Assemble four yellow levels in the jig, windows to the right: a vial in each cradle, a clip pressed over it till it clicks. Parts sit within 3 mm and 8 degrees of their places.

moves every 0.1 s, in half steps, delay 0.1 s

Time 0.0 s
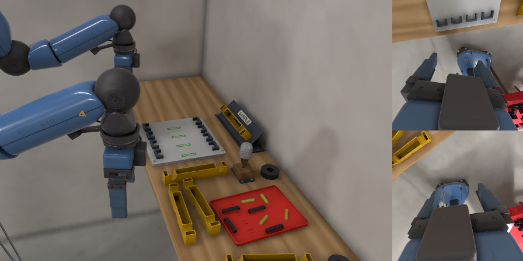C531 R469635398500600500498500400094e393601394 L453642533500600500498500400094e380608510

hold
B501500501
B503501502
L500500500 B506502503
B510503505
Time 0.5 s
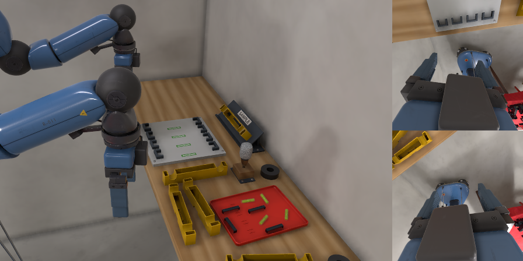C531 R470635399500600500499500400094e394601394 L453642534500600500499500400094e380608511

B514505508
B516506510
B519506511
B521507512
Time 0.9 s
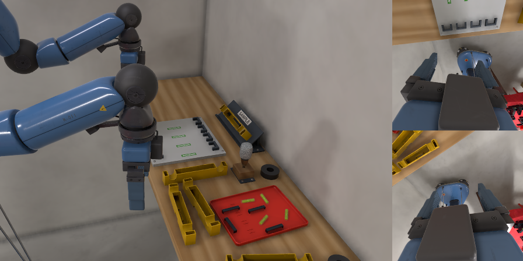C531 R478635404500600500501500400094e401601398 L457642539500600500501500400094e385608514

B524508513
B526509515
B528509516
B529510517
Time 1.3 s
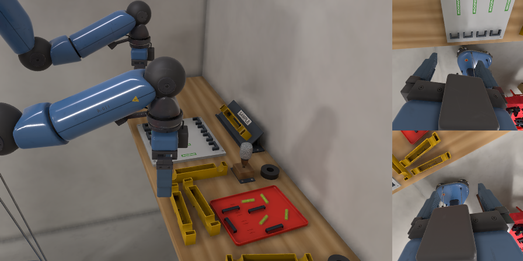C531 R490635415500600500506500400094e413601404 L464642548500600500506500400094e392608520

B531511518
B532511519
B533511520
B533512520
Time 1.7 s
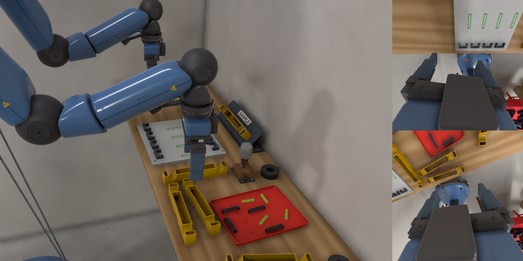C531 R506635429500600500511500401094e429601414 L472642561500600500511500401094e402608528

B534512520
B534511519
B534511519
B533512519
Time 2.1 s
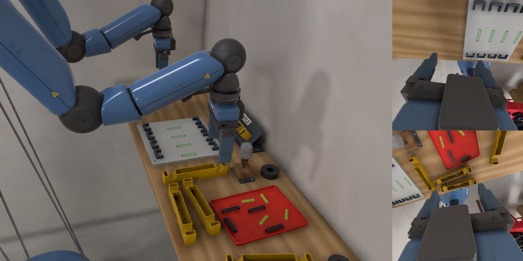C531 R522635445500600500517500402094e446601426 L480642575500600500518500402094e412608538

B532511519
B531510518
B529510517
B527510516
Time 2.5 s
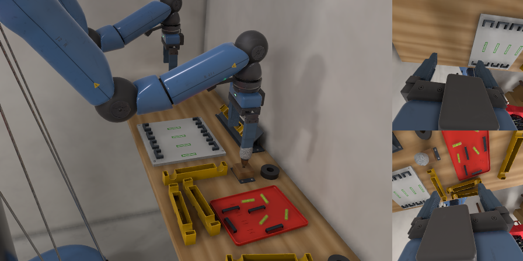C531 R536635462500600500523500403094e461601438 L486643589500600500523500403094e421608547

B526509515
B524508514
B521507513
B518506511
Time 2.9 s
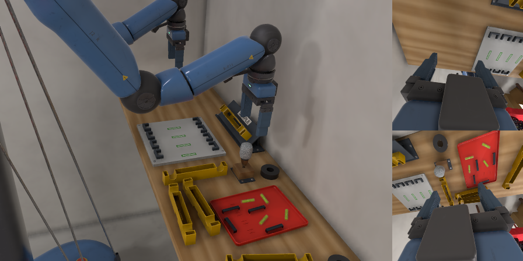C531 R546635475500600500528500404094e473601448 L491643600500600500528500404094e427608556

B515505509
B513504507
B510503505
B506502504
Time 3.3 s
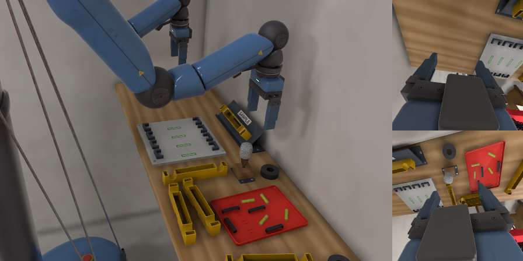C531 R552635483500600500530500405094e480601455 L493643606500600500530500405094e431608561

B503501502
hold
hold
hold
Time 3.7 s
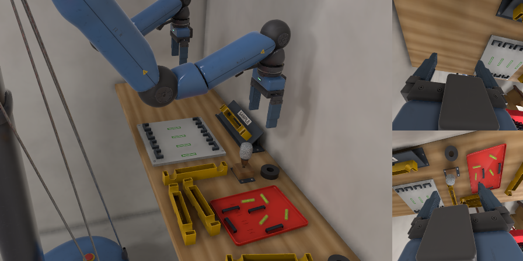C531 R553635485500600500531500405094e482601457 L494642607500600500531500405094e432608562

hold
hold
R500502502500500500460
R494506501500500500460 L499500504503496496500
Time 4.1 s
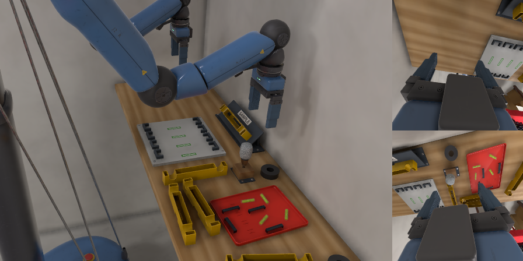C531 R553635484500600500531500405094e482601456 L493642607500600500531500405094e432608562

R483514503500500500460 L498500510508492489500
R458534507 L496502522516484476500
R433556511500500500460 L492506531525474464500
R413568509500502500468 L488510536528468454500
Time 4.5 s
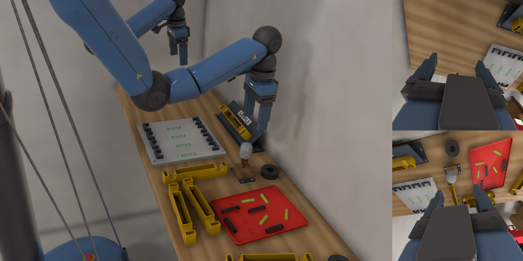C531 R547641486500600500530500405065e478604456 L493643611512599509540504408094e428610560

R401570507 L482510535529466450500
R396568502 L478512531527468452500
R397564496 L477512524526472456500
R408554490 L483508515518482469500
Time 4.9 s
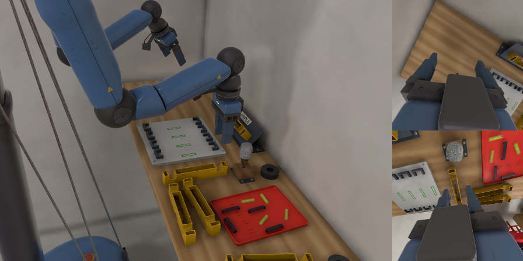C531 R525656487500600500530500404041e459612450 L489646618540585535562503422094e410616548

R421542488 L491504506509490483500
R448526493 L495502503505496493500
R474512497500502500500
L502502500500500500500
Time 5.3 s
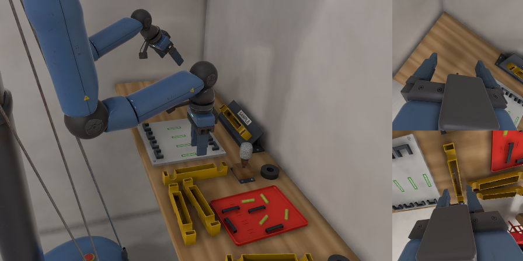C531 R510664485500600500529500404041e443616443 L487647619547577544568500426094e402616541

hold
L500500500
hold
R498500498 L498500500
R498510498e500510500 L500510500e500510500
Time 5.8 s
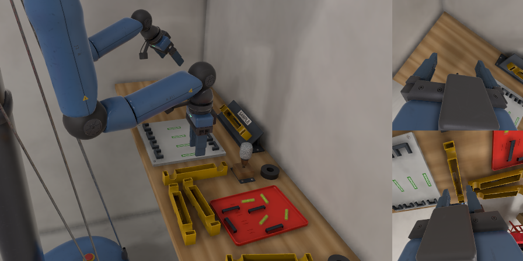C531 R509664485500600500529500404041e442616443 L487647619547577544568500426094e402616540

R500526500e500526500 L500526500e500526500
R500536500e502538500 L500536500e500538500
R502534500e502538500 L500534500e500538500
R500524500e500526500 L500524500e500526500
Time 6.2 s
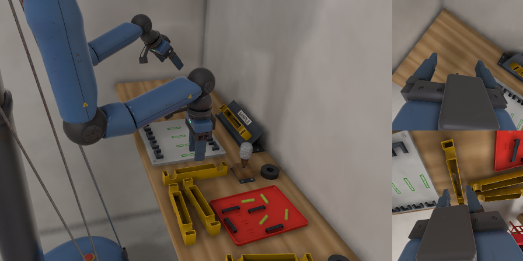C531 R509670485500600500529500404041e442621442 L487652619547577544568500426094e402621540

hold
hold
R500504502
R500514502500498500500 L500500500
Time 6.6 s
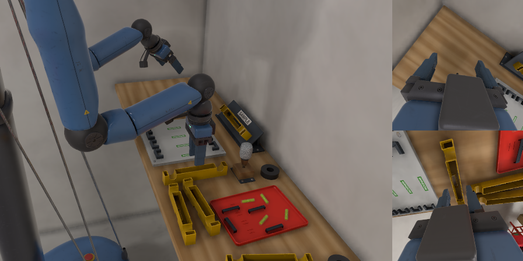C531 R509673485500600500529500404041e442624443 L487655619547577544568500426094e402624540

R499530504
R499544504
R500550502
R500548502
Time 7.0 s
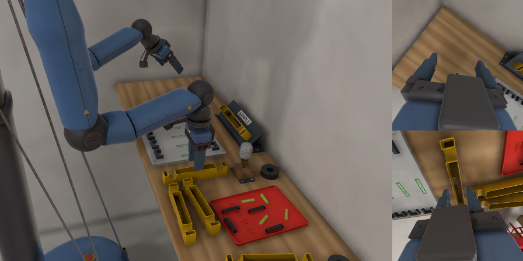C531 R509679486500600500530500405041e442624443 L487655619547577544568500426094e402624540

R500534500502498500500
R500518500
R500506500500500500500
hold
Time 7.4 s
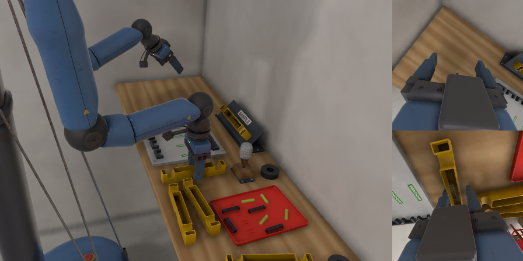C531 R509687486500600500531501405041e442624443 L487655619547577544568500426094e402624540

hold
R500500500500500500476
hold
hold
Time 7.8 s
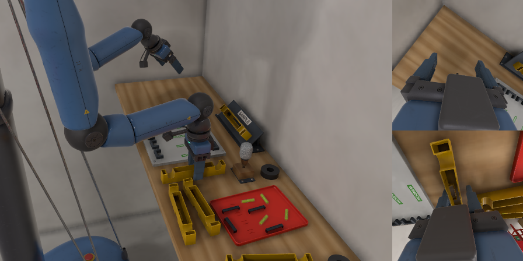C531 R509687486500600500530500405041e442624443 L487655619547577544568500426094e402624540

hold
hold
hold
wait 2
R500486500
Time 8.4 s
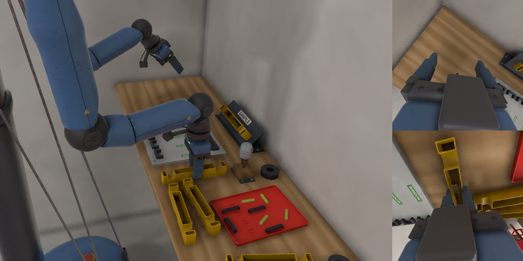C531 R509687486500600500530500405025e442624443 L487655619547577544568500426094e402624540

R500470500
R500444500500496500500
R499426504500486500500
R496436511500466500500
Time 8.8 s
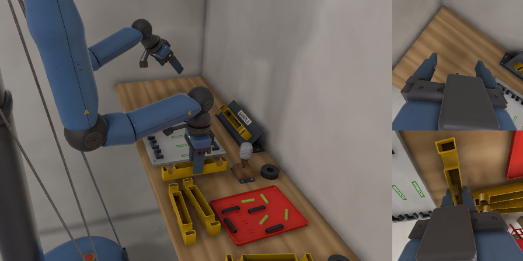C531 R509680486500600500532500405025e442624443 L487655619547577544568500426094e402624540

R492462521500446500500
R490484535498434500500
R487494549500428500500
R485498560500428500500
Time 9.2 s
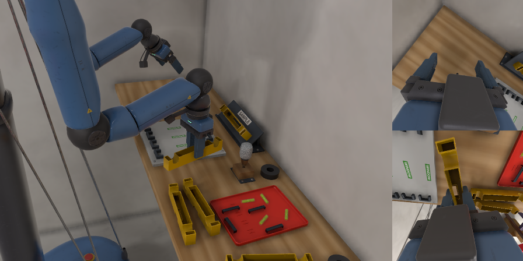C531 R508670491500600500564500423025e444624444 L487655619547577544568500426094e402624540

R482500568500428500500
R479500571500426500500
R480500570500426500500
R481500572502426500500
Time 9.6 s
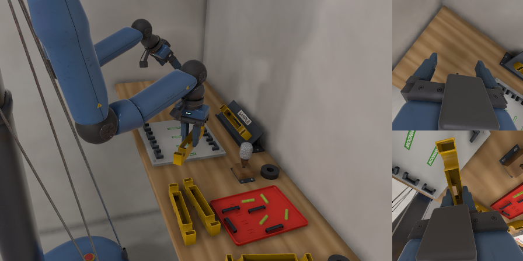C531 R504670505500600499595500470025e447623450 L487655619547577544568500426094e402624540

R481500572502426502500
R479498571500426500500
R479498571500428500500
R481498572500428500500
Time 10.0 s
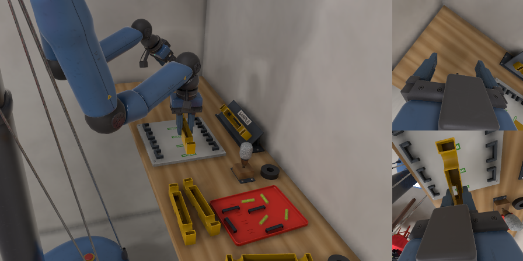C531 R500670521500600500597500526025e451621459 L487655619547577544568500426094e402624540

R481498572502426500500
R479500571502426500500
R479500571500426500500
R482498570500426500500
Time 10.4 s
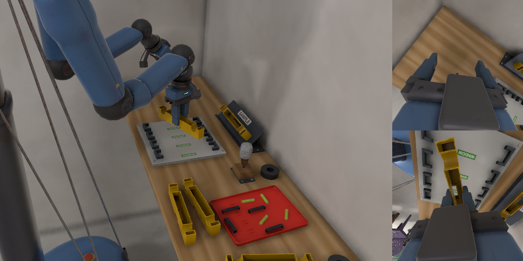C531 R496671537500600500568500574025e454617469 L487655619547577544568500426094e402624540

R482498568502428500500
R483498562502428500500
R486500554500426500500
R489506539500430500500
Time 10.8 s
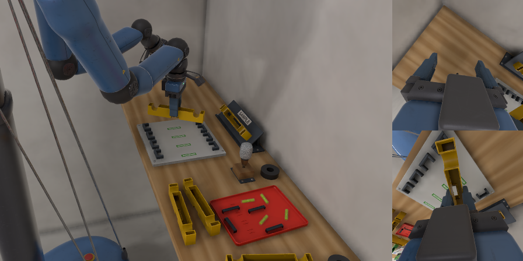C531 R492670552500600500518500598025e456611481 L487655620547577544568500426094e402624540

R492514525502440500500
R496528513502460500500
R499538504500480500500
R500530500500492500500
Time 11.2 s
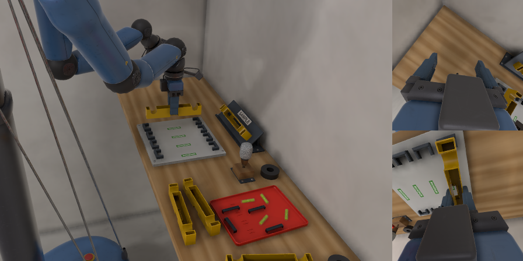C531 R490674559500600500474500596025e457607486 L487655620547577544568500426094e402624540

R500518500
R500508500
hold
hold
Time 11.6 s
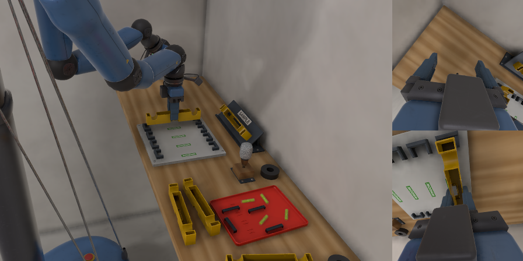C531 R490679559500600500470500595025e457606487 L487655619547577544568500426094e402624540

hold
hold
R500500500
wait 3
R496500499
R494504499
R496510499
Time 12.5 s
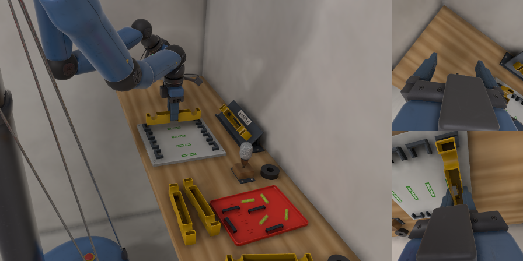C531 R490679559500600500470500596025e457607487 L487655619547577544568500426094e402624540

R498514500500498500500
R498514500
R498514500
R500514500
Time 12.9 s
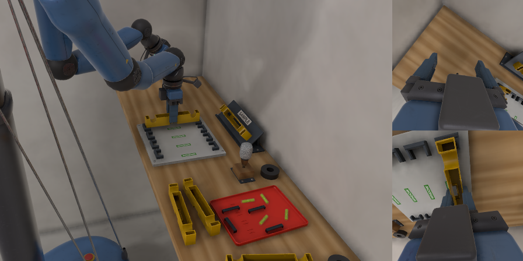C531 R489682559500600500469500595025e457606487 L487655619547577544568500426094e402624540

R500510500
R502504502
hold
hold
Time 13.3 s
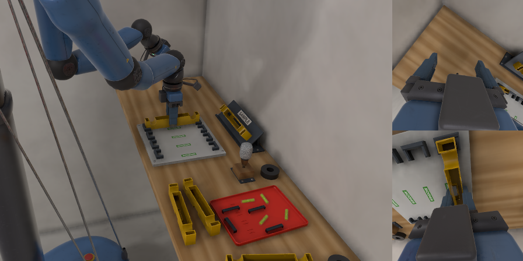C531 R489684559499600499469500595025e458606488 L487655620547577544568500426094e402624540

hold
R500500500500500498513
hold
hold
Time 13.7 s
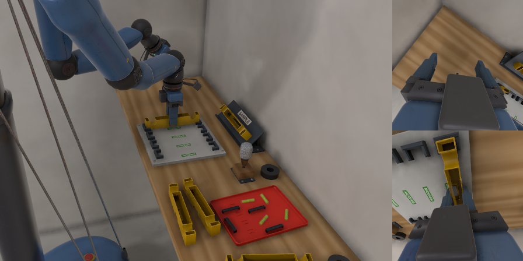C531 R489684559500600500469500595025e458606488 L487655619547577544568500426094e402624540

hold
hold
hold
R500490500
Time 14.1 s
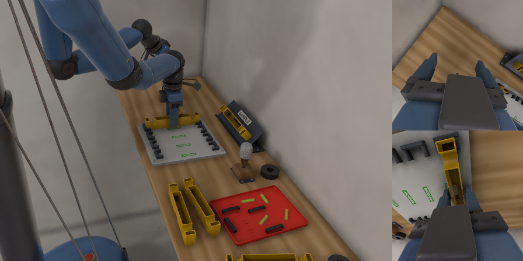C531 R489684559500600500469500595038e457606488 L487655620547577544568500426094e402624540

R500476500
R502466490500504500500
R505462474500510500500
R511468447500518500503
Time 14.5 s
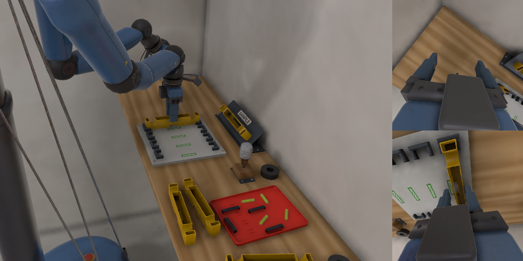C531 R489678557500600500472500596038e457607486 L487655620547577543568500426094e402624540

R519484416500530500500
R523498392500540500500
R525502383500546500500
R525502379500550500500
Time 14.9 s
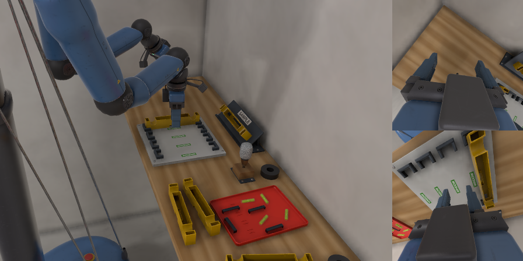C531 R493675538500600500496500600041e454616471 L487655619547577543568500426094e402624540

R525502379500552500500
R525502379498550500500
R527500379498550500500
R525500379498550500500
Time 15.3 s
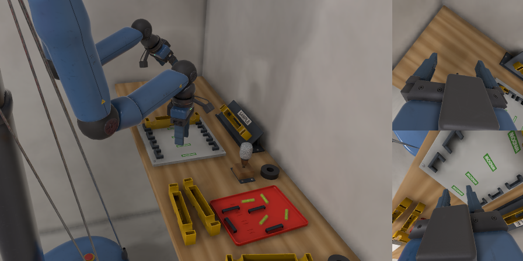C531 R499675511500600501534499594041e447622453 L487655619547577543568500426094e402624540

R525502379498550500500
R527502379500552500500
R528502377500552500500
R526502377498550502500
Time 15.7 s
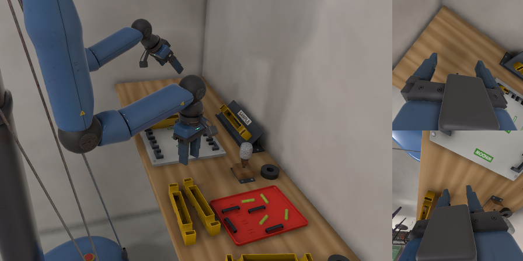C531 R505675485500600501567499574041e439624441 L487655619547577543568500426094e402624540

R525500379498550502500
R524500386498546500500
R522502398498538500500
R518504422498528500500
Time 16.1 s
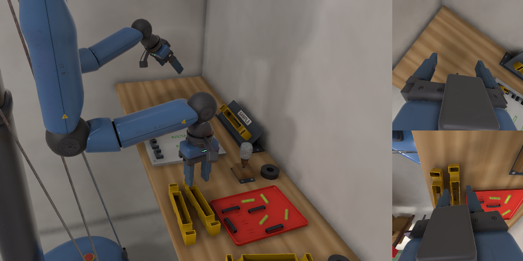C531 R510675459500600501589500546041e433624437 L487655619547577543568500426094e402624540

R510508453498516500500
R506510479
R503506494498502500500
R500500498
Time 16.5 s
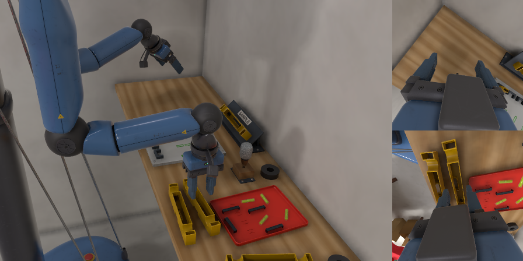C531 R512676450500600501593500536041e433624438 L487655619547577544568500426094e402624540

hold
R500500500
hold
hold
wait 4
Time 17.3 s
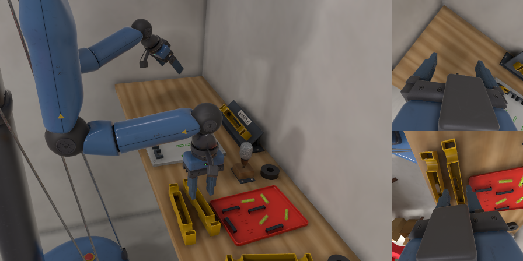C531 R512676450500600500593500536041e433624438 L487655619547577544568500426094e402624540

R500502500
R500508500
R500518498
R500526498
R500530500
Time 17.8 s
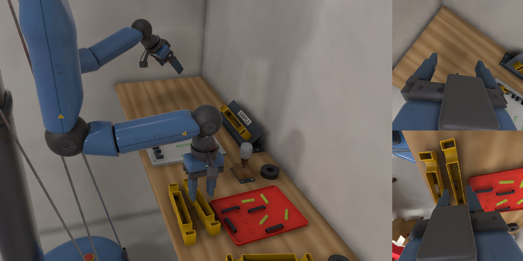C531 R512678450500600500593500536041e433624438 L487655619547577544568500426094e402624540

R500530500
R500522500
R500510500
R500502500
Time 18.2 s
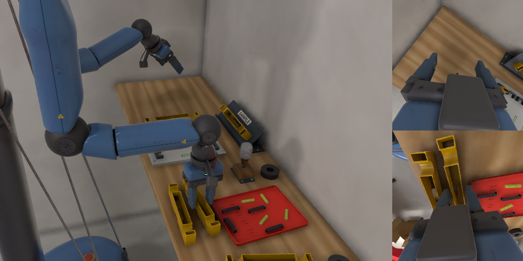C531 R512685450500600500593500536041e433624438 L487655619547577544568500426094e402624540

R500500500
R500500500500500500476
hold
hold
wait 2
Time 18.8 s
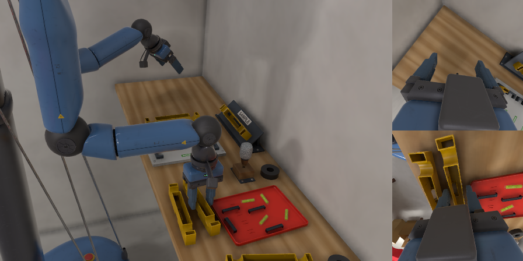C531 R512685450500600500593500536034e433624438 L487655619547577544568500426094e402624540

hold
hold
hold
R500488500
R500472500500500500490
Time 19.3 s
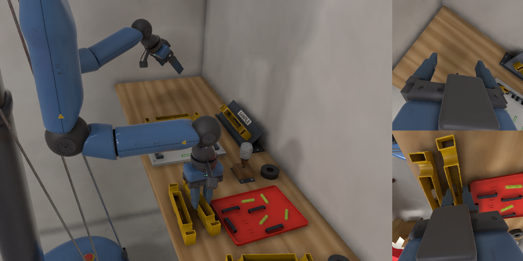C531 R512685450500600500593500536025e433624438 L487655619547577544568500426094e402624540

R499446504500498500500
R496428511500494500500
R492442535500484500500
R487466563500472500500
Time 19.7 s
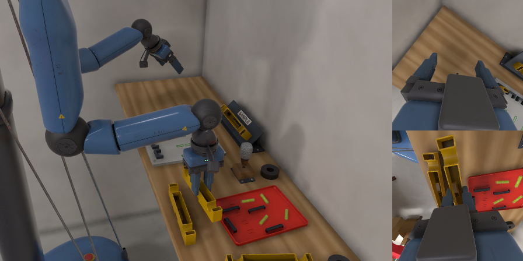C531 R512673452501600500592499540025e433624438 L487655619547577544568500426094e402624540

R484484589500460500500
R481496606500452500500
R478500616500448502500
R477500618502448502500
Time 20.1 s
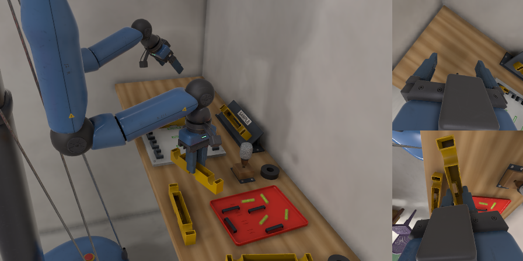C531 R508670473501600499575500567025e436624438 L487655619547577544568500426094e402624540

R480500616502448500500
R478500616502446500500
R477500618502446500500
R477500618502446500500
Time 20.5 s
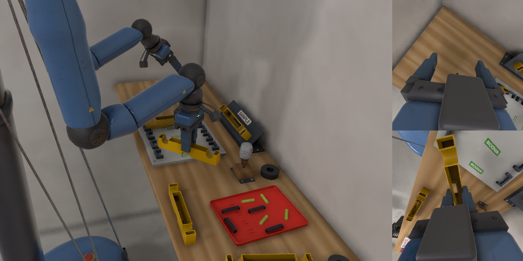C531 R503670499500600499542501591025e443624445 L487655619547577544568500426094e402624540

R477500618502446500500
R479500618502446500500
R480500616502446500500
R480500612502448500500
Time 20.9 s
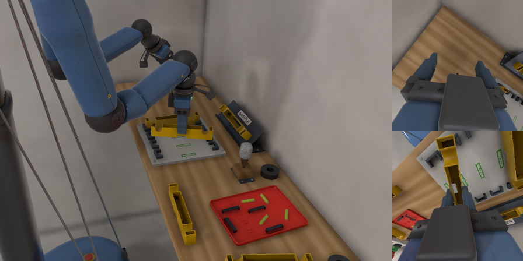C531 R498670524500600500502500600025e450621458 L487655619547577544568500427094e402624540

R483506597502456500500
R486516577500466500500
R492530547500480500500
R497538520502492500500
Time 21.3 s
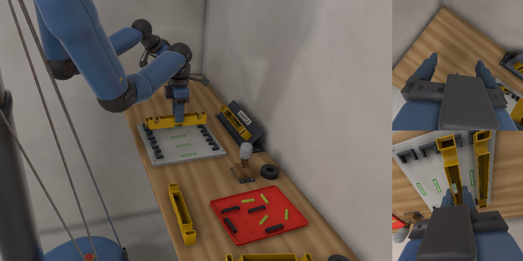C531 R494673544500600499472501596025e455615473 L487655620547577544568500427094e402624540

R499532504502498500500
R500518500
R500508500
R500502500
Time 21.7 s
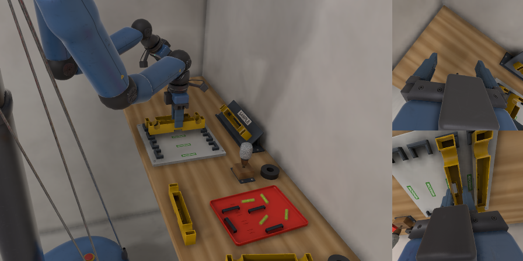C531 R494679545500600500470500595025e456614475 L487655619547577544568500426094e402624540

hold
hold
hold
hold
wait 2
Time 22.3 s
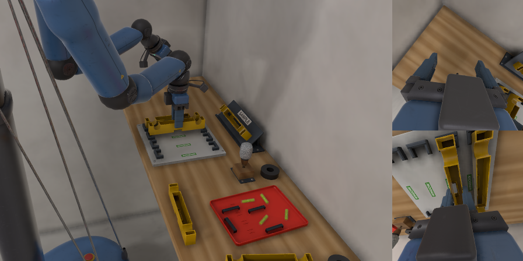C531 R494679545500600500470500596025e456614475 L487655619547577544568500426094e402624540

hold
R500502500
R500504500
R500508500
R500512500
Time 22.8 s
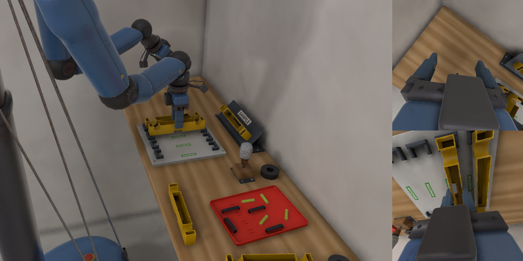C531 R494679545500600500470500596025e456614475 L487655619547577544568500426094e402624540

R500514500
R500512500
R500510500
R500506500
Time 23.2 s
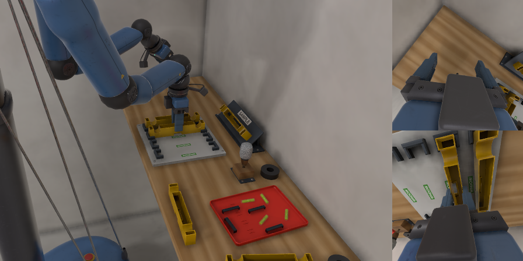C531 R494682545500600500470500595025e456614476 L487655619547577544568500426094e402624540

hold
hold
R502500500
hold
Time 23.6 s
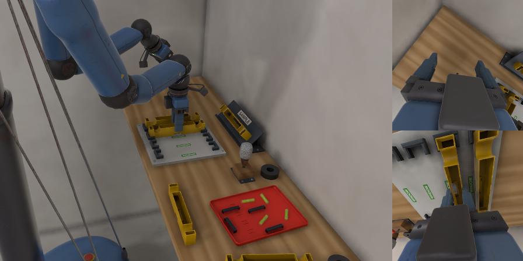C531 R494682545500600500470500595025e456613476 L487655619547577544568500426094e402624540

hold
hold
R500500500
hold
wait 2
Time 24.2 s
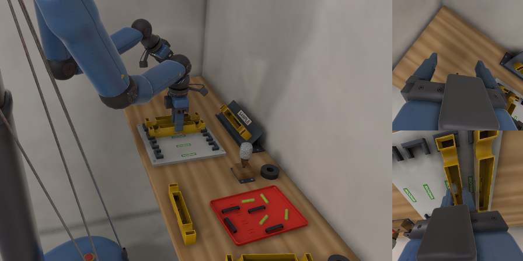C531 R494682545500600500470500595025e456613476 L487655619547577544568500426094e402624540

R500500500500500500513
hold
hold
hold
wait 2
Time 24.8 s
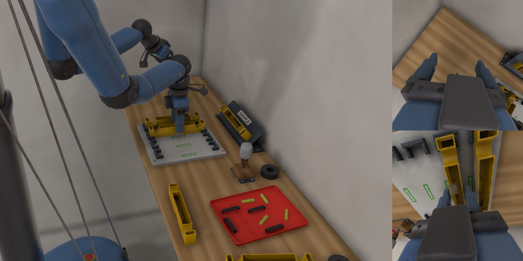C531 R494682545500600500470500595038e456613476 L487655619547577544568500426094e402624540

hold
R500490500
R498478498
R498470486500506500500
R500464467500514500503
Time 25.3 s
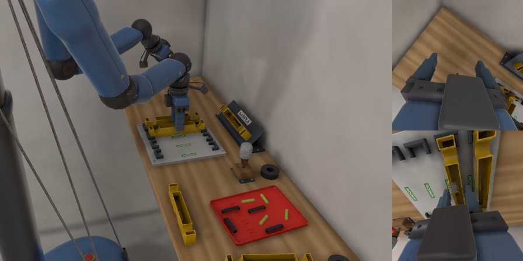C531 R494680545500600500470500595038e456614475 L487655619547577544568500426094e402624540

R503474436500528500500
R505488403500544500500
R505498381500554500500
R506502373500558500500
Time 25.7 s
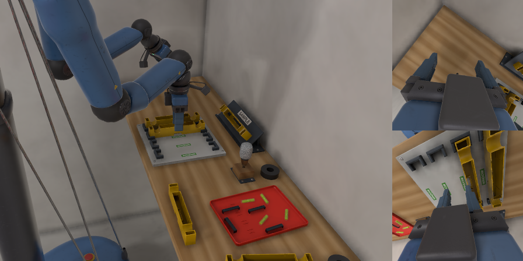C531 R495674532500600500491500600038e452619464 L487655620547577543568500426094e402624540

R506502371498558500500
R506502373498558502500
R506502373500560502500
R506502373500560500500
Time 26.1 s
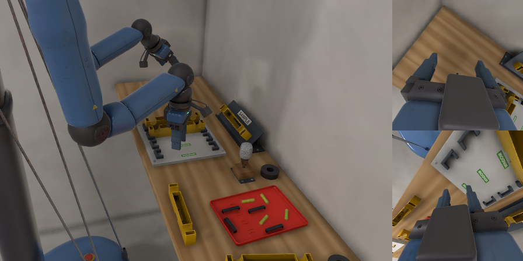C531 R496674504500600500535500594041e442624445 L487655619547577544568500426094e402624540

R506500371498560500500
R506500371498558500500
R507502369498558500500
R506502371498560500500
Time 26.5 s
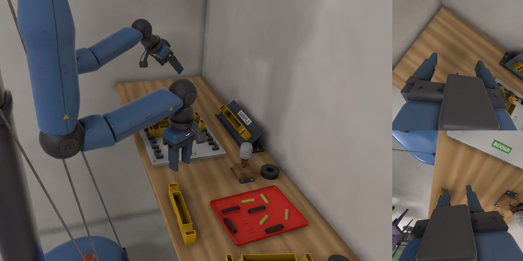C531 R497674476500600501572499569041e429624434 L487655619547577544568500426094e402624540

R507502379498556500500
R507502392498550500500
R504504419496536499500
R502508454496520499500
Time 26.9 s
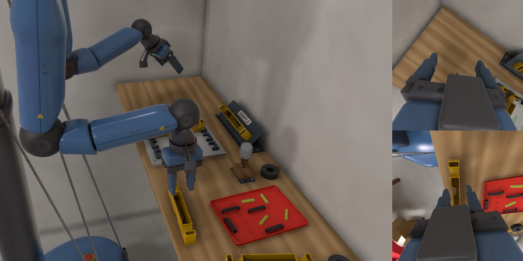C531 R498674450500600501594499534041e420623435 L487655619547577544568500426094e402624540

R502508478498510500500
R501504492
hold
hold
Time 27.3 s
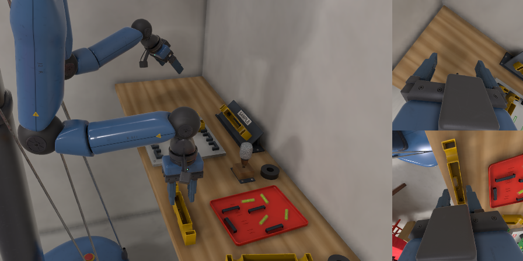C531 R499676443500600500597500524041e419623437 L487655619547577544568500426094e402624540

R500504498
R500510498
R502520498500502500500
R503532496
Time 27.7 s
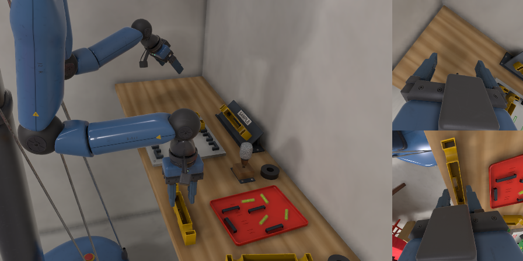C531 R499677443500600500597500524041e419623437 L487655619547577544568500426094e402624540

R503536496
R500534498
R498522500
R498512500
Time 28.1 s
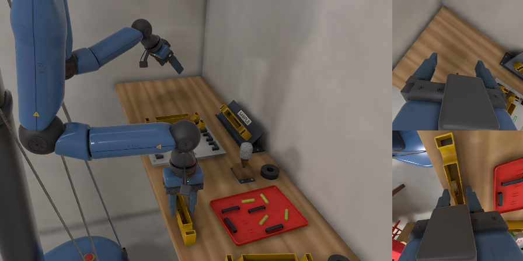C531 R499685442500600500597500523041e419623437 L487655619547577544568500426094e402624540

hold
hold
R500500500500500500476
R500500500
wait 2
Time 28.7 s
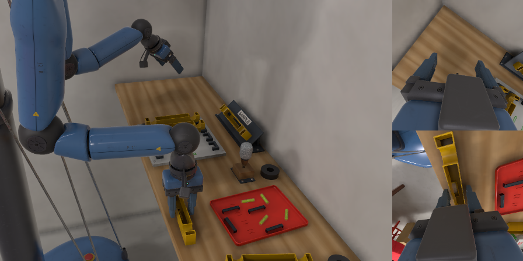C531 R499686442500600500597500523041e419623437 L487655619547577544568500426094e402624540

hold
hold
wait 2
R500486500
R500468500
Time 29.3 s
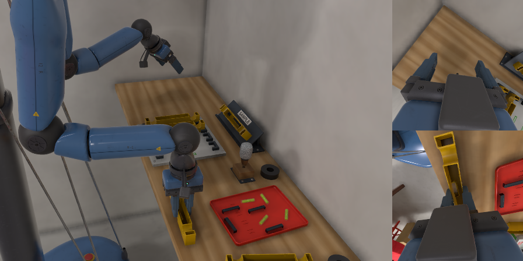C531 R499686442500600500597500523025e419623437 L487655619547577544568500426094e402624540

R499442506500498500500
R499426516500492502500
R501438543500474502500
R500462571500458500500
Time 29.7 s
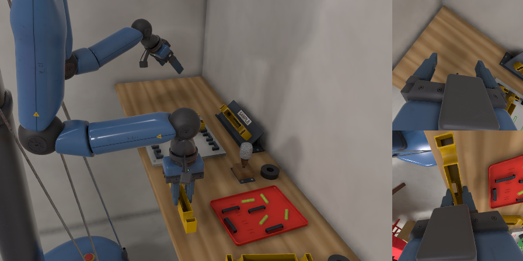C531 R499674444500600500597500526025e420623436 L487655619547577544568500426094e402624540

R499484597500448500500
R500496616502440500500
R499500622502436500500
R499500624502436500500
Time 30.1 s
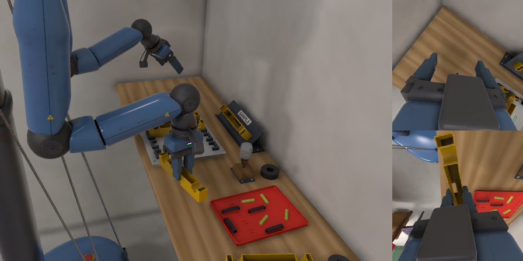C531 R499669464500600499580500560025e426624434 L487655619547577544568500426094e402624540

R498500626502436500500
R499500624502438502500
R499500624502438500500
R501500624502436500500
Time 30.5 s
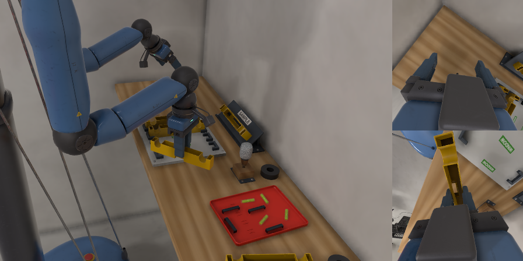C531 R499669491500600499542501591025e438624441 L487655619547577544568500426094e402624540

R501500624502436500500
R499502622502438500500
R499506608502444500500
R499514585502452500500
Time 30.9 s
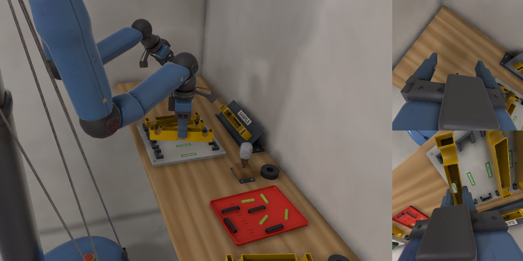C531 R498669518500600500496500600025e449621456 L487655619547577544568500427094e402624540

R499528553500468500500
R502540525500484500500
R501534508
R502520502
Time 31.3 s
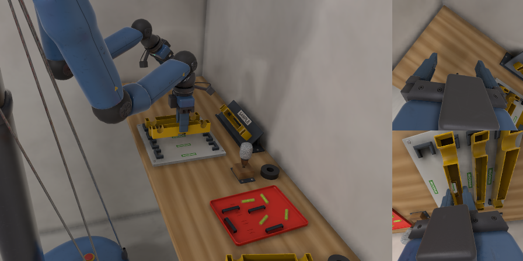C531 R498675531500600499471501596025e454618465 L487655620547577544568500426094e402624540

hold
R500502498
hold
hold
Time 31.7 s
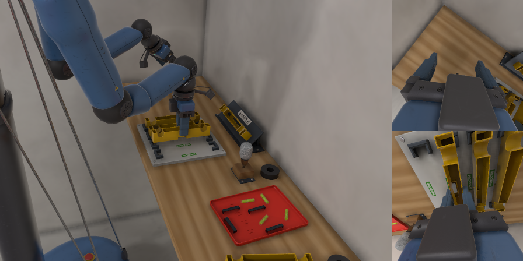C531 R499678531500600500470500595025e454618465 L487655619547577544568500426094e402624540

hold
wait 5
R502502500
R502504500
R502508500
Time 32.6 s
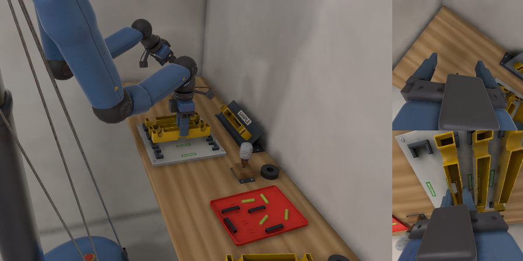C531 R499678531500600500470500596025e454618465 L487655619547577544568500426094e402624540

R502514500
R500516500
R500514500
R500510500
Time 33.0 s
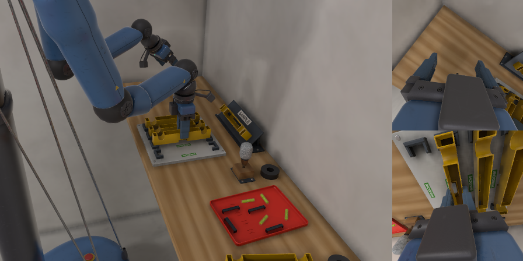C531 R499681531500600500470500596025e454618466 L487655619547577544568500426094e402624540

R500506500
hold
hold
hold
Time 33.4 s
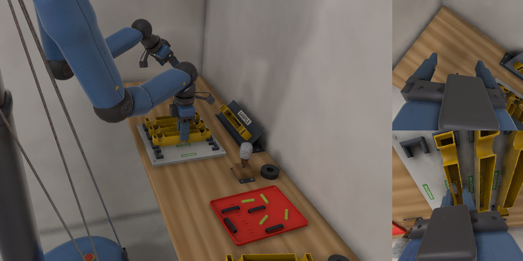C531 R499683531500600500470500596025e454618466 L487655619547577544568500426094e402624540

R498500500500498500513
hold
hold
hold
hold
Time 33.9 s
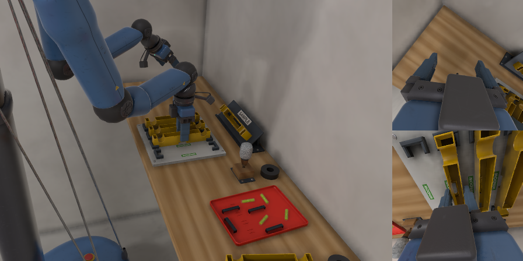C531 R499683531500600500470500595038e454618466 L487655619547577544568500426094e402624540

hold
R500490500
R500476500500502500500
R503466492500510500500
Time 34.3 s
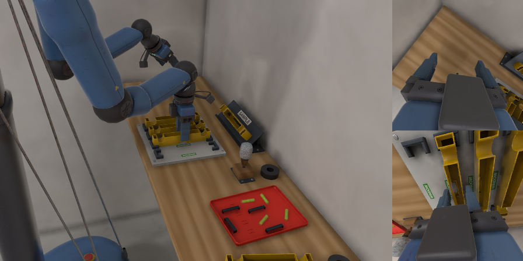C531 R499681531500600500470500595038e454618466 L487655619547577544568500426094e402624540

R507460481500524500500
R517466458500542500503
R528484432500560500500
R534498411500572500500
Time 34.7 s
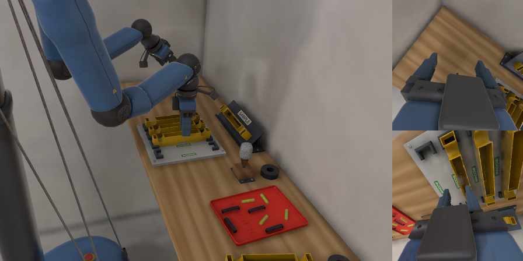C531 R502674525500600500494500600038e453619462 L487655620547577543568500426094e402624540

R540500399500576500500
R543500394500576500500
R541500393500574500500
R541500393498574500500
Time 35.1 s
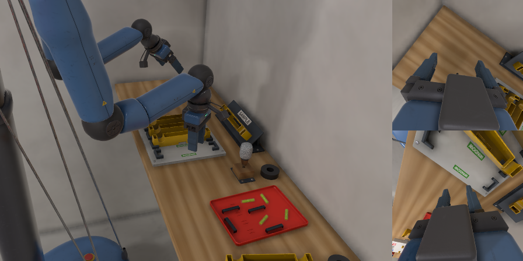C531 R511674502500600501550499587041e450622452 L487655619547577544568500426094e402624540

R543500394498576500500
R543500394498576500500
R543500394498576500500
R543500392498576500500
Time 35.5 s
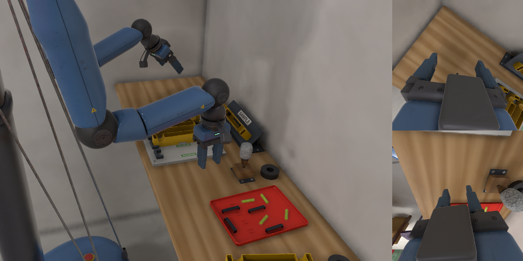C531 R520674479500600501589500545041e448623445 L487655619547577543568500426094e402624540

R543500394498574500500
R543500394498574500500
R545500392498576500500
R545500394498576500500
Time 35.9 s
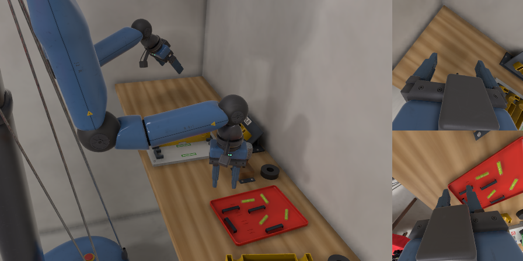C531 R529674455500600501599500488041e450623441 L487655619547577543568500426094e402624540

R545500394498576500500
R543500392498576500500
R543498392498574500500
R545498394498574500500
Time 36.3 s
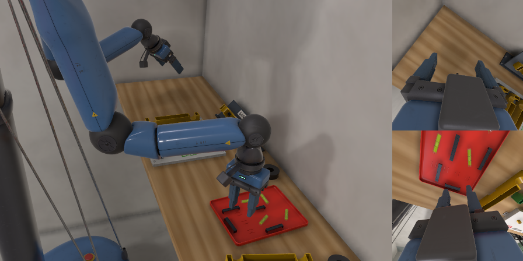C531 R538674431500600500576501435041e458621437 L487655619547577543568500426094e402624540

R545500394498576500500
R540500401500574498500
R535498415500572498500
R525500439498558500500
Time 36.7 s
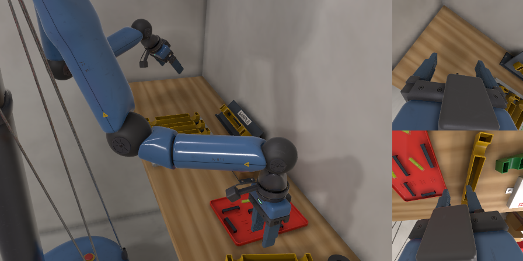C531 R547674409500600501529501404041e469618430 L487655619547577544568500426094e402624540

R514506466498536500500
R504506487498518500500
R501502496
hold
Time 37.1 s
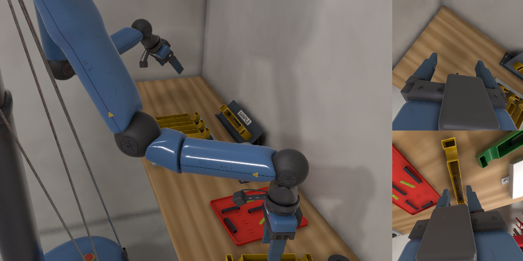C531 R550675402500600500504500400041e474615426 L487655619547577544568500426094e402624540

R500500500500500500500
hold
hold
R500502500
R500508500
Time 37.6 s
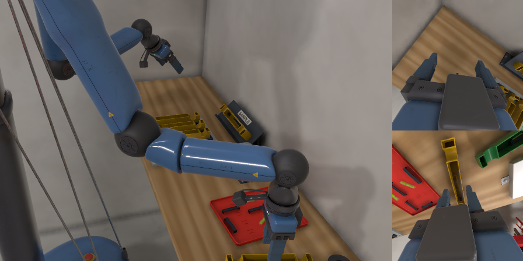C531 R550675402500600500504500400041e474615426 L487655619547577544568500426094e402624540

R500520500
R500530500
R502536500
R502534500
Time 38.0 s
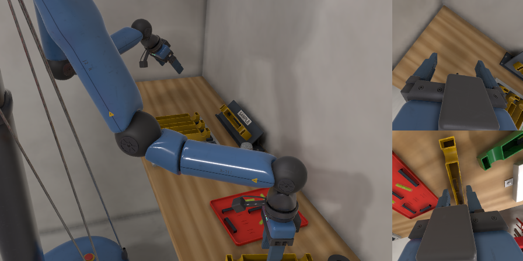C531 R550681402500600500504500400041e474615426 L487655619547577544568500426094e402624540

R500522500
R498512500
hold
hold
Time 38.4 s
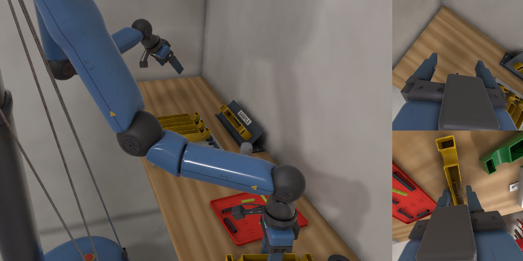C531 R550685402500600500504500400041e475614426 L487655619547577544568500426094e402624540

R500500500500500500476
R500500500
hold
hold
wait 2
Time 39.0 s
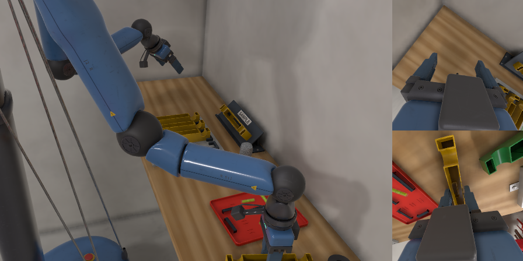C531 R550685402500600500504500400026e475614426 L487655619547577544568500426094e402624540

hold
hold
R500486500500500500490
R500470502
R497444504500496500500
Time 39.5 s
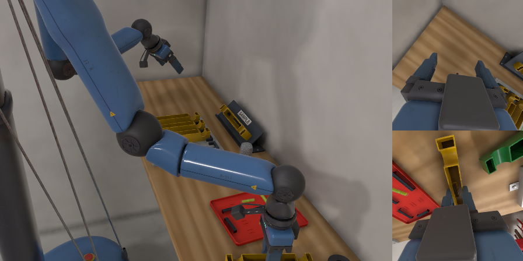C531 R550684402500600500504500400025e475614426 L487655619547577544568500426094e402624540

R497424508500486500500
R490436525500466500500
R482462544500448500500
R472484566500434500500
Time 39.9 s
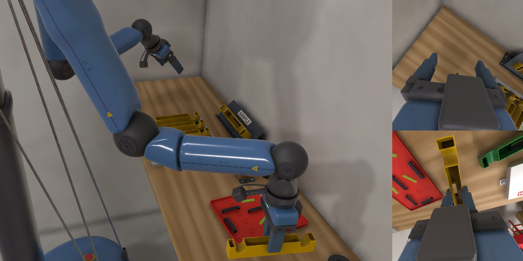C531 R549671404501600500517500401025e472616427 L487655619547577544568500426094e402624540

R465494581502428502500
R462500591500426502500
R461500593500428500500
R461500595502428500500
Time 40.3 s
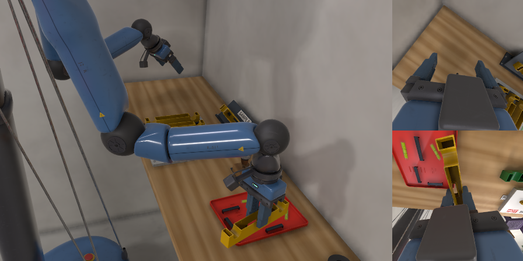C531 R542669421500600499565500424025e464620434 L487655619547577544568500426094e402624540

R461500593502426500500
R461500593500426500500
R461500593500428500500
R461500593502428500500
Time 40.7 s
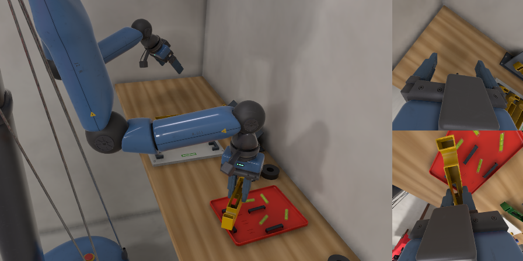C531 R534669442500600499596499471025e454622439 L487655619547577544568500426094e402624540

R461500595502426502500
R461500595502426500500
R461500593502428500500
R461500593500428500500
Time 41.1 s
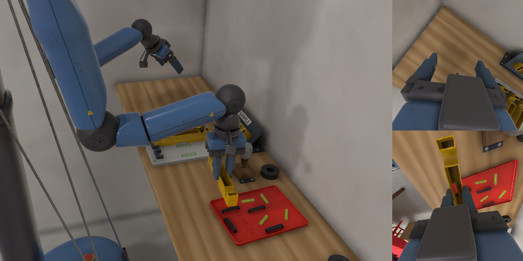C531 R525669463500600500596500527025e449623442 L487655619547577544568500426094e402624540

R461498595500426500500
R463498595502428500500
R463500593502428500500
R463500593502428500500
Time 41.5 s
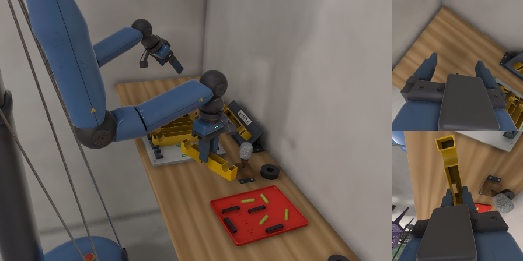C531 R516669484500600500567500574025e448623445 L487655619547577544568500426094e402624540

R461500593500428502500
R464500591500426502500
R464500587502428500500
R471504572502432500500
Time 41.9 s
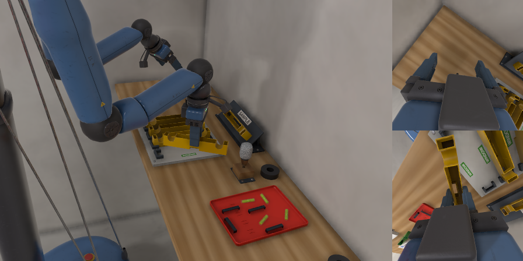C531 R508669505500600499516501599025e450622452 L487655619547577544568500426094e402624540

R478514553502440500500
R489528530502460500500
R494538511500480500500
R500532502
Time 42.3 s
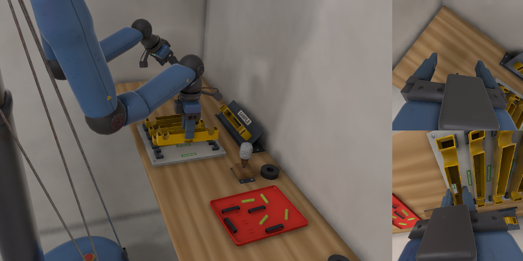C531 R503672517500600500473500596025e451621457 L487655620547577544568500426094e402624540

R500520500
R500508500
hold
hold
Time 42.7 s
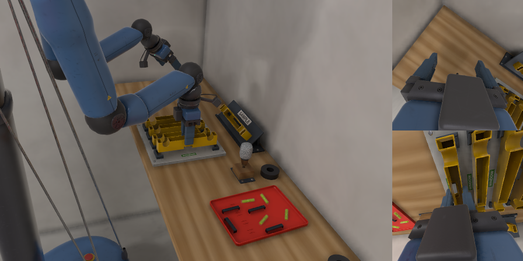C531 R503678517500600500470500596025e451621457 L487655619547577544568500426094e402624540

hold
R500502500
R500504500
R498508500
R498514500500498500500
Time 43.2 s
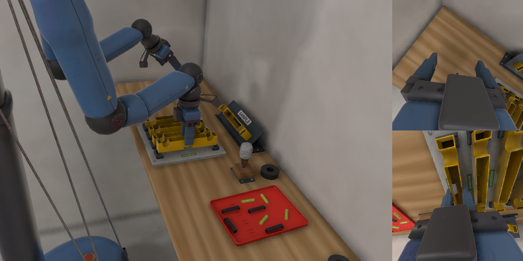C531 R503678517500600500471500596025e451621457 L487655619547577544568500426094e402624540

R500516500
R500514500
R500512500
R500508500
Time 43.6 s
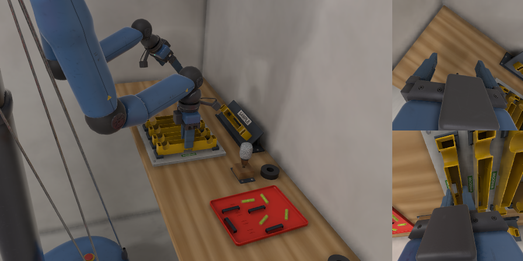C531 R503681517500600500470500595025e451621457 L487655619547577544568500426094e402624540

hold
hold
R498500500500500500513
hold
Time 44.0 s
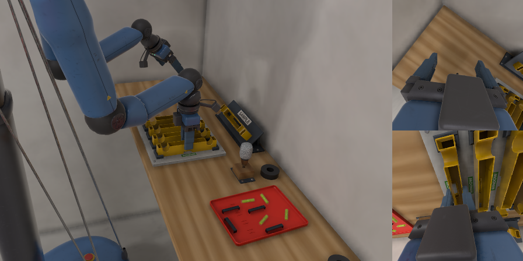C531 R503682517500600500470500595025e451621457 L487655619547577544568500426094e402624540

hold
hold
hold
hold
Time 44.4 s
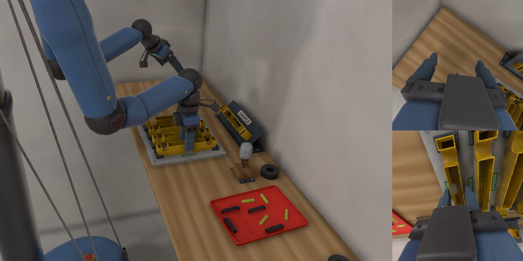C531 R503682517500600500470500595038e451621456 L487655619547577544568500426094e402624540

R500496500
R502486500
R503472496500502500500
R505464485500510500500
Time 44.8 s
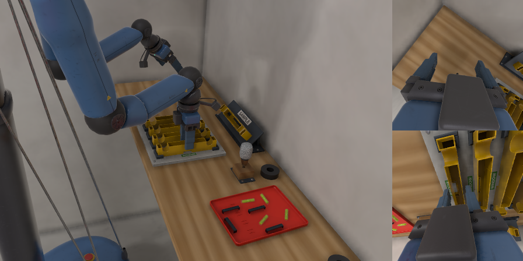C531 R503680517500600500470500595038e451621457 L487655619547577544568500426094e402624540

R511462470500522500480
R526476442500540500500
R541492418500554502500
R555498408500560500500
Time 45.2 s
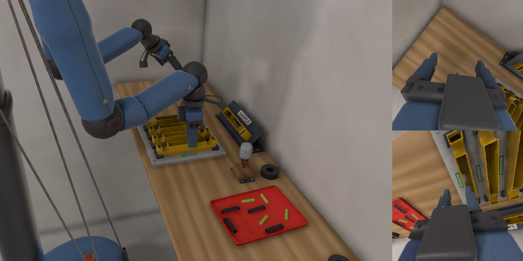C531 R507674508500600500493500600029e450622453 L487655620547577543568500426094e402624540

R565500406500562500500
R575500410500562500500
R582500415498562500500
R589500422498562500500
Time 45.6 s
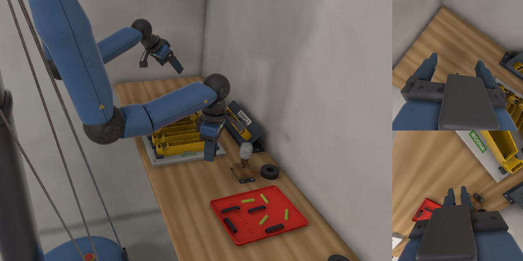C531 R522674487500600501539499592018e452622448 L487655619547577544568500426094e402624540

R592500427498564500500
R597498432498564500500
R599500436498562498500
R593504447498558498500
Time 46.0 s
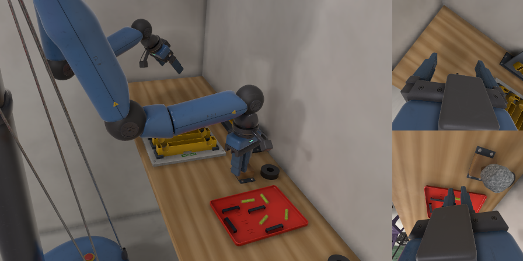C531 R542674472499600501578500563018e464619448 L487655619547577544568500426094e402624540

R579512457498552500500
R552524473500536500500
R527534486500520498500
R509530495
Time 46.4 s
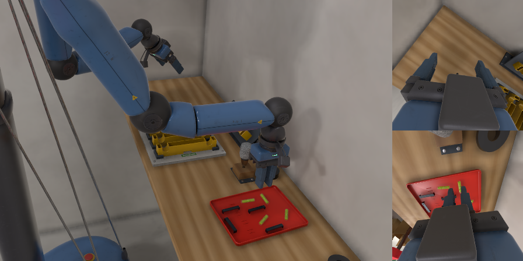C531 R557678463499600501594501534018e479613447 L487655619547577544568500426094e402624540

R502518500
R500508502
hold
R500500500
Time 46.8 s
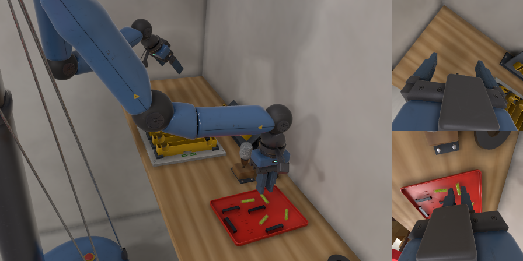C531 R557682463500600500595500532018e480612447 L487655619547577544568500426094e402624540

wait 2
R501504496
R504510490
R504522489
R503528492
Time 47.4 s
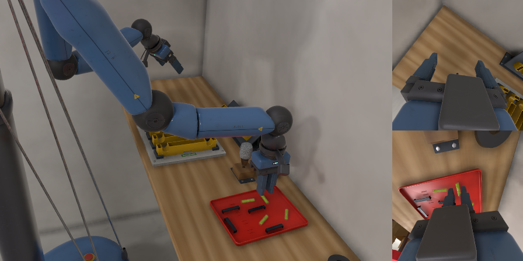C531 R558683462500600500595500532018e480612447 L487655619547577544568500426094e402624540

R501524496
R500514498
R498506500
hold
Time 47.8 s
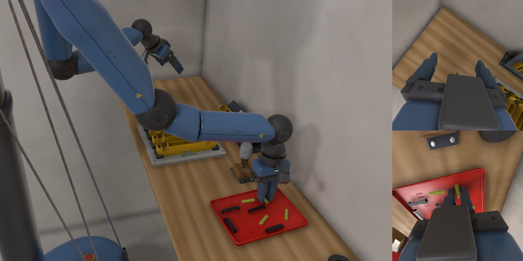C531 R558688461500600500595500532018e482611447 L487655619547577544568500426094e402624540

R500500502500500500482
R500500500
hold
hold
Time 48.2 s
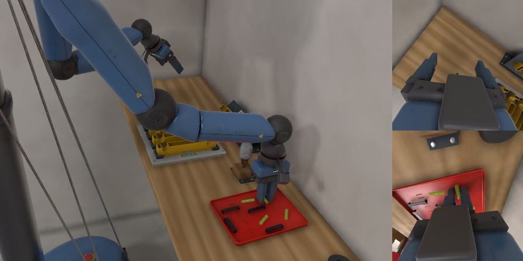C531 R558689461500600500595500532018e482611447 L487655619547577544568500426094e402624540

hold
hold
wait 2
R498486502
R493468505500502500500
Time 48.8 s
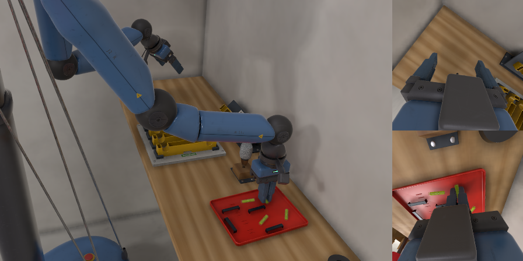C531 R558689461500600500595500532008e482611447 L487655619547577544568500426094e402624540

R475442514500508500500
R453426526500516500500
R426444542500528502500
R405470556500538502500
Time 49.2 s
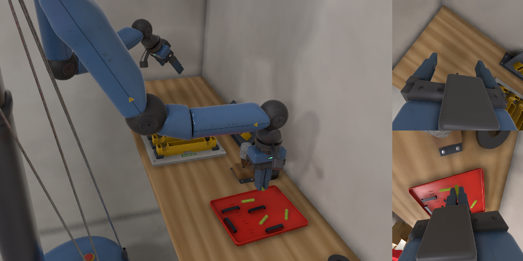C531 R553677464501600500597499526008e474615447 L488655619547577544568500426094e402624540

R397488567500544502500
R396498573500548502500
R401502578502548500500
R405502581502548500500
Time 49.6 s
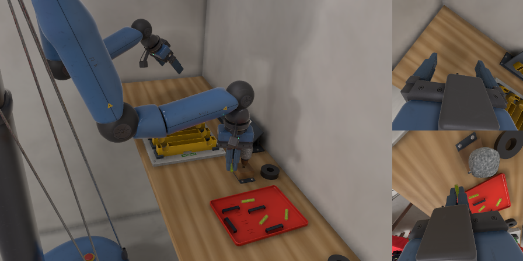C531 R532673478500600499600500494008e458621448 L487655619547577544568500426094e402624540

R408500585502548502500
R413500592502548502500
R420502598500550502500
R427502603500550502500
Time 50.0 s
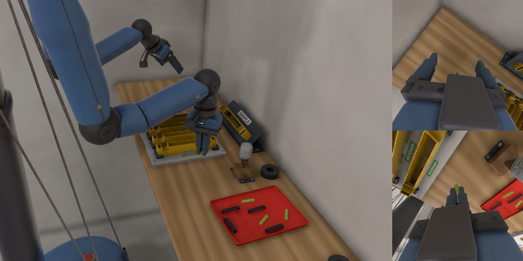C531 R512673497501600500591499459008e449623448 L487655619547577544568500426094e402624540

R434500608502548500500
R442500612502548500500
R451500617502548500500
R460500621502548500500
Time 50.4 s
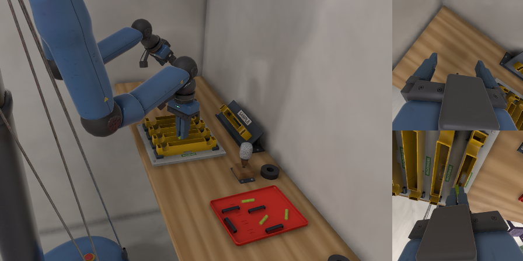C531 R497673520501600499570499429008e449621457 L487655619547577544568500426094e402624540

R470500623502548500500
R479500620502544500500
R488502603502534500500
R496506581502524500500
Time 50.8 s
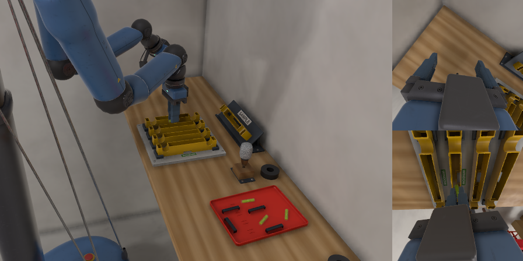C531 R491673546500600499542499409008e454614475 L487655619547577544568500427094e402624540

R498512546502514500500
R499514518502506500500
R501510504
R502502500500502500500
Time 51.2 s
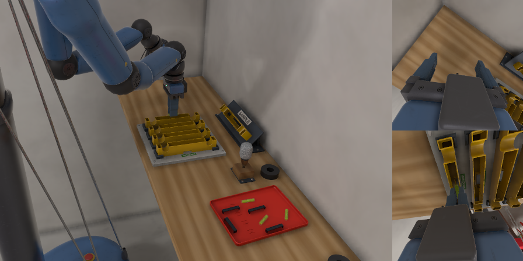C531 R490676558500600500530500405008e457608485 L487655620547577544568500426094e402624540

R500500500
hold
hold
hold
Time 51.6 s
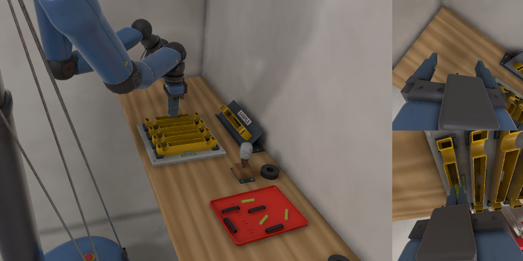C531 R490676558500600500530500404008e457608486 L487655619547577544568500426094e402624540

R500504500
R498508500
R498506500
R500504500
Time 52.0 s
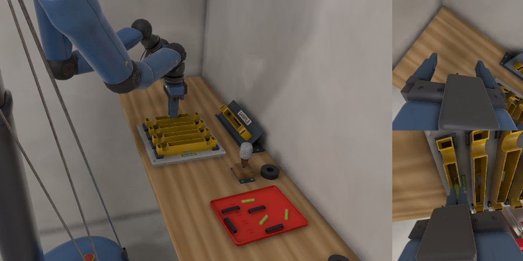C531 R490677558500600500530500404008e457607486 L487655619547577544568500426094e402624540

hold
R500500500
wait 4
R500498498
hold
hold
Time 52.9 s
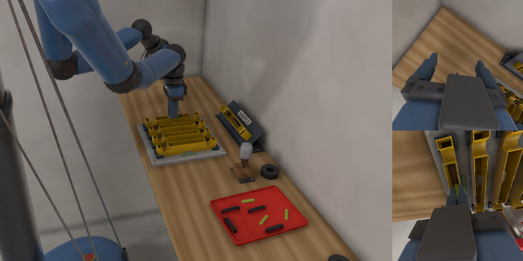C531 R490678558500600500530500404008e457608486 L487655619547577544568500426094e402624540

hold
R500498500500500500510
hold
hold
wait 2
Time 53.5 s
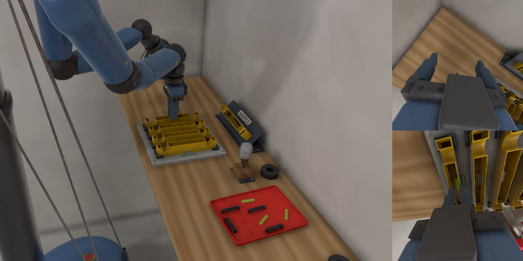C531 R490678558500600500530500404018e457608486 L487655619547577544568500426094e402624540

hold
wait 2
R503488494
R509478483
R523482459
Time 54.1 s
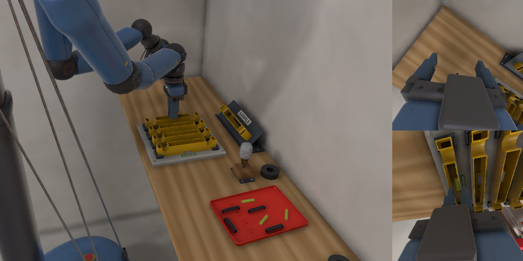C531 R490677557500600500530500405018e457608485 L487655620547577544568500426094e402624540

R538492436
R549496415
R556500402
R558500399
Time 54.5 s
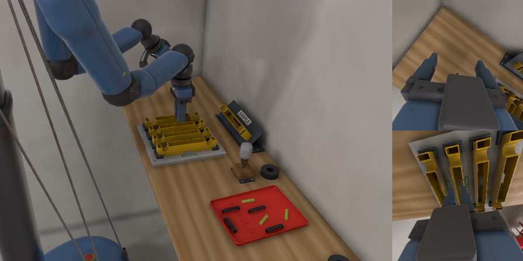C531 R498674544500600500530500405018e457613475 L487655620547577543568500426094e402624540

R560500399500502500500
R560500399
R558500399498502500500
R560500399
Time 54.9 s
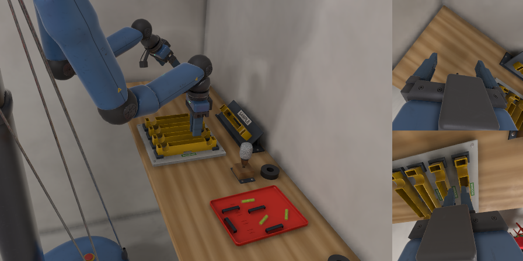C531 R511674522500600501529501404018e457618462 L487655619547577543568500426094e402624540

R560500399498504500500
R560500399
R560500399
R560500399498502500500
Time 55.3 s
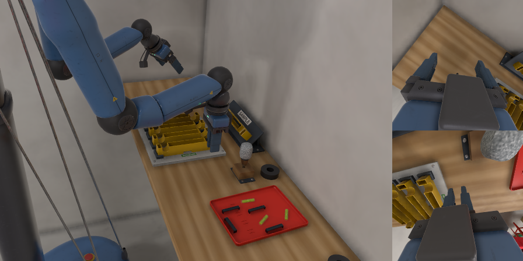C531 R524674499500600500527501404018e459620454 L487655619547577543568500426094e402624540

R558500401
R560500401500502498500
R560500401
R554504410
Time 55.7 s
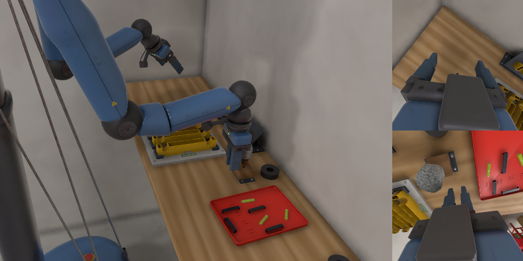C531 R538674477500600501526501403018e463619448 L487655619547577543568500426094e402624540

R546512425
R529526450
R517536475
R506532491
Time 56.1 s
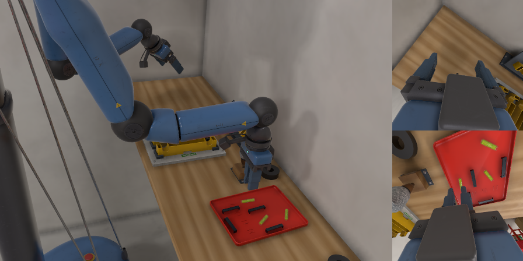C531 R547677460500600501525501403018e469618444 L487655619547577544568500426094e402624540

R500518498498502500500
hold
hold
R500500500
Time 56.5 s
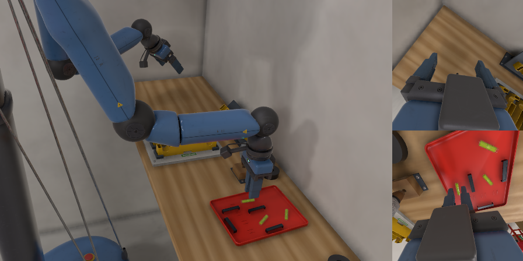C531 R548682459500600500525500403018e470617444 L487655619547577544568500426094e402624540

hold
hold
R496504501
R490510500
R488522498
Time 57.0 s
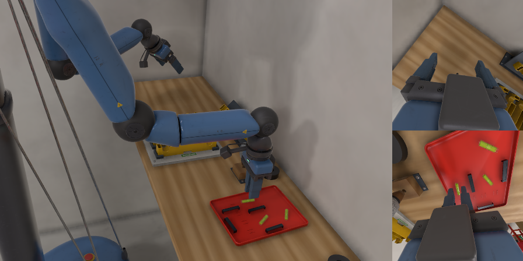C531 R548682459500600500525500403018e469617444 L487655619547577544568500426094e402624540

R492530499
R496524499
R498514500
hold
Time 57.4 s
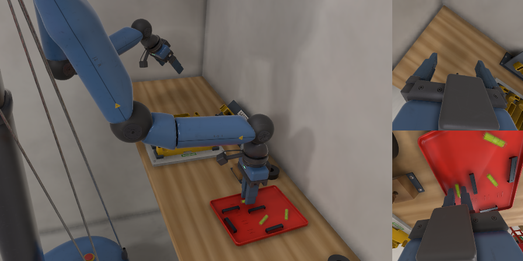C531 R546688459500600500525500403018e468618444 L487655619547577544568500426094e402624540

R500502500
R500498500500500500482
R500498500
hold
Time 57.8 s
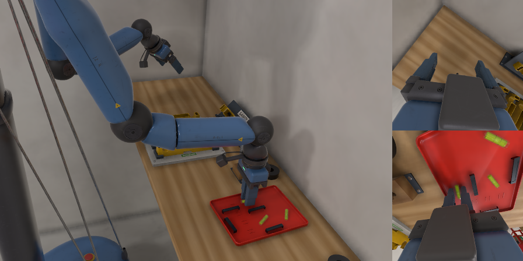C531 R546689459500600500525500403018e468618444 L487655619547577544568500426094e402624540

hold
hold
hold
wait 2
R498486502
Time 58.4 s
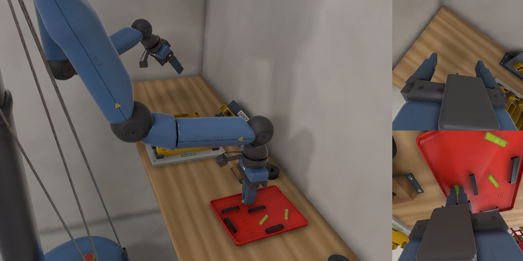C531 R546689459500600500525500403008e468618444 L487655619547577544568500426094e402624540

R495468505
R486442524
R471426548
R454444575500498500500
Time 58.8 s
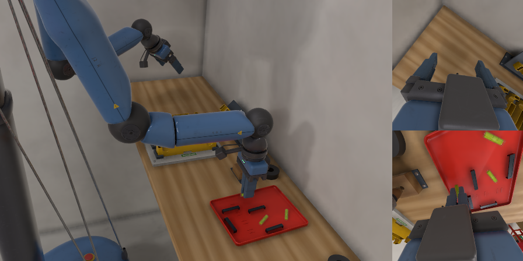C531 R545681461500600500525500403008e466619445 L487655619547577544568500426094e402624540

R441472595
R435488606
R434498608502498502500
R434502608
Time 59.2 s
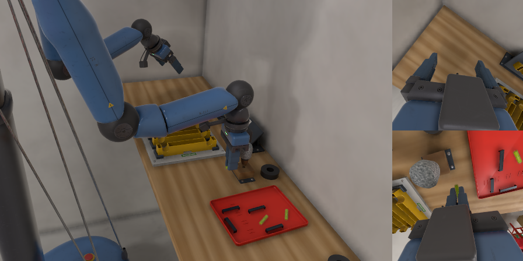C531 R533673481501600499525499403008e459620449 L487655619547577544568500427094e402624540

R434500608502498500500
R434500608500496500500
R434500608
R434500608502498500500
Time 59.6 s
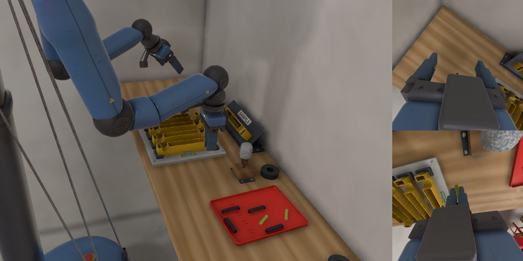C531 R518673504500600499528499404008e456620455 L487655619547577544568500426094e402624540

R434500610502498500500
R434502608502498502500
R437500605502498502500
R446502590
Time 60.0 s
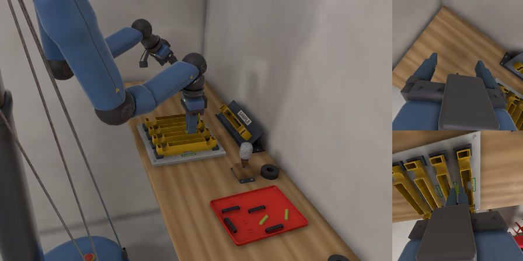C531 R504673528500600500529499404008e456618465 L487655619547577544568500427094e402624540

R458506568
R475512540
R491516517
R499510504
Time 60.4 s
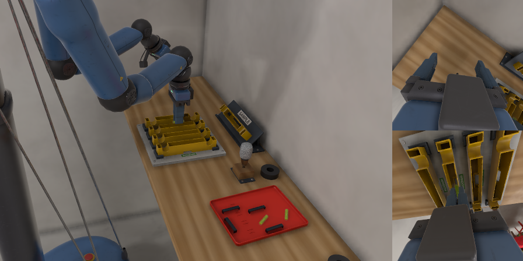C531 R495675544500600500530500404008e455614474 L487655620547577544568500426094e402624540

hold
hold
hold
R498504498
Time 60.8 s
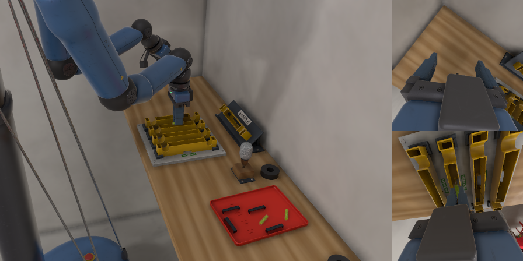C531 R495676544500600500530500404008e456614474 L487655619547577544568500426094e402624540

R498510498
R500508498
R500504498
R500502500
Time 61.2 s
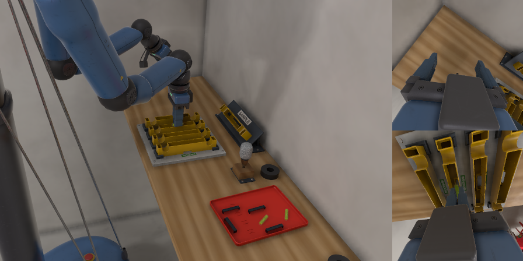C531 R494678544500600500530500404008e456614474 L487655619547577544568500426094e402624540

hold
hold
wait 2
R500500498500500500510
hold
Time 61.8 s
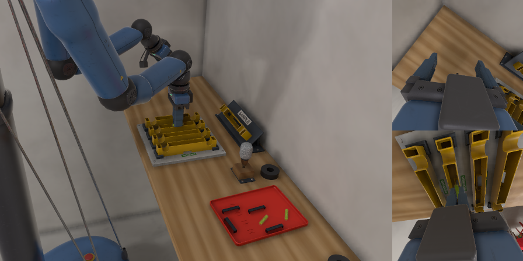C531 R494678544500600500530500404008e456614474 L487655619547577544568500426094e402624540

hold
hold
hold
hold
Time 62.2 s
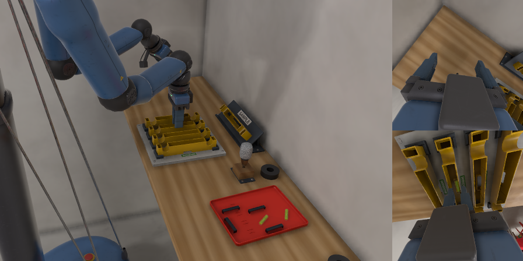C531 R495678544500600500530500404018e456614474 L487655619547577544568500426094e402624540

hold
hold
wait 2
R503486494
R509474483500498500500
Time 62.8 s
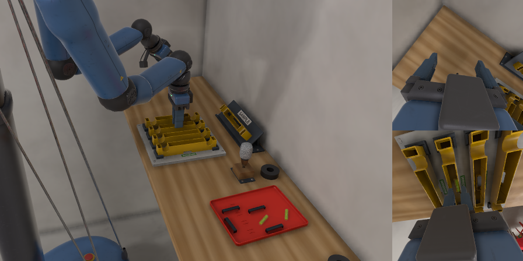C531 R495678544500600500530500404018e455614474 L487655619547577544568500426094e402624540

R526480458500496500500
R540490432500496500500
R552496412500492500500
R560498401500488500500
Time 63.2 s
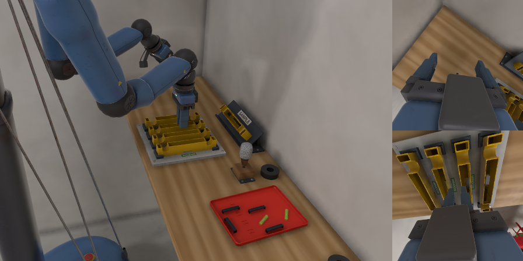C531 R500674535500600500532500405018e455617468 L487655620547577543568500426094e402624540

R561500395498484500500
R561500395498482498500
R563500397500478498500
R563500397498476500500
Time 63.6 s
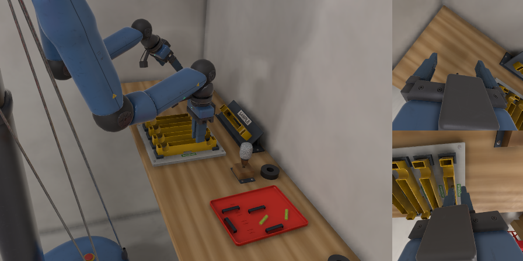C531 R513674512500600500542500409018e455620457 L487655619547577544568500426094e402624540

R561500397498476500500
R561502397498474500500
R563500395498474500500
R565498396500476498500
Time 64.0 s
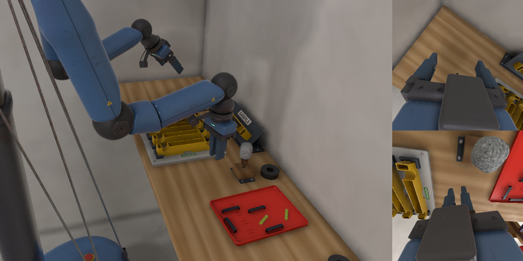C531 R527674489500600500559501419018e457621450 L487655619547577543568500426094e402624540

R563500397500478498500
R563500397498480500500
R563498397498482500500
R563500397498486500500
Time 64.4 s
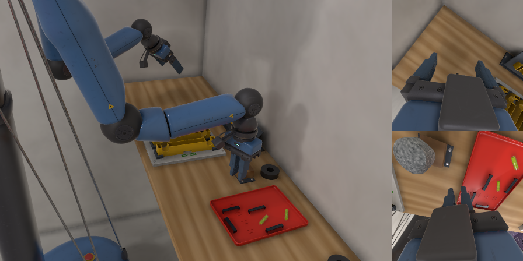C531 R540674466500600501572501431018e463620445 L487655619547577544568500426094e402624540

R557504404498490500500
R549510419498492498500
R534526447
R517536473
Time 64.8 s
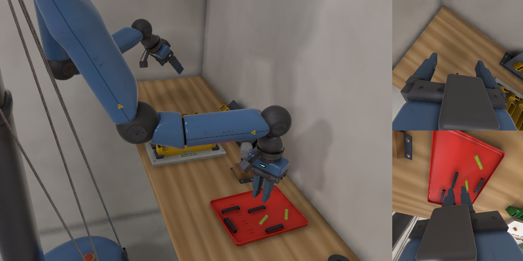C531 R553675445500600500578500437018e473616440 L487655619547577544568500426094e402624540

R508530489
R502520498
R500508502500500500500
hold
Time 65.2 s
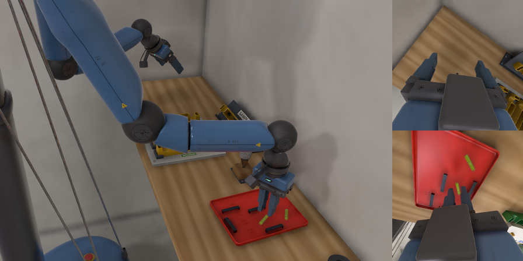C531 R555682441500600500578500437018e476615439 L487655619547577544568500426094e402624540

hold
R500500500
hold
R497504495
R495510493
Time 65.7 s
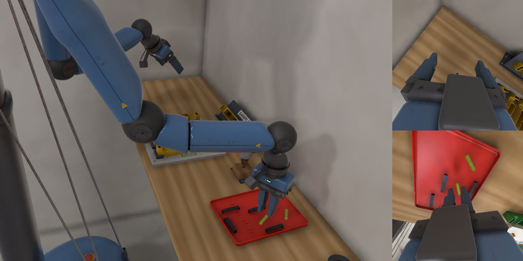C531 R555682441500600500578500438018e476615439 L487655619547577544568500426094e402624540

R495522493
R495530493
R497524495
R498514500
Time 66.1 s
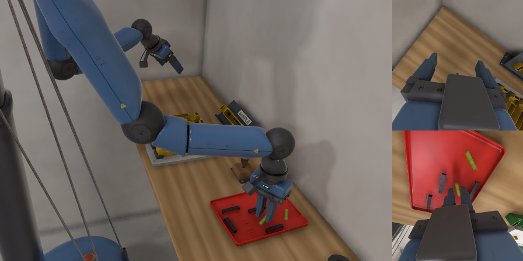C531 R554687440500600500578500438018e475615439 L487655619547577544568500426094e402624540

hold
hold
R500500500500500500482
hold
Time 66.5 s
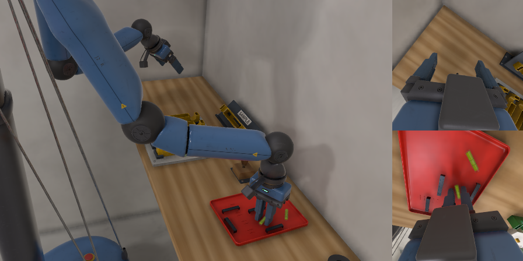C531 R554688440500600500578500438018e475615439 L487655619547577544568500426094e402624540

hold
hold
hold
hold
R500486500
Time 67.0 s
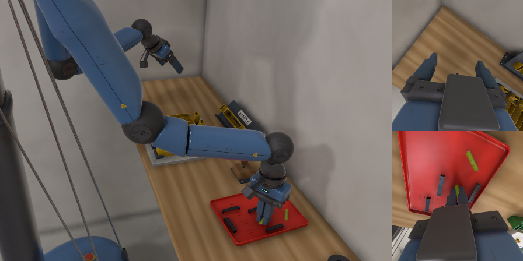C531 R554689440500600500578500438008e475615439 L487655619547577544568500426094e402624540

R497470506
R486446522500502500500
R472430542500504500500
R458442568500506500500
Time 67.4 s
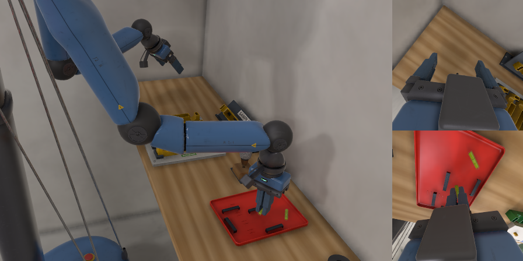C531 R552680443501600500577500437008e473616439 L487655619547577544568500426094e402624540

R444466588500510502500
R438486597500514502500
R438496601502518500500
R437500603502524500500
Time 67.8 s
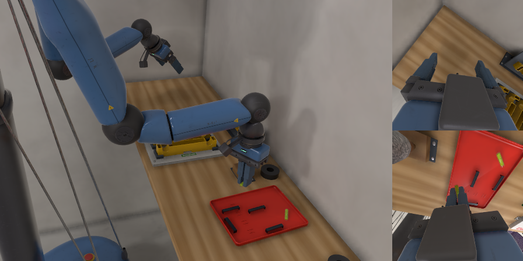C531 R540673462501600499572499430008e464620444 L487655620547577544568500427094e402624540

R437502603502526502500
R435502602500526502500
R437500603500526500500
R437500605502528500500
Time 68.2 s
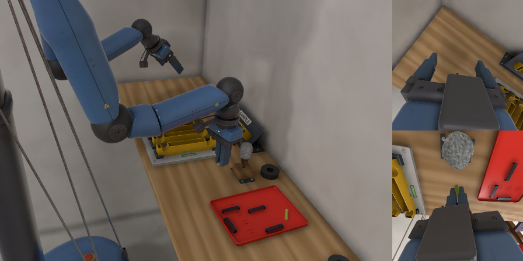C531 R526673485500600499557499418008e456621448 L487655619547577544568500426094e402624540

R435500604502528500500
R437500603502524500500
R438502601502522500500
R437502603502518500500
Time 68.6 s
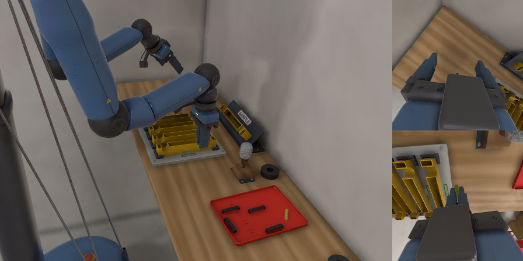C531 R513673508501600500540499408008e453621453 L487655619547577544568500426094e402624540

R440500599502514502500
R449504582500510502500
R463508562500506500500
R480512535
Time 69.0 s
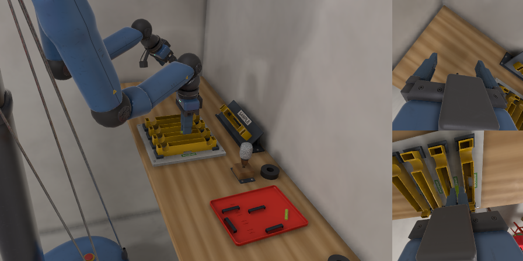C531 R501674527500600499531499405008e453619462 L487655620547577544568500426094e402624540

R492514513
R498510502
R500502500
hold
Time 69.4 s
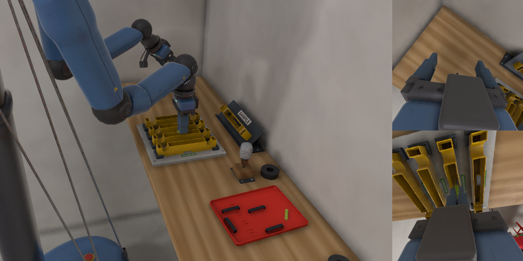C531 R499676530500600500530500405008e453618465 L487655619547577544568500426094e402624540

hold
R498504500
R498508498
R498508498
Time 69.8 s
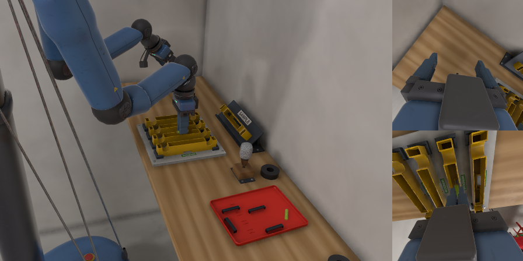C531 R499677530500600500530500405008e453618464 L487655620547577544568500426094e402624540

R500506498
hold
hold
hold
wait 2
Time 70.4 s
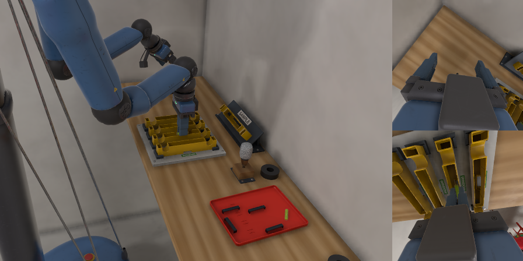C531 R499678530500600500530500405008e453619464 L487655619547577544568500426094e402624540

R498498500
R498496502
R500498502500498500500
hold
hold
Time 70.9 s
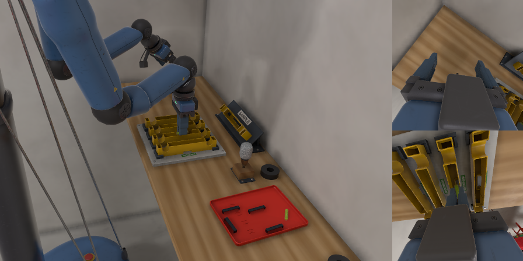C531 R499678530500600500531500405008e453619464 L487655619547577544568500426094e402624540

hold
R500498498500500500510
hold
R498500500
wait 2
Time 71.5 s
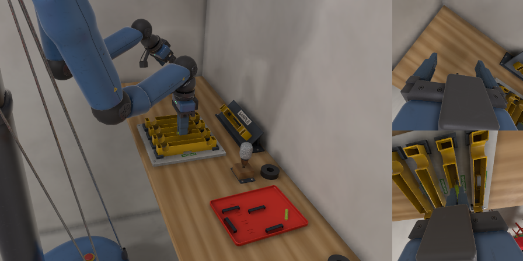C531 R499678530500600500531500405009e453619464 L487655619547577544568500426094e402624540

hold
hold
hold
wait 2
R503486492
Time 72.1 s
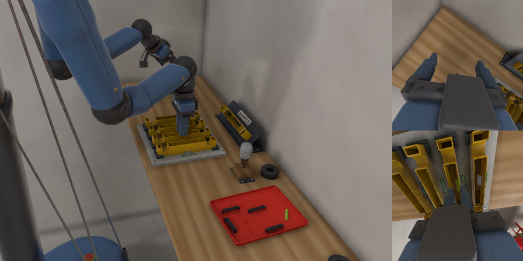C531 R499678530500600500531500405018e453619464 L487655619547577544568500426094e402624540

R510476479500498500500
R523482451500492500500
R538492423500484500500
R551498403500476500500
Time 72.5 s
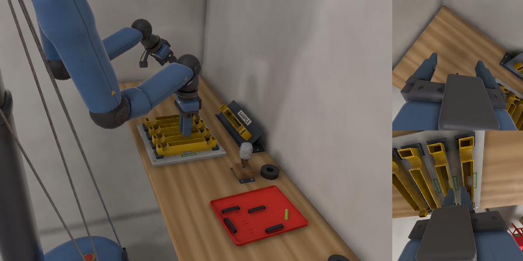C531 R502674522500600500535500406018e453620461 L487655620547577543568500426094e402624540

R561500395500470500500
R567500394500466500500
R573500397500464500500
R576500402498462500500
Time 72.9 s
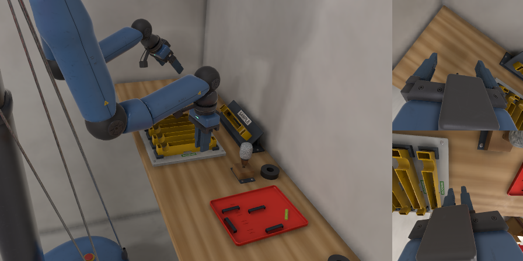C531 R516674499500600501556501417018e452622452 L487655619547577544568500426094e402624540

R582498405498462498500
R586498405498462498500
R589500408498462500500
R593500413498462500500
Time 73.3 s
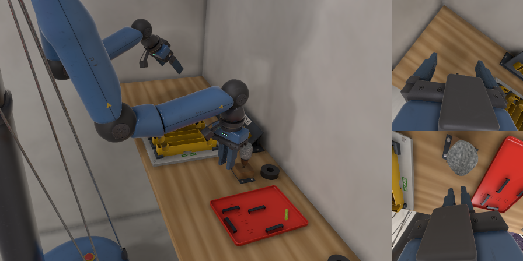C531 R534674478500600500578500437018e458621448 L487655620547577543568500426094e402624540

R596500415500462498500
R599498420500462498500
R599498422498466500500
R594502429498472500500
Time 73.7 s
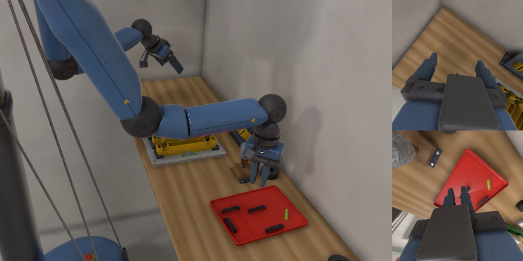C531 R555674460499600501592501461018e474615446 L487655619547577544568500426094e402624540

R586508440498480498500
R562522458498488498500
R534534478500494498500
R514532492
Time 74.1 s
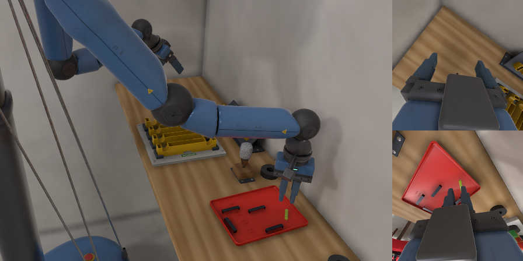C531 R570678448499600500597501474018e491605442 L487655619547577544568500426094e402624540

R504520499
hold
hold
R500500502
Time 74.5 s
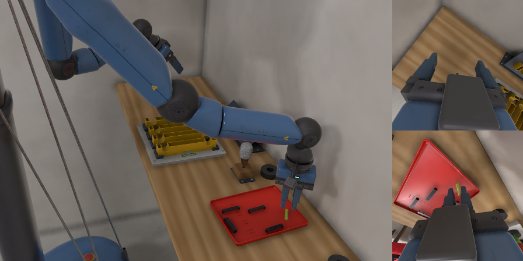C531 R571682447500600501597500474018e494603442 L487655619547577544568500426094e402624540

hold
hold
hold
R499504496
R497510491
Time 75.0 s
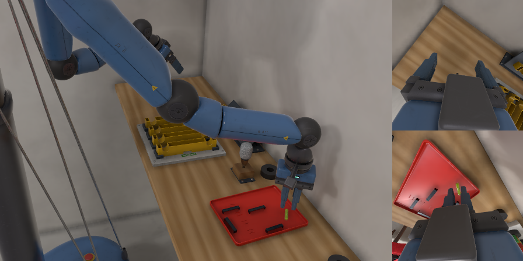C531 R571682447500600500597500474018e494603442 L487655619547577544568500426094e402624540

R498520489
R497528493
R498524498
R500514500
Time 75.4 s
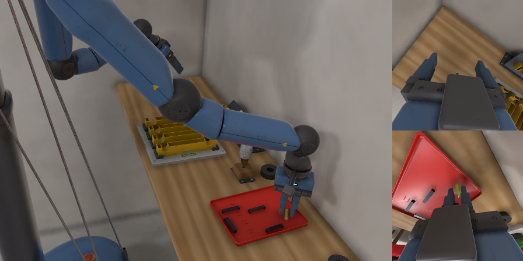C531 R570687446500600501597500474018e495602441 L487655619547577544568500426094e402624540

R500506500
hold
hold
R500500500500500500482
hold
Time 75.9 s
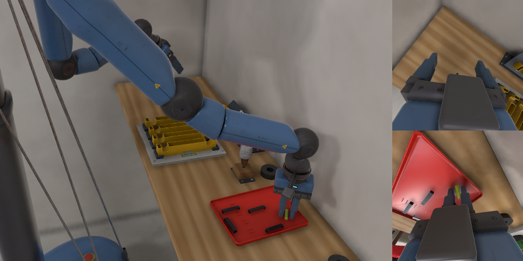C531 R571688446500600500597500474018e496601441 L487655619547577544568500426094e402624540

hold
hold
hold
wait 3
R498484500
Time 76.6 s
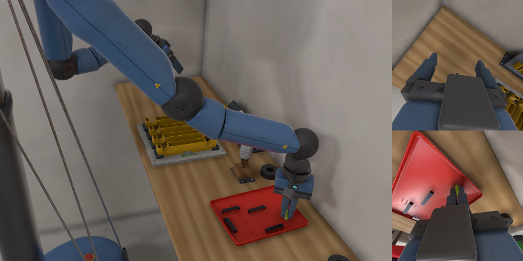C531 R571689446500600500597500474008e496601441 L487655619547577544568500426094e402624540

R493468503
R478450512500504500500
R463434524500508500500
R440442538500516500500
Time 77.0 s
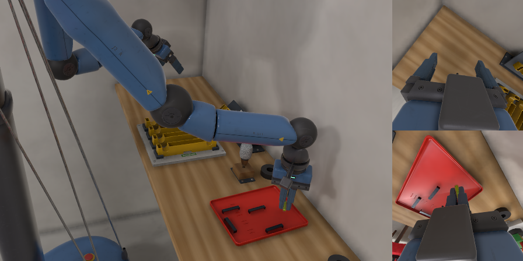C531 R568680447501600500596500472008e490605442 L488655619547577544568500426094e402624540

R415464556500526502500
R400484570500534502500
R397496575500538502500
R401502578500542502500
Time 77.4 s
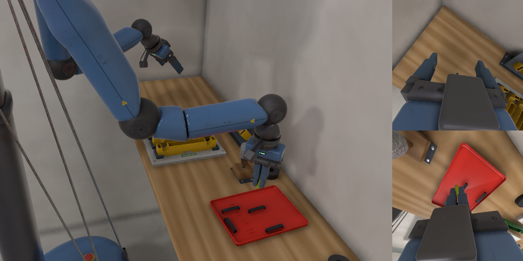C531 R549673460501600500588499453008e473616445 L487655619547577544568500426094e402624540

R404502583502542502500
R407500587502542500500
R411502590502542500500
R414502595502542502500
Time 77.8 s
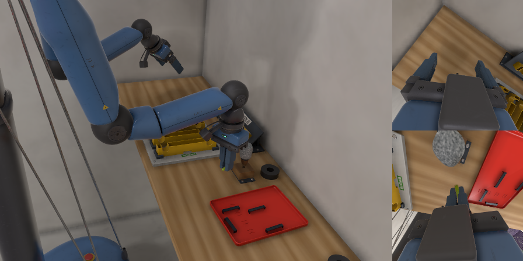C531 R529673479501600500569499428008e457621447 L487655619547577544568500426094e402624540

R420500600500542502500
R427500603500540500500
R432502608502538500500
R444504598502532500500
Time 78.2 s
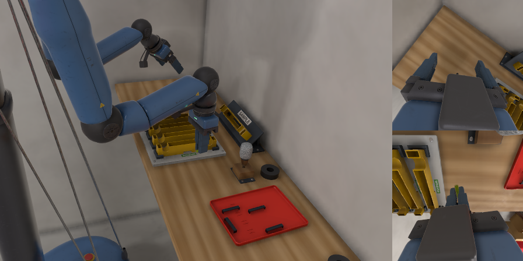C531 R512673501501600499544499410008e450622450 L487655619547577544568500426094e402624540

R457506582502522500500
R472512556502514502500
R487516528
R496512510
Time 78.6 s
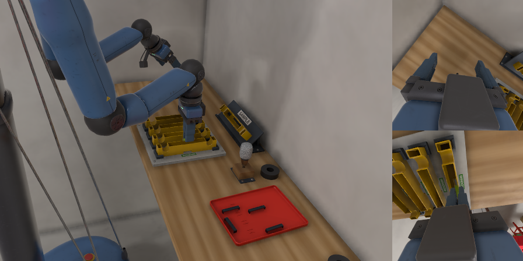C531 R503675516500600500530500405008e451621456 L487655620547577544568500426094e402624540

R500504502
hold
R500500500
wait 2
R500504500
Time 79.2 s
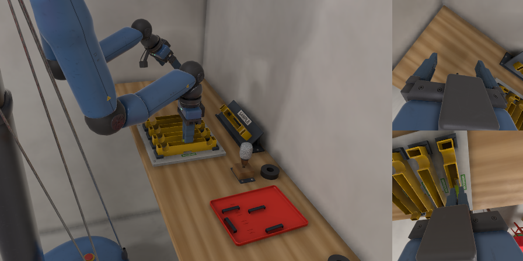C531 R503676516500600500530500405008e451621456 L487655619547577544568500426094e402624540

R498508498
R498508498
R498506500
hold
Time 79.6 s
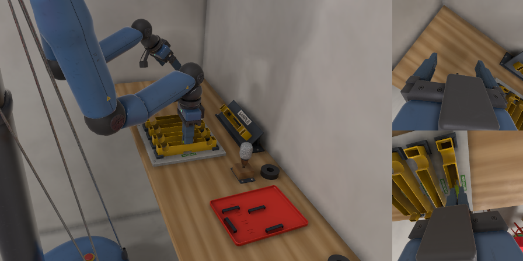C531 R503678516500600500530500405008e451621456 L487655619547577544568500426094e402624540

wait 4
R500500500500500500510
hold
hold
hold
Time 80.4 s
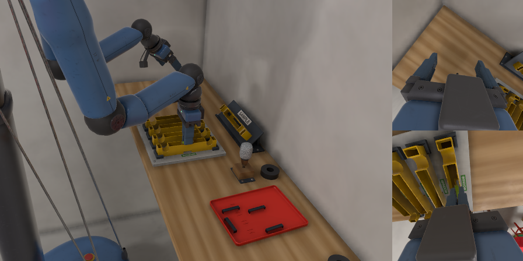C531 R503678516500600500530500405008e451621456 L487655619547577544568500426094e402624540

hold
hold
hold
hold
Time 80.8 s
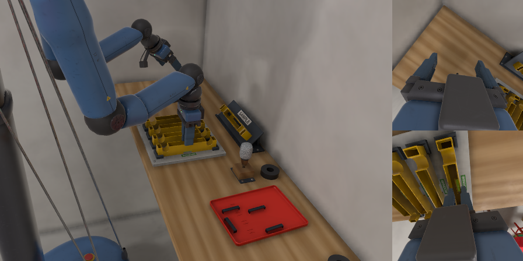C531 R503678516500600500530500405018e451621456 L487655619547577544568500426094e402624540

hold
hold
R505486493
R513474482
R530480457
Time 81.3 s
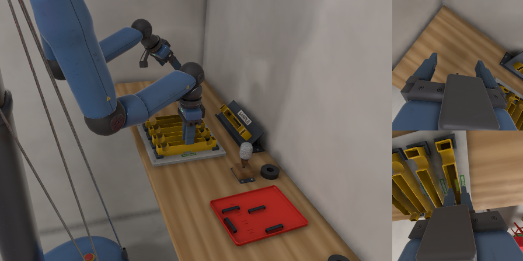C531 R504676515500600500530500405018e451621456 L487655620547577544568500426094e402624540

R548490433500498500500
R566498416500496500500
R574500405
R577500400498496498500
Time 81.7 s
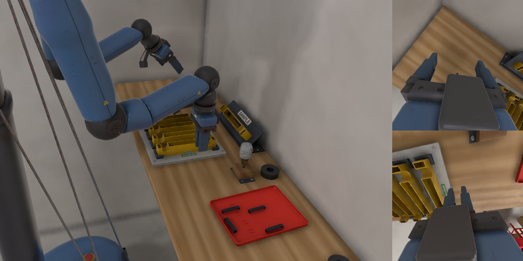C531 R516674500499600500532501405018e452622452 L487655619547577544568500426094e402624540

R577500400498494498500
R576498402500494500500
R576498402500494500500
R577500400
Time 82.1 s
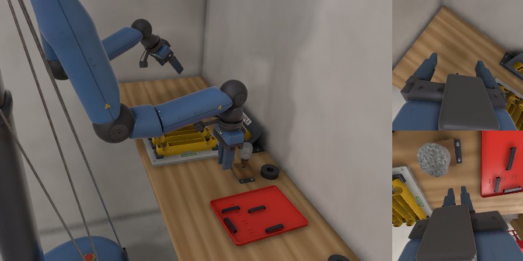C531 R532674478499600501535501407018e457621448 L487655619547577543568500426094e402624540

R576500402498496498500
R573502409
R563506420498498500500
R542520444
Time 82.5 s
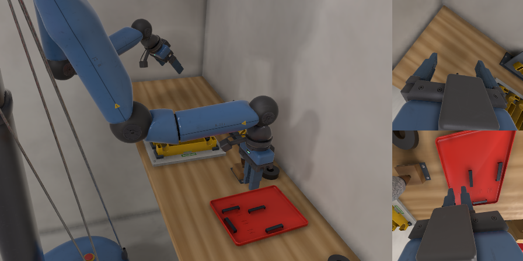C531 R548675457500600501538501407018e468618444 L487655619547577544568500426094e402624540

R524532470
R510530490
R502518498
R500508500
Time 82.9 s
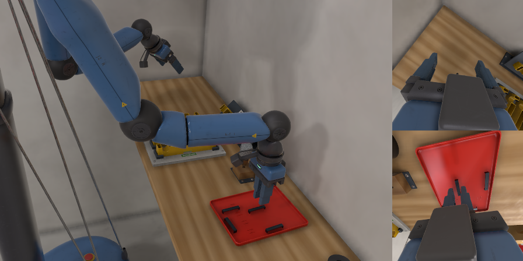C531 R553680451500600500538500408018e474616442 L487655619547577544568500426094e402624540

hold
R500500500
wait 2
R496504499
R492510497
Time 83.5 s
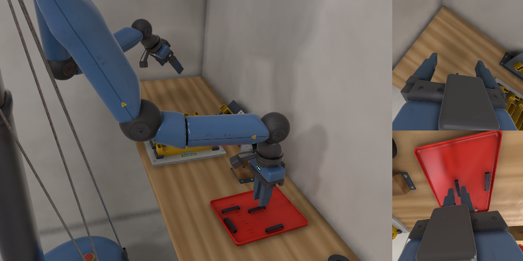C531 R553681451500600500538500408018e474616442 L487655619547577544568500426094e402624540

R490522496
R492528497
R496524497
R498514498
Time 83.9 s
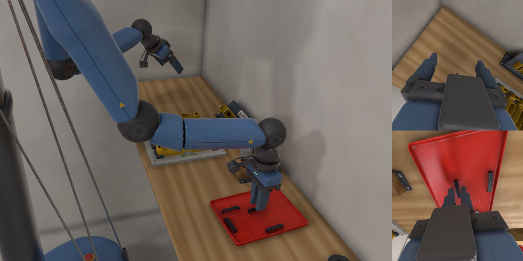C531 R551686450500600500538500408018e472616442 L487655619547577544568500426094e402624540

R500506500
hold
hold
R500498500500500500482
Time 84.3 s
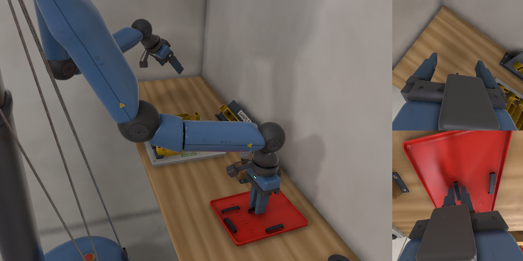C531 R551688450500600500538500408018e473616442 L487655619547577544568500426094e402624540

hold
R500500500
hold
hold
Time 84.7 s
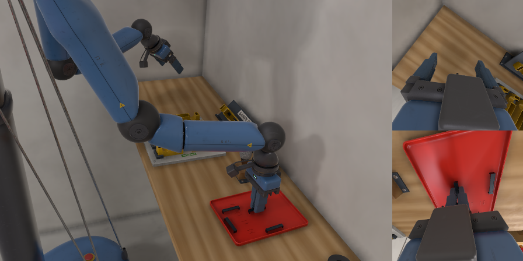C531 R551688450500600500538500408008e473616442 L487655619547577544568500426094e402624540

hold
R498486502
R497470506
R486446524
R472430546
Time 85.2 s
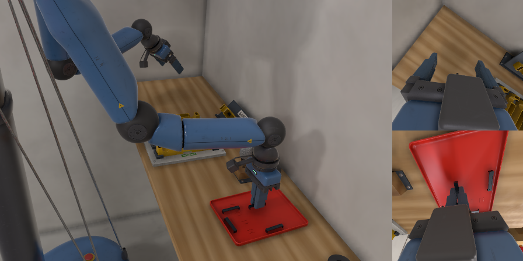C531 R551683451500600500538500408008e472617442 L487655619547577544568500426094e402624540

R457446574
R447474594
R441490605500502500500
R439498607
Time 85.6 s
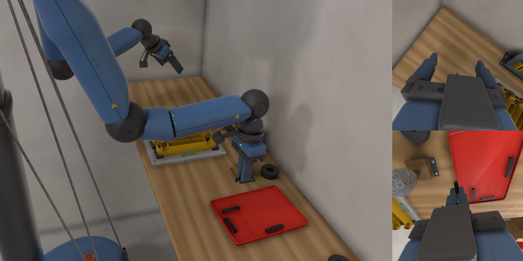C531 R541673468500600500538499407008e465619446 L487655619547577544568500427094e402624540

R439500607502502500500
R439500607502504500500
R439500607502504502500
R439500607502504502500
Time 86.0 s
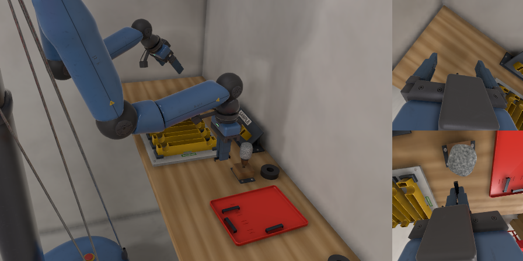C531 R527673492501600500535499407008e459620451 L487655619547577544568500426094e402624540

R438500609500504500500
R438500609500504500500
R439500607502504500500
R441500607
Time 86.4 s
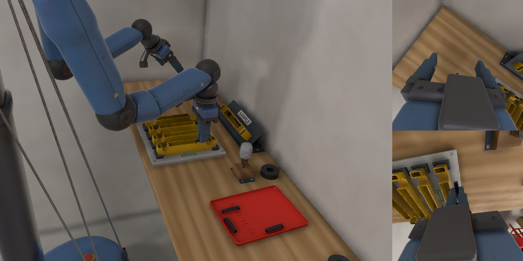C531 R514673516500600499533499405008e457619459 L487655619547577544568500427094e402624540

R441500607502502500500
R438500609502504500500
R439500607
R444500602
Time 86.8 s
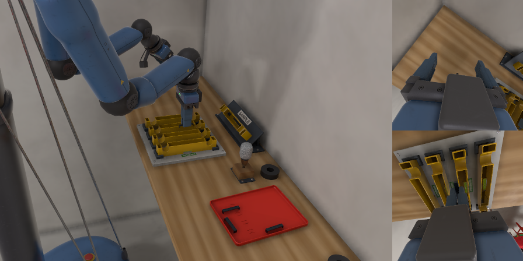C531 R500673540501600500530500405008e457615471 L487655619547577544568500427094e402624540

R453502585
R462506564
R477510539
R491512515
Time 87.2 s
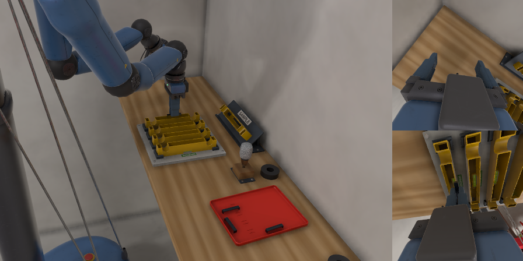C531 R490675557500600500530500405008e457609484 L487655620547577544568500426094e402624540

R500510502
hold
hold
hold
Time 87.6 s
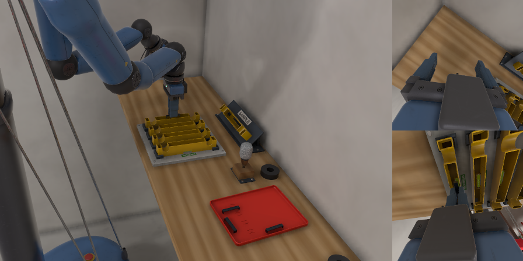C531 R490676558500600500530500405008e457608485 L487655619547577544568500426094e402624540

R500504500
R500508500
R500508498
hold
R500502500
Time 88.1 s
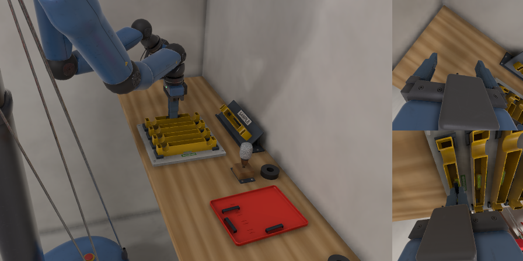C531 R490678558500600500530500405008e457608486 L487655620547577544568500426094e402624540

hold
hold
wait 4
R500498500
R500496500
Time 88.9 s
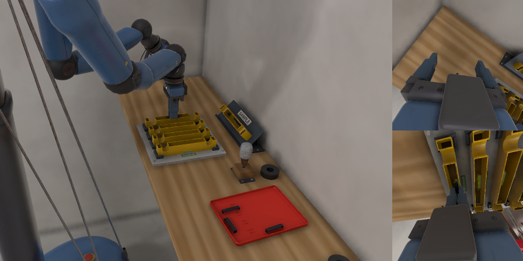C531 R490678558500600500530500405008e457608486 L487655619547577544568500426094e402624540

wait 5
R500500500500500500510
hold
hold
hold
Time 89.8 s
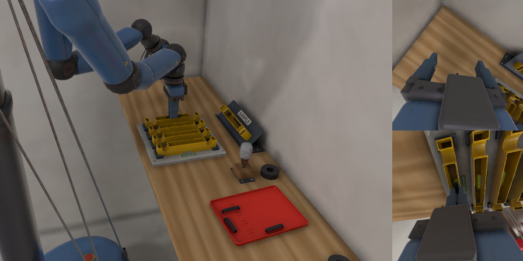C531 R490678558500600500530500405008e457608486 L487655619547577544568500426094e402624540

hold
hold
hold
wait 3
R499500504500500500482
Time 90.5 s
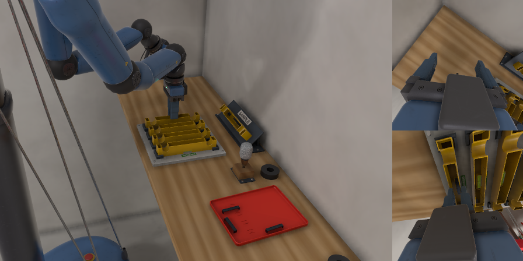C531 R490678558500600500530500405018e457608486 L487655619547577544568500426094e402624540

R497500508
R497498506
R498500502
R500508500
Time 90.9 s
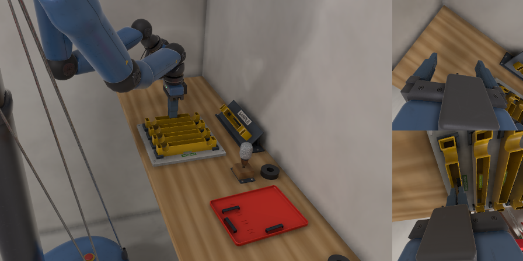C531 R490678559500600500530500405000e457607487 L487655620547577544568500426094e402624540

R500516500
R500522500
R500524500
R500520498
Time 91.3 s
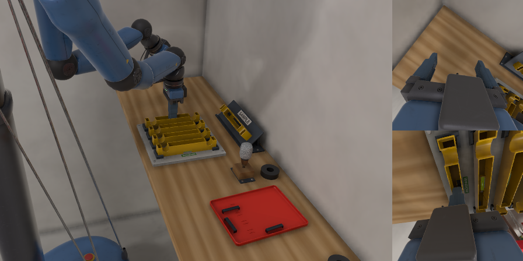C531 R490682559500600500530500405000e457606487 L487655619547577544568500426094e402624540

R500516500
R500512500
R498514498
R498518498
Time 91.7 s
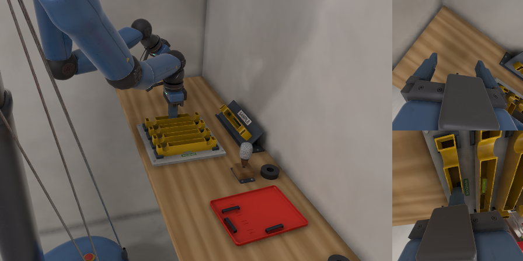C531 R490684559500600500530500405000e458606488 L487655619547577544568500426094e402624540

R498522498
hold
hold
R498506500
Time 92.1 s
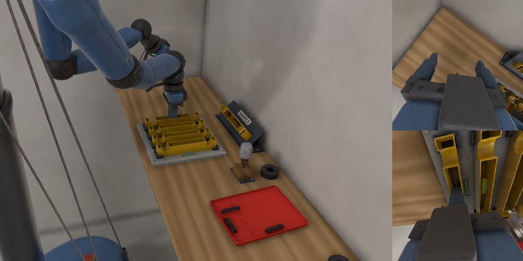C531 R490684559501600500530500405000e458605489 L487655619547577544568500426094e402624540

R498490500
R498476500
R500466500
R498468498
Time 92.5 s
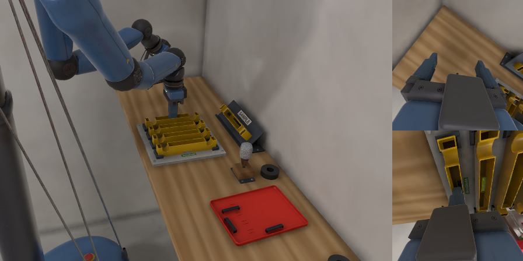C531 R490681559500600500530500405000e457606488 L488655620547577543568500426094e402624540

R499472496500502500518
R502476490
R509480483
R520490457
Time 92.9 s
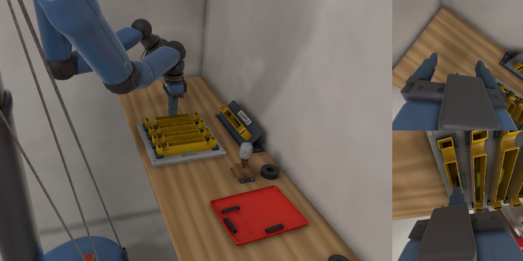C531 R490675558500600500530500404000e457608486 L487655619547577544568500426094e402624540

R531498428
R539500405500498500500
R543500392
R546500388498498500500
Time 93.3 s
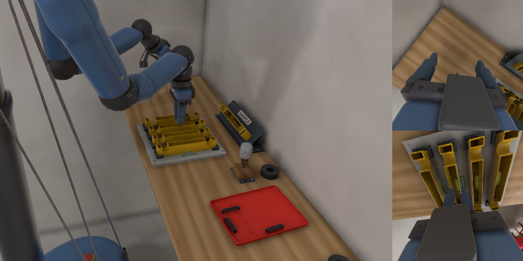C531 R497674541500600501530501405018e456614474 L487655620547577543568500426094e402624540

R546500388498498500500
R546500390
R546502390500498500500
R546502388498496500500
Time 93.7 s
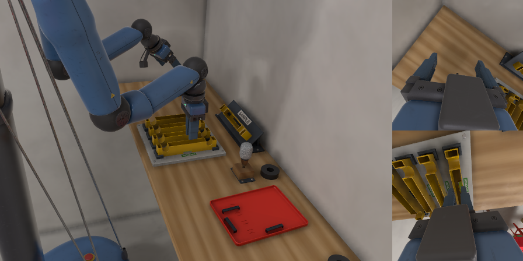C531 R507674516500600501531501405018e453620459 L487655619547577543568500426094e402624540

R546500388498496500500
R548500389
R548500389498498500500
R548500389498498500500
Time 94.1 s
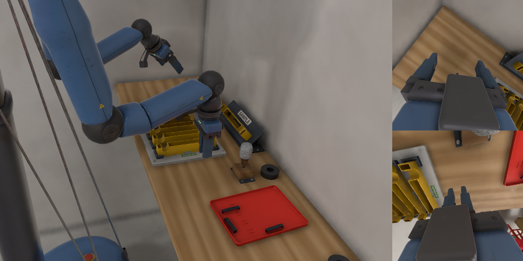C531 R518674491500600501533501406018e451622449 L487655619547577544568500426094e402624540

R548500389498498500500
R546500388498498500500
R546500390
R544504400
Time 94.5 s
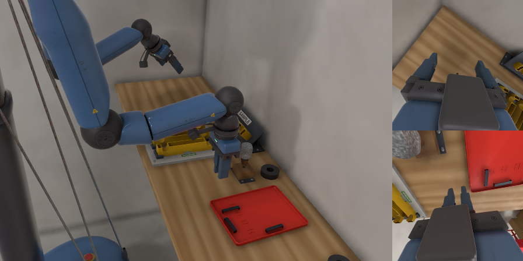C531 R528674466500600500535501406018e451623443 L487655619547577543568500426094e402624540

R540510414
R526522442
R516532468
R506530489
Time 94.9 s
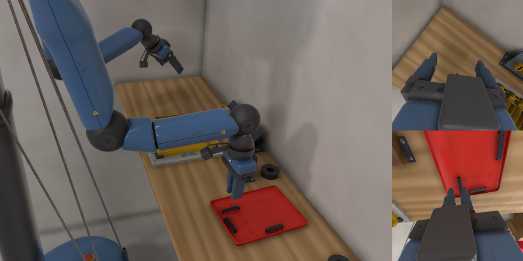C531 R534678450500600500535500406018e455622441 L487655619547577544568500426094e402624540

R500520498
R500508500500498498500
hold
R500500500500500500500
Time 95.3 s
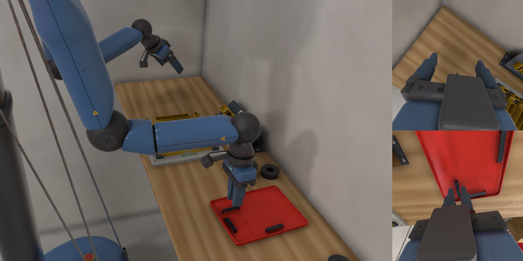C531 R535681449500600500536500407018e455622440 L487655619547577544568500426094e402624540

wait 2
R494504499
R490510498
R490522496
R492528497
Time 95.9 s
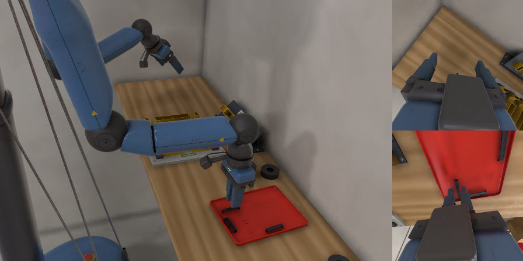C531 R534682449500600500536500407018e454622440 L487655619547577544568500426094e402624540

R496524497
R500514500
R500506500
hold
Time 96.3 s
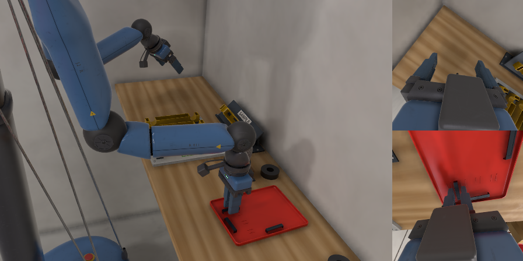C531 R533687449500600500536500407018e454622440 L487655619547577544568500426094e402624540

hold
R500500500500500500482
hold
hold
R500498500
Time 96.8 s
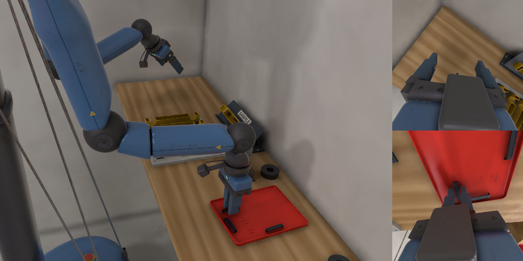C531 R533688449500600500536500407018e454622440 L487655619547577544568500426094e402624540

hold
hold
hold
hold
R500488502
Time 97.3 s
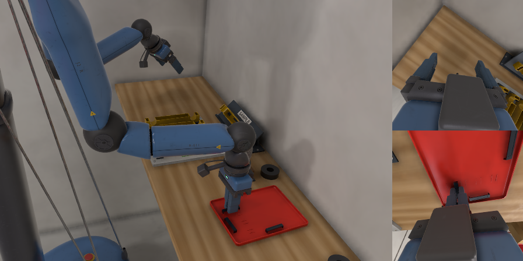C531 R533688449500600500536500407008e454622440 L487655619547577544568500426094e402624540

R497472506
R490448521
R483434542
R471446570
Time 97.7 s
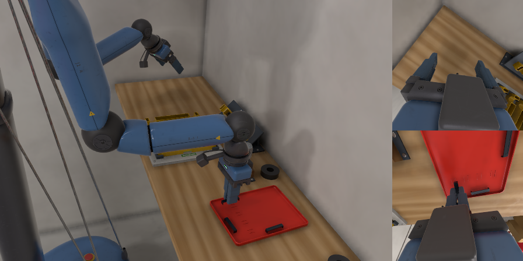C531 R532679452500600500536500407008e453623440 L487655619547577544568500426094e402624540

R461468593
R458486602
R457498606502502500500
R457502608502504500500
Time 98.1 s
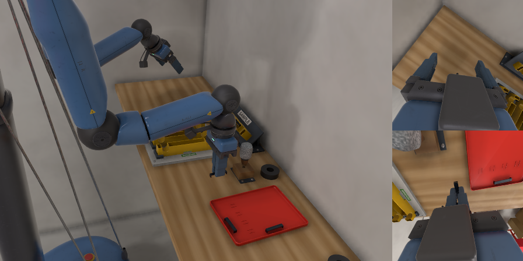C531 R523673472500600499535499406008e450623443 L487655619547577544568500426094e402624540

R454500610
R454500610502504500500
R456500610
R456500610500504502500
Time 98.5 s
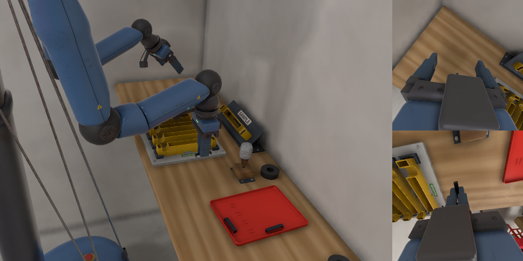C531 R514673496501600500533500405008e449623448 L487655619547577544568500426094e402624540

R457502608
R457502608502502500500
R454500610502502500500
R455498608502502500500
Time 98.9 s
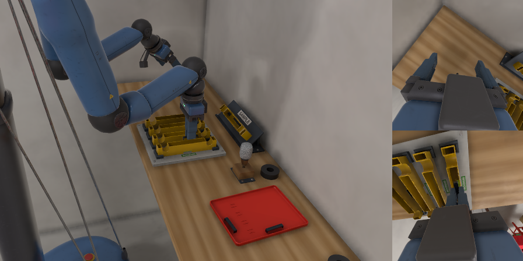C531 R504673520500600499531499405008e453620458 L487655619547577544568500426094e402624540

R458500602502502500500
R467504586
R475508563
R486512536
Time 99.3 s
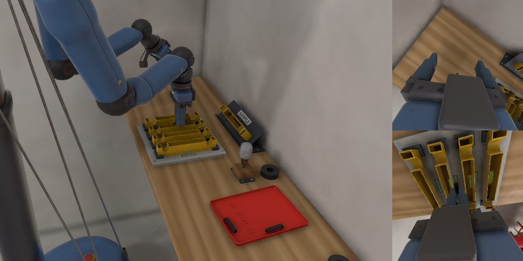C531 R496674541500600499530499405008e455616471 L487655620547577544568500427094e402624540

R496514513
R500508502
hold
hold
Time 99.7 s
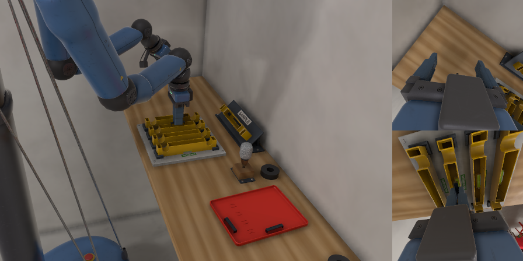C531 R494676544500600500530500405008e455614474 L487655619547577544568500426094e402624540

hold
R500504500
R500508500
R500508500
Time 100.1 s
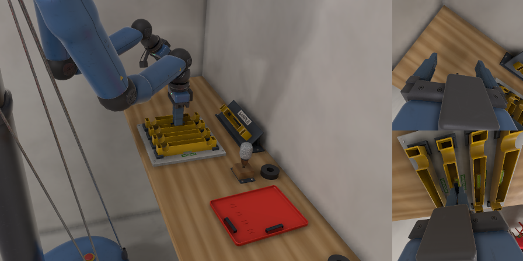C531 R494677544500600500530500405008e455614474 L487655620547577544568500426094e402624540

R500506500
hold
hold
hold
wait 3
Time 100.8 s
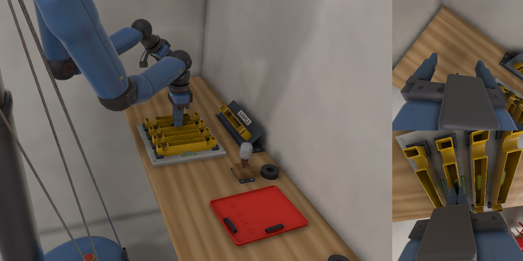C531 R494678544500600500530500405008e455614474 L487655619547577544568500426094e402624540

hold
R498498498
R498496498
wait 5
R500500502
R502502502
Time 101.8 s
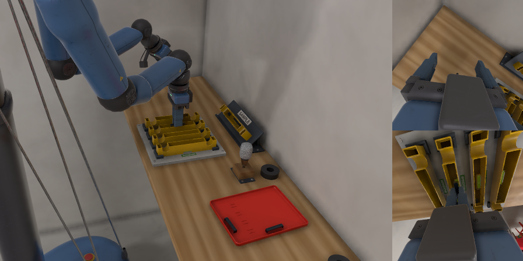C531 R494678544500600500530500405008e455614474 L487655619547577544568500426094e402624540

R500502500
hold
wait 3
R500500500500500500510
hold
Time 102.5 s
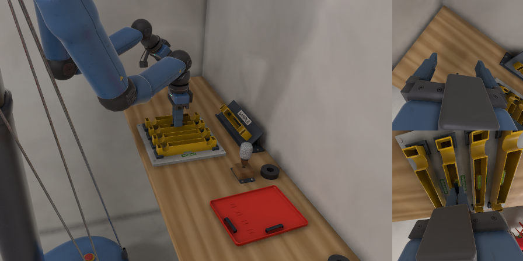C531 R494678544500600500530500405008e455614474 L487655619547577544568500426094e402624540

hold
hold
hold
hold
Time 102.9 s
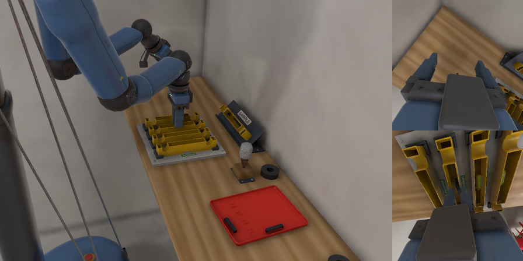C531 R494678544500600500530500405018e455614474 L487655619547577544568500426094e402624540

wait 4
R499498504500500500482
R497498508
R497498508
R500500502
R500508500
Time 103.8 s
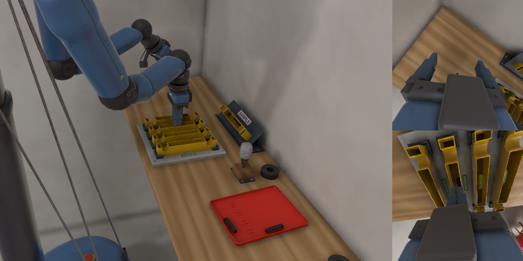C531 R494678545500600500530500405000e456614475 L487655619547577544568500426094e402624540

R500516500
R500520500
R500522500
R500520500
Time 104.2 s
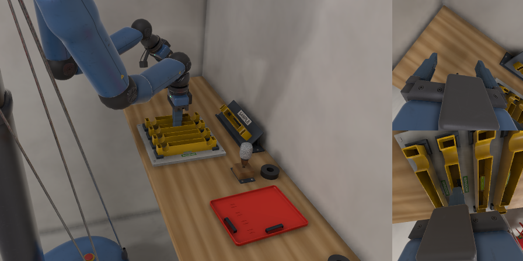C531 R494681545500600500530500405000e456614475 L487655619547577544568500426094e402624540

R500516500
R500512500
R500514500
R500518500
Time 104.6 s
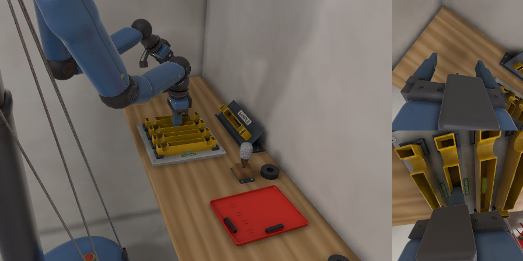C531 R494684545500600500530500405000e456613476 L487655619547577544568500426094e402624540

R500520498
R500520498
hold
hold
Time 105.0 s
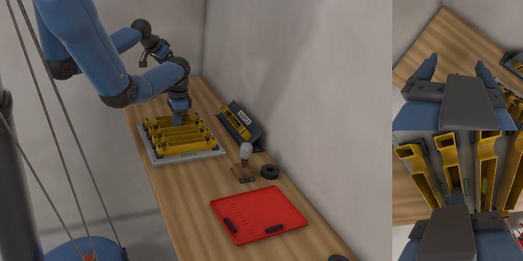C531 R494684545500600500530500405000e456613476 L487655619547576544568500426094e402624540

R502504498
R502490498
R500476500
R500466500
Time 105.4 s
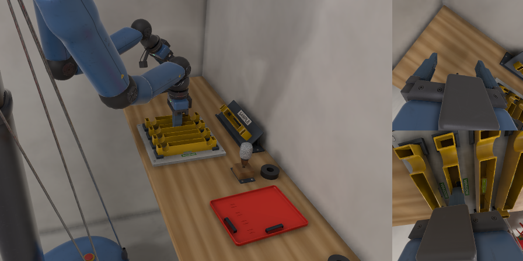C531 R494683545500600500530500405000e456614476 L487655619547577544568500426094e402624540

R498466500
R498470498500500500540
R501476492500500500540
R507482483500500500540
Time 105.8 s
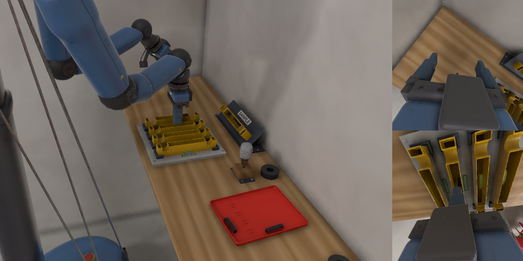C531 R494676545500600500530500405000e456614475 L487655619547577544568500426094e402624541

R516490456500500500540
R527498430500500500540
R535500405500498500540
R539500391500498500531
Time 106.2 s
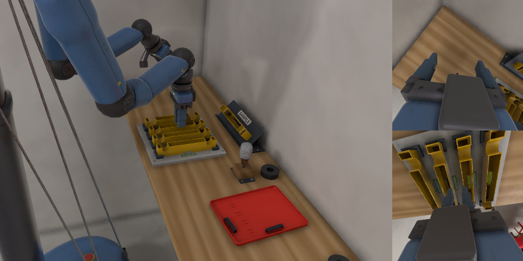C531 R498674536500600500530500405029e454617468 L487655620547577543568500426094e402624540

R540500387498498500500
R542500390498496500500
R542502390498494500500
R542502390
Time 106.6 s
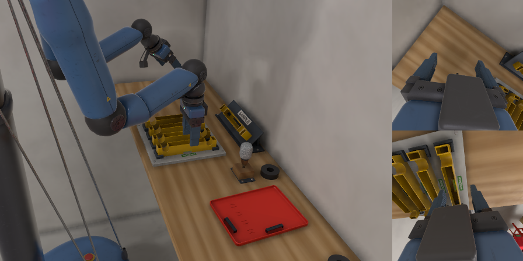C531 R506674511500600501532501405060e451621454 L487655619547577544568500426094e402624540

R542500390498496500500
R542500388498494500500
R542500388500494500500
R542500388500496500500
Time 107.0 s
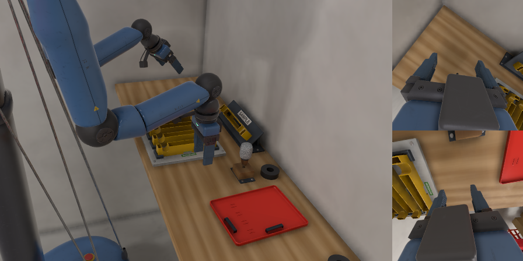C531 R516674487500600500536500407060e448623445 L487655619547577543568500426094e402624540

R542500388498496500500
R542500388498496500500
R544500388498496498500
R544500390
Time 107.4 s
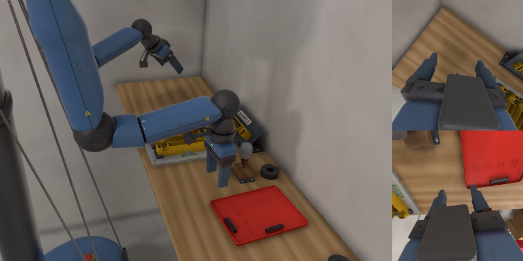C531 R524674462499600501539501408060e448623441 L487655619547577543568500426094e402624540

R540504399498498500500
R534510413
R523522441
R513532470
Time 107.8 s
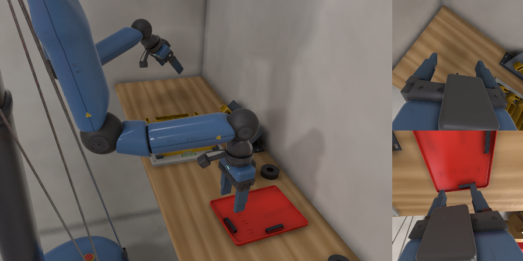C531 R532675440500600501540501409060e453623438 L487655619547577544568500426094e402624540

R506528489
R502518498
R500508500
R500502500
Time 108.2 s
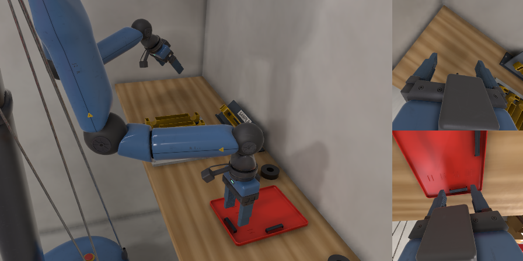C531 R534681436500600500540500409060e454622437 L487655619547577544568500426094e402624540

hold
hold
R496504499
R492510497
R490522496
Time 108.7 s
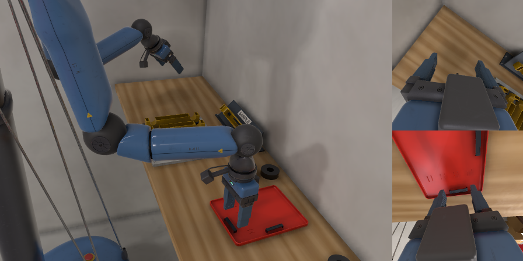C531 R534682435500600500540500409060e454622437 L487655619547577544568500426094e402624540

R492530497
R494524497
R498514500
R500508500
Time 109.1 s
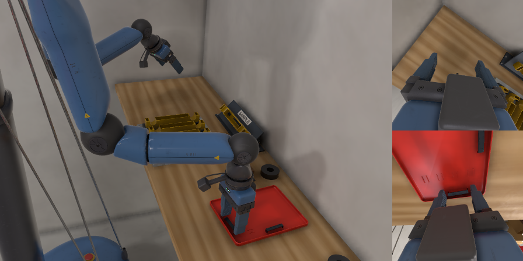C531 R532687435500600500540500409060e453623437 L487655619547577544568500426094e402624540

hold
hold
R500498500500500500485
hold
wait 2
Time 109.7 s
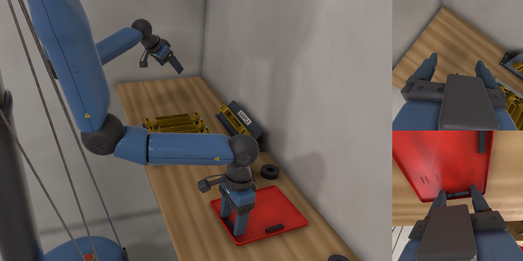C531 R532688435500600500540500409060e453623437 L487655619547577544568500426094e402624540

hold
hold
R500500500500500500492
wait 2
R498486502
R497468508500504500500
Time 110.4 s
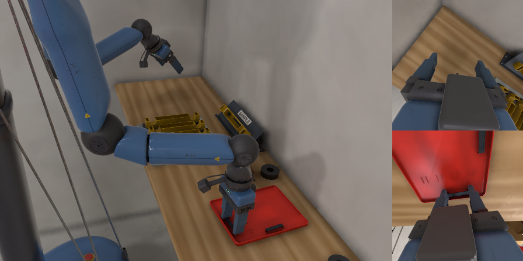C531 R532687435500600500540500409050e453623437 L487655619547577544568500426094e402624540

R489444529500516500500
R480430553500528500500
R469446582500542500500
R461474605500554500500
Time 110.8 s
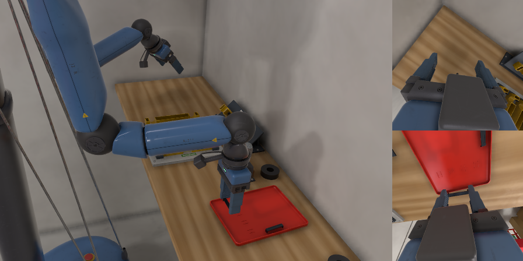C531 R530675443501600500525500403050e450623438 L487655619547577544568500426094e402624540

R457492616500558502500
R458498621502560500500
R457500620502562500500
R457502618502562500500
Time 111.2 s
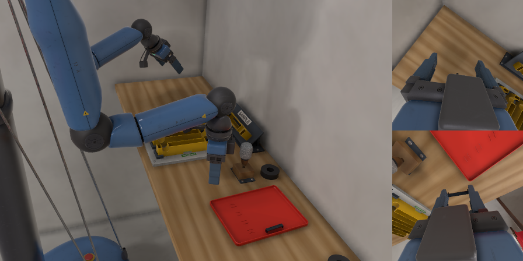C531 R520673469501600499481499402050e446624441 L487655620547577544568500427094e402624540

R457502620502560500500
R457500620502560500500
R457500620502562500500
R457500620502562500500
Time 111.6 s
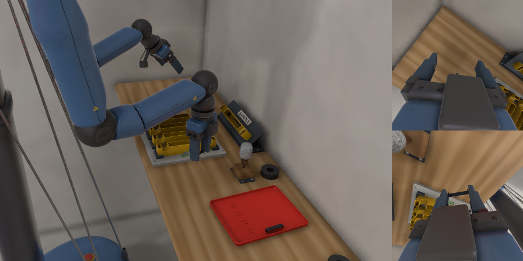C531 R511673495500600499439500421050e447623446 L487655619547577544568500427094e402624540

R458500621502560500500
R459502617502558500500
R464504599502552500500
R472506576502540500500
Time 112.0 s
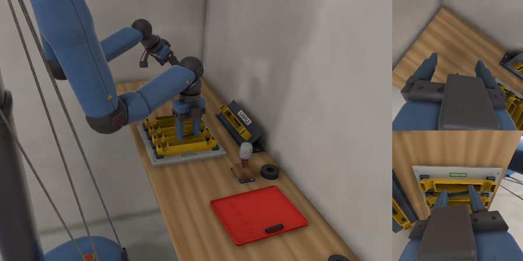C531 R502673520500600499411500455050e451621457 L487655619547577544568500427094e402624540

R484512546502524500500
R493516519502512500500
hold
R498502500500500500500
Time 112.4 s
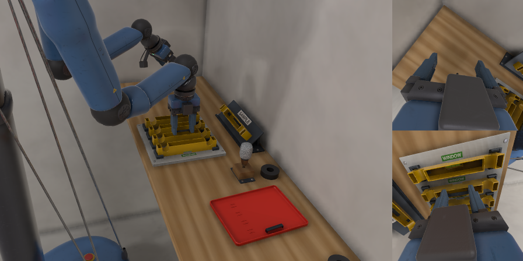C531 R499676529500600500405500470050e453619463 L487655620547577544568500426094e402624540

hold
R500500500
hold
hold
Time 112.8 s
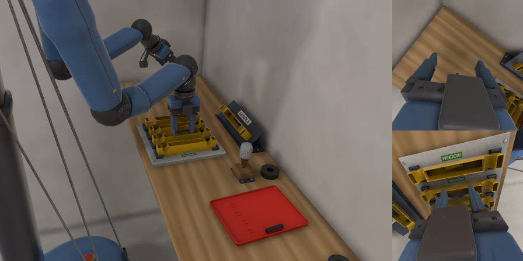C531 R499676529500600500405500470050e453619463 L487655619547577544568500426094e402624540

R500504500
R500508500
R500508500
R500506500
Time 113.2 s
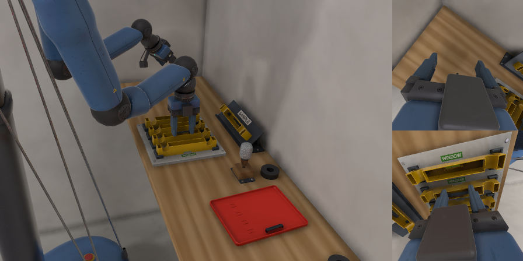C531 R499677529500600500405500470050e453619463 L487655619547577544568500426094e402624540

hold
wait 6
R500500500500500500510
hold
hold
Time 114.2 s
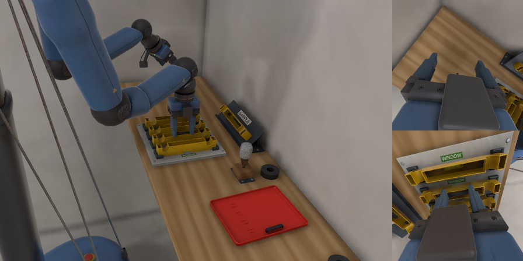C531 R499678529500600500405500470050e453619463 L487655619547577544568500426094e402624540

hold
hold
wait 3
R500494500500492500460
R500490500500480500460
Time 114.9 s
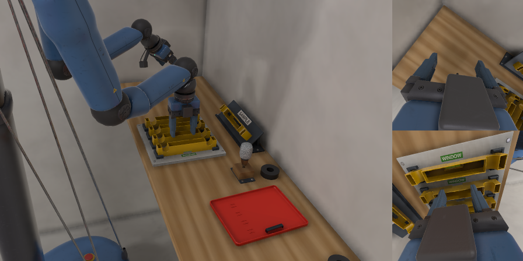C531 R499678529500600500405500470060e453619463 L487655619547577544568500426094e402624540

R500492502500460500460
R498496502500440500500
R497498504500428500460
R499500504500424500467
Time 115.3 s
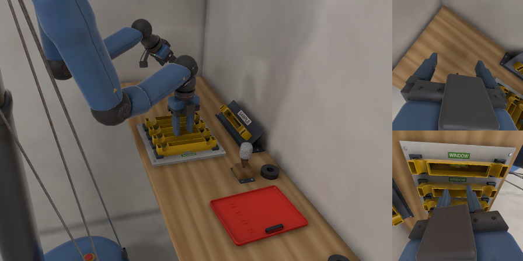C531 R499677529500600500418500443033e453619464 L487655619547577544568500426094e402624540

R499500506500424500500
R497500506500424500500
R499500506500424500500
R499500506500424500500
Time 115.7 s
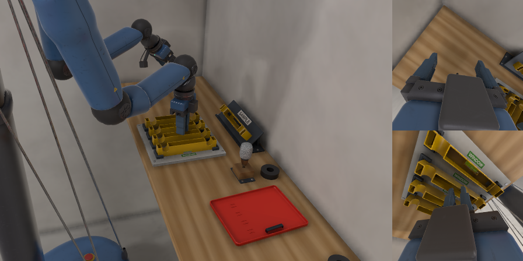C531 R499677530500600500463500407009e453619464 L487655619547577544568500426094e402624540

R497500504500426500500
R498498502500432500500
R500500502500450500500
R500502500500472500500
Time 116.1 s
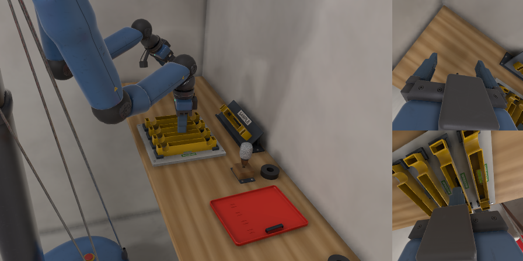C531 R498677531500600500518500402000e453618465 L487655619547577544568500426094e402624540

R500500500500488500500
hold
hold
hold
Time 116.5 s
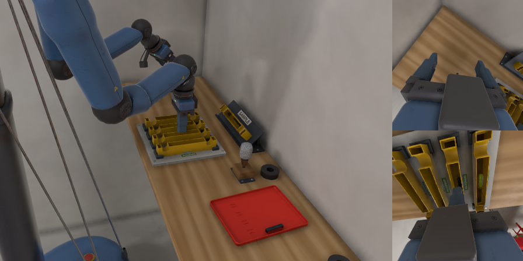C531 R498677531500600500531500405000e453618465 L487655619547577544568500426094e402624540

R500504500
R500508498
R500512498
R500516500
R500520500
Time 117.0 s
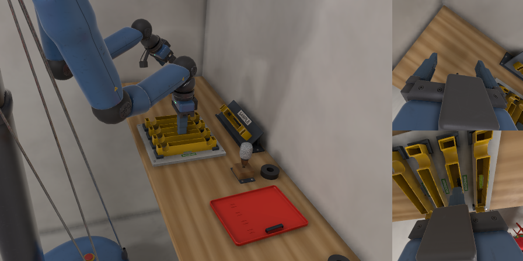C531 R498679531500600500531500405000e453618465 L487655619547577544568500426094e402624540

R500522500
R500520500
R500516500
R500512500
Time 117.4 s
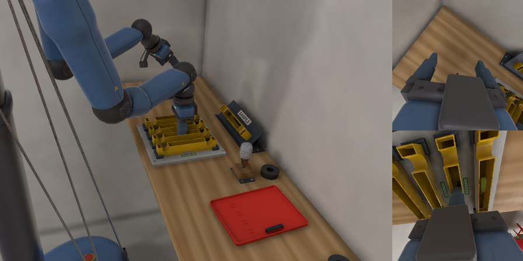C531 R498683531500600500531500405000e454618465 L487655619547577544568500426094e402624540

R498514500
R498518500
R498520498
R504504503500500500510
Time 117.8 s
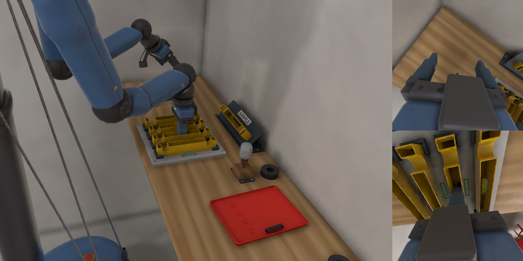C531 R498684531501600500531500405000e454618466 L487655619547577544568500426094e402624540

R504500503500500500505
hold
hold
hold
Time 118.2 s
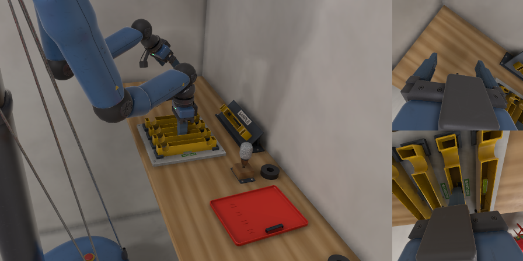C531 R499684532500600500531500405000e454618466 L487655620547577544568500426094e402624540

R499496496
R499492496
R498480498
R500470498
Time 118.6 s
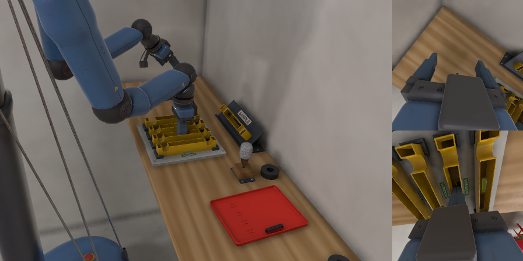C531 R498683531500600500531500405000e454618465 L487655619547577544568500426094e402624540

R500468500
R500470498500500500540
R501476492500502500540
R505482481500506500540
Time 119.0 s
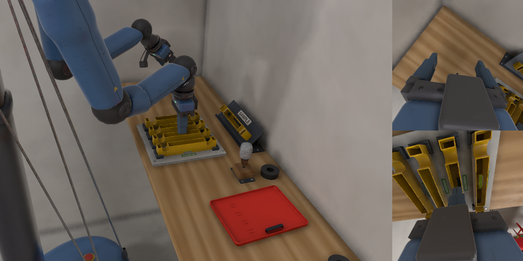C531 R498677531500600500531500405000e453618465 L487655619547577544568500426094e402624540

R512488453500514500540
R521496425500522500540
R533500402500532500530
R539500391500540500500
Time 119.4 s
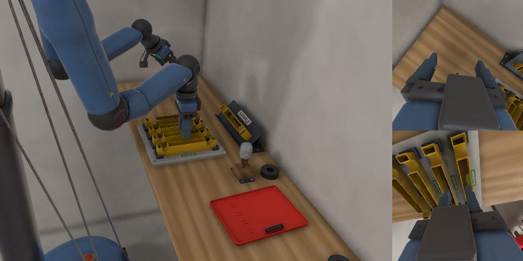C531 R501674521501600501521500402040e451621458 L487655620547577543568500426094e402624540

R546500388500544500500
R550500389498546500500
R554500392498546500500
R558500392500546500500
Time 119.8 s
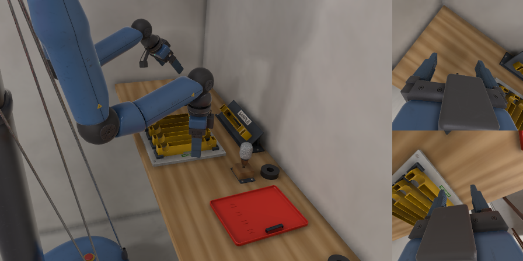C531 R511674497500600501488501401060e448623448 L487655619547577544568500426094e402624540

R561502395500546500500
R565502396498546500500
R571500399498546500500
R574498401498546500500
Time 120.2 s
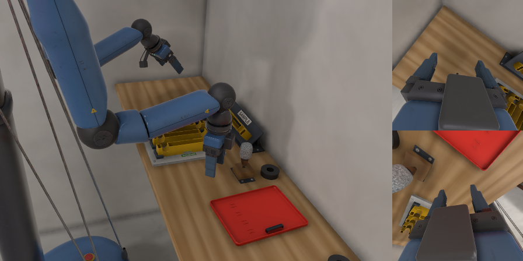C531 R524674473500600501455501411060e450623444 L487655619547577543568500426094e402624540

R576498404498546500500
R579500406498546500500
R583500409498546500500
R583500411498544500500
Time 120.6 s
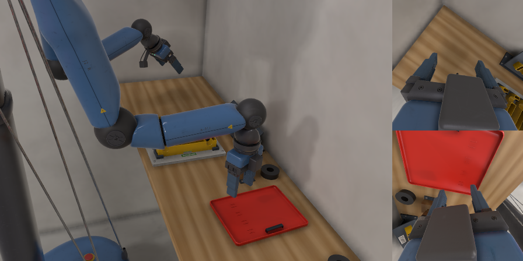C531 R540674452500600501426500432060e461620441 L487655619547577543568500426094e402624540

R577502418498538498500
R569506431500530498500
R548518456500518500500
R526530478498508500500
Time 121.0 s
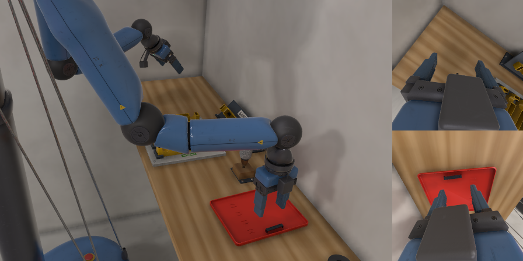C531 R557675434500600501410500456060e477614436 L487655619547577544568500426094e402624540

R510530492498504498500
R502518498
R500508500
hold
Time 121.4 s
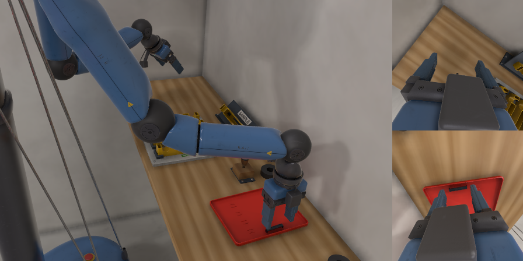C531 R560681431500600500408500460060e481612435 L487655619547577544568500426094e402624540

hold
R499504506
R498510512
R496520511
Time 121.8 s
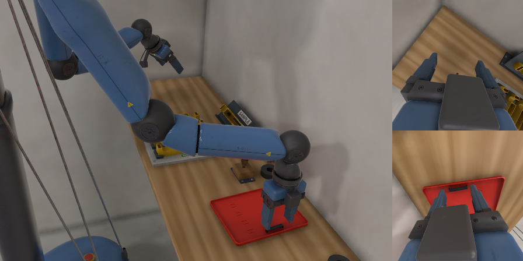C531 R560682432501600500408501460060e481612435 L487655619547577544568500426094e402624540

R496528510
R497524506
R500514502
hold
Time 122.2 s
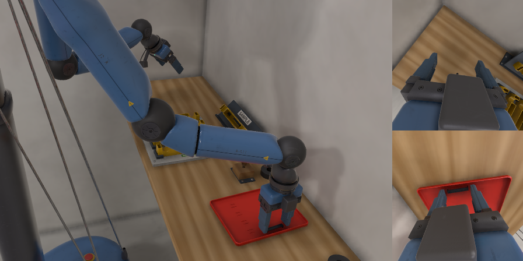C531 R560687433500600500408500460060e481612436 L487655619547577544568500426094e402624540

R500500500500500502500
R498498500500500502485
hold
hold
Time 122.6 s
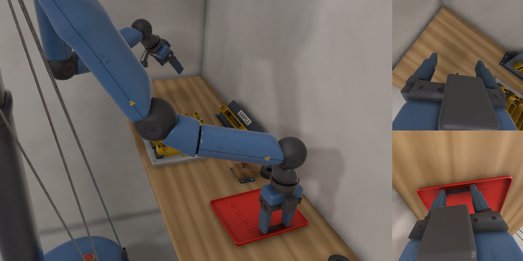C531 R560688433500600500408500460060e482611436 L487655619547577544568500426094e402624540

R500500500
hold
hold
R500500500500500500492
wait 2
R498486502
R495468507500500500504
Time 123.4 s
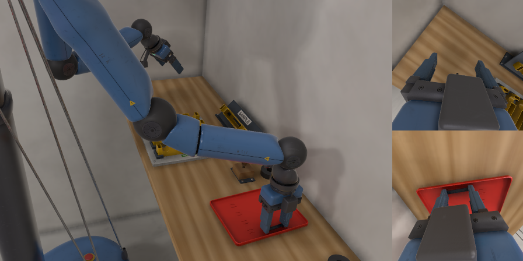C531 R560688433500600500408500460050e482611436 L487655619547577544568500426094e402624540

R483444525
R467428547
R448448574
R435476594500502500500
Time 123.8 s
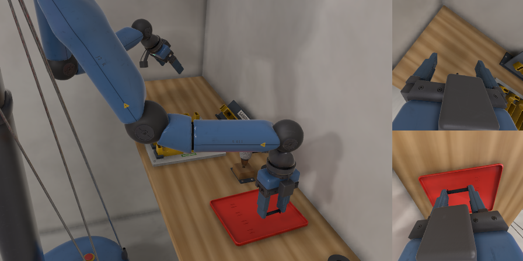C531 R556676439500600500408500460050e476615438 L487655619547577544568500426094e402624540

R427492603500504500500
R427498605500504500500
R427502605502504500500
R427502605502506502500
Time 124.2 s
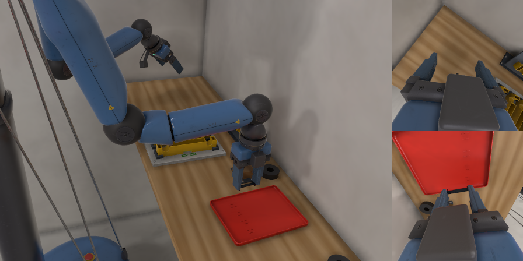C531 R541673461501600499407500462050e463620444 L487655620547577544568500427094e402624540

R426502607502506502500
R426500607502506500500
R427500605500506500500
R427500605
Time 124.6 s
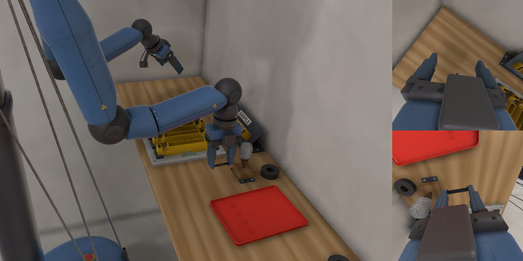C531 R525673484500600500406500466050e454622448 L487655619547577544568500426094e402624540

R427502605502504500500
R429502601
R440504587
R453508569
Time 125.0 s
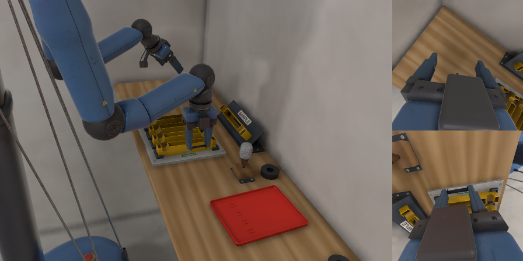C531 R509673507501600500405501469050e451622452 L487655619547577544568500426094e402624540

R472512542
R489516518
R497512506500502502500
hold
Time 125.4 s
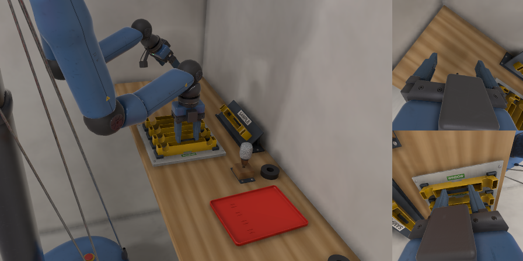C531 R502676517501600500405500469050e450621456 L487655620547577544568500426094e402624540

hold
hold
R500502500
R500506500
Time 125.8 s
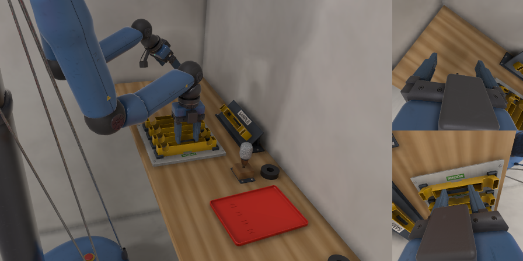C531 R502677517500600500405500470050e451621456 L487655619547577544568500426094e402624540

R500508500
hold
R500502500
hold
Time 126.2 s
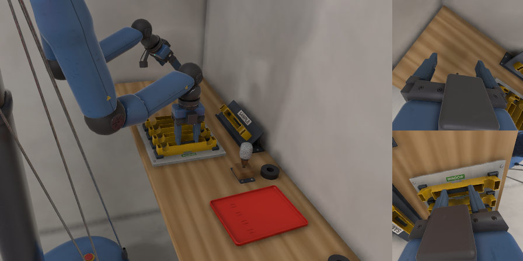C531 R502678517500600500405500470050e451621456 L487655619547577544568500426094e402624540

hold
R500498500
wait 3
R502498500
R502496500
hold
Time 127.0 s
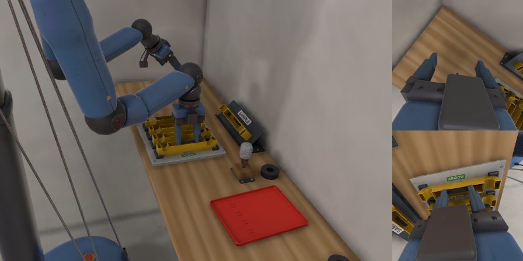C531 R503678517500600500405500470050e451621456 L487655619547577544568500426094e402624540

hold
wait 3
R500500500502500500510
hold
hold
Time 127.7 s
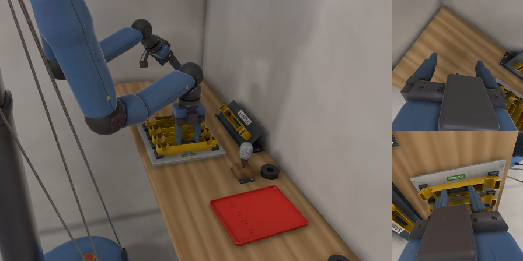C531 R503678517500600500405500470050e451621456 L487655619547577544568500426094e402624540

hold
hold
hold
hold
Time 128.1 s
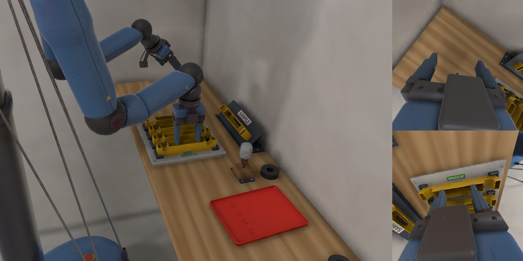C531 R503678517500600500405500470060e451621456 L487655619547577544568500426094e402624540

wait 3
R500496500500492500460
R500494500500480500460
R500494500500460500460
R500498500500440500500
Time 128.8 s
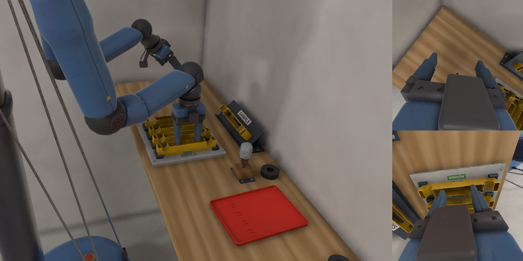C531 R503677517500600500409500459058e451621456 L487655619547577544568500426094e402624540

R500500502500428498460
R500500502500424498464
R498500500500424500500
R498500500500424500500
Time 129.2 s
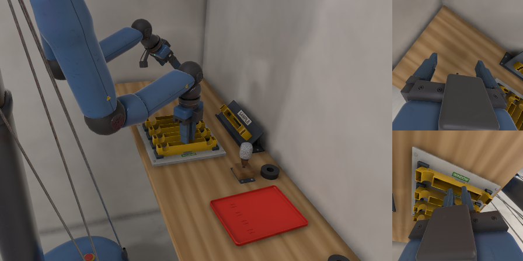C531 R503677517500600501443501418020e451621456 L487655619547577544568500426094e402624540

R500498500498424500500
R500498502498424500500
R500500502500426500500
R500500500500432500500
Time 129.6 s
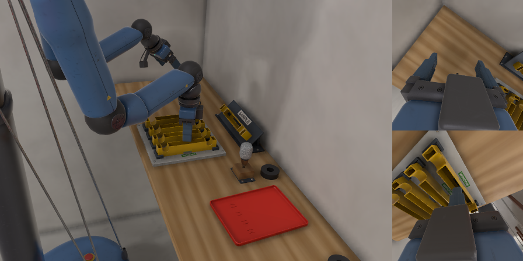C531 R503677518500600500498500400000e451621457 L487655619547577544568500426094e402624540

R500500500500450500500
R500500500500472500500
R500502500500488500500
hold
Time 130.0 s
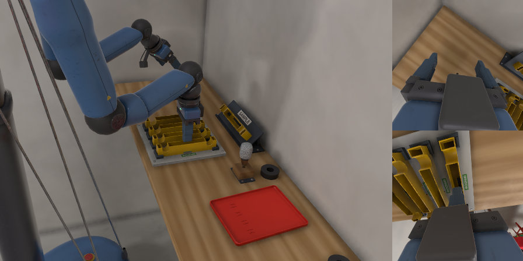C531 R503677518500600500530500405000e451621457 L487655619547577544568500426094e402624540

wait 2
R498502500
R498506500
R500512498
R500516498
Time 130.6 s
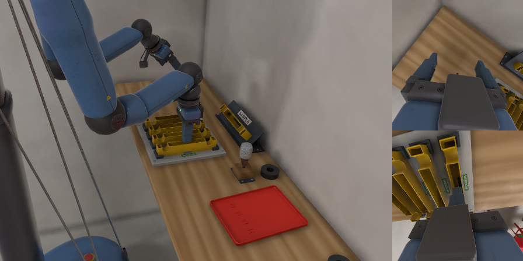C531 R503678518500600500530500405000e451621456 L487655619547577544568500426094e402624540

R500520500
R500522500
R500520500
R500516500
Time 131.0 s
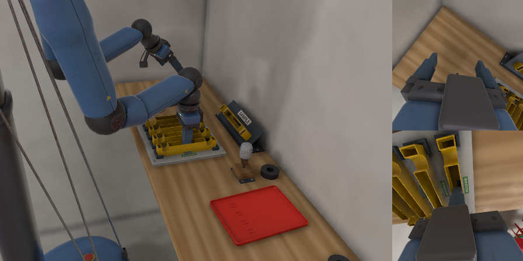C531 R503682517500600500530500405000e451621456 L487655619547577544568500426094e402624540

R500512500
R498514500
R498518500
R500520500
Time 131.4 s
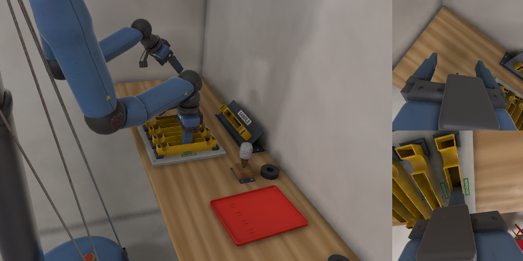C531 R503684518501600500530500405000e451621457 L487655619547577544568500426094e402624540

R504506503500500500510
R504500503500500500505
hold
hold
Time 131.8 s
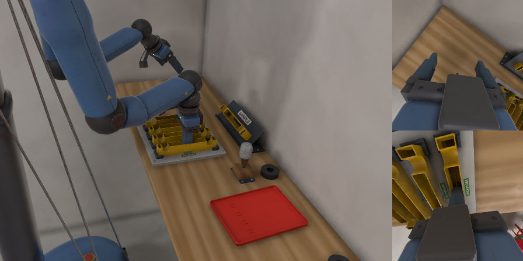C531 R503684518500600500530500405000e451621457 L487655619547577544568500426094e402624540

hold
R500498500
R498492500
R498480500
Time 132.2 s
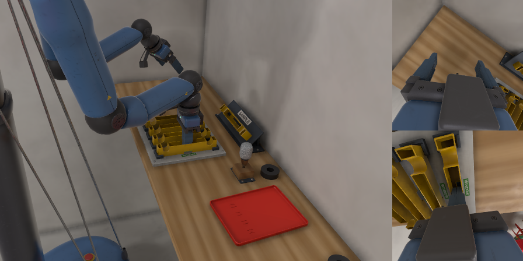C531 R503684518500600500530500405000e451621457 L487655619547577544568500426094e402624540

R498470500
R500466500
R500470500500500500540
R500472500500500500540
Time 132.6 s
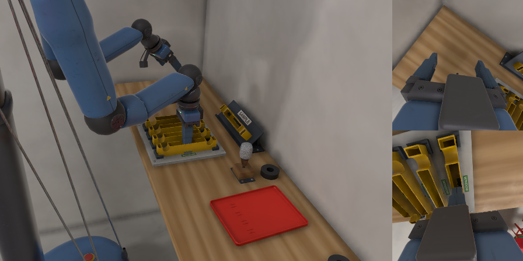C531 R503678518501600500530500405000e451621456 L487655620547577544568500426094e402624540

R500472498502500500540
R505474493505498497540
R511478482507496493540
R521478459515494484540
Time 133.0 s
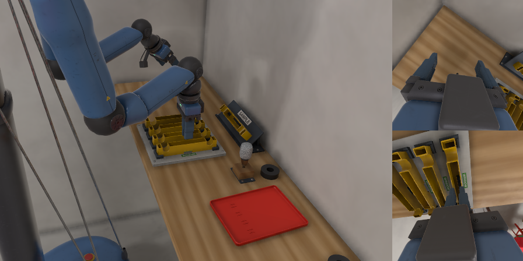C531 R503672517502600502531501405018e450621455 L487655620547577544568500426094e402624540

R531476438521492475537
R534474421524490466500
R534472413523490459500
R526474409518492454500
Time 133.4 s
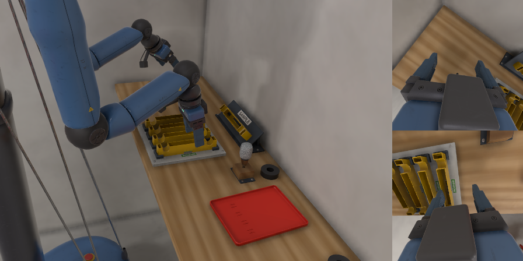C531 R509667505519597517538509408070e440624442 L487655620547577543568500426094e402624540

R518472410515492452500
R508462418508494455500
R503456436504496464500
R501466460502498476500
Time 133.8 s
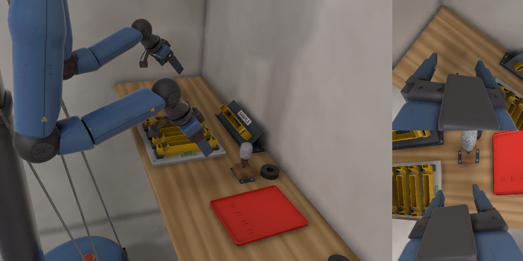C531 R513660485548583529546505411070e417622427 L487655619547577544568500426094e402624540

R501482480500500488500
R503494492
hold
R500500500500500498500
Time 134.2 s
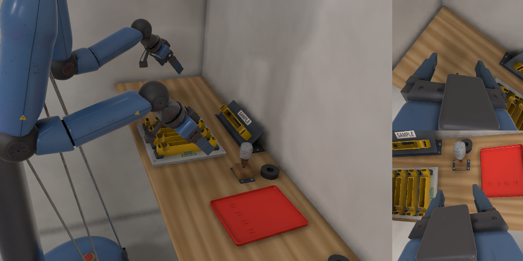C531 R513655479557577531547500412070e410620425 L487655619547577544568500426094e402624540

hold
hold
hold
hold
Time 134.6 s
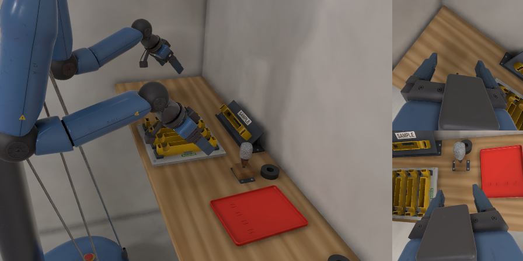C531 R513655479557576531547500412070e409619425 L487655619547577544568500426094e402624540

hold
hold
hold
hold
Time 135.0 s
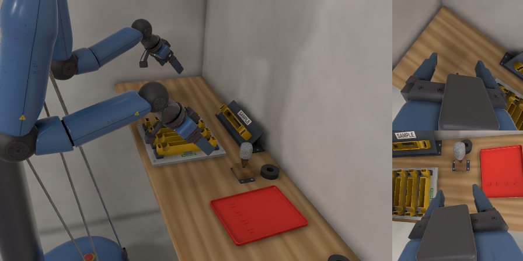C531 R513655479557576531547500412070e409620425 L487655619547577544568500426094e402624540

hold
hold
hold
hold
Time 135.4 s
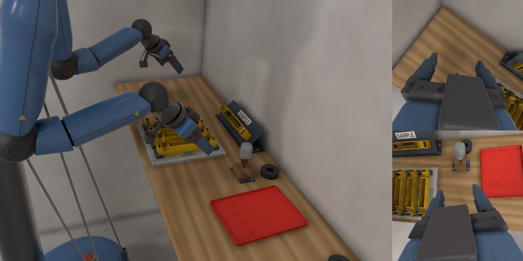C531 R513655479557576531547500412070e409620425 L487655619547577544568500426094e402624540

hold
hold
hold
hold
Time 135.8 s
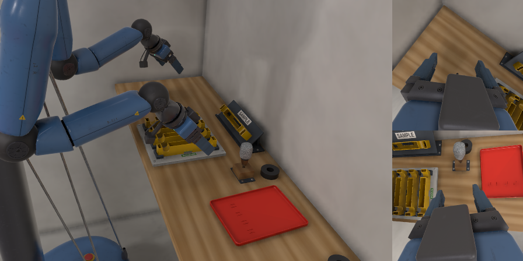C531 R513655479557576531547500412070e409620425 L487655619547577544568500426094e402624540

done
